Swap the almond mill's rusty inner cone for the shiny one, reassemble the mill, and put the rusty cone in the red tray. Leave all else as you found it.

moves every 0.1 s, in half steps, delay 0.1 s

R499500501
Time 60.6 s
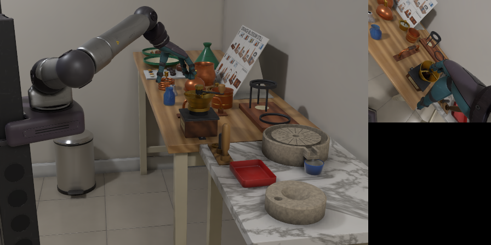C520 R491603648500600500585500553096t515488623i521606624m504606625r487607622l472604602e429575555

R499496501
R499488501e500488500
R497474500e500474500
R497460500e499460499
R497448500e500450500
R499438501e499442501
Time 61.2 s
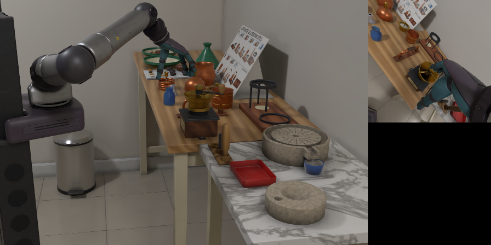C520 R491599648500600500585500553096t515488623i521606624m504606625r487607622l472604602e429571555

R499436501e500442503
R499444501e500448500
R497446500e500448500
R497446500e500448500
R497448500e500448500
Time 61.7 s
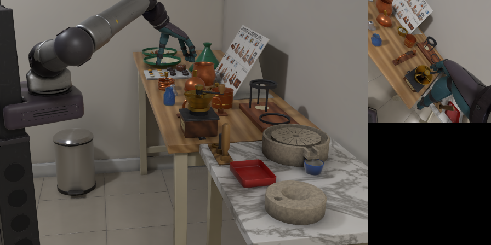C520 R491587648500600500585500553096t515488623i521606624m504606625r487607622l472604602e429559556

R499448501e500448500
R499448501e500448500
R499448501e500448500
R499448501e500448500
R497450500e500450500
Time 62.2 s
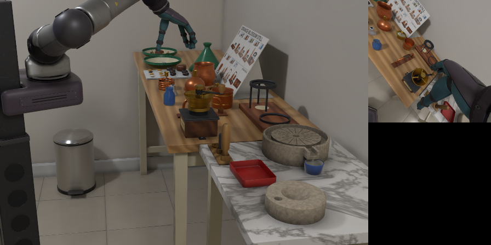C520 R491575648500600500585500553096t515488623i521606624m504606625r487607622l472604602e429548556

R497448500e500450500
R497450500e500450500
R499448501e500448500
R499450501e500450500
R499454501e500454500
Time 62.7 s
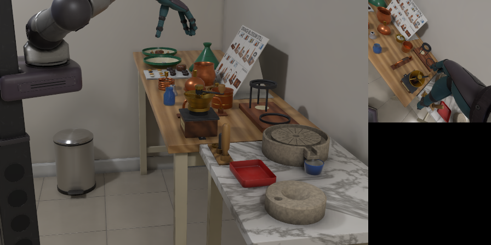C520 R491563648500600500585500553096t515488623i521606624m504606625r487607622l472604602e429534556

R497464500e500462497
Re500476497
hold
R499498501
hold
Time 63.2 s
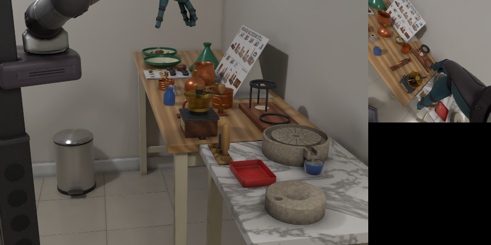C520 R491558648500600500585500553096t515488623i521606624m504606625r487607622l472604602e429529555

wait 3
Ri499500500m500490500r500497501
Ri497500500m500466493r500476499l501488505
Ri495500500m501445471r501442481l505457504
Ri495500500m502452457r502441455l507438480
Rm501475462r503464451l505451456
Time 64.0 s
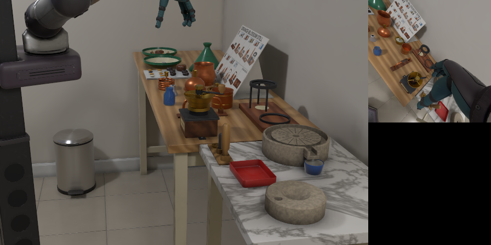C520 R492558648500600500585500553084t515488623i518605624m505569616r487576619l474586609e429529555

Rl503480459
Rm501498493
Rm501499495l500501492
Rr500500498
Rt500501501i500498501r500501496l500500497
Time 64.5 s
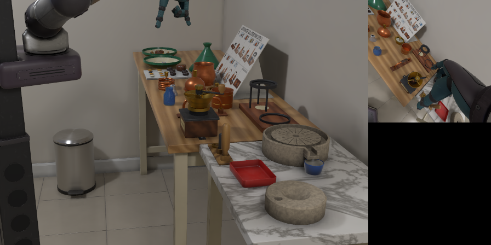C520 R491558648500600500585500553072t515488623i515605624m506543577r490540570l479539563e429529555

R501504501500510500500t500512502i500483502
R508512503500526500500t500512501
R517524506500546500500t500513501i500488500r500500499
R522532509500566500500i500491499e516434535
R525536512499578499500i500489500e529426549
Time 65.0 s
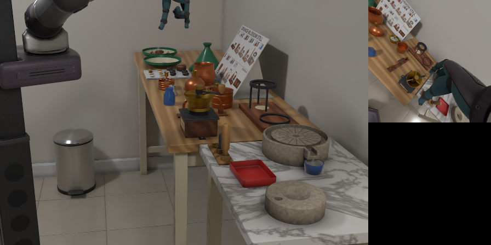C520 R494560648499600500593501537048t515502627i515588626m507543574r490540566l479539560e430522558

R527536511499584499500t500503498i500488500e540422567
R527534511500586497500t500508499i500495500e547426577
R525532509500586497500t500510500i500496500e555438585
R525530509500586497500t500511500e562450590
R524532508499586499500t500505500i501493499e567464593
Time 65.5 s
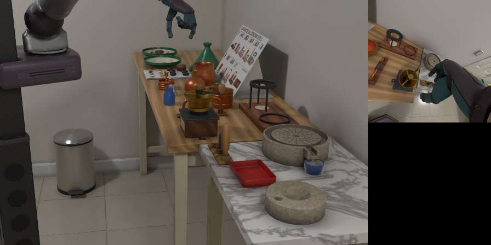C520 R499568650500600500598501481034t515511624i515576625m507543574r490540566l479539560e438510571

R524530508500586500500t501522496i503476494m500500498r500500497l500501498e567478593
R522532509500586500500t500503500i500497500m500501500r500500499l500501500e568494590
R522532509499586499500i499509501r500500501e557488597
R521532508499586499500l500500501e542474606
R521532508499586499500r500500501e529464613
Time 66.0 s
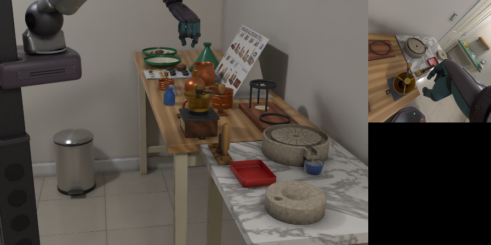C520 R505576652500600500562500421021t515521624i516571625m507544574r490540566l478540559e453503595

R520530506500586500500e523468613
R520532506500586500500e523480610
R522534506500586500500e523492604
R520538506499586499500e523504598
R520540506499586499500e525514591
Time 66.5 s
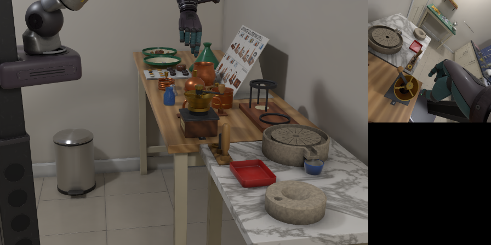C520 R510583654499600500507500400025t515519625i515575625m507544574r490540566l478539560e457499614

R515542505500582500500e524522584
R513546502500578500500e523526574
R507546502501560499500e516524561
R503542500501534499500e510516548
R500532500e505508531
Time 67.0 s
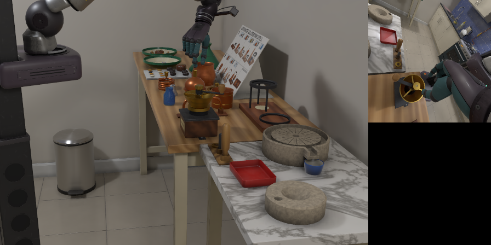C520 R513593655500600500450500414025t515519625i515575625m507544574r490540566l478539560e462503632

hold
R499506499500500500500
hold
hold
hold
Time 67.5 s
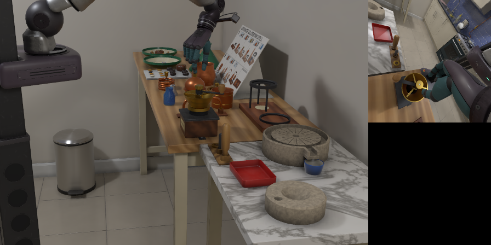C520 R514597655500600500445500417025t515519625i515575625m507544574r490540566l478539560e463504636

hold
R496498498
R494496497
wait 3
R499500499
R499512499e501504513
R499524499e502508523
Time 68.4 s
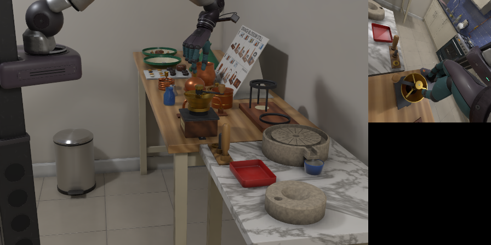C520 R513597655500600500445500417025t515519625i515575625m507544574r490540566l478539560e462504636

R500542497
R500554494
R499558496
R499554496
R499544499
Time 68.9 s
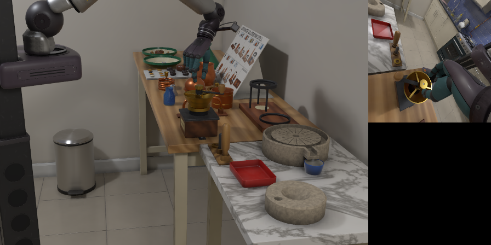C520 R514606654500600500445500417025t515519625i515575625m507544574r490540566l478539560e464507639

R499530499t500507500i500497501
R499516499
R499506499500498500500t500506500i500496500
R497500500500496500500t500505500i500494500
R497500500500492500500t500504500i500494500
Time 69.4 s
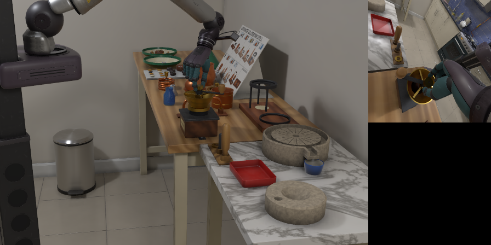C520 R514613654500600500445500416017t515525625i515572626m507544574r490540566l478539560e466510640

R497498500500482500500t500499500i500495500
R499498499500472500500t500508498i500492498
R499498499500464500500t502526491i504476491m500499497r500500497l501500498e493486498
R499498499500460500500t504540482i507463482m500500497
R499498499500460497500t505544477i508459477m500500497r500500497l501500497
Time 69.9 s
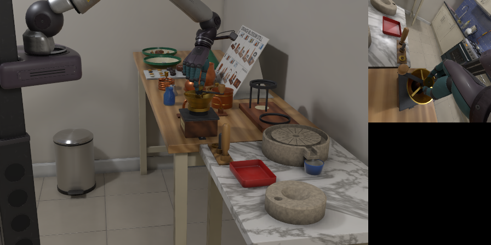C520 R514613654500600500458500409012t516528624i515566625m507544573r490540566l479539559e465508641

R499498499500460497500m500500497r500500497
R499496499500460500500t505543478m500500497r500500497l500500498
R499496499500460500500m500500497r500500497l500500498
R497498497500460500500m500500497r500500497l500501498e489482494
R497498497500460500500
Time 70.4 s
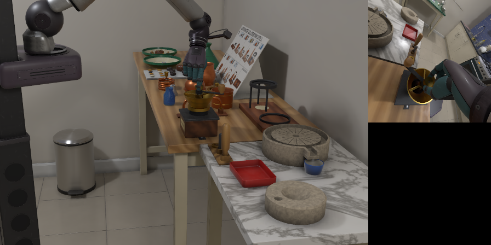C520 R514613655500600500487500401011t516529624i515566625m507544568r490540561l479540555e462504640

R499498499500460500500m500500497r500501497l500501498
R499498499500458500500
R499498499500442500500m500500497l500501498
R499498499500424500500m500501498r499501499l500501498e472464479
R500496497500402500500
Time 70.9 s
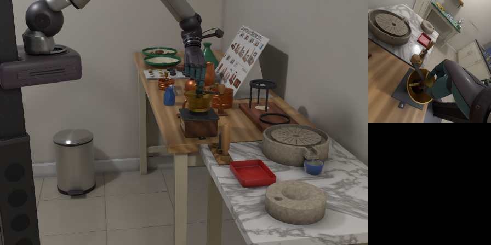C520 R514613655500600500526500404011t515529624i515566625m507544564r490541557l478541552e457497638

R500498497501386499500e460452458
R500498497500376497500i508459478r500502499
R500498497500372497500e461460446
R500498497500372500500
R500498497500372500500
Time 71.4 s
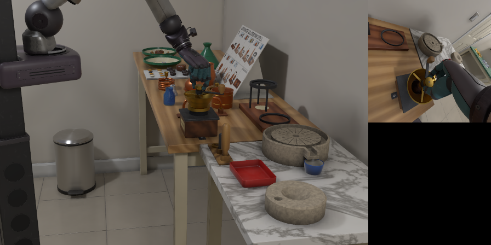C520 R514613654500600500587500450011t515529624i515566625m507545563r490543556l478542551e450489631

R499498499500372500500
R499498499500372500500
R499498499500372500500
R500498497501372501500e510536414
R500498497503372500500e522532465
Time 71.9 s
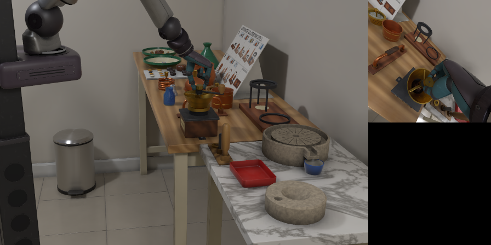C520 R513613654500600499590501543011t515529624i515566625m507545563r490543556l478542551e447489612

R501498499503372500500e536530518
R500498500504372499500e549534550
R500498500501372499500e558540574
R500500500500372500500e562550596
R500500500500372500500e561558613
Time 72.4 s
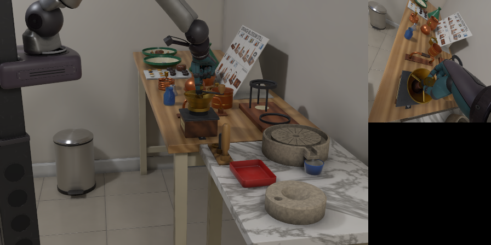C520 R514613654500600500516500599011t515530624i515567625m507545563r490543556l478542551e455496614

R499498501500372500500e555566626
R499498501499370501500e546572635
R499498501499370501500e535576640
R499500501499372501500e520576642
R497498503499384501500e505568632
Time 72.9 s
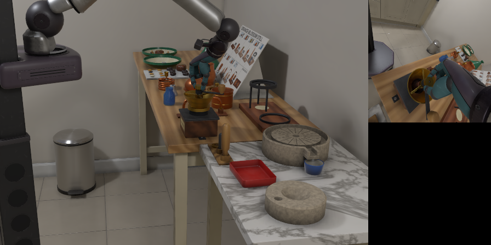C520 R514613654501600500427500569011t514530624i515567625m507545563r490543556l478542551e465509640

R497498503499398501500e495558614
R497498503499422501500e488542587
R497498503500442500500t506533486i506467486
R496498501500466500500t502512497i502488497
R496498501499482499500t499499500i501501500e495510524
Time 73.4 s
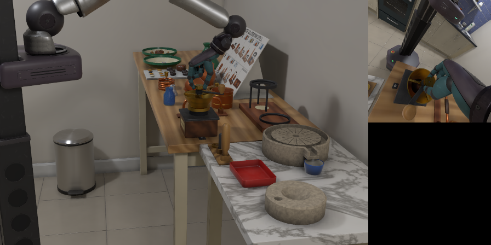C520 R514613654500600500400500504011t515529624i515566625m507545563r490543556l478542551e465519662

Rt498498499i500504500
Rt499497499i500506500
Rt500493499i500507500m500499505r500498503l500498504
Ri500502500m500499506r500499503l500499503
R500500500t501497500m499500506r500498506l501498506
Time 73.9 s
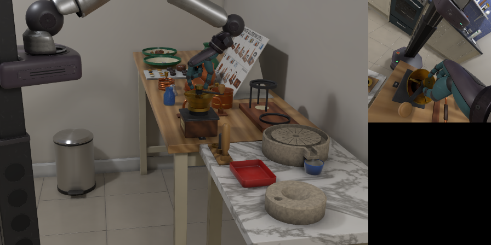C520 R513612654500600500400500496020t514523624i515573625m507545564r490543557l478541552e464520665

Rt501500501m499500506r500499504l501500503
Rt501501501m500500505l500500503
Rm500500502r500500502l500500502
R499500499t500501500m500500502r500500502
Rr500500502
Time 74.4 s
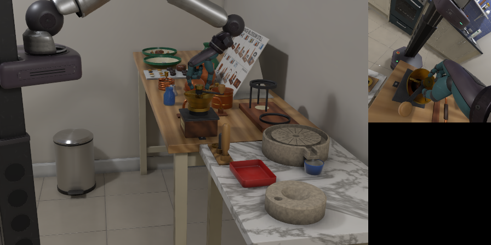C520 R514613654500600500400500496023t515521624i515572625m506544573r490541563l478540558e464520665

Rr500500502l500500501
hold
hold
R499496499500514500500r500499501l501499501
R497492500500530500500
R499492499501554499500
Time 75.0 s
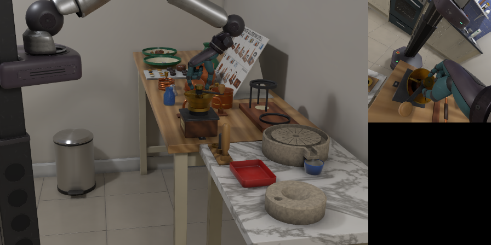C520 R514613654500600500400500498022t515521624i515572625m506544574r490541566l478539559e464520664

R497496500501576499500
R499498499501602499500
R499500499501620501500
R499498499503630500500
R499498499503634500500
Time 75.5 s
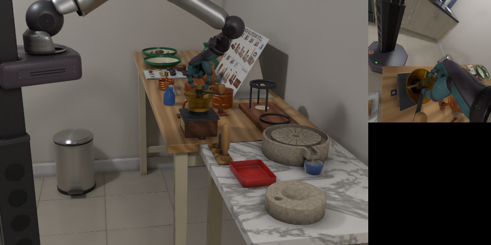C520 R514612655501600499417501556022t515521624i515572625m506544574r490540566l479539560e464516658

R499496499501636499500
R497496500500638500500
R497498500500638500500
R496498498500636500500
R496498498501636499500
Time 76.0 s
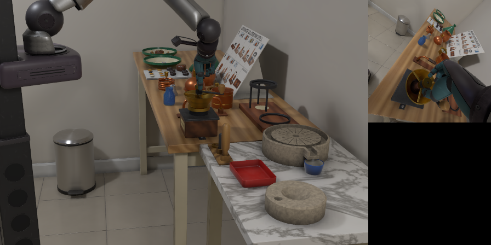C520 R514612655500600500505500600022t515521624i515572625m506544574r490540566l479539560e457503657

R496498498501636499500
R497498497500636500500
R496500498500636500500
R496500498497636500500
R494500500497636500500
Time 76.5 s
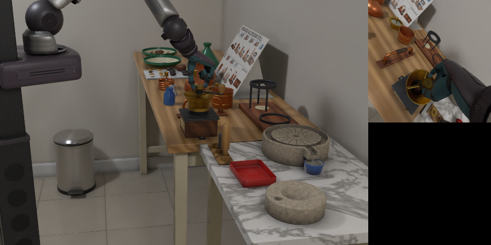C520 R514612654500600501589500546022t515521624i515572625m506544574r490540566l479539560e443492664

R497498500497636500500
R499498501499636499500
R499498501499634499500e493520534
R498500504500634500500
R498498504500636500500
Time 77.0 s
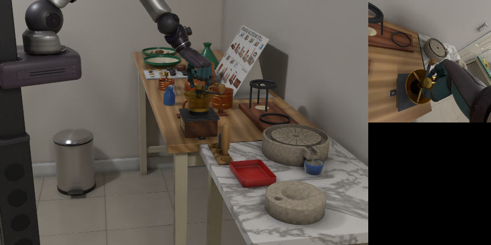C520 R514612654500600500585500447022t515521624i515572625m506544574r490540566l479539560e434491674

R498500504499636501500
R500500506500636503500
R500500506501634501500e569574504
R501500504501634501500
R501498501501632501500
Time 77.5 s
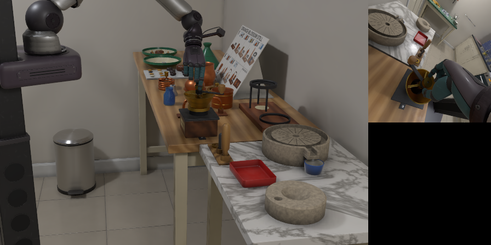C520 R513612654501600500498500400022t515521624i515572625m506544574r490540566l479539560e443503678

R503498500501620501500
R504498499501604501500t500505500i500496500
R504500499500578500500
R503500497500556500500i500496500
R501500499t500504500i500496500
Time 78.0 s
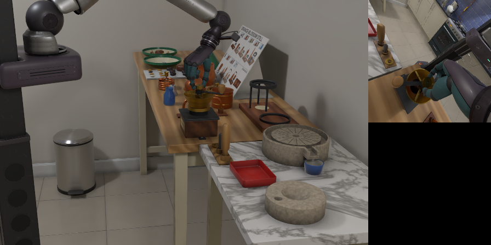C520 R513612655500600500423500437017t515524624i515570625m506544574r490540566l479539560e457515673

R501498499500508500500t500499500
R500498500500486500500i499496500
R499498499500468500500t501507498i501494498m500500499r500500499l500501499
R499498499500446500500t502516496i502486496m500500497r500500497l500500497
R499500499500424500500t502522493i503480493l501500497
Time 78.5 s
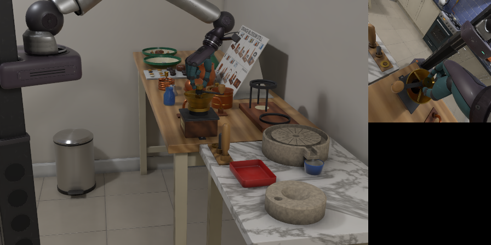C520 R514612655500600500420500441015t515526624i515567625m506544574r490540566l479539560e458516672

R499498499500400500500t502520494m500500497r500500497l501500497e448450529
R499498499500380500500m500500497r500500497l501501497
R499498499500368500500m500500497r500500497
R500498500500364500500m500500497r500500497l500500498
R500498500499364499500m500500497r500500497l500500498
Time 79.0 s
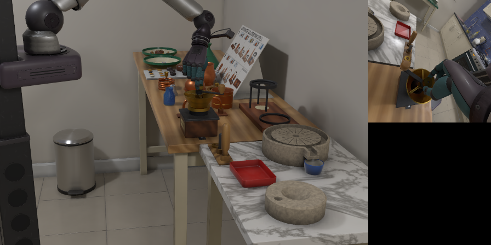C520 R514612654500600500492500400012t515528624i515566625m506544568r490540561l479540555e443502678

R501498499499364499500
R501498499499364499500m500500497r500501498l500501498
R501498499500364500500
R500498500501364499500
R500498500503364500500t501520494m500501498r499501499l500501499
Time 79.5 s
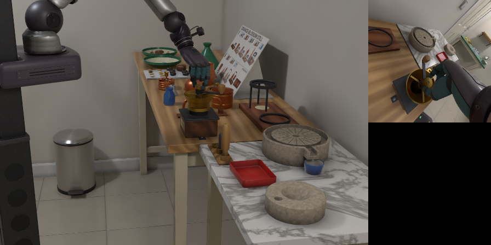C520 R514612654500600499575500434012t515527624i515566625m506544564r491540558l479540552e434493676

R499498501503364500500e525492460
R499498501501364499500
R499500501501364499500t502521494r500502499
R499500501503366500500
R499498501503364500500
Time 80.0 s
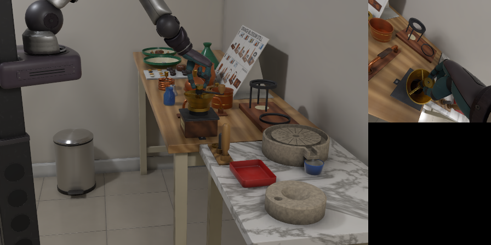C520 R514612654500600499595500530013t514527624i515565625m506545563r490542556l478541551e440491667

R497498500501364501500
R497498500501364501500
R499500499501364501500
R499500499501364501500
R499500499501364501500
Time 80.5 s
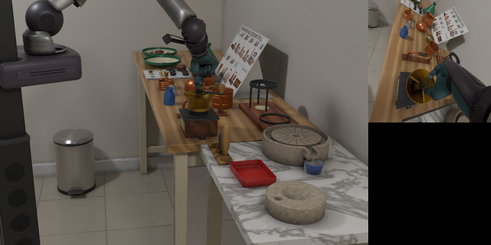C520 R514612654501600499523501597013t514527624i515565625m506545563r490543556l478541551e454499656

R497500500501364501500
R497500500501366501500
R497500500499366501500
R499500499499368501500
R500500500499380501500
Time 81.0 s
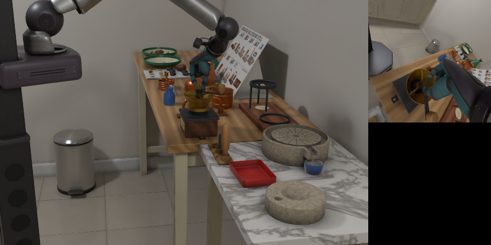C520 R514612654501600500429500570013t515527624i515566625m506545563r490543556l478541551e464513656

R500500500499396501500
R499498499500420500500
R499498499500442500500t501515496i502486496
R499498499500466500500t501505499i501495499
Rt500499500i500501500
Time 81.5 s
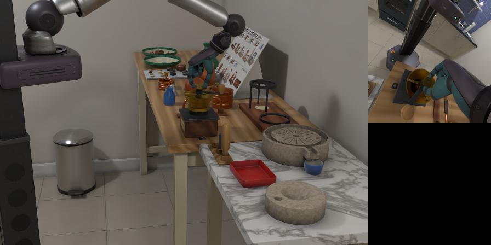C520 R514612654500600500400500504013t515528624i515566625m506545563r490543556l478541551e464520664

R499500499500494500500t500497500i500503500
R499500499t500496500i500503500
Rt500497500
Rt500497500m500500501r500500501l500500501
R497498500i500501500m500499505r500500503l500500503
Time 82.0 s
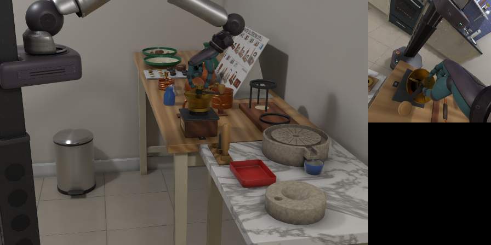C520 R514612654500600500400500496019t515524624i515570625m506545563r490543556l478541551e463520665

Rm500499506r500499504l500499503
Ri500501500m500500506r500498506l501498505
Rm500500506r500498505l500499503
R496498498i500501500m500500505r500500503l500500503
Rm500499503r500500502l500500502
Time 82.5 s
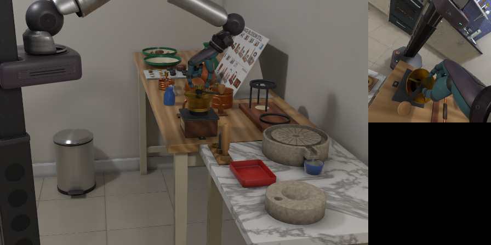C520 R514612655500600500400500496021t515522624i515572625m506544570r490541563l478540556e463520665

Rm500500502r500500502
R499498499
Rl501500501
Rr500499501
R499498499500508500500
R499498499500520500500l500499501
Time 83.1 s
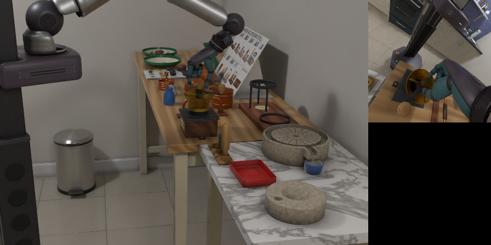C520 R514611655500600500400500498021t515522624i515573625m507543574r490540566l479540559e463520665

R499498499500542500500
R497500500500564500500
R497500500500588500500e507480461
R497500497501612499500
R497498497501626499500
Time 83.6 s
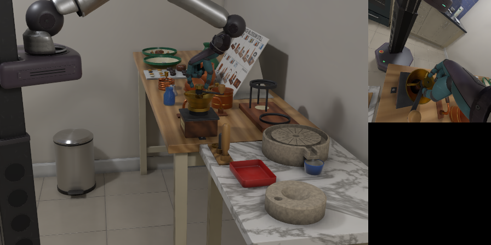C520 R514612655500600499408500539021t515522624i515573625m507543574r490540566l479539560e465518661

R499496499501634499500
R497496500503636500500
R497498500503638500500
R499498499501638499500
R499498499500636500500
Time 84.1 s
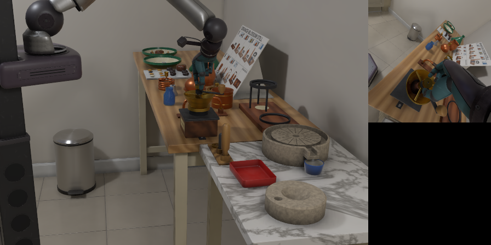C520 R514612655500600500495500600021t515522624i515573625m507543574r490540566l479539560e458503656

R499498499500636500500
R496498498500636500500
R496498498500636500500
R496498498499636499500
R496498498499636499500
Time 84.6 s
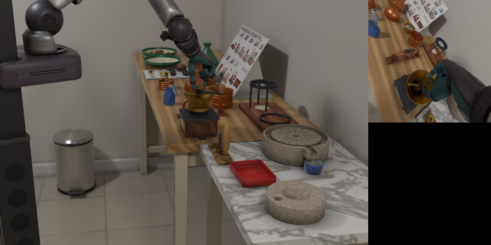C520 R514611655500600501577500563021t515522624i515573625m507543574r490540566l479539560e447494661

R494500500499636499500
R494500500500636500500
R497500500500634500500
R499498501499634501500e483514538
R500498503499636501500
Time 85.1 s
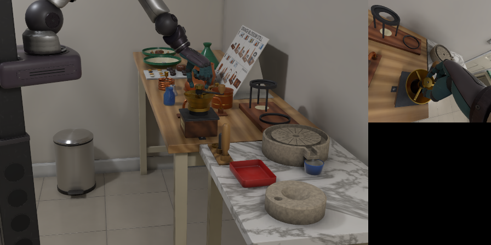C520 R514611654500600501594500466021t515522624i515573625m507544574r490540566l479539560e435490672

R498498504499636501500e522538529
R497500506499636501500
R498500504499634501500
R500500503499634501500e565572511
R501500504500636500500
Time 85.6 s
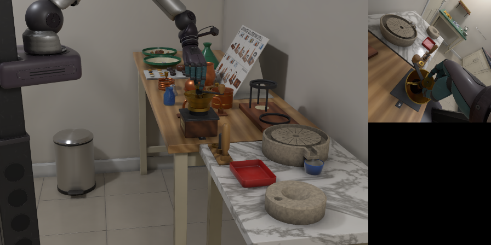C520 R513611654501600500519500402021t515522624i515573625m507544574r490540566l479539560e439498678

R501500501500636500500
R501498501501628501500
R503498500501612501500
R503498500501590501500t500504500i500496500
R504500499501566501500
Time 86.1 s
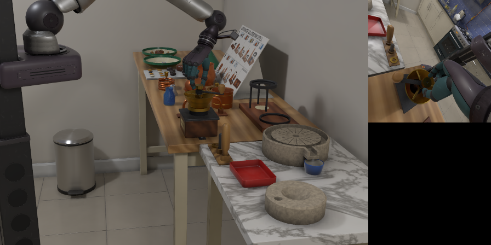C520 R513611655500600500430500428021t515522624i515572625m507544574r490540566l479539560e453512675

R503500497500542500500t500504500i500496500
Rt500499500i500496500
R499500499500498500500i500496500
R499498499500478500500i500496500
R500498500501456499500t501503500
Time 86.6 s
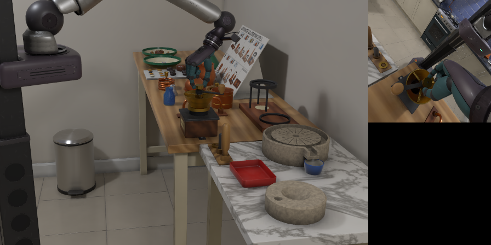C520 R513612654500600499416500445017t515524624i515567625m507544574r490540566l479539560e458517671

R500498500501434499500t501512498i502490498m500500498r500501498l500501498
R500498500500410500500t502517496i503485495m500500497r500500497l501500497
R499498499500388500500t501512497i502487496m500500497r500500497l501501497e441446530
R500498497500374500500t501513496i502485495m500500497r500500497l501501497
R501498499499366499500t501515496i503483495m500500497r500500497
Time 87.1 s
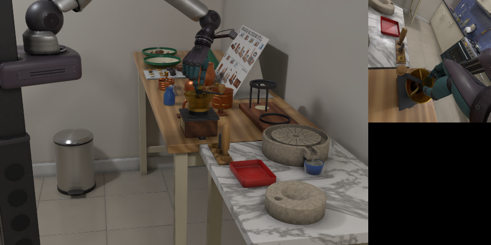C520 R513612655500600500462500407013t516527624i515567625m507544571r490540563l479540557e450510677

R501498499499364499500t501517495i503481494m500500497r500500497l500500498
R500498500499364499500t501518495i503480494m500500497r500500497l500500498e439432491
R500498500500364500500t502520494i503479493m500500497l500500498
R501498501500364500500m500500497r500501497l500501498
R500498503501364499500
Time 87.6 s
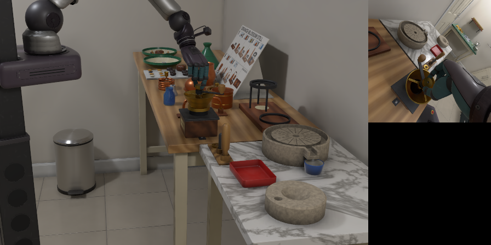C520 R514611654500600500560500420013t515527624i515566625m507544566r490540559l479540553e437495677

R499498501501364499500m500501498l500501498
R497498503501364499500m500501498r499501499
R497498503501364499500e531496454
R497498503501364499500t502517495i503483495r500501499
R497498503503364500500t501511497i502490497r500501499
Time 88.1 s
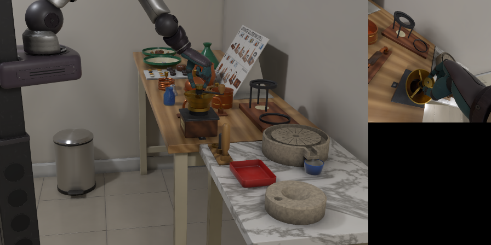C520 R514611654500600499600500510013t515527624i515565625m507545563r490541557l478541551e436489669

R497498503501364501500t501509498i502492498r500502499e566526441
R496498501501364501500t501510498i501491498
R494498500501364501500t501513497i501489497
R494500500501364501500t501516496i502487496
R496500498501364501500t501518495i502485495
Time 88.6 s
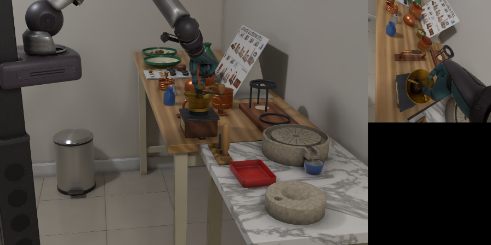C520 R514611655501600499543501590014t516526624i515565625m507545563r490543556l478541551e450495658

R496500498501364501500t501515496i502487496
R496498498500366503500t501518495i503485496
R496500498500366503500t501520495i503483495
R496500498500366503500t501521494i503481494
R496500498500364503500i503480493
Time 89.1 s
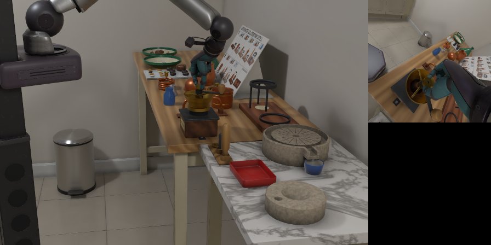C520 R514611655501600500445501583013t516527624i515565625m507545563r490543556l478541551e462509655

R497500500499372501500
R497500500499386501500
R497498500500410500500
R499498499500432500500
R499498499500456500500t500510497i501490497
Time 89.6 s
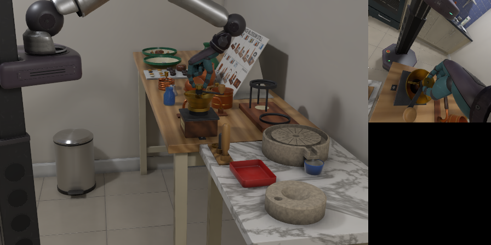C520 R514611655500600501400500508013t516527624i515565625m507545563r490543556l478541551e464519663

R499498499499476499500t499500500i499500500
Rt500498500i500502500
R497500500500496500500t500496500i500504500
Rt500496500i501504500
Rm500500501
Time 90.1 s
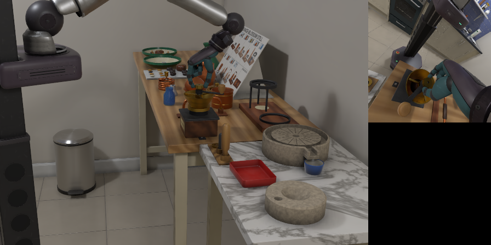C520 R513611655500600500400500497018t516524624i515569625m507545563r490543556l478541551e463519664

R499498499i500502500m500499505r500499502l501498503
Rt499499500m500500506r500498506l500498505
Rm499500506r500498504l500499504
R499498499500502500500m499500506r500499506l500500502
R499498499500514500500m500499505r500499505l500500502
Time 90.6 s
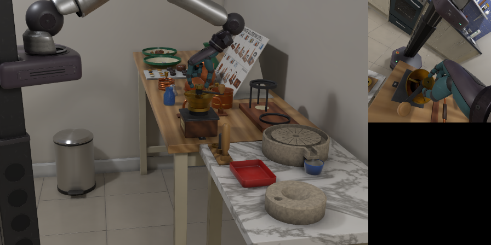C520 R514611655500600500400500497021t515521624i515572625m506544570r490541561l478540555e463519664

R499500499500530500500
R497500497500554500500
R499500499500576500500r500500501l501500502e505484465
R499498499500600500500
R497498500500620500500
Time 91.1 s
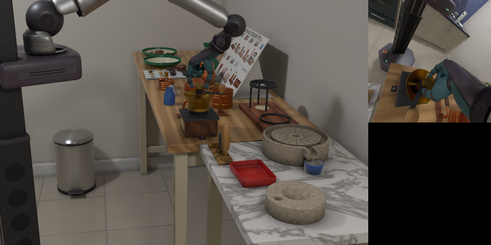C520 R514611655500600500405500531021t515521624i515572625m507543574r490540566l479539558e465519661

R499498499501632499500l500500501
R497498497501636499500
R499498499501636499500
R497496500501636499500
R497496500501636499500
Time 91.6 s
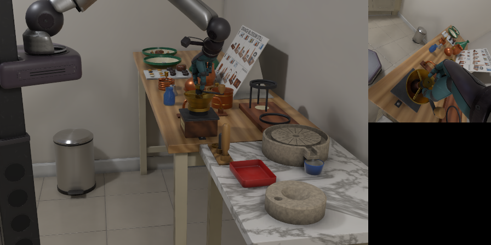C520 R514611655500600500474500597021t515521624i515572625m507543574r490540566l479539559e461508655

R496498498500636500500e440432512
R496498498500636500500
R496498498500636500500
R496498498500636500500
R496500498499636499500
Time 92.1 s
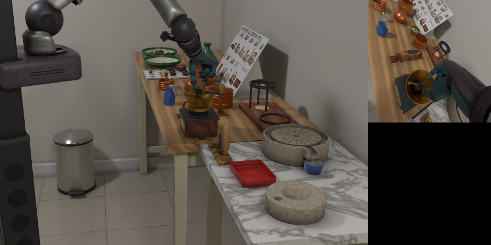C520 R514611655500600500570500571021t515521624i515572625m507543574r490540566l479539559e448494658

R496500498499636499500
R496500501499636499500
R496498501500636500500
R499498501500636500500e471514554
R499498501500636500500
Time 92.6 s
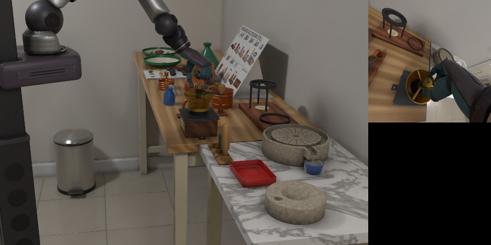C520 R514611654500600501597500476021t515521624i515572625m507543574r490540566l479539559e435489670

R500498503497636500500
R498500504499634501500e530548532
R497500506499634501500
R498500504499636501500
R500500503500636500500
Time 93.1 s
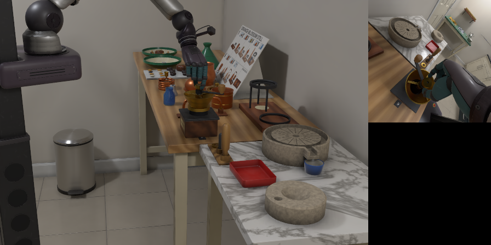C520 R513611654501600500529500404021t515521624i515572625m507543574r490540566l479539559e437496678

R503500503501636501500e578576487
R503500503501632501500
R503498500501620501500
R503498500501602501500t500505500i500495500
R503498500501578501500
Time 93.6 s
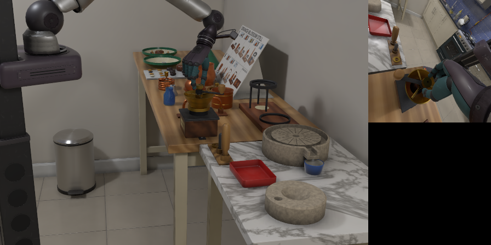C520 R513611655501600500436500423021t515521624i515572625m507543574r490540566l479539559e452512676

R501500499501554501500i500495500
R501500499500530500500t500499500i500495500
R500500497500508500500i500495500
R500498497500488500500t500504499i500496499
R500498500501468499500t501513497i502489496m500500498r500500498l500500498
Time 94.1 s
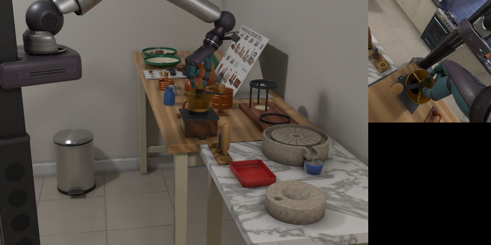C520 R513611654500600500415500447016t515524624i515566626m507543574r490540566l479539559e458517671

R500498500501446499500t502520495i503482494m500500497r500500497
R500498500500424500500t502520494i504479493m500500497r500500497l501500497
R499498499500398500500i503479493m500500497r500500497
R499498499499380499500m500500497r500500497l501501498
R499498499499368499500m500500497r500500497l500501498e427430521
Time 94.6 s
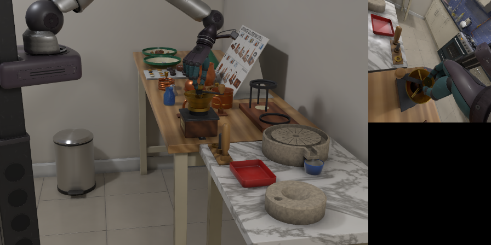C520 R513611654500600500462500408012t516528624i515566625m507543569r490540561l479540556e449509678

R500498500499364499500m500500497r500500497l500500498
R500498500500362500500m500500497l500500498
R500498500500362500500m500500497r500501497l500501498
R500498500499364499500
R501498501499364499500t501519494m500501498l500501498
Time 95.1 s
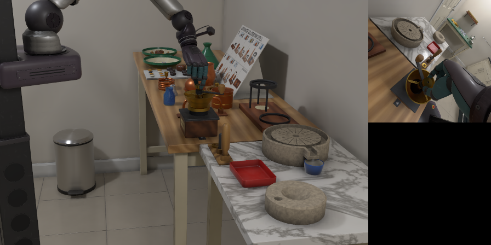C520 R514611654500600500560500420012t515527624i515565625m507543565r490541557l479541552e435494677

R500498503501364499500r499501499
R497498503503364500500
R497498503503364500500e526486449
R497498503501364499500m500501499r500502499
R497498503501364499500
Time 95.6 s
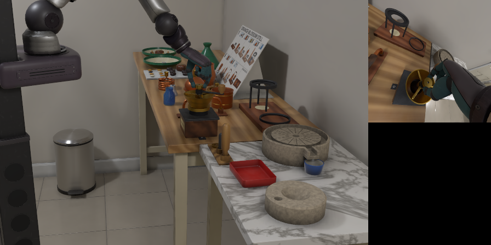C520 R514611654500600499600500499013t515527624i515565625m507544563r490542556l478542551e435489669

R496498501503364500500
R496498501501364501500
R496500501501364501500
R494500500501364501500
R494498500501364501500
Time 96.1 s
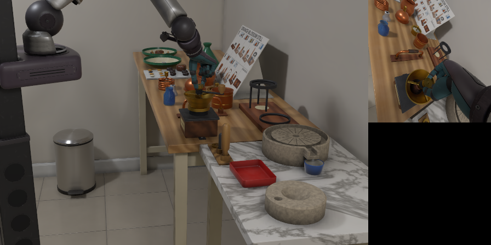C520 R514611655501600499552500586014t514526624i515564625m507545563r490543556l478542551e448493657

R494498500500364503500
R496500498500366503500
R496500498500366503500
R496500498500366503500
R496500498500366503500
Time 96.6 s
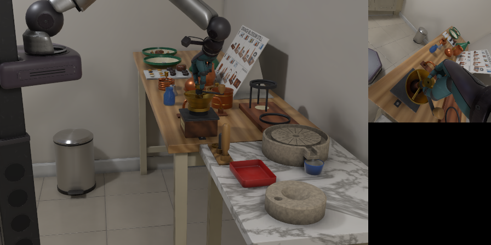C520 R514611655501600500453501588014t515526624i515564625m507545563r490543556l478542551e461507654

R497500497499368501500
R497498497500380500500
R499498499500396500500
R499498499500420500500
R499498499499442501500t501516496i502485496
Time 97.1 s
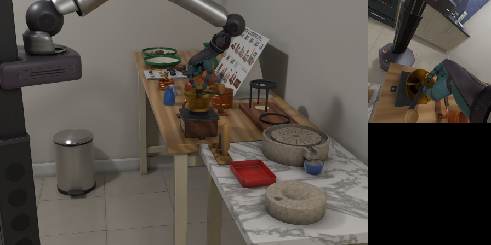C520 R513611655500600500402500518013t515526624i515565625m507545563r490543556l478542551e464518660

R499498499499466501500t501505499i501495499
R499500499500484500500t500499500i500501500
R499500499t500497500i500503500
Rt499495500i500504500
hold
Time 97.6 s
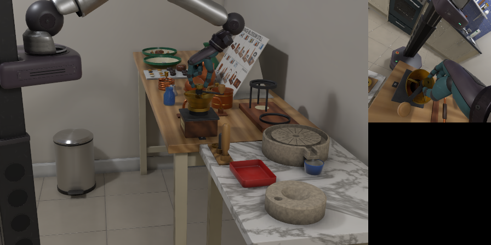C520 R514611654500600500400500497017t515524624i515568625m507545563r490543556l478542551e464519664

Rt500498500i500503500m500499502r500499502l500499501
Rm500498506r500498504l500499503
R497498500500502500500m500498507r500497505l500499503
R497498500500514500500i500501500m499499507r500499506l501499505
R499498499500528500500m499500506r500500504
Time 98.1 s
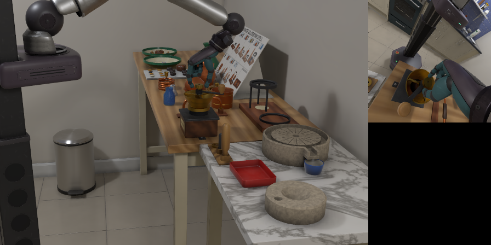C520 R514611655500600500400500498021t515521624i515571625m507543569r490541560l478540554e464519664

R499498499500554500500m500500502r500501503l500500503
R497498497500576500500m500500502r500500502l500500502
R497498497500602500500m500501502
R497498497500620500500r500499501l500500501
R499498499501630499500r500499501l500500501
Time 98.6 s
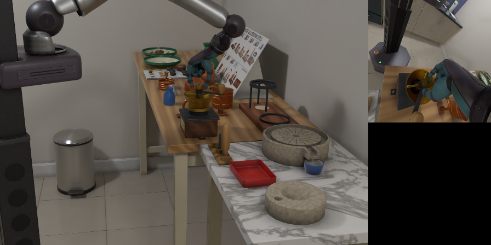C520 R513611655500600500412500548021t515521624i515572625m506543574r490541565l478540558e465517659

R499498499501634499500
R499498499501636499500
R497498500501638499500
R497498500501638499500
R497498500501636499500
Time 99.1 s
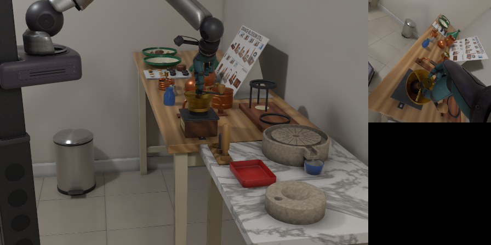C520 R514611655500600500495500600022t515521624i515572625m506544574r490540566l478540559e459505655

R497498497500636500500
R497498497500636500500
R496498498500636500500
R496498498500636500500
R494500500500636500500
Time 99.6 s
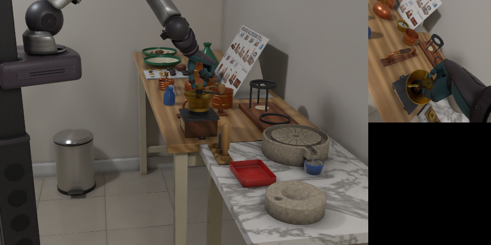C520 R514611655500600501584500555022t515521624i515572625m506544574r490540566l478540559e445492661

R496500501499636499500
R496500501497634500500
R499498501497634500500e476508542
R499498501500636500500
R500498503499636499500
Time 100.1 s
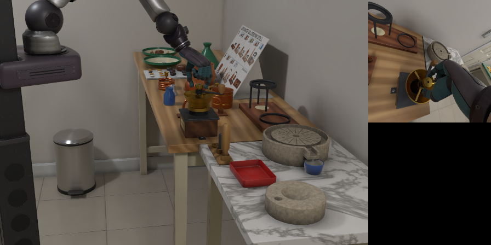C520 R514611654500600501590500456022t515521624i515572625m506544574r490540566l478540559e434489672

R498500504499636501500
R498500507499634501500
R498500504501636501500e559566513
R500500503501636501500
R501500501501636501500
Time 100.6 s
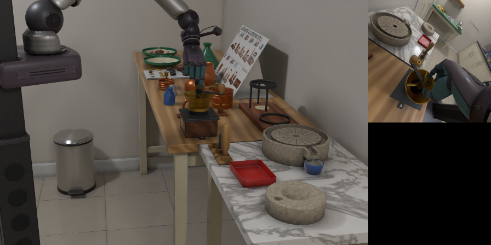C520 R513611654501600500508500400022t515521624i515572625m506544574r490540566l478540559e440499678

R503500503501632501500
R503498503501618501500
R503498500501602501500t500504501i500495500
R503498497501578501500
R503500497500556500500t500504500i500494500
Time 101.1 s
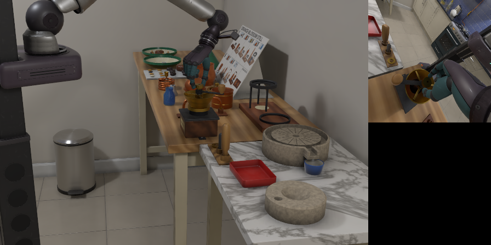C520 R513611655500600500422500437018t515524625i515569626m506544574r490540566l478540559e456515673

R501500499500530500500t500506500i500494500
R500500500500508500500t500501500i500494500
R499498499500486500500t501504499i501495499
R500498500500468500500t502513496i502488496m500500497r500501498l501500499
R500498500500446500500t502521494i503481493r500500497l501500497
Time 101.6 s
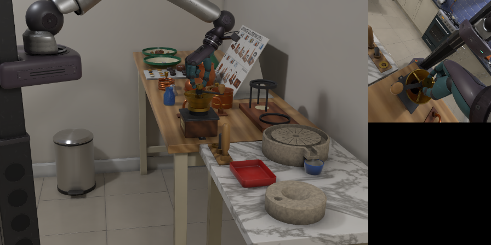C520 R513611655500600500418500443015t515525625i515566626m506544574r490540566l478540559e458516671

R501498499500424500500t501522493i503479492m500500497r500500497e465468524
R500498497500400500500i503478492m500500497r500500497l501500498
R499498499500380500500m500500497r500500497l500500498
R500498500500368500500m500500497r500500497l500500498
R500498500500364500500m500500497r500500497l500500498
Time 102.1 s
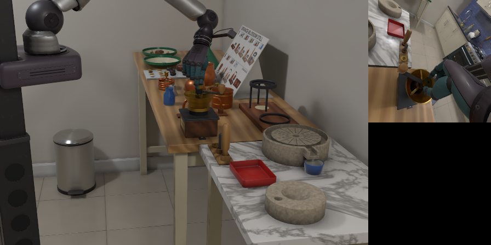C520 R513611654500600500471500404012t514527624i515565625m506544569r490540561l479540555e449508677

R500498500499364499500
R500498500499362499500m500500497r500501498l500501498e443434482
R500498500499364499500
R500498500501364499500t503521494m500500497r500501498l500501498
R499498501503364500500
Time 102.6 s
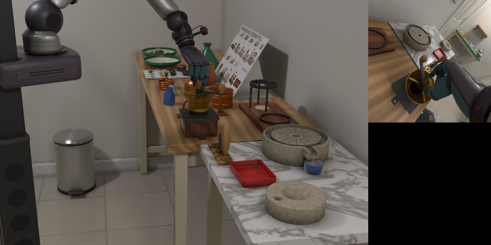C520 R514611654500600499567499426013t514527624i515565625m507544565r490541558l478541552e436494676

R497498503503364500500
R497498503501364499500i504479493m500501499r499501499l500501499e521492464
R497498503501364499500e540502455
R497498503501364499500
R497498503501364501500
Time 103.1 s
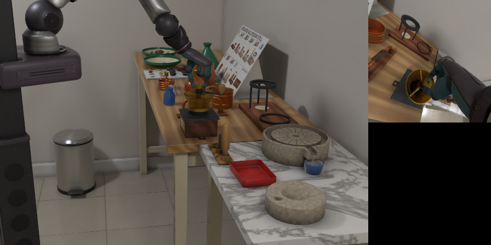C520 R514611654500600499598500519013t514527624i516565625m507545563r490542556l478542551e437489668

R496498501501364501500
R494500500501364501500t505522493r500501500
R494500500501364501500
R494500500501364501500
R496498498501364501500
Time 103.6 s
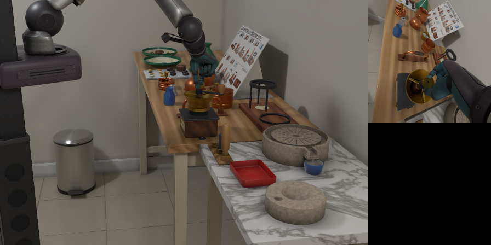C520 R514611655501600499533501594013t513526624i517564625m507545563r490542556l478542551e451496656

R494498497500366503500
R494498497500366503500
R496500498500366503500t505522494
R496500498500366503500
R496498498499368501500
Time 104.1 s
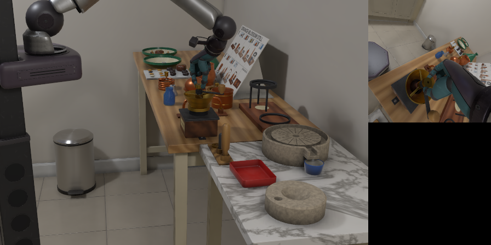C520 R514611655501600500436501577013t514527624i516565625m507545563r490543556l478542551e462510654

R497498497499380501500
R497498497499396501500
R499498499499420501500
R499496499500444500500
R499488499500468500500
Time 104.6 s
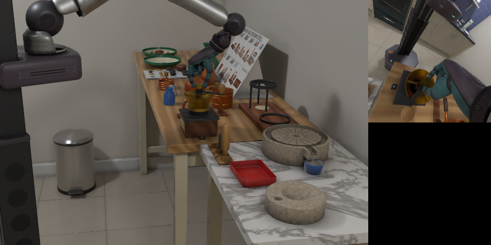C520 R513611655500600500400500508013t515527624i516565625m507545563r490543556l478542551e464518662

R497478497
R499472499
R499470499
R499478499
hold
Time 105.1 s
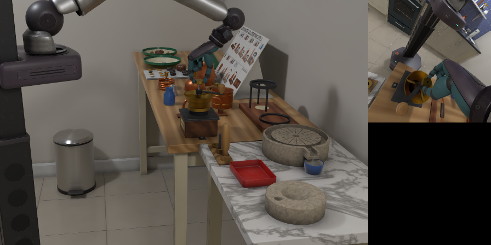C520 R514606654500600500400500498013t516527625i516565625m507545563r490543556l478542551e462516664

hold
hold
R513498505500508500500
R528500509500520500500
R556500516500540500500
R580502516500558500500
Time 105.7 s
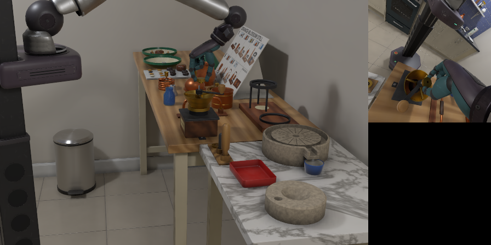C520 R516606655500600500400500503013t516527625i516565625m507545563r490543556l478542551e464518663

R599502509501572499500
R605504495501582499500
R598512479501586499500
R587524468501586499500
R571544461501588499500
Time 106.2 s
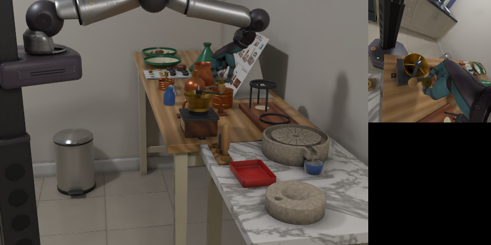C520 R536607657500600499415501552013t516527625i516565625m507545563r490543556l478542551e475539645

R559562458501590499500
R545576463503590497500
R535590467501590499500e497452491
R524596475501588499500
R516604479500586497500
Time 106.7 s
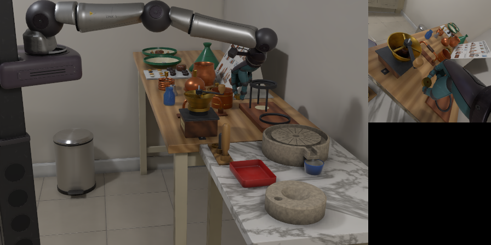C520 R550623648499600500471500596013t516527625i516565625m507545563r490543556l478542551e477547632

R509598486499578499500
R505590490499568499500
R500576494499554499500
R499564496499542499500
R497550497499526499500
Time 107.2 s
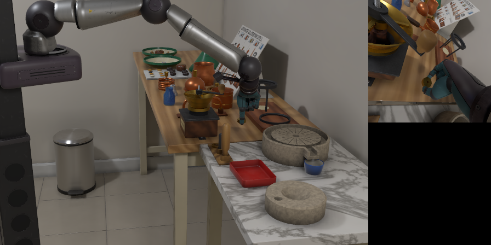C520 R552643646499600500523500597013t516527625i516565625m507545563r490543556l478542551e477544634

R497538500
R497530500
R499524501t502518495i501483495
R497516500t500507498i500494498
Rt500499500i501501500
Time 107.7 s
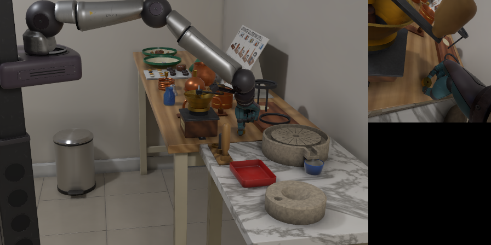C520 R552651646500600500531500595013t516527625i516565625m507545563r490543556l478542551e477547634

Rt500497500i501503500
Rt500495500i501504500
Rt500493500i500508500m500499505r500498503l500499501
Rt499495500i499506500m500498507r500498506l501498505
Rt499498500m500498508r500498506l500498504
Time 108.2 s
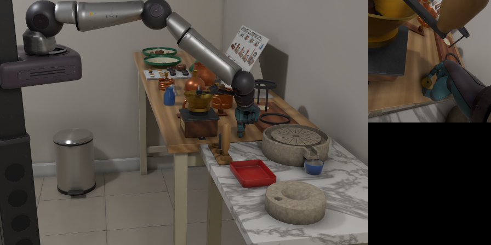C520 R552652646500600500531500595022t516521625i516571626m507545564r490542557l478542551e477548634

Rm500500506r500500503l501499506
Rr500500502
Rm500501502r500500502l501499504
Rr500500502l500500502
Rm500500501r500500502l500500501
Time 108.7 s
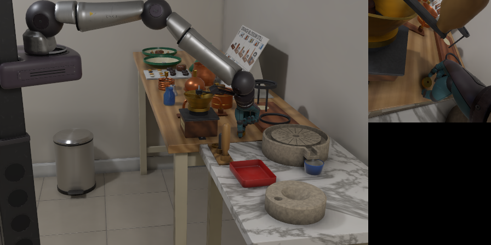C520 R552652646500600500531500595025t515519625i515574626m507544574r490540565l479539559e477548634

Rr500500502
R497496500
R497484500500502500500
R497464500501506499500
R499436501501524499500
R499412501500544500500e480388519
R496394501500566500500e468364533
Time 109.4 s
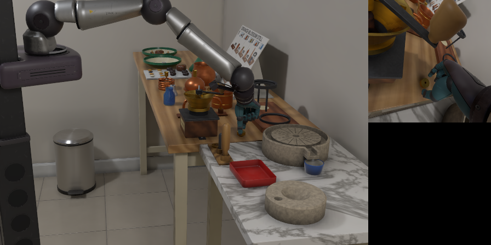C520 R552647645500600500535500594025t515519625i515574626m507544574r490540566l479539559e477542635

R492384500500578500500e455358542
R489384500500586500500e441366555
R486384500500588500500t500501500i500499500e434378564
R483388502500590500500t500506499i500494499r500500499e427394577
R477390502499590501500t500502500i500498500r500500501e420412593
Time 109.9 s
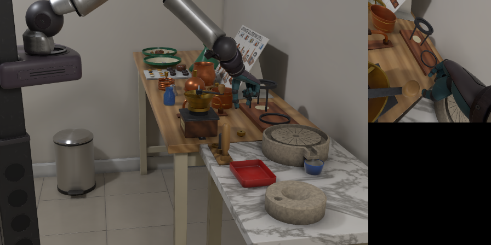C520 R551620646500600500584500554024t515520624i515574626m507544574r490540566l479539559e464508647

R469394502499588501500t500507499i500493499m500500499r500500499l500500499
R460398501499586501500t500499500i500502500m500500501r500500501l501500500
R443412504499582499500m500500501
R428432505499578499500l500500501
R428466505499566499500
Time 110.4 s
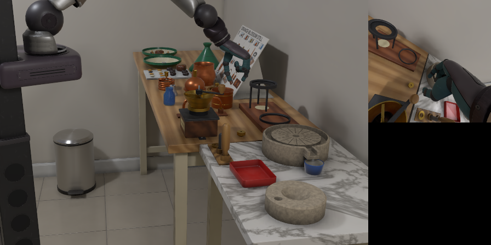C520 R544601646499600501600501497019t515523624i515571625m507544574r490540566l479539559e448499667

R440498504497552500500e441564621
R463524502499532501500e469572589
R483536499e491566561
R494528497
R497516497
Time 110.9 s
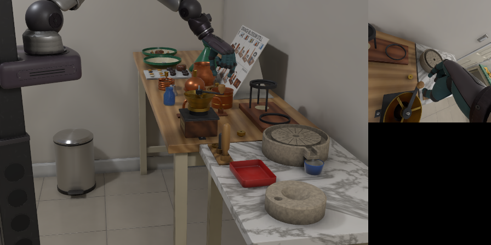C520 R533600647500600500593500462021t515522624i515573625m507544575r490540567l478539560e436509690

hold
hold
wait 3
R500498497
R502500496
hold
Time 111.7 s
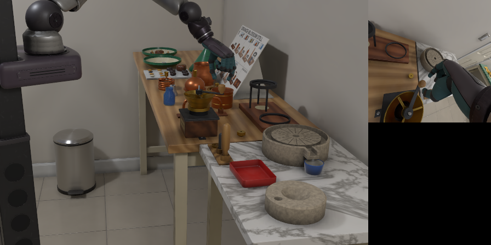C520 R533602647500600500593500463021t515522624i515573625m507544575r490540567l478539560e436511692

hold
hold
R499508499
R500518500500496503500
R500530500
R501536499501494504500t500505500i500496500
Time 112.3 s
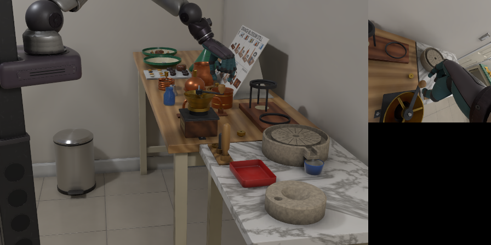C520 R533604647499600500593501464021t515522624i515573625m507544575r490540567l478539560e438512691

R500534500
R500526500
R499514499t500504500i500496500
hold
Rt500503500i500496500
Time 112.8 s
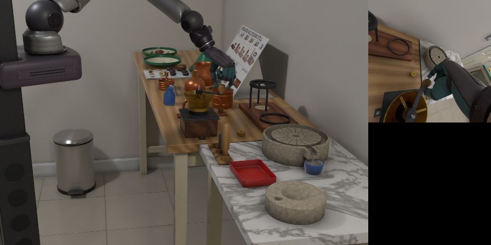C520 R533610647497600500594503466014t515527624i516568625m507544575r490540567l478539560e440513690

Rt500503500i500496500
Rt500503500i500496500
Rt500503500i500501500
Rt500503499i500496499m500500499r500500499l500500499
Rt500510497i501488496m500500497r500500497l501500498
Rt501517495i502481494l501500497
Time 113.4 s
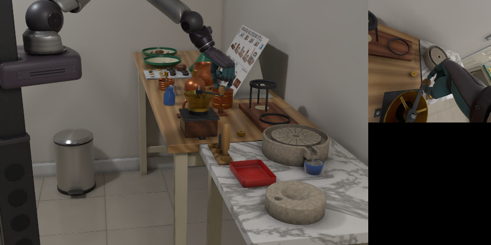C520 R533610647497600501594503466009t515531624i515565625m507544574r490540566l478539559e440513690

Rt501518494i503480493m500500497r500500497
R499492499500500497500t502518494m500500497r500500497l501500497
R496486498497500494500m500500497r500500497
R496478498m500500497r500500497l500500498
R496474498m500500497r500500497l500500498
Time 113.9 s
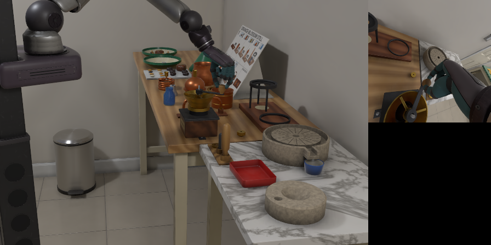C520 R533609647499600500594501466007t515531624i515563625m507544569r490540561l479539555e440513690

R499470499
R499466499m500500497r500501497l500501498
R499464499
R499468499i503482494m500500497l500501498
R499478496
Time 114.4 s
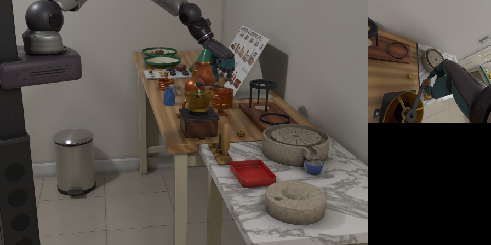C520 R533602647500600499594500466007t515531624i515563625m507544565r490541557l479540552e437511691

Rm500501498r499501499l500501499
hold
hold
R495490510501498499500r500502499
R491486525500494500500e483486502
R480492554501488501500e469484510
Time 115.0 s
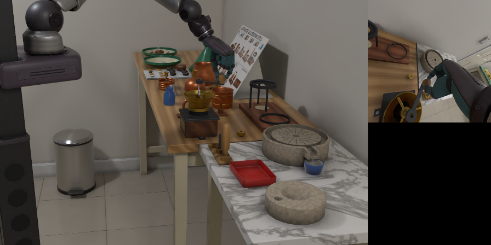C520 R533600648500600499594500466008t515532624i515563625m507545563r490542556l478542551e435510691

R469506581501482501500e461488517
R462518603501476501500e455492522
R459526615501474501500e455494522
R458532619500470503500e460496521
R458532622501468504500e463498518
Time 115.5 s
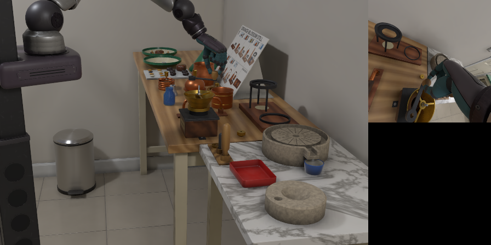C520 R526602668499600500598501481008t515532624i515563625m507545563r490543556l478542551e425506696

R458534622501468504500e467500517
R458534622503468503500e471502516
R458538619503468503500e477504513
R458544616500466503500e485510514
R459552612500466503500
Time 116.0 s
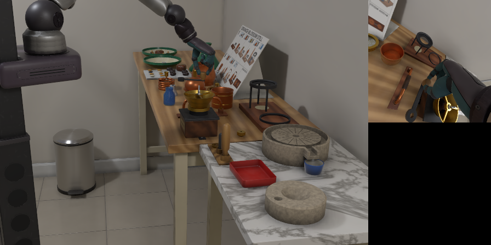C520 R517609692497600500600503503008t515532624i515563625m507545563r490543556l478542551e420507699

R462562609500468503500
R465574601500470503500
R469586589501470504500
R475596570501472501500e551536496
R481598550501476501500e566534485
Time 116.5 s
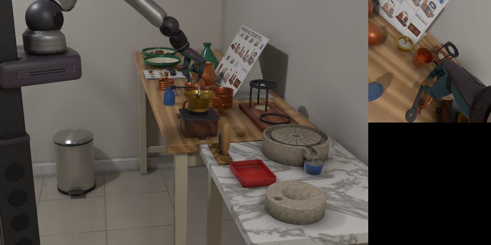C520 R509624716495600498596506527008t515532624i515563625m507545563r490543556l478542551e420513702

R489588529501482501500e566534483
R494572514501486501500e547536492
R497554503e524540505
R497540500e505538514
R500530497500498500500e500534514
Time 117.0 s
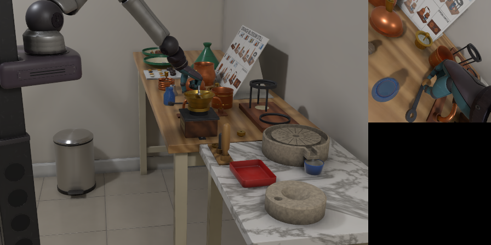C520 R507643723494600498591507540008t515532624i515563625m507545563r490543556l478542551e431521701

R500524497t501514496i502486496
R500514497t500505499i501495499
Rt500499500i500501500
Rt500497500i500504500
Rt500496500i500505500
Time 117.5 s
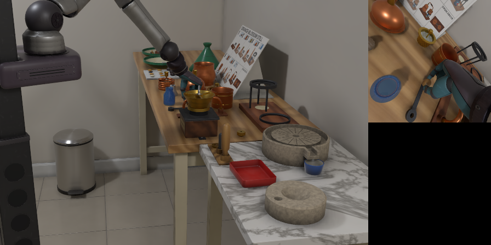C520 R507647724494600498591507541009t515530624i515564625m507545563r490543556l478542551e431525703

Rt500492500i500508500m500499505r500498504l500500503
Ri500505500m500499506r500499504l500499503
Rm499500506r500498507l501498506
Rm499500506r500500504l500499503
Rm500500505r500500503l500500503
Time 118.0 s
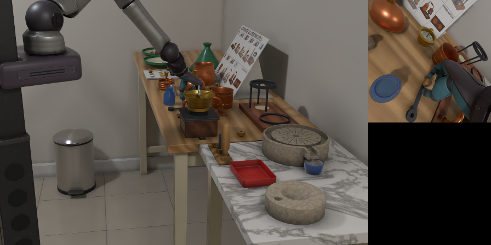C520 R507648723494600497591507541021t515522624i515572625m507544568r490541560l478540555e431526703

Rm500500502r500500502l500500502
Rm500500502r500500502
Rr500500502
Rl501500501
Ri500501500m500500501r500499501
R499484499r500499501l501499501
R499464496
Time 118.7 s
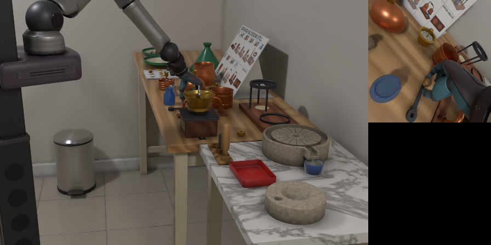C520 R507647724493600497591507541022t515521624i515573625m506544574r490541566l479540559e431525703

R501434483503504500500
R501412463504506499500
R504402436506508500500
R506406412506510500500
R509418393506512500500e493430457
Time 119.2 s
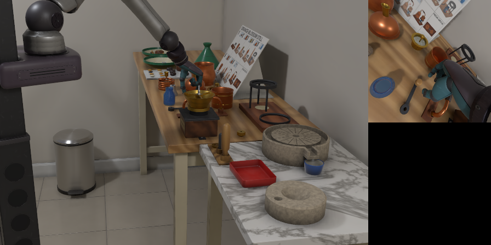C520 R507634719494600499592506538022t515521624i515573625m506544574r490540566l479539560e429513698

R508428383507512499500e496442460
R510434379507512499500e499450460
R510438376507512499500e504452455
R512440374507512499500e509456451
R510442373507512499500e512456448
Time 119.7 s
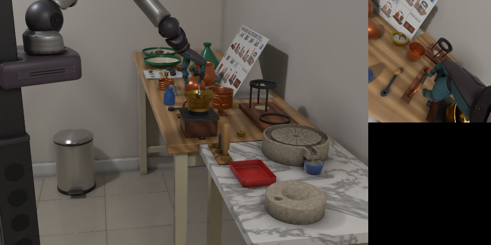C520 R510617695495600505595503530022t515521624i515573625m506544574r490540566l479539560e428500688

R510442373507512499500e512458445
R510442373507512499500e513460444
R510446376507510499500e516468444
R510456384507510499500
R508482405504508499500
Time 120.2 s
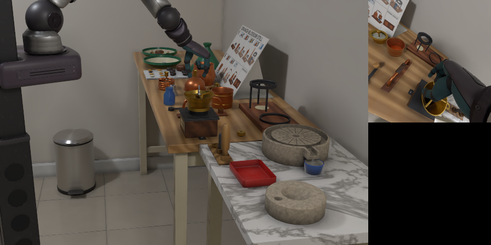C520 R513605668497599511598501522022t515521624i515573625m506544574r490540566l479539560e431491676

R505510429503506500500
R501530460
R499536482
R499526496
hold
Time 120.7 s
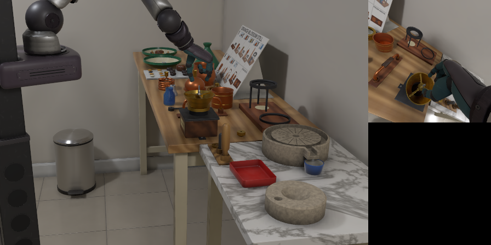C520 R514607654497599514598500517022t515521624i515573625m506544574r490540566l479539560e438493672

hold
hold
R499514499
R499530499501502499500
R499548499
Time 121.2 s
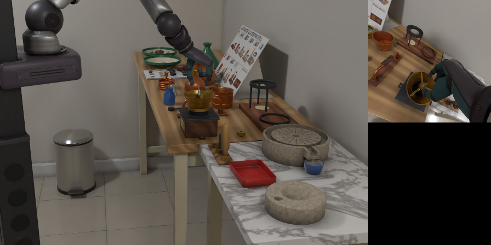C520 R514609654498599514598500517022t515521624i515573625m506544574r490540566l479539560e439493672

R497556497t500505500i500496500e530548524
R497552497500502500500
R497538497t500505500i500496500
R499520499t500504500i500496500
Rt500504500i499496500
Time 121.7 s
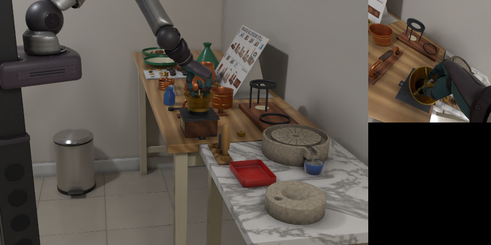C520 R514619654498599514599500516015t515526624i515569625m506544574r490540566l479539560e444502676

Rt500504500i499496500
Rt500505500i500496500
R499500499t501500500i500499500
Rt501506498i501494498m500500499r500500499l500500499
Rt502513496i502488496m500500497r500500497l500500498
Rt502518494i503483494l501500497
Rt501514496i502487496m500500497r500500497
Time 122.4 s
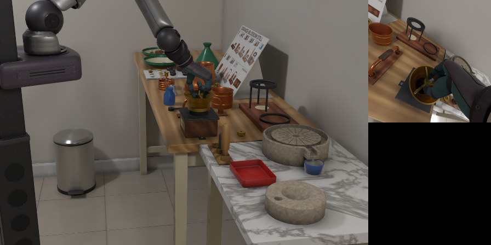C520 R514620654498599514599500516010t515530624i515565625m506544572r490540564l479539558e445503676

Rt501508498i501493498m500500497r500500497l501501497
R499490499m500500497r500500497
R499478499m500500497r500500497l500500498
R499462499m500500497r500500497l500500498
R499446499
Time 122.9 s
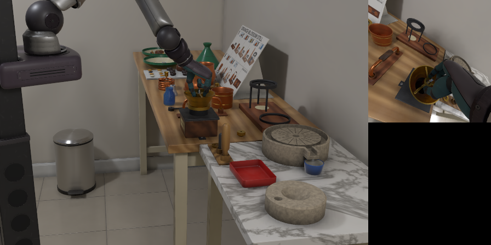C520 R514618654498599514599500516010t515530624i515565625m507544568r490540560l479539554e444502676

R499434499t501509498i501491498m500500497r500501498l500501498
R499426499t501511497i501489497m500500497e460448477
R499424499t501513496i502487496r500501498
R499426499t501515496i502485496m500501498r499501499l500501499
R499438499t502517495i503484495
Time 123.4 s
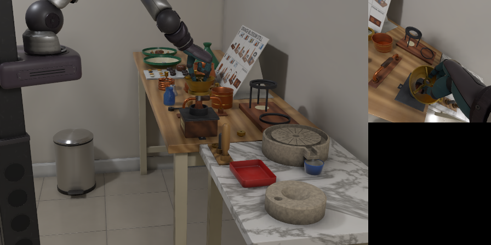C520 R514604654498599514599500516009t515530624i515565625m507544564r490541557l479540552e437491671

R499454499t502519494i503482494r499501499l500501499
R500474497r500502499
Rt502518494
R497496497
hold
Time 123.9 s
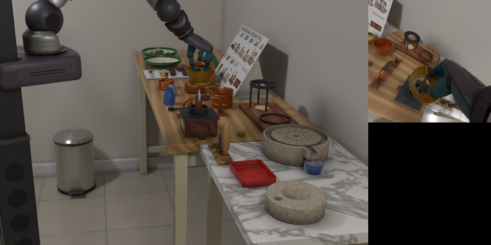C520 R514597654498599514599500516009t515530624i515565625m507545563r490543556l478542551e431486668

hold
R499498499
hold
R501492501
R504482502500502500500
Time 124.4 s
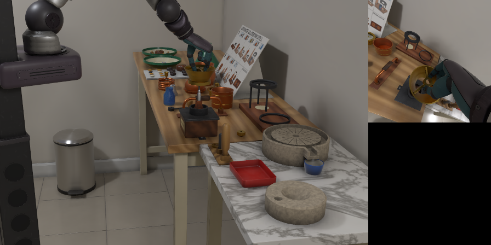C520 R514597654498599514599500516009t515530624i515565625m507545563r490543556l478542551e431486668

R517480509
R533492521500504500500
R553516533499508499500
R566542542500510497500
R575562545500512497500
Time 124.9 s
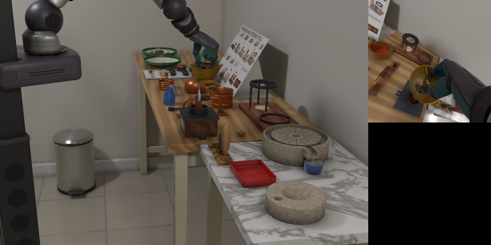C520 R521596659499599514599500513009t515531624i515565625m507545563r490543556l478542551e432487670

R578570548500514497500
R578576548500514497500e557586543
R575580548500514497500
R572586545500514497500
R566590542500516497500
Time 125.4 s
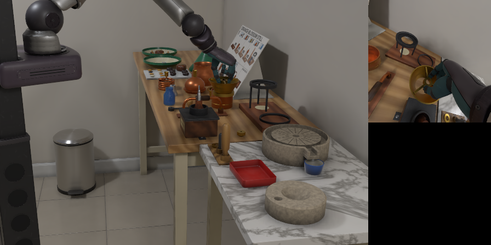C520 R538613669501599513600499503009t515531624i515565625m507545563r490543556l478542551e444504679

R557594535500514497500
R546596528500512497500
R530588518500510497500
R517574509500508497500e522568509
R507556504e514554509
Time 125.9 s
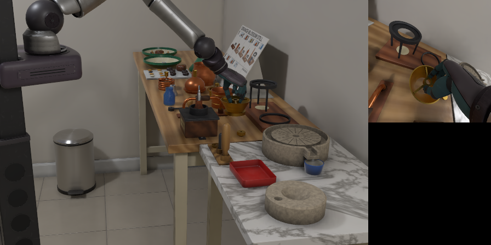C520 R549633676503599513600498494009t515531624i515565625m507545563r490543556l478542551e454523682

R501542501e510542507
R500530500e508530503
R499522499e507522502
R499516499t501509498i502491498e506518500
Rt501500500i500499500e503510500
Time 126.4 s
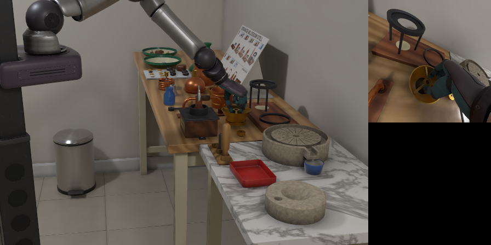C520 R549642677504599513600497492009t515530624i515565625m507545563r490543556l478542551e456532684

R497504497t500498500i500502500
Rt500496500i500504500
Rt500492500i500507500m500499503r500499502l500499501
Ri500507500m500499507r500500504l501497503
Ri500503500m500498507r500499503l501498505
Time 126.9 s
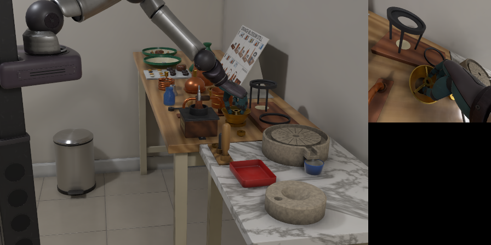C520 R549643677504599513600497492019t515524624i515571625m507544564r490542557l478541551e456533684

Rm500500506r500498506
Rm500500505l500500502
Rr500500503l500500502
Rr500500502
Rr500500502l500500502
hold
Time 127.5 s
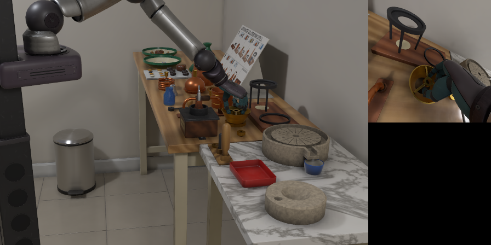C520 R549643677504599513600497493022t515521624i515573625m507543574r490541564l478539557e456533684

Rr500500501l500500502
R499490499
R499476499
R489456491501504501500
R472436482504508502500l501500500e477440499
R453422470506510500500e463424504
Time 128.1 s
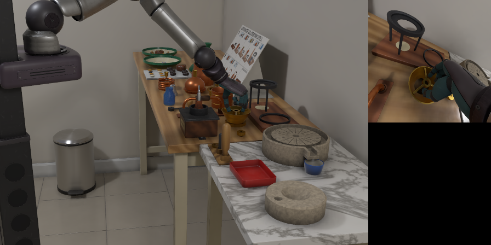C520 R549640676504599513600497492022t515521624i515573625m507543574r490541566l478539559e456530683

R434416458508514500500e452418510
R421416448508516500500e445414505
R414416443508518500500e441412501
R411416443508520500500t500503500i500498500e438412492
R410416442510520502500t500507499i500493499m500500499r500500499l500500499e435410484
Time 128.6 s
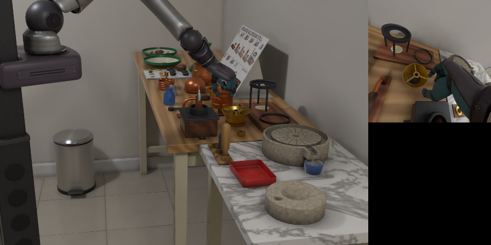C520 R536622668506598518598498481022t515521624i515573625m507543574r490541566l479539559e445512685

R411424443510518502500t499500500i499500500m500500501r500500501l500500501
R417432446508516500500t500498500i500502500l500500501
R429456454506512500500r500500501
R447486464504510502500
R467516476t500499500
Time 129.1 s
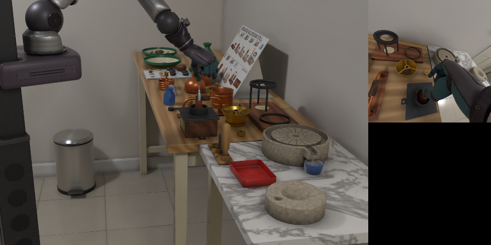C520 R518606657509597523595499468020t515522624i515572625m507543574r490541566l479539560e432495681

R483532488
R493530496
R497518497
R497506497501500499500e502514514
hold
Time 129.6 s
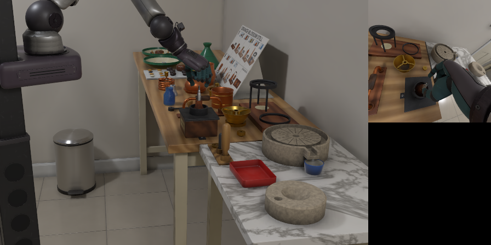C520 R514610654509597524594500466021t515521624i515572625m507543575r490541566l479539560e432499685

hold
hold
hold
R500512497
R500526497
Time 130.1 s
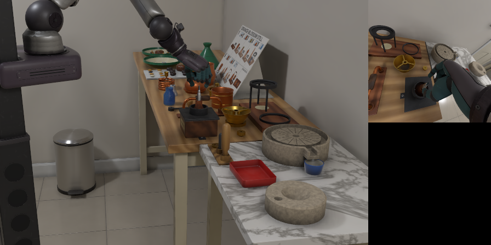C520 R514611654509596525594500466021t515521624i515572625m507543575r490541566l479539560e432499685

R500546497499500501500
R500556497
R497560497e521568535
R497556497t500504500i500496500
R499544499
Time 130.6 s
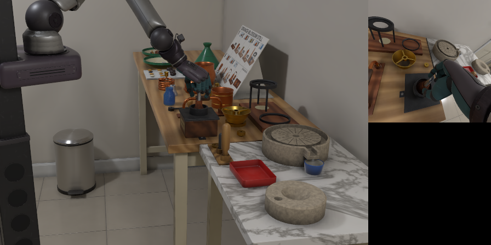C520 R514621654508597524594500466021t515522624i515572625m507543575r490541566l479539560e436509690

R499532499t500504500
Rt500503500i500496500
Rt500503500
R500502497t500503500i500496500
Rt500503500i500496500
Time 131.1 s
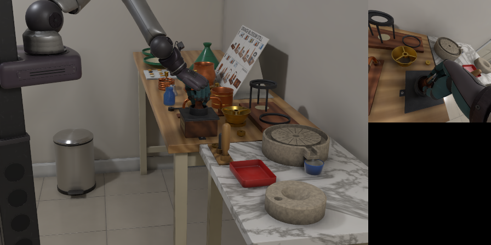C520 R514627654509597524594500466012t515528624i516566625m507543575r490541566l479539560e438516693

Rt500503500i500496500
Rt500499500i500496500
Rt500505499i500495499l500500499
Rt501517495i502485495m500500497r500500497l500500498
Rt503528490i505475489l501500497
R499496499t503530488i505473487m500500497r500500497
R499488499t503531488i505472487m500500497r500500497l501501497
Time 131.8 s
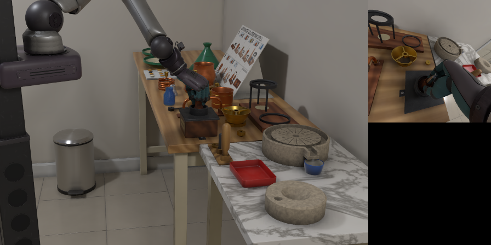C520 R514627654509597524594500466008t515530624i515561625m507543572r490541564l479539558e439517693

R499474499m500500497r500500497
R499454499m500500497r500500497l500500498
R499434499t505530488m500500497r500500497l500500498e475436474
R500420497
R500408497m500500497r500501497l500501498
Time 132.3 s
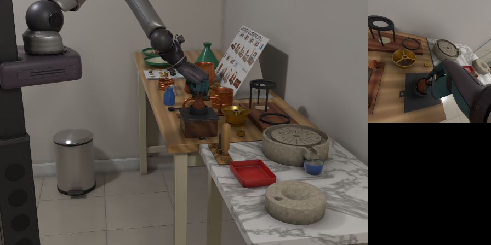C520 R514618654508597524594500466007t514530624i517562625m507544567r491540559l479540554e435507689

R500406497
R500410497t506530488m500500497l500501498e461412438
R500424497m500501498r499501499e465430445
R499444499e475448455
R499468499e485468470
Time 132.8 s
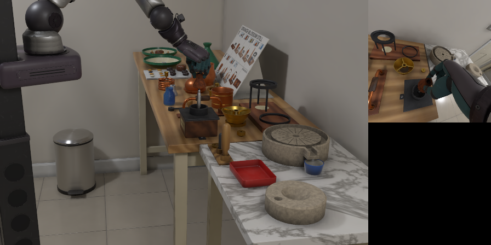C520 R514601654509597524594500466008t515530624i518562625m507544563r490542557l478541551e428491679

Ri503472487m500501499r500501499l500501500e493486484
hold
hold
hold
R503492492500502500500
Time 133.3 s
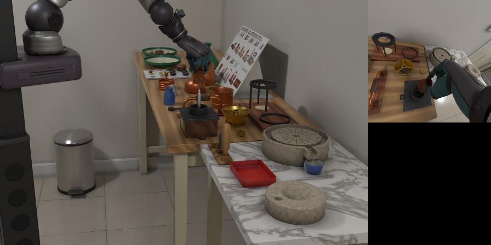C520 R514599654509597524594500466008t515530624i516562625m507545562r490543556l478542551e427487675

R512490481500504500500
R528502463500510500500
R542522445501514499500
R555542430500518500500
R562554420500522500500
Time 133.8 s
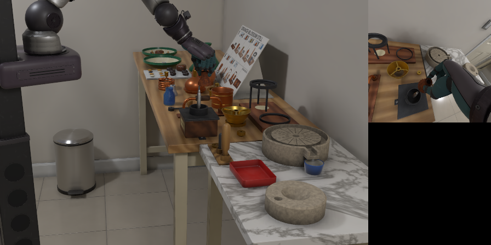C520 R519600647510597523592500460008t516530624i516562625m507545562r490543556l478542551e431488673

R567558416500526500500
R567560413500528497500e585574489
R567562416500528497500e581576482
R564568419499528499500e579576473
R562574423499528499500e576576462
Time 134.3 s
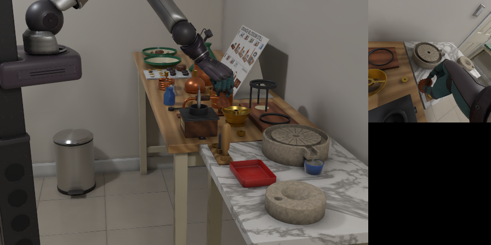C520 R536616628515597521581500442008t516530624i516562625m507545562r490543556l478542551e453506669

R555580427499528499500e571576456
R547588439500526497500e564582463
R536590453501522499500e553582469
R522582471500518500500
R510568485499512499500
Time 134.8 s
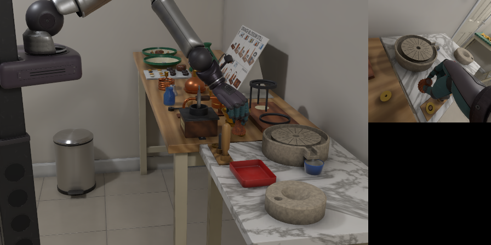C520 R546635615519597518569500428008t516530624i516562625m507545562r490543556l478542551e466523661

R503550494
R499536499
R497524500
R497522500t504523492i503479492
Rt501508498i501493498
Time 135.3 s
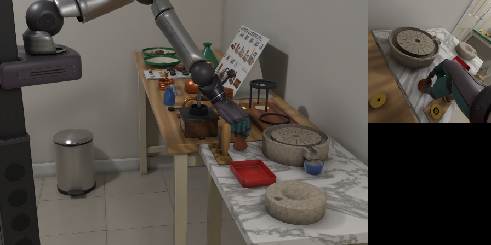C520 R547644615520597517567499426008t516530624i516562625m507545562r490543556l478542551e468532665

R499506499t500499500i501501500
Rt499497500i500503500
R497500500t499495500i500504500
Rt499491500i500509500m500499505r500500503l501498503
Rt499494500i499507500m500498507r500499504l500499503
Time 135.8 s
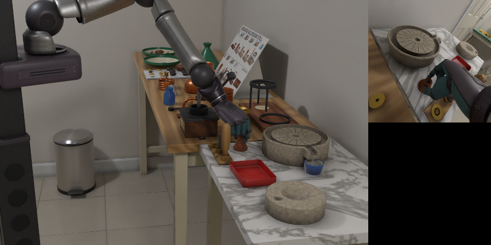C520 R547645614520597517567499426015t516526624i516566625m507545563r490543556l478542551e468534665

Rm500498507r500498507l500499504
Rm499500506l500499502
Rm499500505r500501503l500500502
Rm500500502r500500502l500500502
Rm500500502r500500502
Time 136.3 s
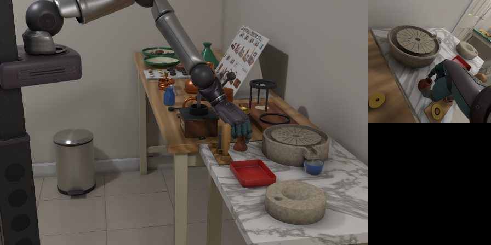C520 R547645615520597517567499426022t515521624i515573625m506543573r490541564l478540556e468534665

Rl500500502
Rr500499501
Rr500499501
Rl501499501
Rl501499501
hold
R497498500
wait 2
R497482500
R496462501
R494430508500494500500e485426481
R488410519500486500500e474408484
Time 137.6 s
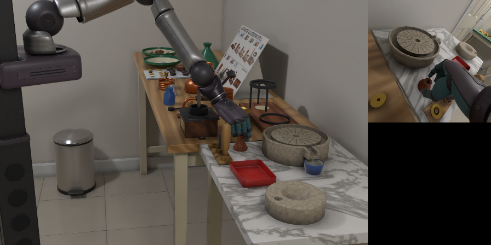C520 R547642615520597517567499426022t515521624i515573625m506543574r490540566l479539559e468531665

R480400546500480500500e459404503
R469406572501476501500e447410522
R461426596501474501500
R456446612500474500500
R453466620500474500500e435468568
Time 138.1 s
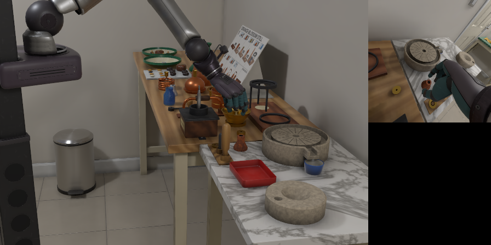C520 R543623626517597520577499436022t515521624i515573625m506543574r490540566l479539559e459513667

R452478624500472500500e435480571
R452488624500470500500e437490570
R450494626500470500500e438496566
R452498624500470500500e438498560
R450500626501470501500e440498553
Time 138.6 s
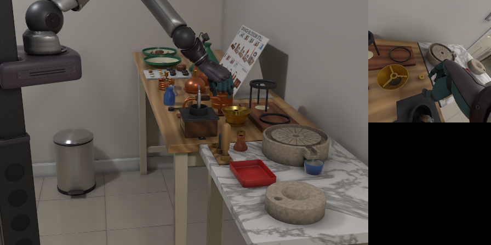C520 R532618653513597522589499454022t515521624i515573625m506543574r490540566l479539559e444508683

R452500624501468501500e442498546
R452498624501468501500e443498542
R452498624500468500500
R452498624500468500500
R453498626500468500500
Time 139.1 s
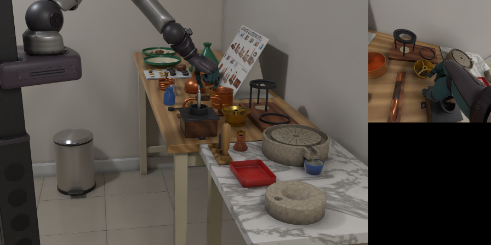C520 R522618681507597525597499476022t515521624i515573625m506543574r490540566l479539559e431508693

R455498624501468501500e458494520
R453500626501468501500e461498520
R452500624500468500500e465498516
R452498624500468500500e471496510
R453496626501468499500e480496505
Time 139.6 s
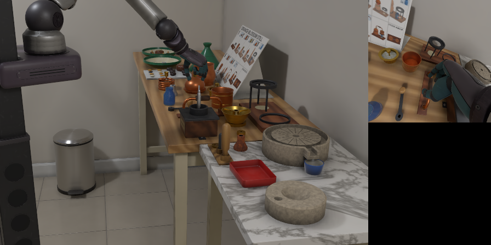C520 R511618709500597525600500500022t515521624i515573625m506543574r490540566l479539559e421507698

R455498624503470500500e487494501
R455498624501470501500e496496498
R455496624500472500500e504496496
R453498626500472500500e509502497
R452502624501472499500
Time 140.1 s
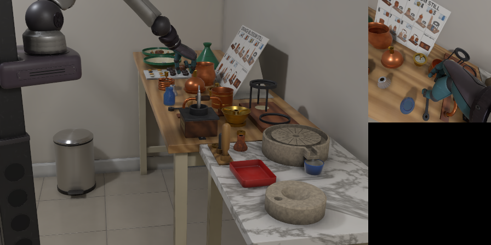C520 R501619737494597525597500523022t515521624i515573625m506543574r490540566l479539559e419506698

R453512623501472499500
R456530617500474500500
R459550606500476500500
R469566578501480501500
R481574547503482500500
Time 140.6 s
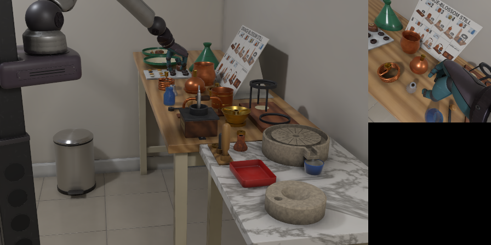C520 R491623764489597523591500542022t515521624i515573625m506543574r490540566l479539559e416515705

R494566520
R498552504e540530496
R499528499e523518498
R497512497500500500500e513510499
hold
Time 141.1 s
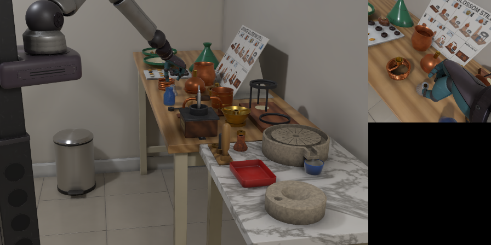C520 R488637770487597522587500549022t515521624i515573625m506543574r490540566l479539559e423523706

hold
hold
R499508496
R499518496500502500500
R499530493
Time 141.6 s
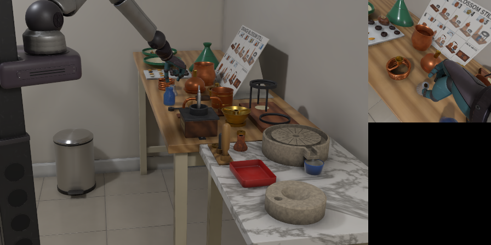C520 R488637771487597522587500549022t515521624i515573625m506543574r490540566l479539559e424524705

R499534493501504501500t500505500i500495500
R499532493
R499524496t500505500i500495500
Rt500504500i500495500
Rt500504500i500495500
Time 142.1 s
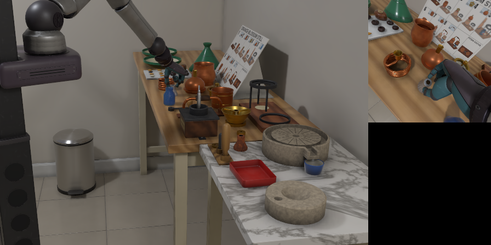C520 R488644770487597523588500548015t515526624i515568625m506543574r490540566l479539559e425529707

R499500496t500504500i500495500
Rt500502500i501494500
Rt500501500i500498500
Rt501512497i502488496m500500499r500500499l500500499
Rt502523492i504478491m500500497r500500497l500500497
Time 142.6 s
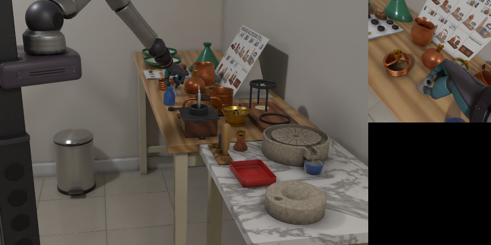C520 R488645770487596523588500547010t515528625i515563626m506543574r490540566l479539559e425529707

Rt503531487i505471486
Rm500500497r500500497l501501498
Rt503530487i504471486m500500497r500500497l501501498
Rt504530488m500500497r500500497l501501498
R499498496m500500497r500500497l500500498
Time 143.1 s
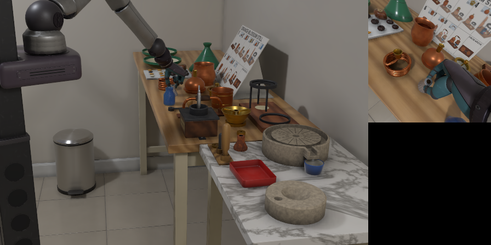C520 R488645770487596523588500548007t515531624i517562625m506543570r490540562l479540556e425530707

R500498494
Rm500500497r500501497l500500498
hold
Rm500500497l500501498
Rr500501498
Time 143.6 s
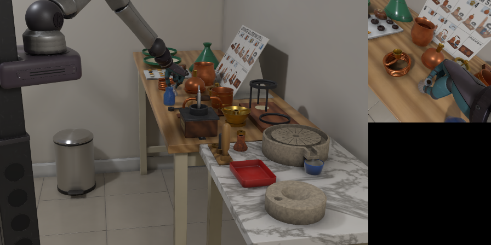C520 R488645770487597523588500548007t515530624i515562625m506544565r490541558l479541552e424530707

R499498496
R499490496m500501499r499501499
R499476496
R499450493
R502420485501498499500m500501499r500502499
R505400468500496500500e498418466
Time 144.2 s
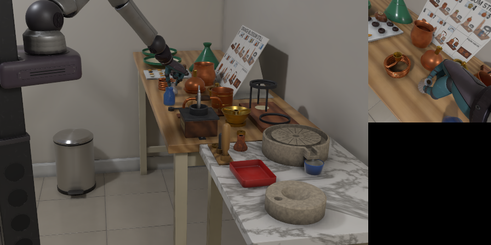C520 R488640770487597523588500548008t515530624i515562625m506545563r490542556l478541551e425526706

R509392448500496500500e497408456
R513398425500496500500e502408446
R517410407500494500500e509412439
R521424393500494500500
R524436385500494500500
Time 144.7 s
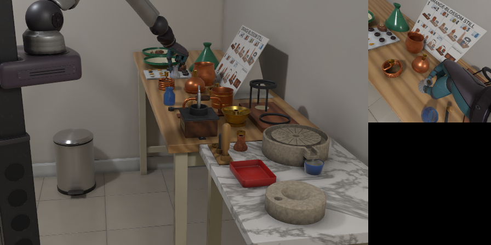C520 R492617754487597523586500551008t515530624i515562625m506545562r490543556l478541551e427503692

R524448379500494500500
R526456378500494500500
R526462375500494500500
R526466375500494500500
R526466375500494503500
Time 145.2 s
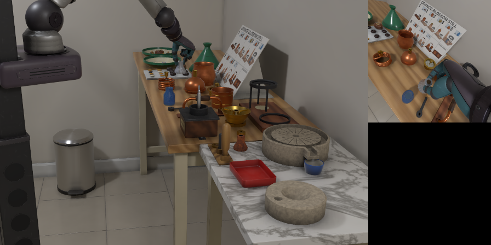C520 R497608731486597522584499554008t515530624i515562625m506545562r490543556l478541551e429493682

R526466375500494503500
R526466375500494500500
R527466374500494500500
R527466374500494500500
R527466374499494501500
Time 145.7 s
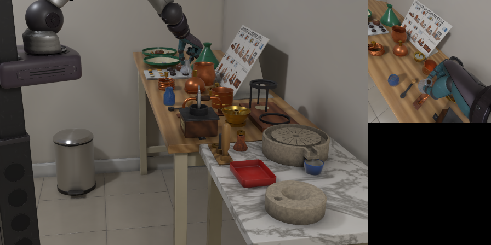C520 R503601704485597521582500558008t515530624i515562625m506545562r490543556l478541551e432487670

R526468375500494500500
R526466375500494500500
R526466375501494501500
R527466374500494500500
R527472376500494500500
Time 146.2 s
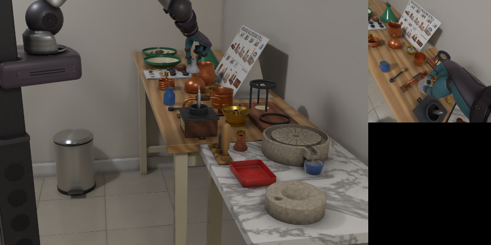C520 R510594674484596521579500562008t515530624i515562625m506545562r490543556l478541551e437484657

R525478381
R519496397499496501500t505531487i505472487
R513518425
R507534455
R504540480
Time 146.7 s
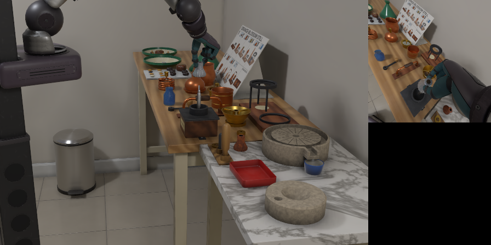C520 R514594655483597520577501564008t516530624i517562625m506545562r490543556l478541551e443486651

R499530493
R499516499
hold
hold
hold
hold
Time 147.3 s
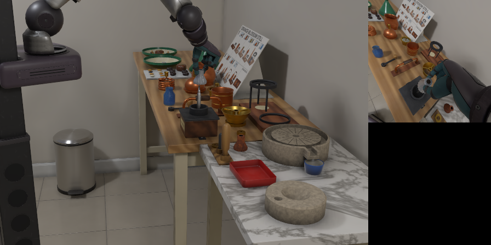C520 R515599653483597520577501564008t516530624i517562625m506545562r490543556l478541551e447489650

hold
R496498501
hold
Rt506530488i504471487
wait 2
R496500501500504497500
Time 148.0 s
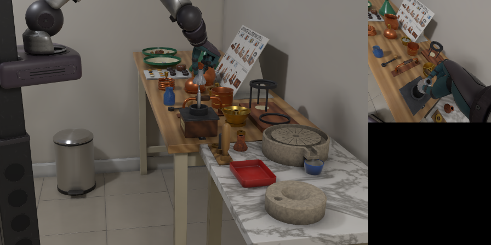C520 R515599654483597520577501564008t519531624i515562625m506545562r490543556l478541551e447489650

R494502503500508494500
R494502503500508494500t501530488
R497502500
R499504499499502499500
R499506499t500529488
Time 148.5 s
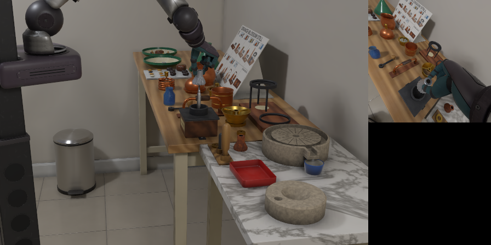C520 R514600654486597520579499561008t520531624i515562625m506545562r490543556l478541551e446488651

R499510499
R497514500
R497518497
R497520497t499529488i506470486
R499522499
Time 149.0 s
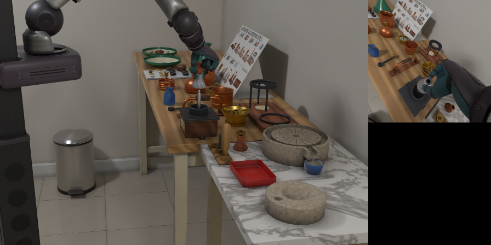C520 R514604654486597520579499561008t519531624i515562625m506545562r490543556l478541551e448490651

R497522500
R499524501
R497526500
R499530499
R499534499
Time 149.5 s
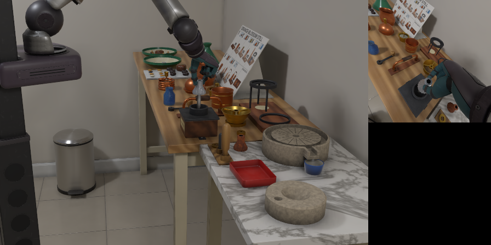C520 R514609654486597520579499561008t517531624i515562625m506545562r490543556l478541551e451493651

R499544499
R499552499
R500558500
R500556500
R499548501
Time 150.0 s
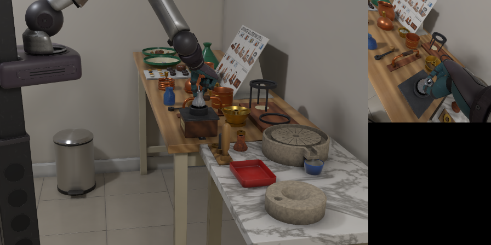C520 R514620654486597520579499561008t516531624i515562625m506545562r490543556l478541551e456499650

R499538501
R500522500
R500510500
hold
hold
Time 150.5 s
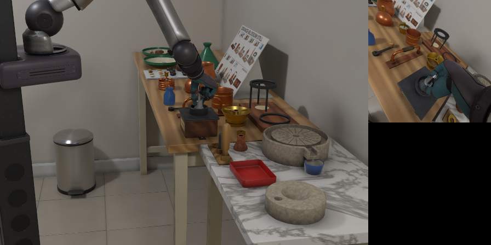C520 R514627654486597520579499561008t516530624i515562625m506545562r490543556l478541551e460504650

R499502501t501523492i504477491
Rt500508498i501492498
R499500501t500499500i500501500
Rt500497500i500503500
Rt500496500i500505500
Rt500492500i500511500m500499505r500498504l500499502
Rt500492500i500508500m500499504l500498505
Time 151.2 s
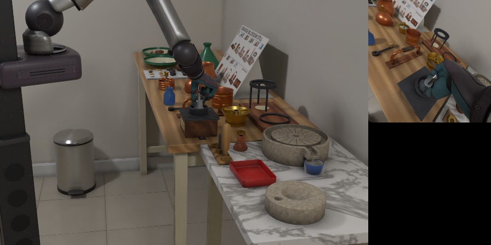C520 R514627655486597520579499561015t516525625i515566625m506545562r490543556l478541551e460505650

R497498497t500496500m500500506r500498507l500499504
Rm500500506r500500504
Rt500501500m500500506r500500502l501500502
Rm500499505r500500502
Rr500500502l500500502
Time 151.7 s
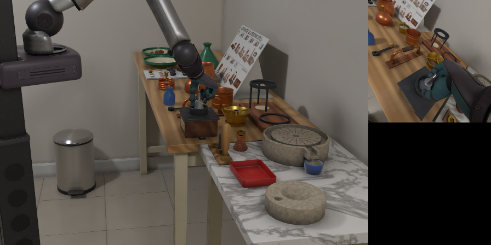C520 R514627654486597520579499561023t516520625i515573625m506544572r490541563l478540557e460504650

R497496500r500500502l500500502
R497482500r500500502
R497464500
R499434499r500499501
R499408499l501499501
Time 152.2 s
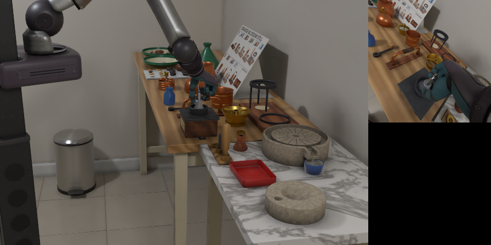C520 R514623654486597520579499561023t516520625i515573625m506543574r490541566l478540559e459503650

R500398500500504500500
R505406506500508500500
R523438516499516499500
R547474530496524498500
R571514546496536498500
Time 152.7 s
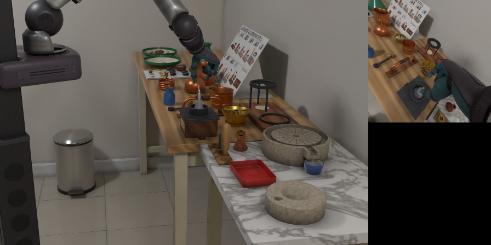C520 R517605656488597520583499556023t516520625i515573625m506543574r490540566l479539560e449491651

R586542557493546498500
R593558561493554498500
R593564561492558497500
R588568560492558497500
R583570557493556498500
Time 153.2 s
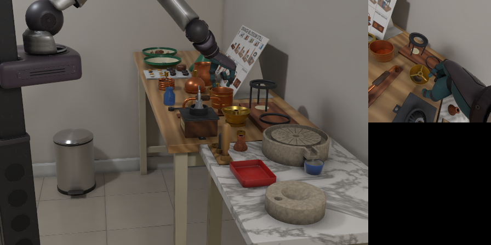C520 R536615668495598518597500523023t516520625i515573625m506543574r490540566l479539560e452500662

R570574549494548497500
R555576539494540497500
R533570524496526498500
R515558510499514499500
R503536500
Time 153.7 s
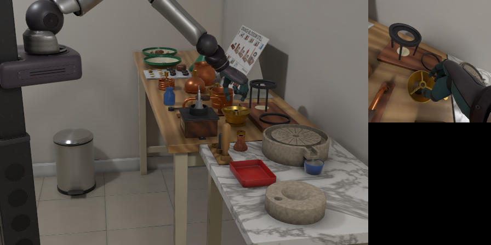C520 R549632677501599514600500492023t516520625i515573625m506543574r490540566l479539560e456522678

hold
hold
R499500499
hold
hold
hold
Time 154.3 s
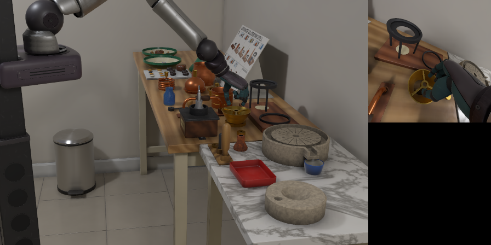C520 R549635677501599515600500491023t516520625i515573625m506543574r490540566l479539560e457523677

hold
R499498496
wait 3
R500508497
R500520497
R500532497497502500500
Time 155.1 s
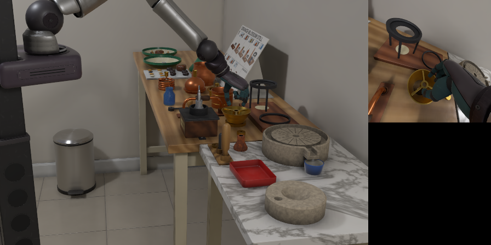C520 R550635677501599515600500491023t516520625i515573625m506543574r490540566l479539560e458523677

R500536497t500506500i500495500
R499532499
R499524499t499505500i499495500
R499514499t499505500i499495500
Rt500505500i500495500
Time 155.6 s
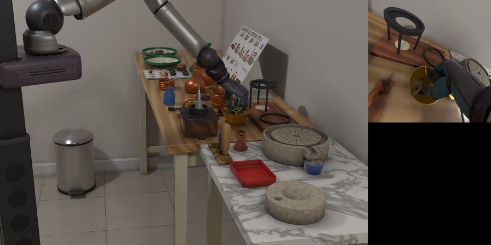C520 R550642677501599513600500490015t515526625i515568625m507543574r490540566l479539560e460528677

Rt500501500i500494500
Rt500502499i500498499
Rt501509497i501491497m500500499r500500499l500500499
Rt502518495i503485495m500500497r500500497l500500497
Rt502521494i503481494l501500497
Rt501514496i502487496m500500497r500500497
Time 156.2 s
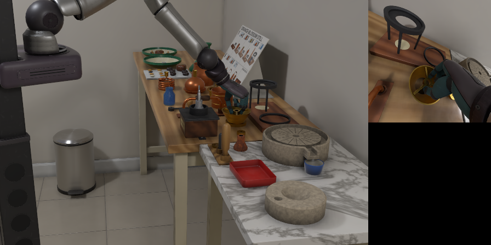C520 R550643677501599513600500490009t515529624i516564625m507544572r490540564l479539558e460529677

Rt501508498i501492498m500500497r500500497l501501497
Rm500500497r500500497
R497484497m500500497r500500497l500500498
R494466497m500500497r500500497l500500498
R486436491500496500500
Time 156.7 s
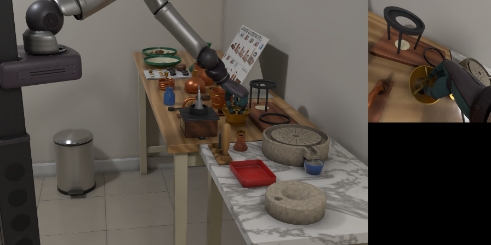C520 R550642677501599513600500490010t515529624i515564625m507544568r490540560l479539554e460528677

R474414484500492500500m500500497r500501498l500501498
R457398472500488500500t501510497i501491497m500500497
R443394463500486500500t501512497i502488497l500501499
R431396455500486500500t501514496i502486496m500501498r499501499l500501499
R425400452500486500500t501516496i502484495
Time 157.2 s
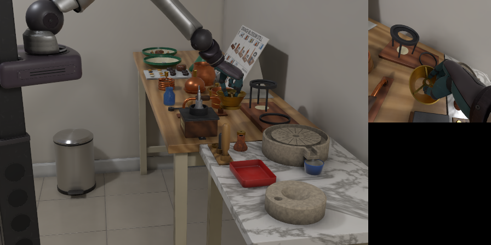C520 R543622672501599513600500497010t515529624i515564625m507544564r491540558l479541552e454511674

R421404451501484501500t502518495i503483494r500501499l500501499
R421404451501484501500t502519494i503481493r500501499
R421406451501484501500r500502499
R421406451500484500500
R425418452500486500500
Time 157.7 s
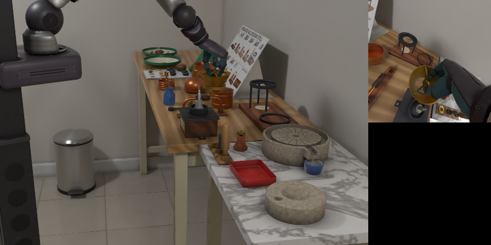C520 R525599661499599514600499510010t515529624i515564625m507545563r490543556l478542551e437486662

R434436458499488501500
R450470467500492503500
R465504478
R482538487
R492558494500498500500
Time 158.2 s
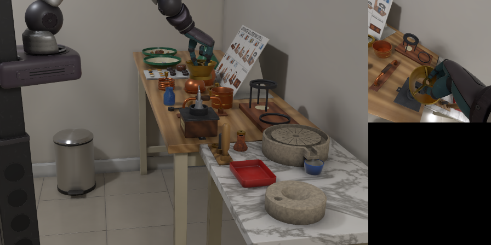C520 R514594655498599514599500515010t515529624i515564625m507545563r490543556l478542551e430479656

R496558496
R497546497
R497526497
hold
hold
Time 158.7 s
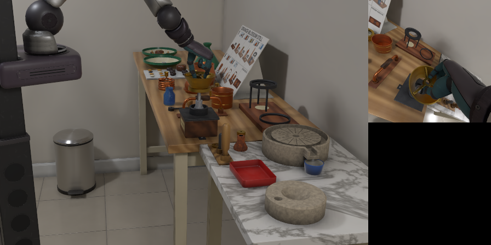C520 R514603654498599513599500516010t515529624i515564625m507545563r490543556l478542551e436483658

hold
R496500498
R496502498501498499500
R496504498
R497506497
R499506499
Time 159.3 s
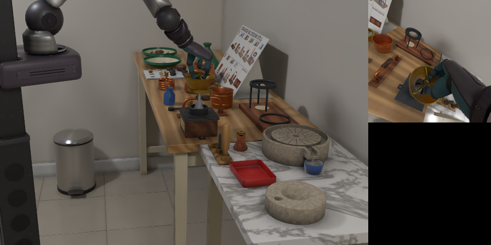C520 R514604654498599514599499517010t515529624i515564625m507545563r490543556l478542551e437484658

R499508499
R499510499
R499514499
R499518499
R499522499
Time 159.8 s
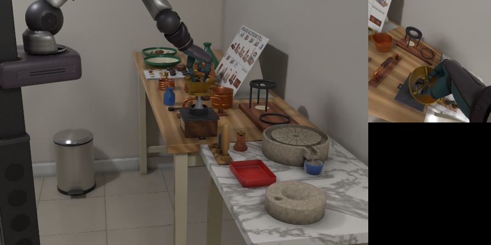C520 R514607654498599514599499517010t515529624i515564625m507545563r490543556l478542551e439486659

R499526499
R499530499
R499534499
R499534499
R497534500
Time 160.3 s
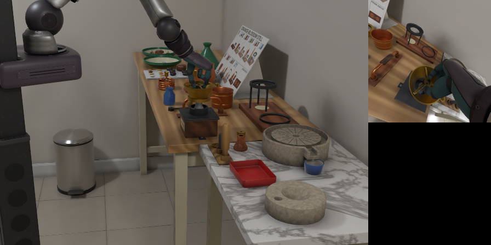C520 R514613654498599514599499517010t515529624i515564625m507545563r490543556l478542551e443490661

R497532497
R497528497
R499522499
R499514499
hold
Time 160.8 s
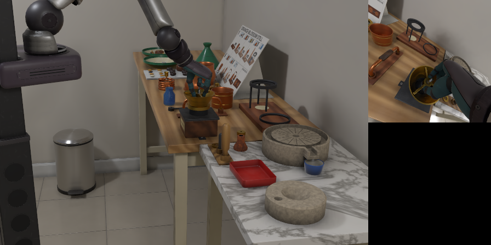C520 R514620654498599514599499517010t515529624i515564625m507545563r490543556l478542551e447496664

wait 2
Rt501510497i502490497
Rt500499500i500499500
Rt500498500i500502500
Rt500496500i500504500
Rt500493500i500508500m500500502r500499502l500499501
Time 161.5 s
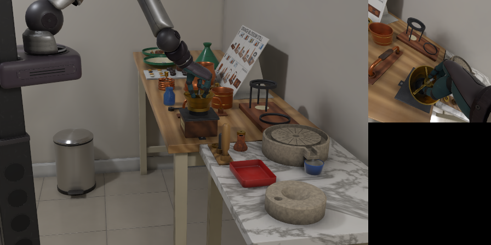C520 R514620654498599514599499517013t515527624i515565625m507545563r490543556l478542551e448496665

Ri500507500m500499506r500497503l501498505
Rr500498506l500499504
Rt500499500m499500506r500499504l501498504
Rm499500506l500499504
Rr500500502l501499504
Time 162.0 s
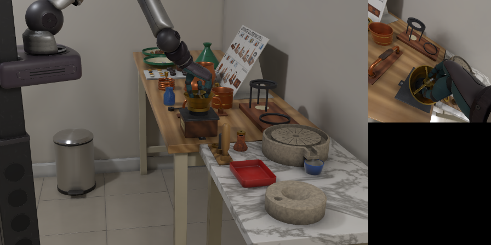C520 R514621654498599514599499517023t515521624i515573625m506544570r490540562l479539556e448496665

R499490499r500500502l500500503
R499476499r500500502
R499454499m500500501r500500502
R499432499r500500502e457450474
R497426506r500500502
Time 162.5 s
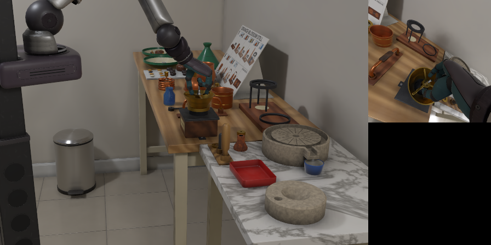C520 R514616654498599514599499517023t515521624i515573625m506543574r490540565l478539559e446493663

R495438515499498499500
R494464541497496500500
R492492570496494501500
R489514600494490503500t500503500i500497500
R486528617494488503500t501508499i501493499m500500498r500500498l501500499
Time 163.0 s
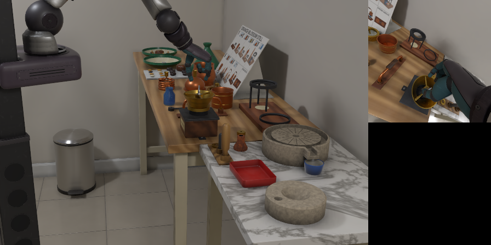C520 R513607665498599512598500520022t515521624i515573625m506543574r490540566l478539559e436486662

R484536624493488501500t500503500i500497500m500501500r499500500l501500500
R484538627493486501500t500497500i500502500m500500501r500500501e495532562
R484540627493486501500r500500501l500500501
R486538625493486501500
R486540625493486501500t500499500
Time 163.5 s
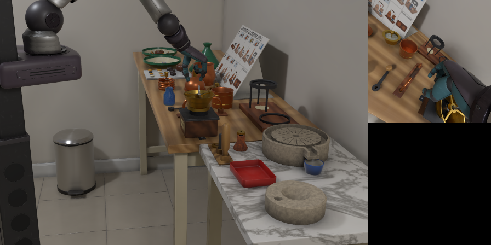C520 R510615690495600506596503529021t515522624i516572625m506543574r490540566l479539560e435491672

R486540625493486501500i499500500
R486548623493486501500
R487556616494486500500e546554512
R489566597494488500500e537566531
R493574569496490498500e518570552
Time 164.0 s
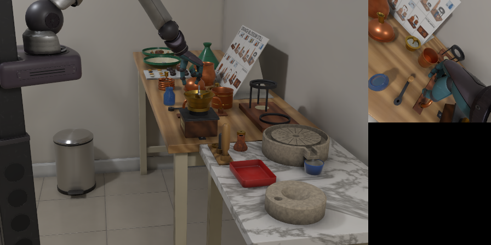C520 R507626716494600500592506539022t515521624i515573625m506543574r490540566l479539560e442499676

R496570542497492500500e499566564
R498560518e482558566
R498538507e477542554
R499520499
hold
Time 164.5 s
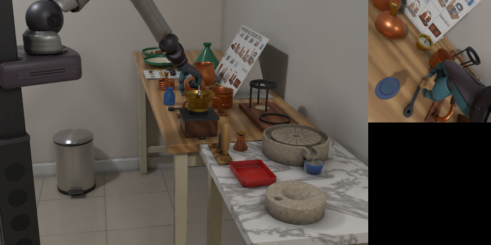C520 R506639724494600497590507543022t515521624i515573625m506543574r490540566l479539560e442512687

hold
hold
hold
R500508497500502500500
R502518496500504500500
R502530496500504500500
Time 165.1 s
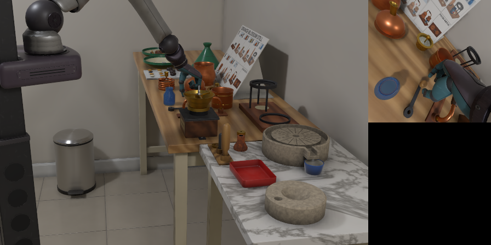C520 R506640724494600497590506542022t515521624i515573625m506543574r490540566l479539560e441513690

R502534496500504500500t500504500i500496500e480544540
R502532496e480542538
R500524497t500504500i500496500e485532528
R500514497t500504500i500496500e492520515
Ri500496500e497508506
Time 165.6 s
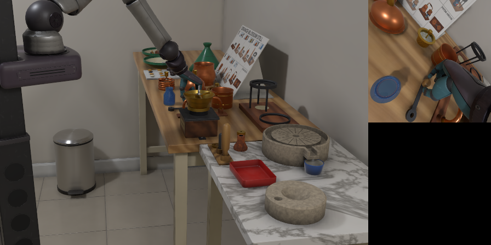C520 R507647724494600497591507540016t515525624i515569625m506543574r490540566l479539560e437521696

Rt500503500i500495500
Rt500503500i500495500
Rt500504500i500495500
Rt500499500i500499500
Rt500507498i501493498m500500499r500500499l500500499
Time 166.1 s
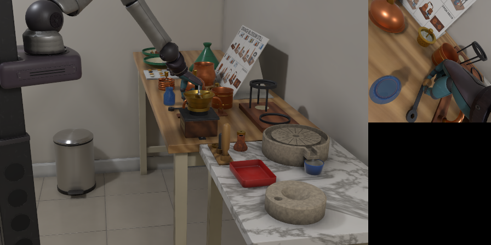C520 R507647724494600497591506540010t515529624i515564626m506543574r490540566l479539560e437522697

Rt501514496i502485495m500500497r500500497l500500497
Rt502520494i503481493l501500497
R499496496m500500497r500500497
R499484496t502520494i503481494m500500497r500500497l501501497
R499466496500502500500m500500497
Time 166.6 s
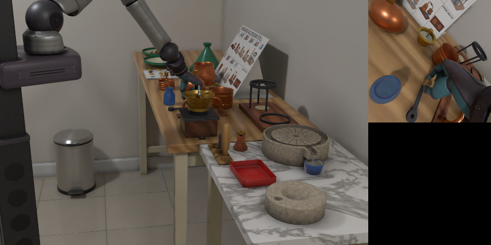C520 R507647724494600497591507540008t515530624i515562625m506543571r490540563l479539557e437522697

R502438490501508499500i503482493m500500497r500500497l500500498
R505412482501514499500m500500497r500500497l500500498
R508396465500518497500
R515390448500522497500m500500497r500501497l500501498
R521398429501524499500
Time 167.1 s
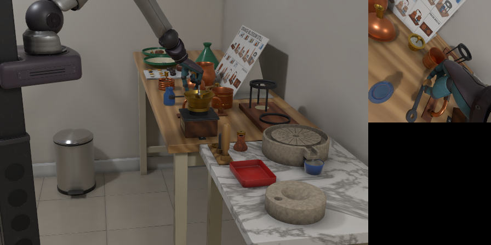C520 R508631720495600498595505532008t515530624i515562625m506544566r490540559l479540553e443508683

R524408415500526500500
R529420402500528500500m500501498r499501499l500501499
R532428394500530500500
R534438389500530497500
R537444387500530497500r500502499
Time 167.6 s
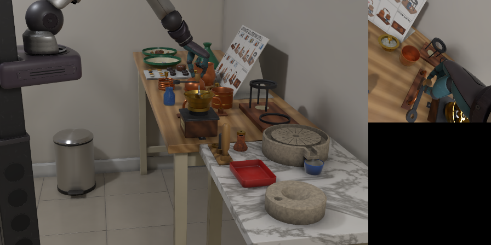C520 R515613701496600500599504512008t515530624i515562625m506545563r490542556l478541551e443492665

R535450385500530497500e496470440
R537452384500530497500
R537452384499530499500
R537452384499530499500
R538452385499530499500
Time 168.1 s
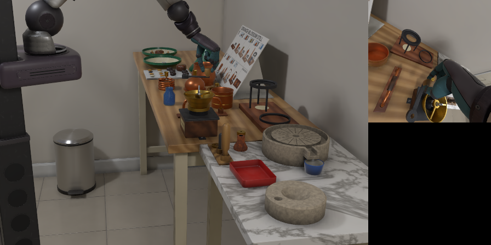C520 R523602676498600500599502489008t515530624i515562625m506545563r490543556l478542551e441485653

R538454385500528497500
R535460388500524497500
R532472396499522499500e506496454
R524498420499518499500
R517522445499512499500
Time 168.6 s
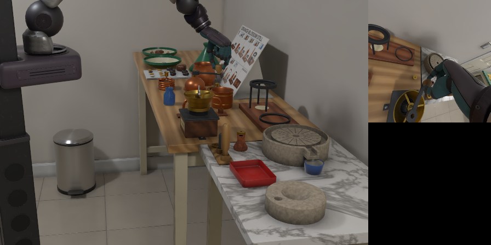C520 R531594652499600500595501470008t515530624i515562625m506545563r490543556l478542551e441482642

R507536472500506500500
R502536487
R497524497
hold
hold
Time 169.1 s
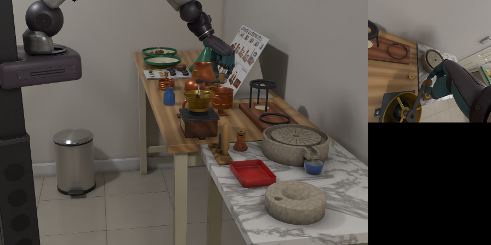C520 R533600647499600500594501466008t515530624i515562625m506545563r490543556l478542551e445485642

hold
R499498499
hold
R500500500
R501502501
R501504501
R500506500
R499506499
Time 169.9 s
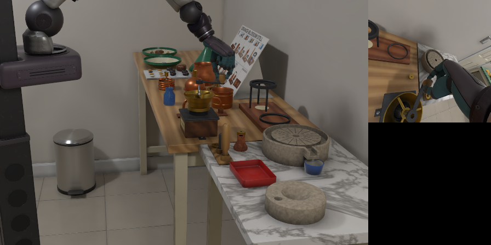C520 R533601648499600500594501466008t515530624i515562625m506545563r490543556l478542551e445486643

R499508499
R499510499
R497512500
R497512500
R497512500
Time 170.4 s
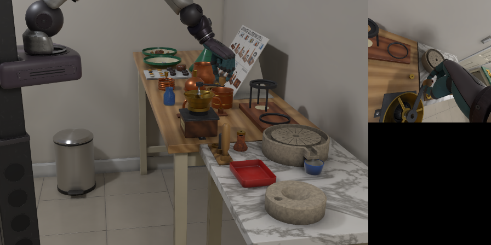C520 R534604648499600500594501466008t515530624i515562625m506545563r490543556l478542551e447487644

R499510499
R499508499
hold
hold
hold
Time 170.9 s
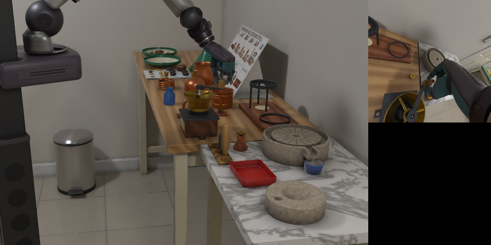C520 R534606648499600500594501466008t515530624i515562625m506545563r490543556l478542551e447488645

R499502499
R499504499
R499506499
R499504499
R499502501
R499502501
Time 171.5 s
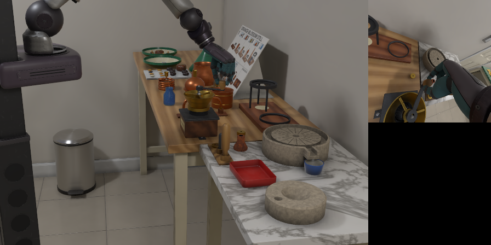C520 R534607648499600500594501466008t515530624i515562625m506545563r490543556l478542551e448489646

hold
R497502497
hold
R497502494
hold
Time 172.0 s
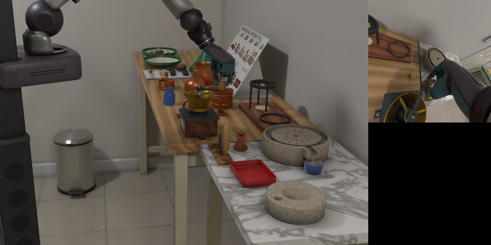C520 R534607648499600500594501466008t515530624i515562625m506545563r490543556l478542551e448489647

R502502496
hold
R501502501
hold
R500502503
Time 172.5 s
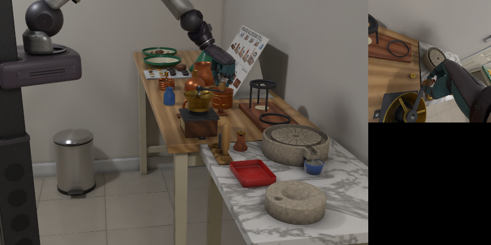C520 R534608647499600500594501466008t515530624i515562625m506545563r490543556l478542551e449490646

R497504500
R496506498
R493506498500502497500
R494506500499502496500
R494504500497500494500
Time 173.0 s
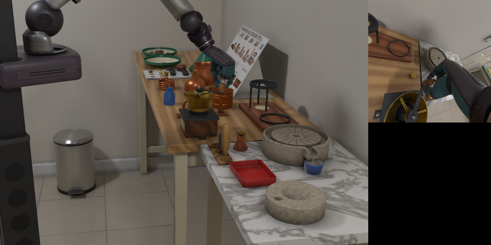C520 R533609648500600500594500466008t515530624i515562625m506545563r490543556l478542551e449491649

R494504500497500494500
hold
R497500500500500497500
hold
hold
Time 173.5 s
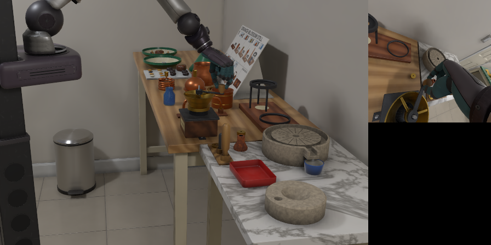C520 R533610648503600499594497466008t515531624i515562625m506545563r490543556l478542551e448491654

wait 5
Rt501510497i501490497
Rt500499500i500499500
Rt500498500i500502500
Rt500496500i500504500
Rt500490500i500510500m500500502r500499502l500499501
Rt500490500i500510500m500499505r500496503l501498503
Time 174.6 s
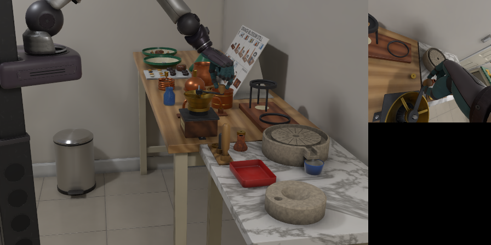C520 R533610648503600499594497466013t515527624i515567625m506545563r490543556l478542551e448491654

Rt500494500i500506500m500500506r500499505l501498505
Rm500500506r500499503l500499503
Rm500500506r500501505l500500502
Rl500500502
Rr500501503
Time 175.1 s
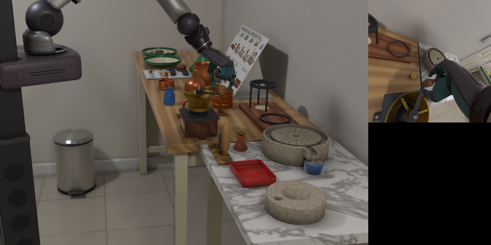C520 R533610648503600499594497466025t515519624i515575626m506544572r490541562l478539556e448491654

Rm500500501r500500502l501500502
R499490499
R499476499m500500501l500500502
R504462499500490500500r500499501
R516454496501472501500l500500501
R534464493500452503500
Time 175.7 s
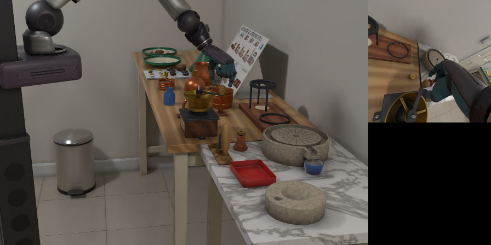C520 R533607648503600499594497467025t515519624i515575626m506544574r490541565l478539559e446489652

R554486491501438501500
R564514490500430500500
R560540491500424500500
R551556493500422500500
R538566494503418500500
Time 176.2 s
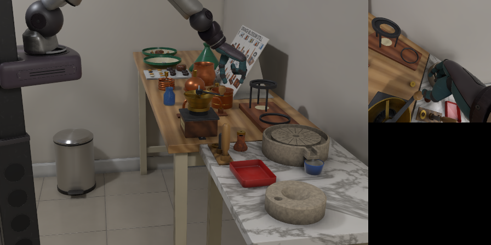C520 R544606647501600499599499511025t515519624i515575626m506544574r490540566l478539559e455494621

R530572494503416500500
R521576494503414500500
R514582495501414499500
R507588496501414499500
R503590497501418499500
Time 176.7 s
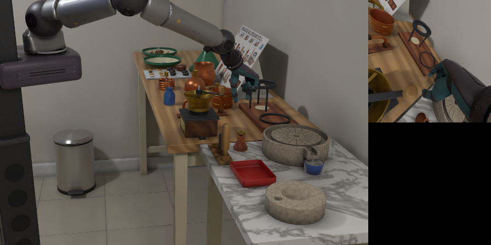C520 R551622646500600499574501567025t515519624i515575626m506544574r490540566l478539559e462536584

R500584500501428499500
R499576501500442500500
R496560501500464500500
R496544501
R497524500
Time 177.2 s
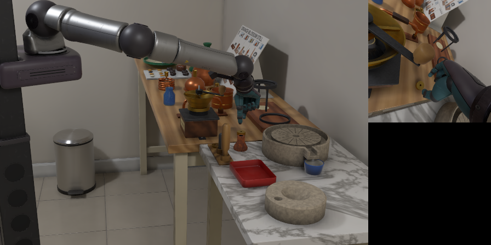C520 R552640646500600500533500594025t515519624i515575626m506544574r490540566l478539559e466563589

R499510501
hold
hold
R497498500
hold
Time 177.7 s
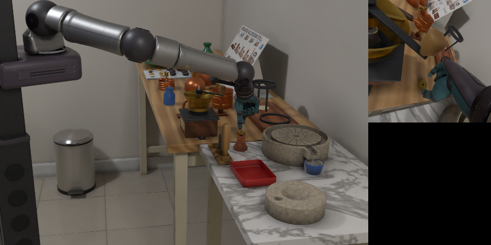C520 R551643646500600500531500595025t515519624i515575626m506544574r490540566l478539559e467565590

hold
R497496500
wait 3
R496506501500504500500
R496516501500508500500
R496530501499512499500e492520494
R497534500500512497500t500505500i500495500e497524497
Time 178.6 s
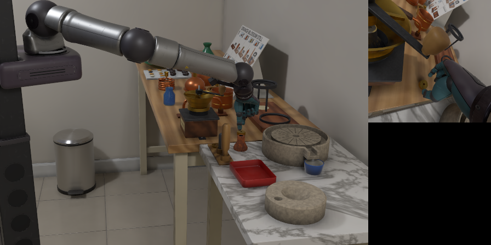C520 R551645646500600500534500594025t515519624i515575626m506544574r490540566l478539559e467565590

R497532500e499522501
R497524500500506500500i500494500e498516504
R497514500500502500500t500503500i500494500e498510504
Rt500503500i500494500
Rt500504500i500494500
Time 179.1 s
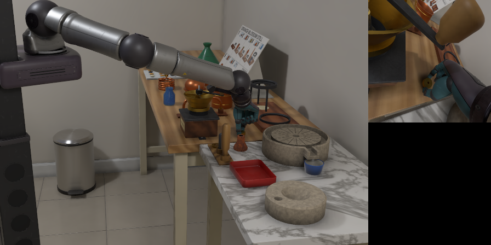C520 R551651646500600500539500592015t515525624i515567626m506544574r490540566l478539559e466569590

Rt500502500i500496499
Rt501510497i502488496m500500498r500500498l501500499
Rt502518494i503481493m500500497r500500497l501500497
Rt502521494i503480493m500500497r500500497
R499498501t502522494i503480493m500500497r500500497l501500497
Rt502521494m500500497r500500497
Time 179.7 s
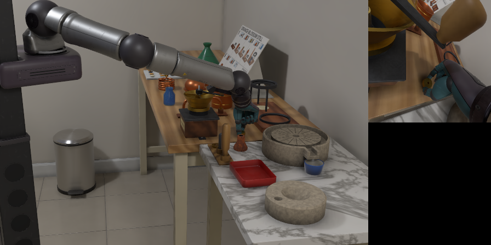C520 R551651646500600500538500592013t515526624i515564625m506544572r490540563l479539557e466569590

Rm500500497r500500497l500500498
Rm500500497r500500497l500500498
hold
R497490500m500500497r500501497l500501498
R497478500
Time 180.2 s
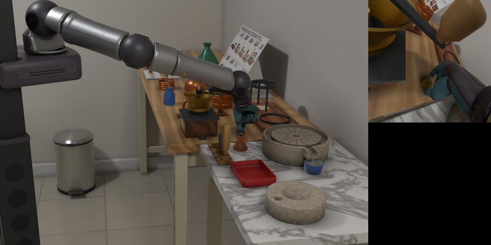C520 R551651646500600500538500592013t515526624i515564625m507544567r490540559l479539554e466570590

R496454501500490500500m500500497l500501498
R494430503500472500500
R494408505500450500500m500501498r499501499l500501499
R491396508500434500500
R487392515500424500500
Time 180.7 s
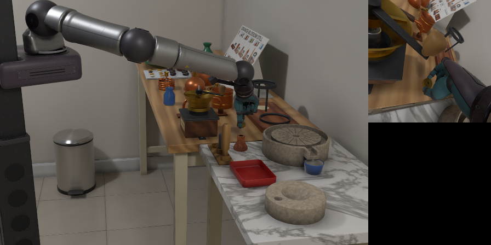C520 R551641646500600500525500597013t515526624i515564625m507544563r490541557l478541551e467565591

R482392519500418500500r500502499
R475396523500416500500
R469400529500416500500
R461408531499416501500
R451416535499416501500
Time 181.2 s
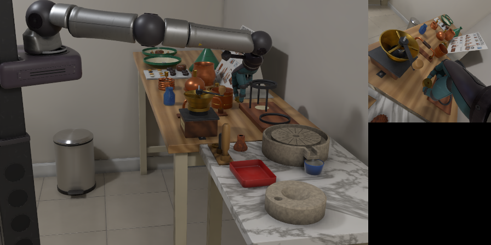C520 R547617650501600500460500592013t515526624i515564625m507545563r490543556l478541551e475554611

R438426536499416501500e512468563
R427434533499416501500e505468526
R414446525499416501500
R405452515499416501500
R398466502499418501500e486442458
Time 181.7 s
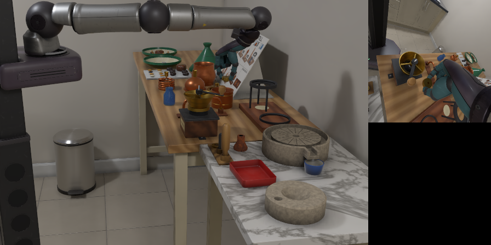C520 R535603657501600501417500556013t515526624i515564625m507545563r490543556l478541551e476548617

R397476489499422501500e479424457
R409494481499434501500e480426467
R431518479500450503500e487454480
R458534484500468503500e495484491
R480540494
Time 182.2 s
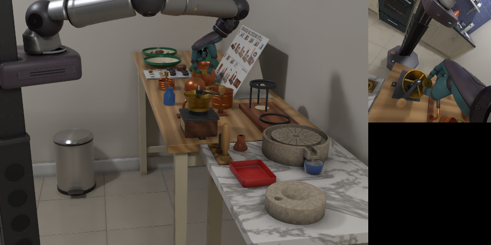C520 R516599655501600500400501505013t515526624i515564625m507545563r490543556l478541551e472534608

R492530497
hold
hold
R497500500
hold
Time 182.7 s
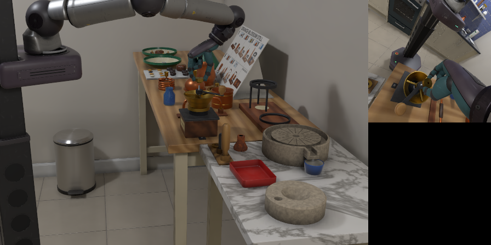C520 R513605654500600500400500498013t515526624i515564625m507545563r490543556l478541551e473535607

hold
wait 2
Re498480513
Re498464524
Re496452534
Re494450538
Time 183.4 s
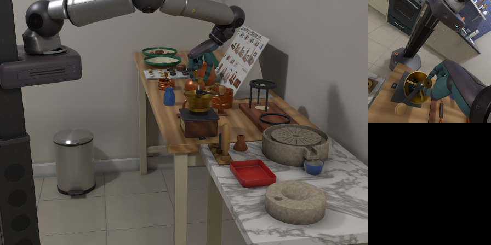C520 R513605655500600500400500498013t515526624i515564625m507545563r490543556l478541551e472530610

Re494452541
Re493454545
Re493460545
Re494468541
hold
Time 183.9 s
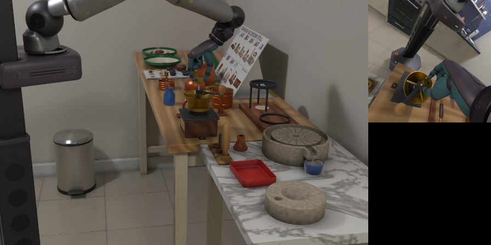C520 R513605655500600500400500498013t515526624i515564625m507545563r490543556l478541551e471521618

hold
hold
hold
R497500497
R496502496
R496504496
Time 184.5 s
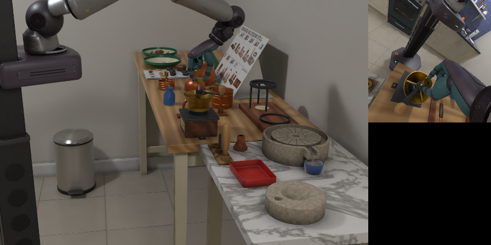C520 R513605654500600500400500498013t515526624i515564625m507545563r490543556l478541551e470519620

R497506497
R497506500
R497506500500498500500
R497504500
R497502500
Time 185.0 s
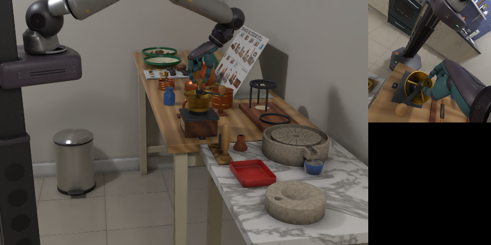C520 R513607654500600500400500497013t515526624i515564625m507545563r490543556l478541551e470519620

R497502500
hold
R497502500
R496500498
R497500497
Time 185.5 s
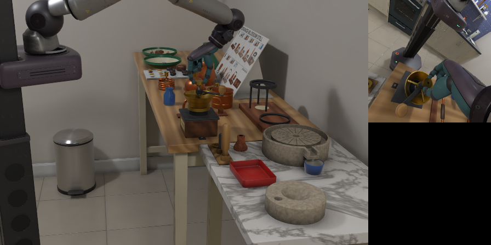C520 R513608654500600500400500497013t515526624i515564625m507545563r490543556l478541551e471520620

hold
R501500499
R501500501
R500500503
R497500503
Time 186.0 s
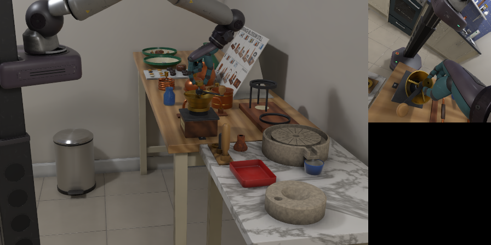C520 R513608654500600500400500497013t515526624i515564625m507545563r490543556l478541551e471520621

R494500503
R494500500
R496502498
R499504499t502522493i503481494
R499504499
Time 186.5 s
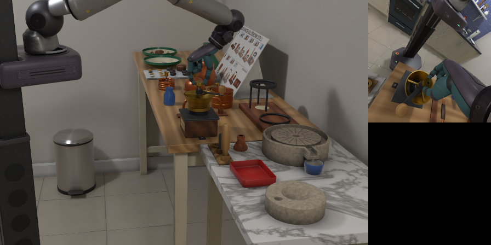C520 R513609654500600500400500497013t515526624i515564625m507545563r490543556l478541551e471520620

hold
hold
hold
R497502500
R497504500
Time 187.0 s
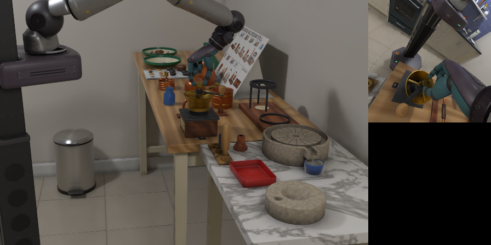C520 R513609654500600500400500497013t515527624i515565625m507545563r490543556l478541551e471521621

R497508500
R497508500
hold
R497502500
R496500498499502499500
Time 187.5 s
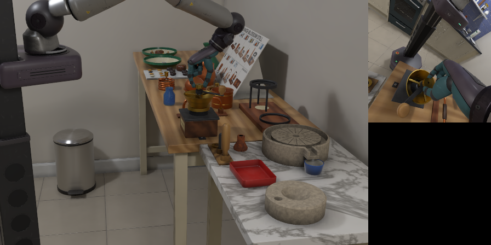C520 R513611654500600500400500497013t515527624i515565625m507545563r490543556l478541551e471522621

R497500500499504499500
R497500500500516500500
R499500501500530500500
R499500501501554499500
R499500501501576499500
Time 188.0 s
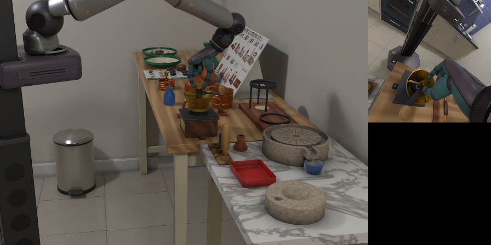C520 R513611654500600500400500509013t515527624i515565625m507545563r490543556l478541551e471522620

R499500501501602499500
R499500501500620500500
R499500501500632500500
R499500501501636499500
R497500500501636499500
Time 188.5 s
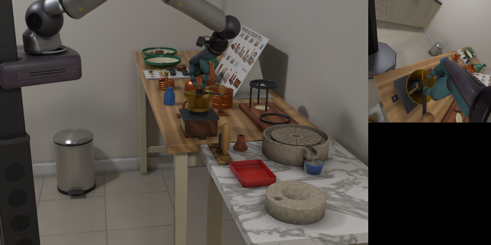C520 R513611654500600499438501579013t515527624i516565625m507545563r490543556l478541551e466515607

R497500500501636499500
R497500500501636499500
R497500500501636499500
R497500500501636499500
R497500500499636499500
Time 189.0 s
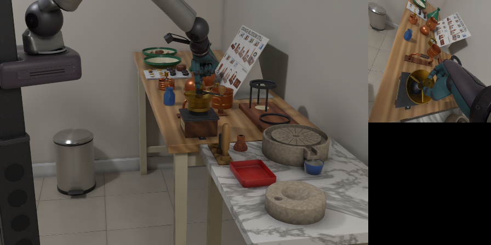C520 R514611655499600500536500593013t514527624i516565625m507545563r490543556l478541551e452499598

R497500500499636499500
R497500500499636499500e483442625
R497500500499630499500
R499500499499622499500t505520494e489468655
R499498499499618499500
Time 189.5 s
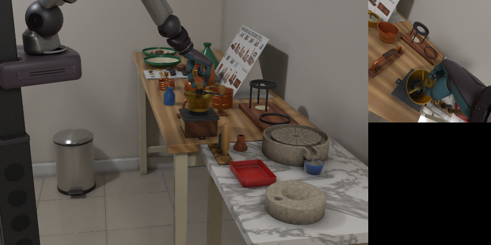C520 R514611655499600501598500519013t513527624i516565626m507545563r490543556l478541551e446486617

R499498499499618499500e503506603
R499498501497622500500
R499500501499628501500
R497500503500632503500
R497500503500634503500
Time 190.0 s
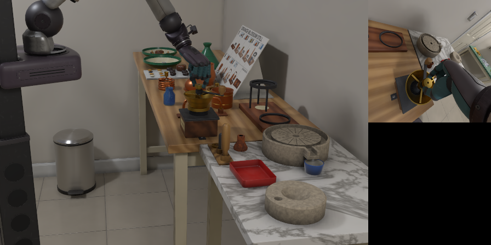C520 R514611654501600501574499432013t516526624i516564625m507545563r490543556l478541551e447487639

R497500503500636503500
R497500503500636503500
R497500503501636501500
R497500503501634501500
R497500503501628501500e555574479
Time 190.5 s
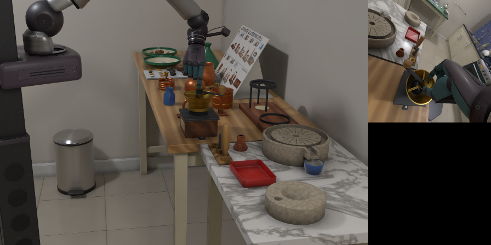C520 R514611654501600500480500402013t516527624i516565626m507545563r490543556l478541551e458500646

R497500503501614501500e553572451
R499500501501594501500e545562436
R499500501501570501500e533550442
R499500501500546500500t500511497i501488497e521534455
R499500501501526499500t500501500i500499500
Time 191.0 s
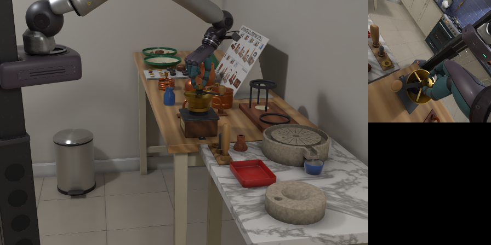C520 R513611654500600500419500442013t516527624i516565626m507545563r490543556l478541551e468514637

Rt500498500i500502500
Rt500496500i500504500
Rt500494500i500506500m500499502r500499502l500499501
R499500499500500500500t499496500i500506499m500499506r500498504l500499503
Rt499499500i500503499r500497505
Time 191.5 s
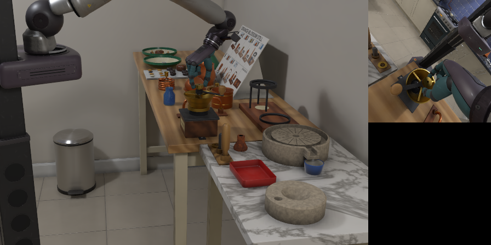C520 R513611655500600500414500449022t516521624i515572626m507544565r490542558l478541552e469516634

Rm500500506r500499506l501499505
R499498499500494500500i500499500m500500506
R499498499500482500500r500501503l500500503
R499496499500462500500r500500502l500500502
R499498499500438500500r500500502l500500502
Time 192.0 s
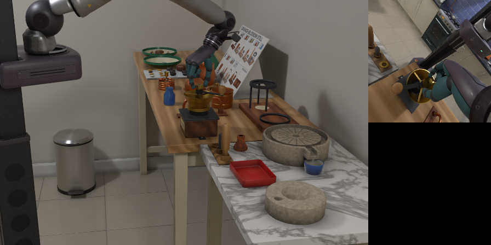C520 R514611654500600500418500443021t515522624i515572625m507544573r490541564l478540557e469516634

R499498499499412499500
R497498500499390499500r500499501
R497496500499374499500l501499501
R497496500500368500500
R497498500500364500500
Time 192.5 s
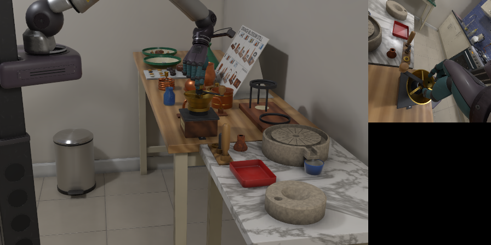C520 R514611654500600500488500401021t515522624i515572625m507544574r490540566l479539560e463504636

R499498499500364500500
R497498497499364499500
R497498500499364499500
R497498500499364499500
R497498500500364500500
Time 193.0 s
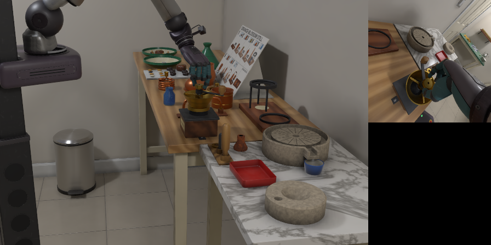C520 R514611654500600500572500431021t515522624i515572625m507544574r490540566l479539560e454493629

R496500498500364500500
R496500498500364500500
R494500497500364500500
R496500496501364501500
R497498494501364501500e504528425
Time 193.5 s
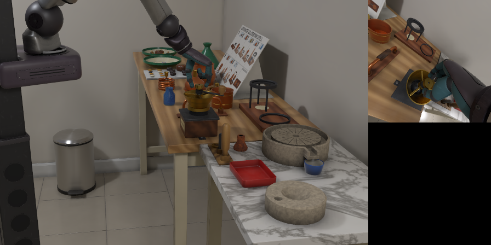C520 R514611655500600499596500527021t515522624i515572625m507544574r490540566l479539560e447487616

R500498494503364500500e519538441
R500498494501364499500
R503498494501366499500
R503498494501366501500
R503498494501366501500
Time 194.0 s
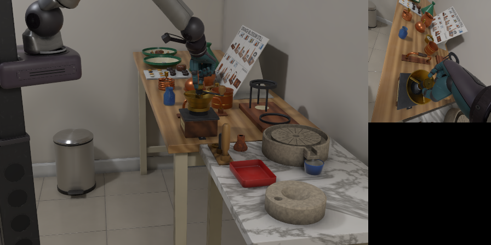C520 R513611655501600499525500597021t515522624i515572625m507544574r490540566l479539560e451495605

R502500496501364501500
R502500496500364500500
R501498499500364500500
R503498500499366501500
R503498500499372501500
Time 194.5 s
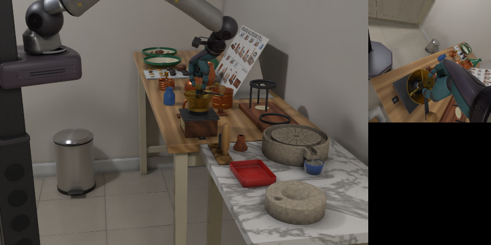C520 R513611654501600500430500571021t515522624i515572625m507544574r490540566l479539560e464511610

R501498501499386501500
R501498501499406501500t500504500i500496500
R500500503500430500500
R501500501500454500500t500504500i500496500
Rt500503500i500496500
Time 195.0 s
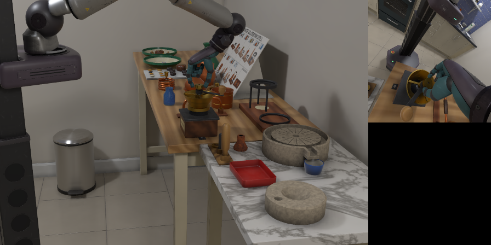C520 R513611654500600500400500504017t515524624i515569625m507544574r490540566l479539560e471519623

R500500500499500499500t500498500i500496500
R499500501499520499500i500499500
R499500501500542500500t500506499i500494499l500500499
R499500501500564500500t501516497i502486496m500500497r500500497l500500498
R499498499501588499500t502522494i503480493l501500497
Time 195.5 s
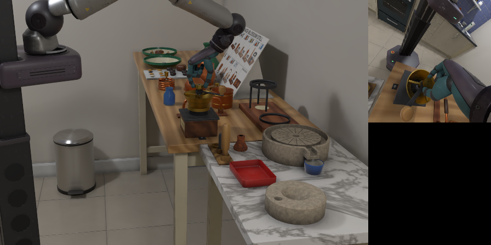C520 R514611654500600500402500519013t515527624i515566625m507544573r490540565l479539559e470519621

R499498499501610499500t502519494m500500497r500500497
R499498499501624499500t502520494i503479493m500500497r500500497l501501497e461450435
R499498499501632499500m500500497r500500497
R497498500501636499500m500500497r500500497l500500498
R499498499503638500500t503520494m500500497r500500497l500500498
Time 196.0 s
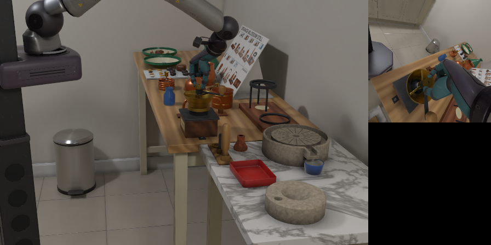C520 R514611654500600499445501584012t515527624i516566625m507544568r490540561l479540555e464511611

R499498499503638500500
R499498499501636499500i502480493m500500497r500501498l500501498
R499498499500636500500
R499498499500636500500
R499498499499636499500m500501498r499501499l500501499
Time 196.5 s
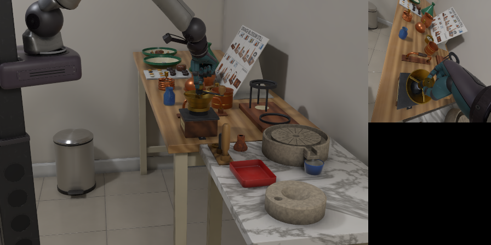C520 R514611654499600501553500585013t515527624i515565625m507544564r491541558l479540552e449494605

R499498499499636499500
R499498499499636499500e491468566
R499498499499636499500r500501499l500501499
R499496499499636499500e514494585
R499496499499636499500
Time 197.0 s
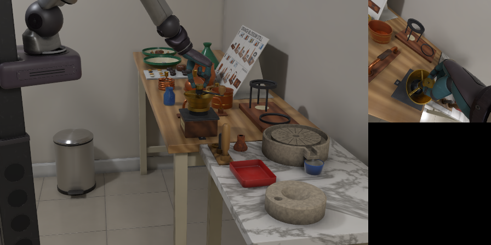C520 R514611654500600501600500508013t515527624i515565625m507545562r490542556l478542551e446488615

R499498499497636500500
R499498499497636500500
R497498500499634501500
R497498500499634501500
R497498500499636501500
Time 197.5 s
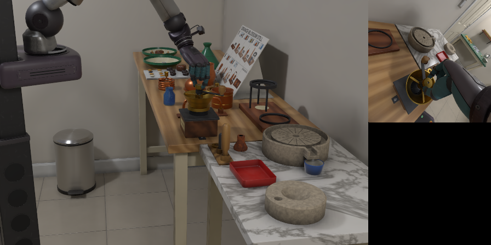C520 R514611654501600501558500419013t516527624i515565625m507545562r490542556l478542551e453492631

R499498501499636501500
R499498501500636503500
R497498500501634501500
R499498499501628501500
R499498499500614500500
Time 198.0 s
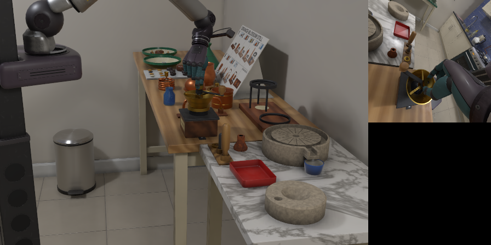C520 R514611654501600500461501408013t515527624i515565625m507545562r490542556l478542551e464506638

R500498500500594500500
R499498501500570500500
R497498500500546500500t501512497i502489497r500501500
R499498499500526500500t500501500i500499500r500501500
Rt500498500i500502500r500499500
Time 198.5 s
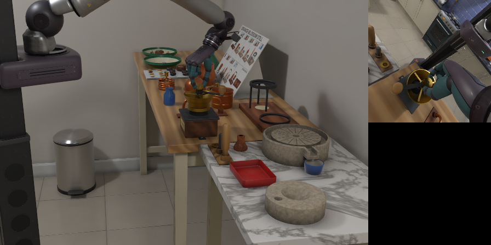C520 R514611654500600500416500446014t515527624i515566625m507545562r490542556l478542551e469515635

Rt501496500i500503500r500499500
R497498500t501496500i500503500
hold
Ri500502500m500499504r500499502l500499501
Ri500502500m500498507r500499506l501498505
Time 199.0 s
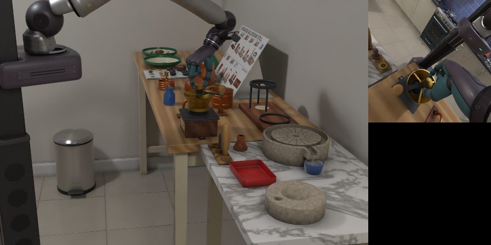C520 R514611654500600500414500448020t515522624i515570625m507545563r490541557l478542551e469515635

R499498499500494500500m499499508r500499505l500498504
R499498499500482500500m499500506l501498504
R497498500500462500500m500500505r500500502l501498503
R497500500500438500500m500500502r500500502
R497500500500414500500m500500502r500500502l500500502
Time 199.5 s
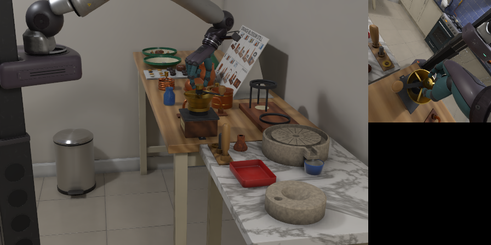C520 R514611654500600500423500437021t515522624i515572625m506543573r490540562l479538557e469515636

R497498500500390500500r500500502
R497496500500374500500r500500502
R497498500500366500500r500500502l500501501
R497498500500364500500
R499498499499364499500l500500501
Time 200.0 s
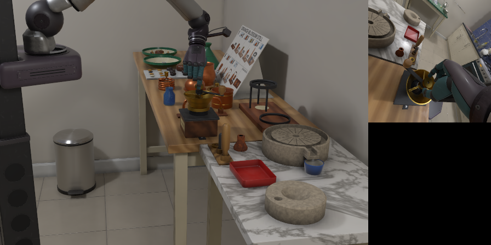C520 R514611654500600500499500400021t515522624i515572625m506543574r490540566l479539559e462504637

R497498500499364499500
R497498500499364499500
R499498501500364500500
R497498500500364500500
R497498500500364500500
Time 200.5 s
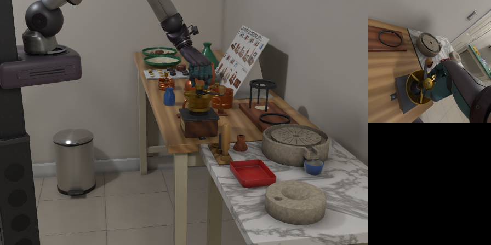C520 R514611654500600500590500457021t515522624i515572625m506543574r490540566l478539559e450489626

R494500497500364500500
R494500497500364500500
R496500496501364501500
R499498496501364501500
R500498494503366500500e519542430
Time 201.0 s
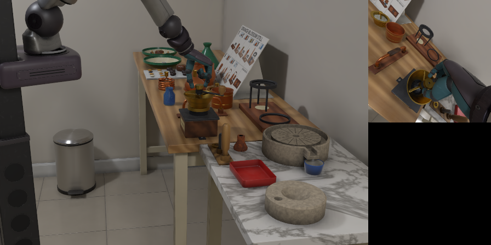C520 R513611655500600499588501547021t515522624i515572625m506543574r490540566l478539559e446488613

R502498493501366499500
R502498493501364499500
R502498493503364500500
R502498493501364501500
R503500494501366501500
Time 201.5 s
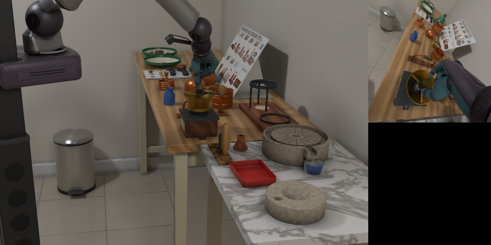C520 R513611655501600500504500600021t515522624i515572625m506543574r490540566l478539559e453498603

R503500497500366500500
R501500499499366501500
R503498500499364501500
R503498500499372501500
R503498503499386501500
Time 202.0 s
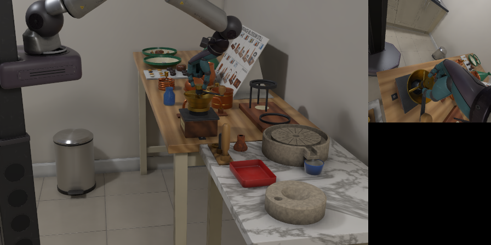C520 R513611654500600500412500547021t515522624i515572625m506543574r490540566l478539559e468517615

R501498501500406500500t500505500i500495500
R500498503500430500500
R500500503500454500500i500495500
Rt500499500i500495500
R499500501499500499500i500495500
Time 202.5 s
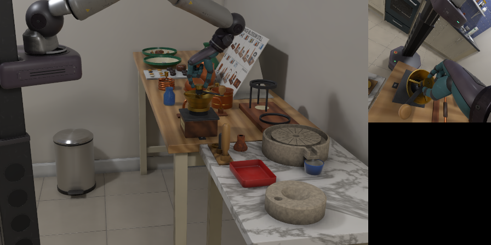C520 R514611654500600500400500499015t516525624i515568626m506543574r490540566l478539559e471520623

R500500500499520499500t500504499i500496499
R500500500500542500500t500513497i501489496m500500498r500500498l501501498
R500500500500564500500t501521494i502481493m500500497r500500497
R500498500501588499500t502521494i503479493m500500497l501501497
R497498500501610499500m500500497r500500497
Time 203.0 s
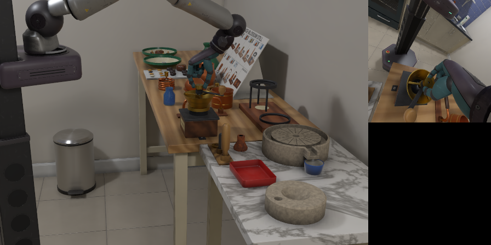C520 R514611654500600500403500525013t515527624i515566625m506543572r490540564l479540558e471520621

R499498499501624499500m500500497r500500497l500500498
R499498499501634499500m500500497r500500497l500500498
R500498500501636499500m500500497r500500497l500500498e443428444
R500498500501638499500
R499498499501638499500t501517495i503482494m500500497r500501497l500501498
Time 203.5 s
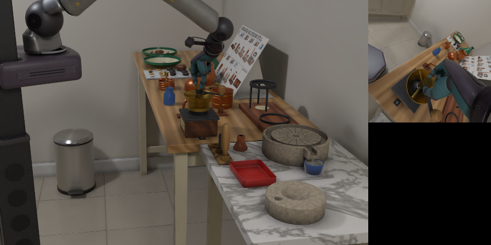C520 R514611654500600500463501593013t516527624i515565625m506543567r491540560l479540554e462509606

R499498499501638499500t500515496i502485495m500500497l500501498
R499498499501636499500t500509498i501491498m500500497l500501498
R499498499501636499500i501492498m500501498r499501499l500501498
R499498499500636500500r499501499
R497498497499636499500t500511498i501491498m500501499r499501499
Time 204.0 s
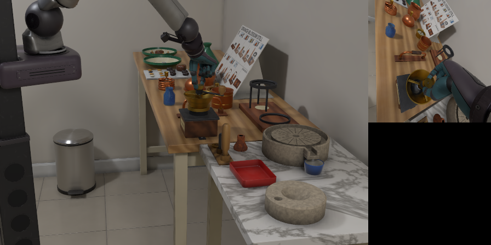C520 R514611655500600501562500579014t515526624i515565625m506544563r490541557l478542551e449494603

R497498497499636499500t501513497i501489497r500502499e487464583
R500498497499636499500t502515496i502486496
R500498497499636499500t503517495i503484495e509490601
R500498497497636500500t503519494i503482494
R499498496497636500500t503521494i503481494
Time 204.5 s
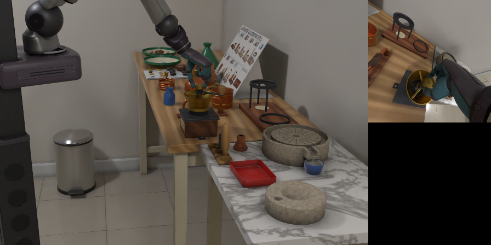C520 R514611654500600501599500488014t515526624i516565625m506545562r490543556l478542551e447487620

R497498497499634501500
R497498500499634501500
R497498500499636501500
R497498500499636501500
R497498500499636501500
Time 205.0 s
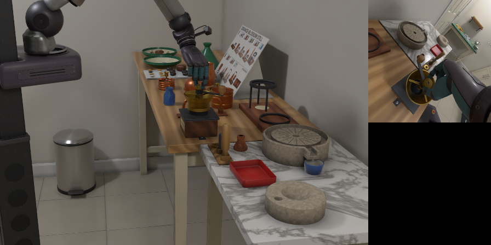C520 R514611654501600501541500409014t515526624i516564625m506545562r490543556l478542551e455494635

R497498500500634500500
R497498500501634501500
R497498500501628501500
R497498500501616501500
R499498501501594501500
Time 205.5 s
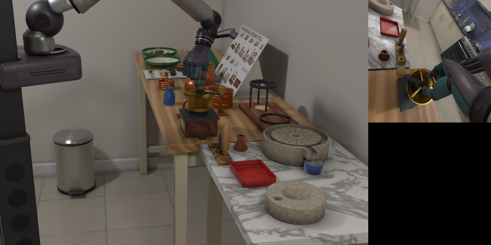C520 R514611654501600500444500417013t515526624i516565625m506545562r490543556l478542551e465508639

R499498501501570501500
R499498501500546500500t502512497i501489497e515526478
R499498501500526500500t500501500i500499500
Rt500498500i500501500
Rt500496500i500503500
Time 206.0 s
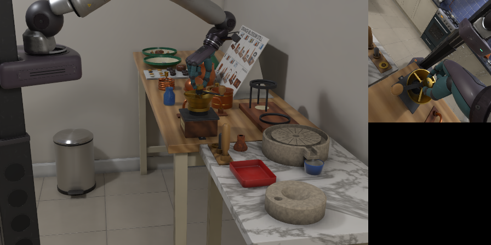C520 R514611654500600500415500448015t515526624i516567626m506545562r490543556l478542551e469516635

R497500500t500495500i500503500
Rt500497500
hold
Ri499502500m500499505r500499502l500499501
Rm500498507r500498506l500498505
Rm500498507r500498504l500498504
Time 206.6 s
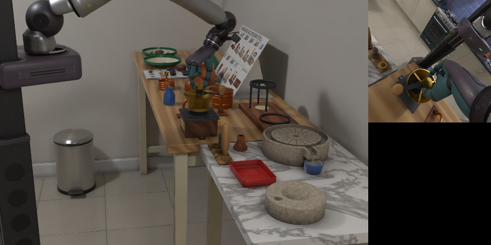C520 R514611654500600500414500448021t515522624i516571626m506544564r490543556l478542551e469516635

Rm500500506r500497504l501499506
R499500499m500501505r500498504
Rl501500504
Rl500500502
Rr500501502
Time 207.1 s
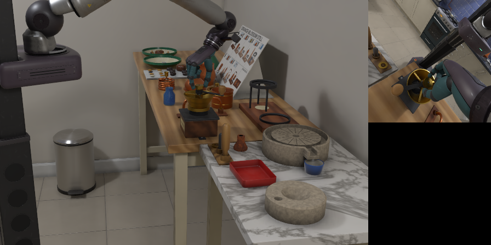C520 R514612654500600500414500448021t515521624i515572626m506543574r490539564l479539559e469516635

hold
hold
R497498500500488500500
R499498499500472500500
R497498500500448500500
R499498499500428500500
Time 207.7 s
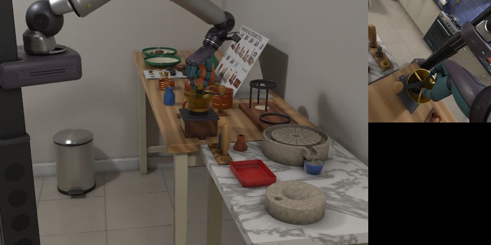C520 R514612654500600500420500440021t515521624i515572626m506544574r490540566l478539559e469515635

R497498500500402500500
R497498500499382499500
R497498500499370499500
R497496500500364500500
R497498500500364500500
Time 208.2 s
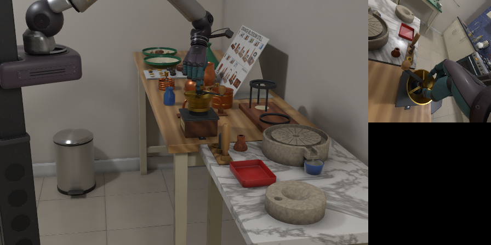C520 R514612654500600500488500401021t515521624i515572626m506544574r490540566l478539559e464506637

R497498500500364500500
R497498500499364499500
R497498500499364499500
R497498500500364500500
R497498500500364500500
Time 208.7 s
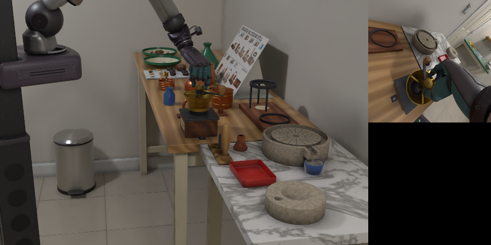C520 R514611654500600500579499439021t515521624i515572626m506544574r490540566l478539559e453492630

R497498497500364500500
R494500497500364500500
R496500496501364501500
R496500496501364501500
R500498494503364500500e511540415
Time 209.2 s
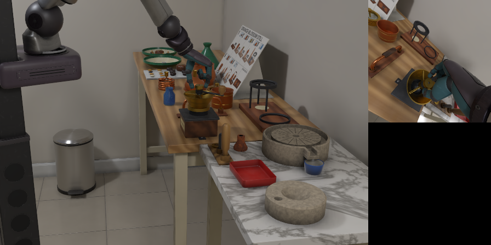C520 R514612655500600499593501538021t515521624i515572626m506544574r490540566l478539559e447488615

R502498493501364499500
R503496494501364499500
R502498493503366500500
R502498493501366501500
R502500496501366501500
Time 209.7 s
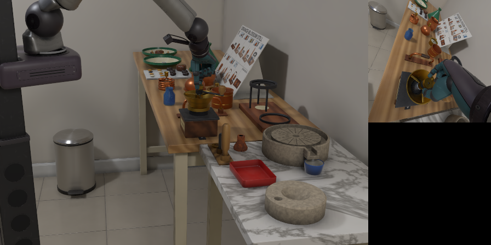C520 R513611654500600500505500600021t515521624i515572626m506544574r490540566l478539559e455501603

R503498497500364500500
R501500499500364500500
R501498499499364501500
R503498500499366501500
R503498500499380501500
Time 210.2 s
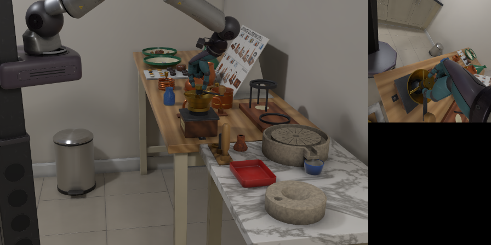C520 R513611654501600500422500563021t515521624i515572626m506544574r490540566l478539559e465514609

R501500501499396501500t500505500i499493499
R500500503499420501500
R500500503500442500500i500493499
R501498501500468500500t500504500i500499500
R500498500500488500500t500506499i501493499
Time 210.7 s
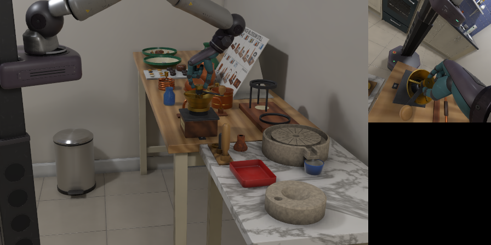C520 R513612654500600500400500501015t515525624i515567625m507544574r490540566l478539559e471521622

R500500500499510499500t501514496i503485496m500500497r500500497l501500498
R499500501499528499500t501517495i503481494
R499500501500552500500t500510497i502487496m500500497r500500497l501500497
R499498501501574499500t500506498i501490497m500500497r500500497
R500498500501600499500i501491498m500500497r500500497l500500498
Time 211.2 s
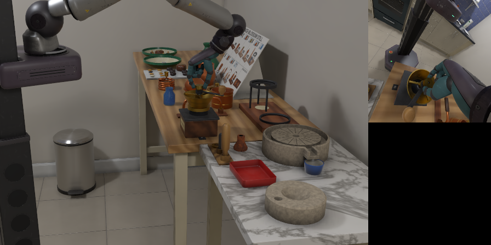C520 R514612654500600500402500518013t515527624i516566625m507544571r490540562l479539557e471520621

R500498500501620499500t500509498i501488497m500500497r500500497l500500498
R500498500501632499500t501512497i502486496m500500497r500500497l500500498e456442432
R500498500501636499500t502514496i502484495m500500497l500501498
R500498500501638499500t502516496i502482495m500500497r500501498l500501498
R499498499501638499500t502518495i502481494m500500497l500501498
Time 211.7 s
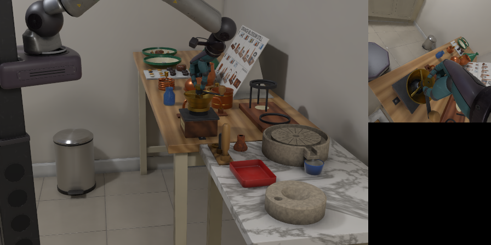C520 R514612654500600500454501589013t515527624i516566625m507544566r491540558l479540553e463511608

R500498497501638499500t501516496i502483495m500501498r499501498l500501498
R500498497501636499500t501515496i502485495r499501499
R500498497501636499500t500508498i501491498m500501499l500501499
R500498497500636500500i501492498r500502499
R499498496499636499500
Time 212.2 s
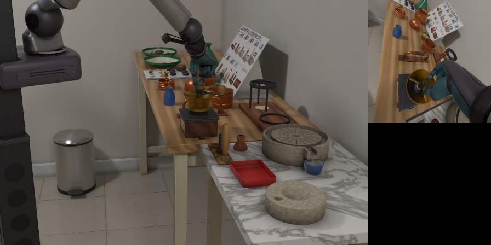C520 R514612655499600501553500585014t515526624i515565625m507545563r490541556l478542551e450496603

R499498496499636499500t501511497i501490497e485458572
R499498496499636499500t502509498i501492498
R499498496499636499500t502510498i501491498e505480605
R499496496499636499500t502512497i501489497
R499498496497636500500t502515496i502488496
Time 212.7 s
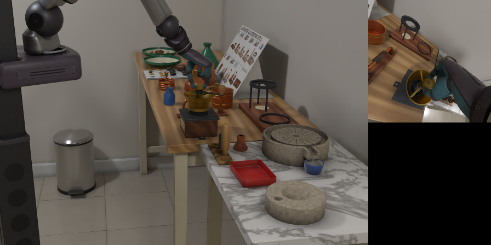C520 R514612655500600501600500498015t515525624i515565625m507545562r490543556l478542551e447487618

R497498497497636500500t502517496i502486496e536530571
R496498498499636501500t503520495i503484495
R496498498499636501500t503522494i503483494
R497498500500636503500i503482494
R497498500500636503500
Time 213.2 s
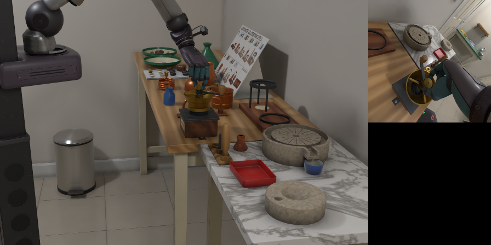C520 R514612654501600501550500413014t515526624i516565625m507545562r490543556l478542551e454493633

R499498499500636503500t502518495i501484495
R500498500499636501500t503519494i501483494
R499498501500634500500t504521494i502482494
R497498500500622500500
R499498499501604501500
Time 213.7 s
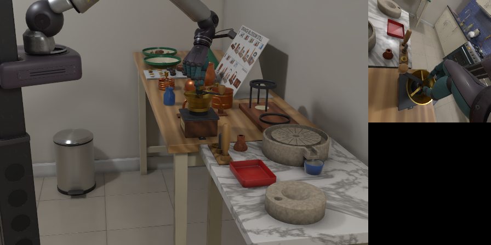C520 R514612654501600500452500412013t515527624i515565625m507545562r490543556l478542551e464508639

R499498499501580501500
R499498499501558501500t502513496i502487496e519534471
R499498499500536500500t501505499i501495499
R499500499501518499500t500499500i500501500
Rt500497500i500503500
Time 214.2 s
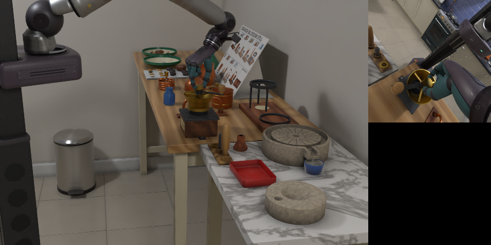C520 R514612654500600500415500448015t515526624i515567625m507545562r490543556l478542551e469516634

Rt501495500i500504500
R499498501500500500500
Rt500498500i500503500m500499502r500499502l500499501
Rm500499506r500498504l501498503
Rm500500507r500499503l501498506
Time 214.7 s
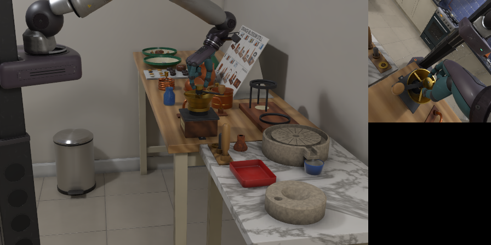C520 R514612654500600500414500448021t515522624i515571625m507544564r490542557l478541552e470516634

R497502497500488500500m500500506r500499506l500500504
R497506497500472500500m499500506l500499502
R497506500500448500500r500499505l500500502
R497502500500426500500r500500502
R499498501500402500500r500500502
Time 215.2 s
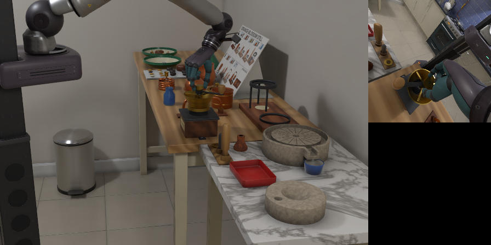C520 R514613654500600500427500432021t515521624i515572625m506544573r490540564l478540557e469515635

R497498500499382499500m500500501l500500502
R497498500499370499500
R497498500499364499500l501500501
R499496499500364500500l501499501
R497498500500364500500
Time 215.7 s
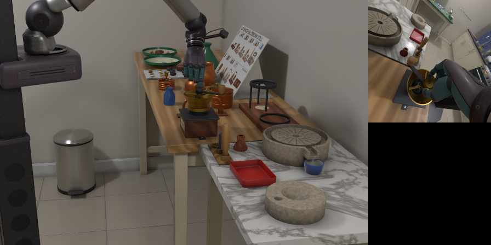C520 R514613654500600500509500400021t515521624i515572625m506544574r490540566l479540559e462504636

R497498500500364500500
R497498500499364499500
R497498500499364499500
R497498500500364500500
R496500498500364500500e467480421
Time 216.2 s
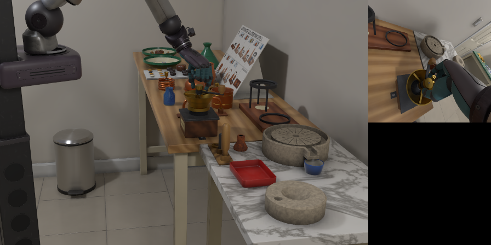C520 R514613654500600500590499457021t515521624i515572625m506544574r490540566l479539560e452491627

R494500497500364500500
R496500496500364500500
R496498496501364501500
R500498494501364501500e511536424
R502498493503366500500
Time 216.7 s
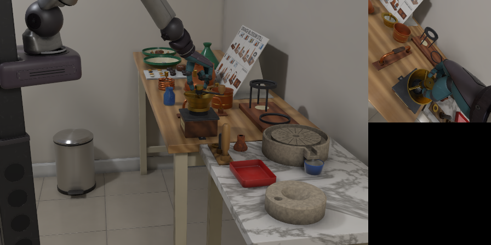C520 R513613655500600499583501556021t515521624i515572625m506544574r490540566l479539560e447490610

R503498494503366500500
R502498493503366500500e550564483
R503498494500364500500
R502498496500364500500
R502498496500364500500
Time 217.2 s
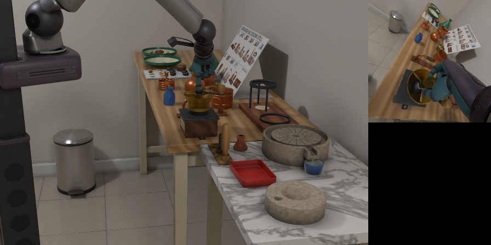C520 R513613654501600500484501599021t515521624i515572625m506544574r490540566l479539560e458504604

R501498499501364501500
R501500499499366501500
R503500500499368501500
R501498501499378501500
R501498501499394501500t500504500i500496500
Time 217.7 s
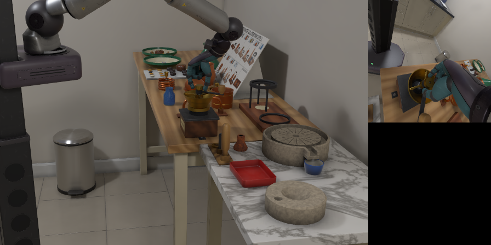C520 R513613654500600500408500539021t515521624i515572625m506544574r490540566l479539560e469518616

R501498501499418501500i500495500
R501500501500442500500t500504500
R500498503500468500500t500503500i500495500
R500498503500490500500t500503500i500495500
R499498501500512500500t500503500i500495499
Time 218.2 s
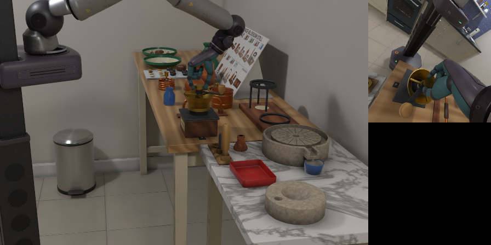C520 R514613654500600500400500498015t516526624i515568626m506544574r490540566l479539560e471521623

R499500501500528500500t501519494i503480493m500500498r500500498l500501498
R499500499499552499500t503533487i506467485m500500497r500500497l501500497
R500500500499574499500t504539482i506462480m500500497r500500497l501500497
R500498500501598499500t505539482i507462480m500500497r500500497l501500497
R500498500501614499500m500500497r500500497
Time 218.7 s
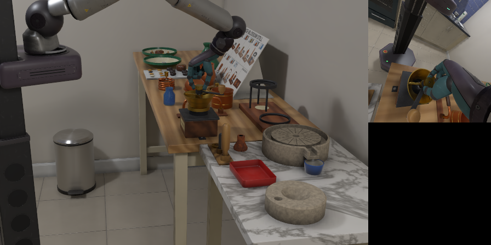C520 R514613654500600499405500531011t515528624i516565625m506544571r490540563l479539557e471520620

R499498499501624499500i506461480m500500497r500500497l500500498
R500498500501628499500m500500497r500500497l500500498
R500498500501630499500
R500498500501632499500m500500497r500501497l500501498
R500498500501632499500
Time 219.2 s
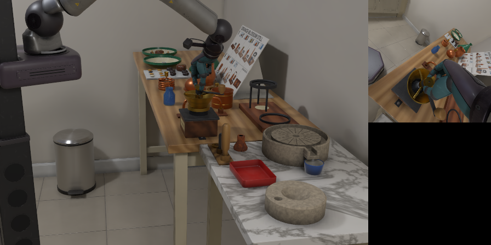C520 R514613654500600500468500595011t515529624i516565625m506544567r491540559l479539554e462509605

R500498500501630499500m500500497l500501498e441430489
R499498499501628499500
R499498499499628499500i506462480m500501498r499501499l500501499
R499498499499630499500
R500498497499630499500
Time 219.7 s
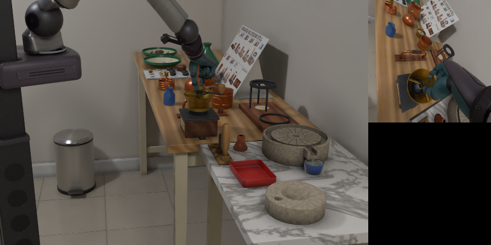C520 R514613654499600500561500579012t515528624i516565625m506544563r490541556l478541551e450495603

R500498497499628499500t506539481r500502499e492468570
R500498497499628499500
R500498497499628499500
R500498497499628499500e518500593
R500498497497618500500
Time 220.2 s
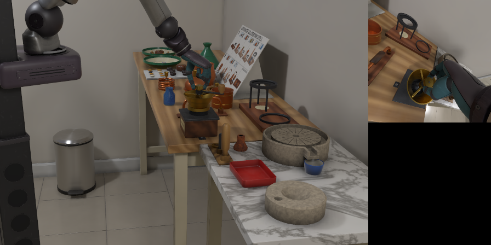C520 R514613655500600501600500493012t515528624i516565625m506545563r490543556l478541551e448488618

R500498497497606500500
R499498496499586501500
R499498496499572501500
R497498494499558501500
R496498496499548501500t512539481
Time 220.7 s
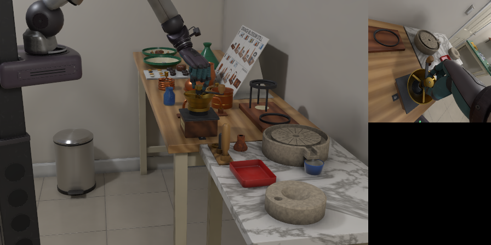C520 R514613655500600501572500430011t510529624i517565625m506545563r490543556l478541551e453492630

R496498496499530501500
R496498496499516501500
Rt515538481
hold
hold
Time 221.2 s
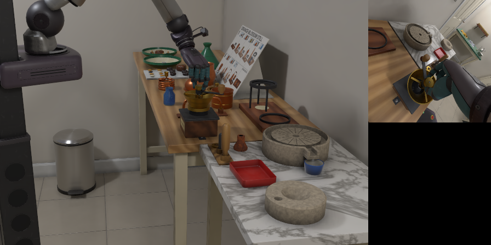C520 R514613655500600500559500419011t510529623i518565625m506545563r490543556l478541551e455494633

Rt508523492i501477491
Rt500502500i500498500
Rt499498500i501502500
Rt499497500i501504500
Rt500490500i500508500m500499502r500499502l500499502
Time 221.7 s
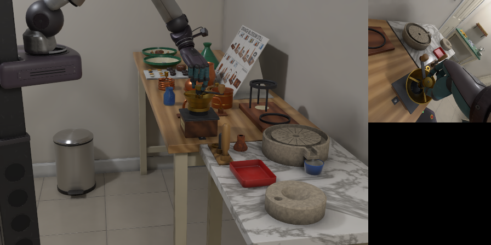C520 R513613654500600500558500419015t511526624i518568626m506545563r490543556l478541551e455494633

Rt502491500i498509500m500499506r500498504l500499503
R503500500t504495500i498504500m500500507r500497505
Ri498500500m500500506r500499506l501499505
Rm500500506
Ri499499500r500500504l500500503
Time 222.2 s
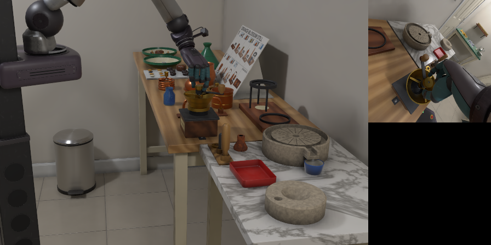C520 R514613654500600500558500419026t514518624i516575626m506544570r490540562l479540556e455494633

R499492499l500500502
R499478499t501501501m500500501r500500502
R500464497501500499500r500500501
R505452490l501500501
R516456477502498496500
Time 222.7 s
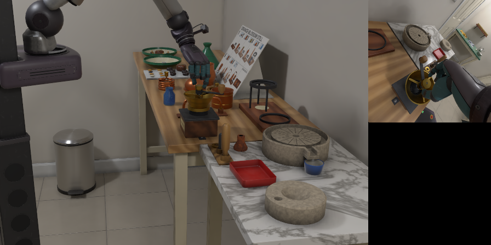C520 R514609654500600500558500419025t515519625i515574626m506544574r490540566l478539559e454493632

R533476456504496493500
R548504437506496492500
R561530421507496490500
R567546413509494489500t500504499i500497499
R568554412509494486500t501509499i501492499m500500499r500500499l500500499
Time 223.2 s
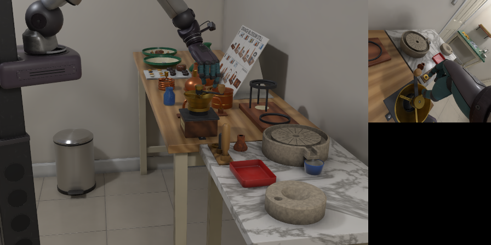C520 R523608643505600504560500420024t515520625i515574626m506544574r490540566l479539559e452491626

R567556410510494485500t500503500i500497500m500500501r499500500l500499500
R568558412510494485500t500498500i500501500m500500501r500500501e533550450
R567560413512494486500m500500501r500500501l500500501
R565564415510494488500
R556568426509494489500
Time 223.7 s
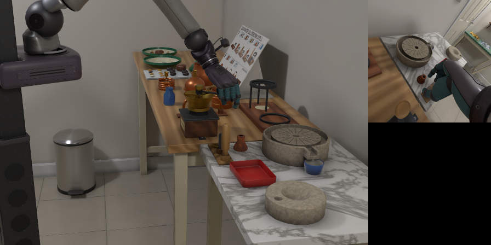C520 R539621624514598512564500423021t515522624i516572625m506543574r490540566l479539560e459501616

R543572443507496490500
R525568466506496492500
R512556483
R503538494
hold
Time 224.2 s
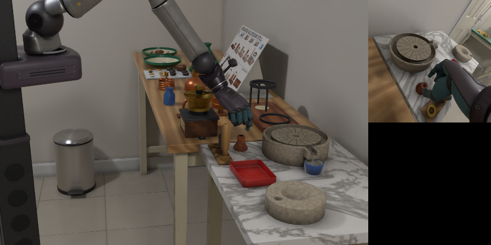C520 R547636614519597517567500425021t515521624i516572625m506543574r490540566l479539560e466515610

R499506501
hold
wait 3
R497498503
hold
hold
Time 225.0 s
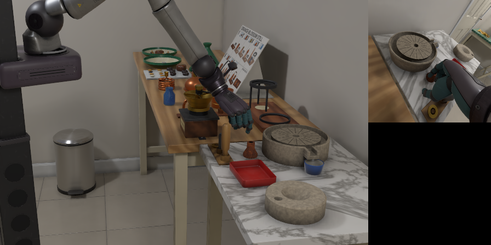C520 R547637614519597517566500425021t515521624i516572625m506543574r490540566l479539560e467516610

hold
R505498487497500503500
R514498471493500507500
R524498453488498514500
R530498442484498518500
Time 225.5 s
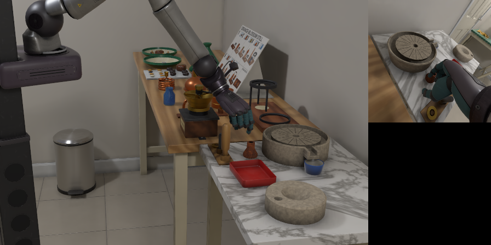C520 R548637613518597516566500425021t515521624i516572625m506543574r490540566l479539560e467516610

R529496443485498516500
R523496454488498514500
R514498474
hold
R500498497
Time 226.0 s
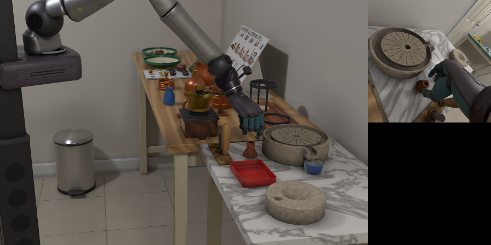C520 R554637601507600507568501426021t515521624i516572625m506543574r490540566l479539560e469522607

hold
hold
R496508498
R496518498497502500500
R494530497
R496534498t500505500i500497500
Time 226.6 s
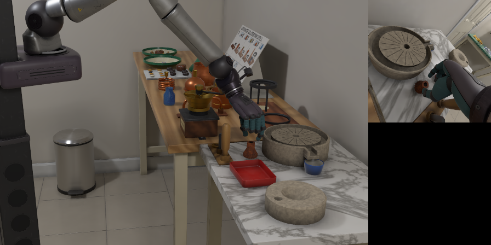C520 R554638601506600506567500426021t515521624i516572625m506543574r490540566l479539560e469523607

R494530497500502500500
R496522498t500505500
R497512500t500504500i500497500
Ri499497500
Rt499503500
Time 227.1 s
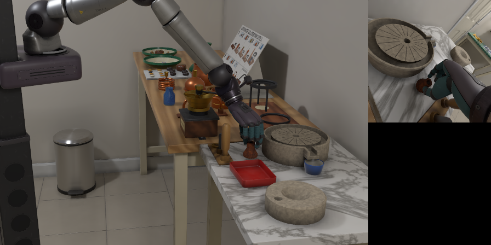C520 R554644601506600505567500425014t515527624i516569625m506543574r490540566l479539560e471527608

Rt500501500i500497500
Rt500499500i500496500
hold
Rt500499500i500496500
Ri500496500
Rt500501500i499500500
R499496501t501512497i502490497m500500498r500500498l500500498
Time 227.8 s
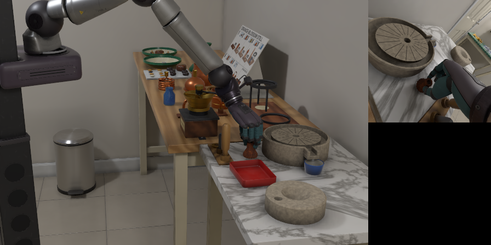C520 R554645601506600505566500425011t515527624i515563626m506543574r490540566l479539560e471528608

R499482501t502524493i504479492m500500497r500500497
R497462500t503530488i505472487m500500497r500500497l501500497
R495430491m500500497r500500497
R492406480t503529488i504471486m500500497r500500497l501501497
R490394452t504528489m500500497r500500497
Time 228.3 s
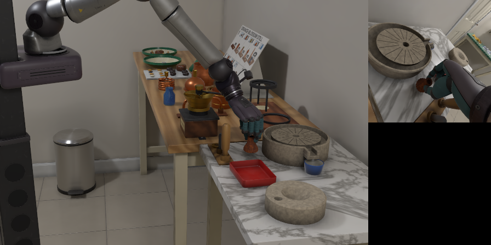C520 R554635599506600505566500425007t514531624i517562625m506544570r490540562l479540556e468521606

R487402427m500500497r500500497l500500498
R482422399500502500500t505529488i504471487m500500497r500500497l500500498
R480446385
R480472376m500500497r500501498l500501498
R482494378
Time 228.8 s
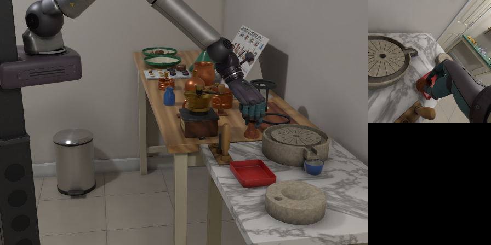C520 R551621581506600505566500425007t515531624i516562625m506544566r490540558l479540553e460512597

R482522399
R486546429m500501498r499501499l500501499
R491554461
R496548484
R497528497t505529488r500501499
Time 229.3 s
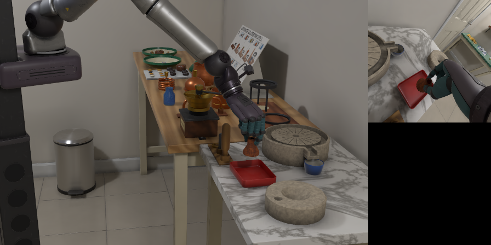C520 R549628563506600506566500425008t515531624i516562625m506545563r490542557l478542551e457518586

hold
hold
hold
hold
R499506499
R501518499
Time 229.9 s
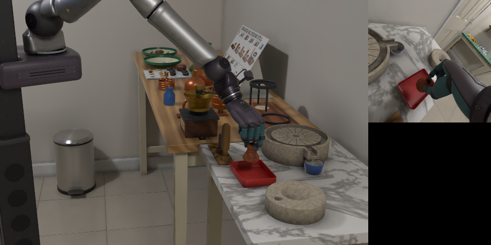C520 R549631563506600505566500425008t516531624i516562625m506545563r490542556l478542551e459521587

R504534496499502499500
R506544495
R504546496
R502540496
R499530499
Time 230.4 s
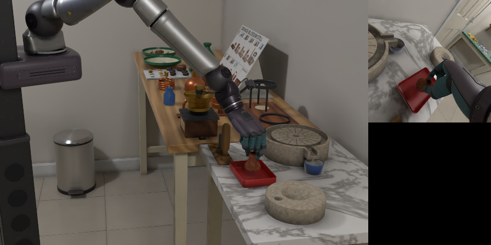C520 R550638562507600505565499424008t516531624i516562625m506545563r490542556l478542551e462527587

R497522500t503522492i503478491
R497512503t501508498i501492498
Rt500499500i500501500
R497498500t500497500i501503500
Rt500495500i501505500
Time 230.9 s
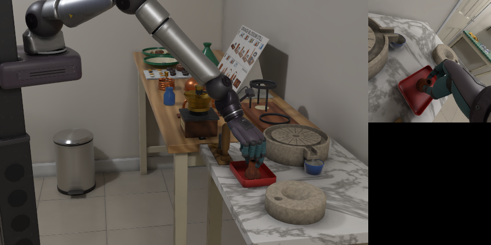C520 R550644562507600505565499424010t516529624i516564625m506545563r490542556l478542551e463531587

Rt500491500i500509500m500499505r500500503l501498502
Rt499493500i499507500m500498507r500499504l500499503
Rt500496500i499503500m500499509r500500505l500498506
Rm500500506r500500504
Rt500501500m500501504r500500503l500500503
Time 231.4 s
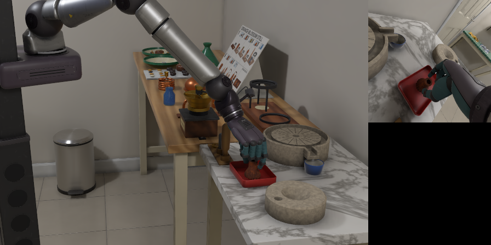C520 R550644562507600505565499424022t515521624i515572625m506543571r490542561l478540556e463531587

Rr500500502l501500502
Rr500500502
Rm500500501
Rr500499501l500500501
R499496501t500494500i500506500r500499501
R499484501t500493500i500507500
R497466500r500499501
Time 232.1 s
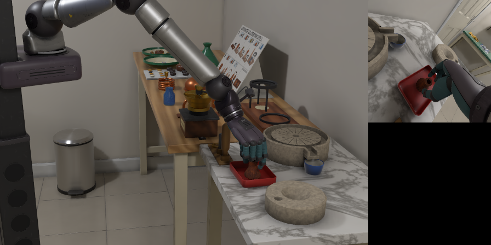C520 R550644562507600505565499424026t515519624i515575625m507544574r490541565l478539559e463531587

R496440501
R491420503
R480404511499500501500
R458402520497500506500
R437404529496500507500
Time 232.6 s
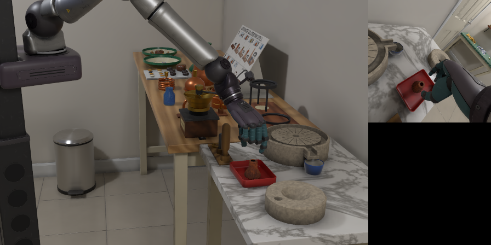C520 R548629563507600504565499424031t515515624i515579625m506544574r490540566l478539559e459521587

R424408533494500508500
R424414533494500508500
R432420530496500507500
R451434521497500506500
R471450513
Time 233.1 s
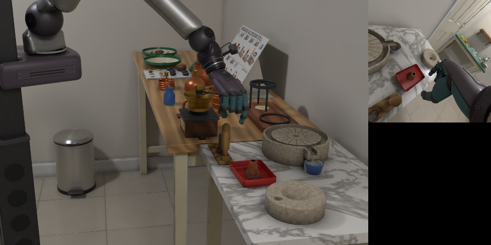C520 R534610569502600500565499424031t515515624i515579625m506544574r490540566l478539559e448500591

R486470505
hold
hold
hold
hold
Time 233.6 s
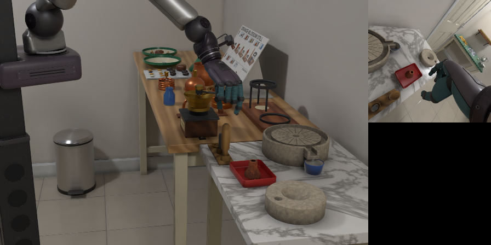C520 R531605570500600500565499424031t515515624i515579625m506544574r490540566l478539559e444495592

hold
hold
hold
hold
hold
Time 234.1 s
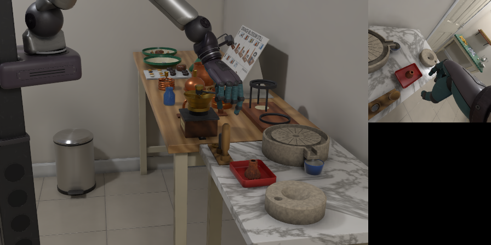C520 R532605570500600500565500424031t515515624i515579625m506544574r490540566l478539559e444495592

done
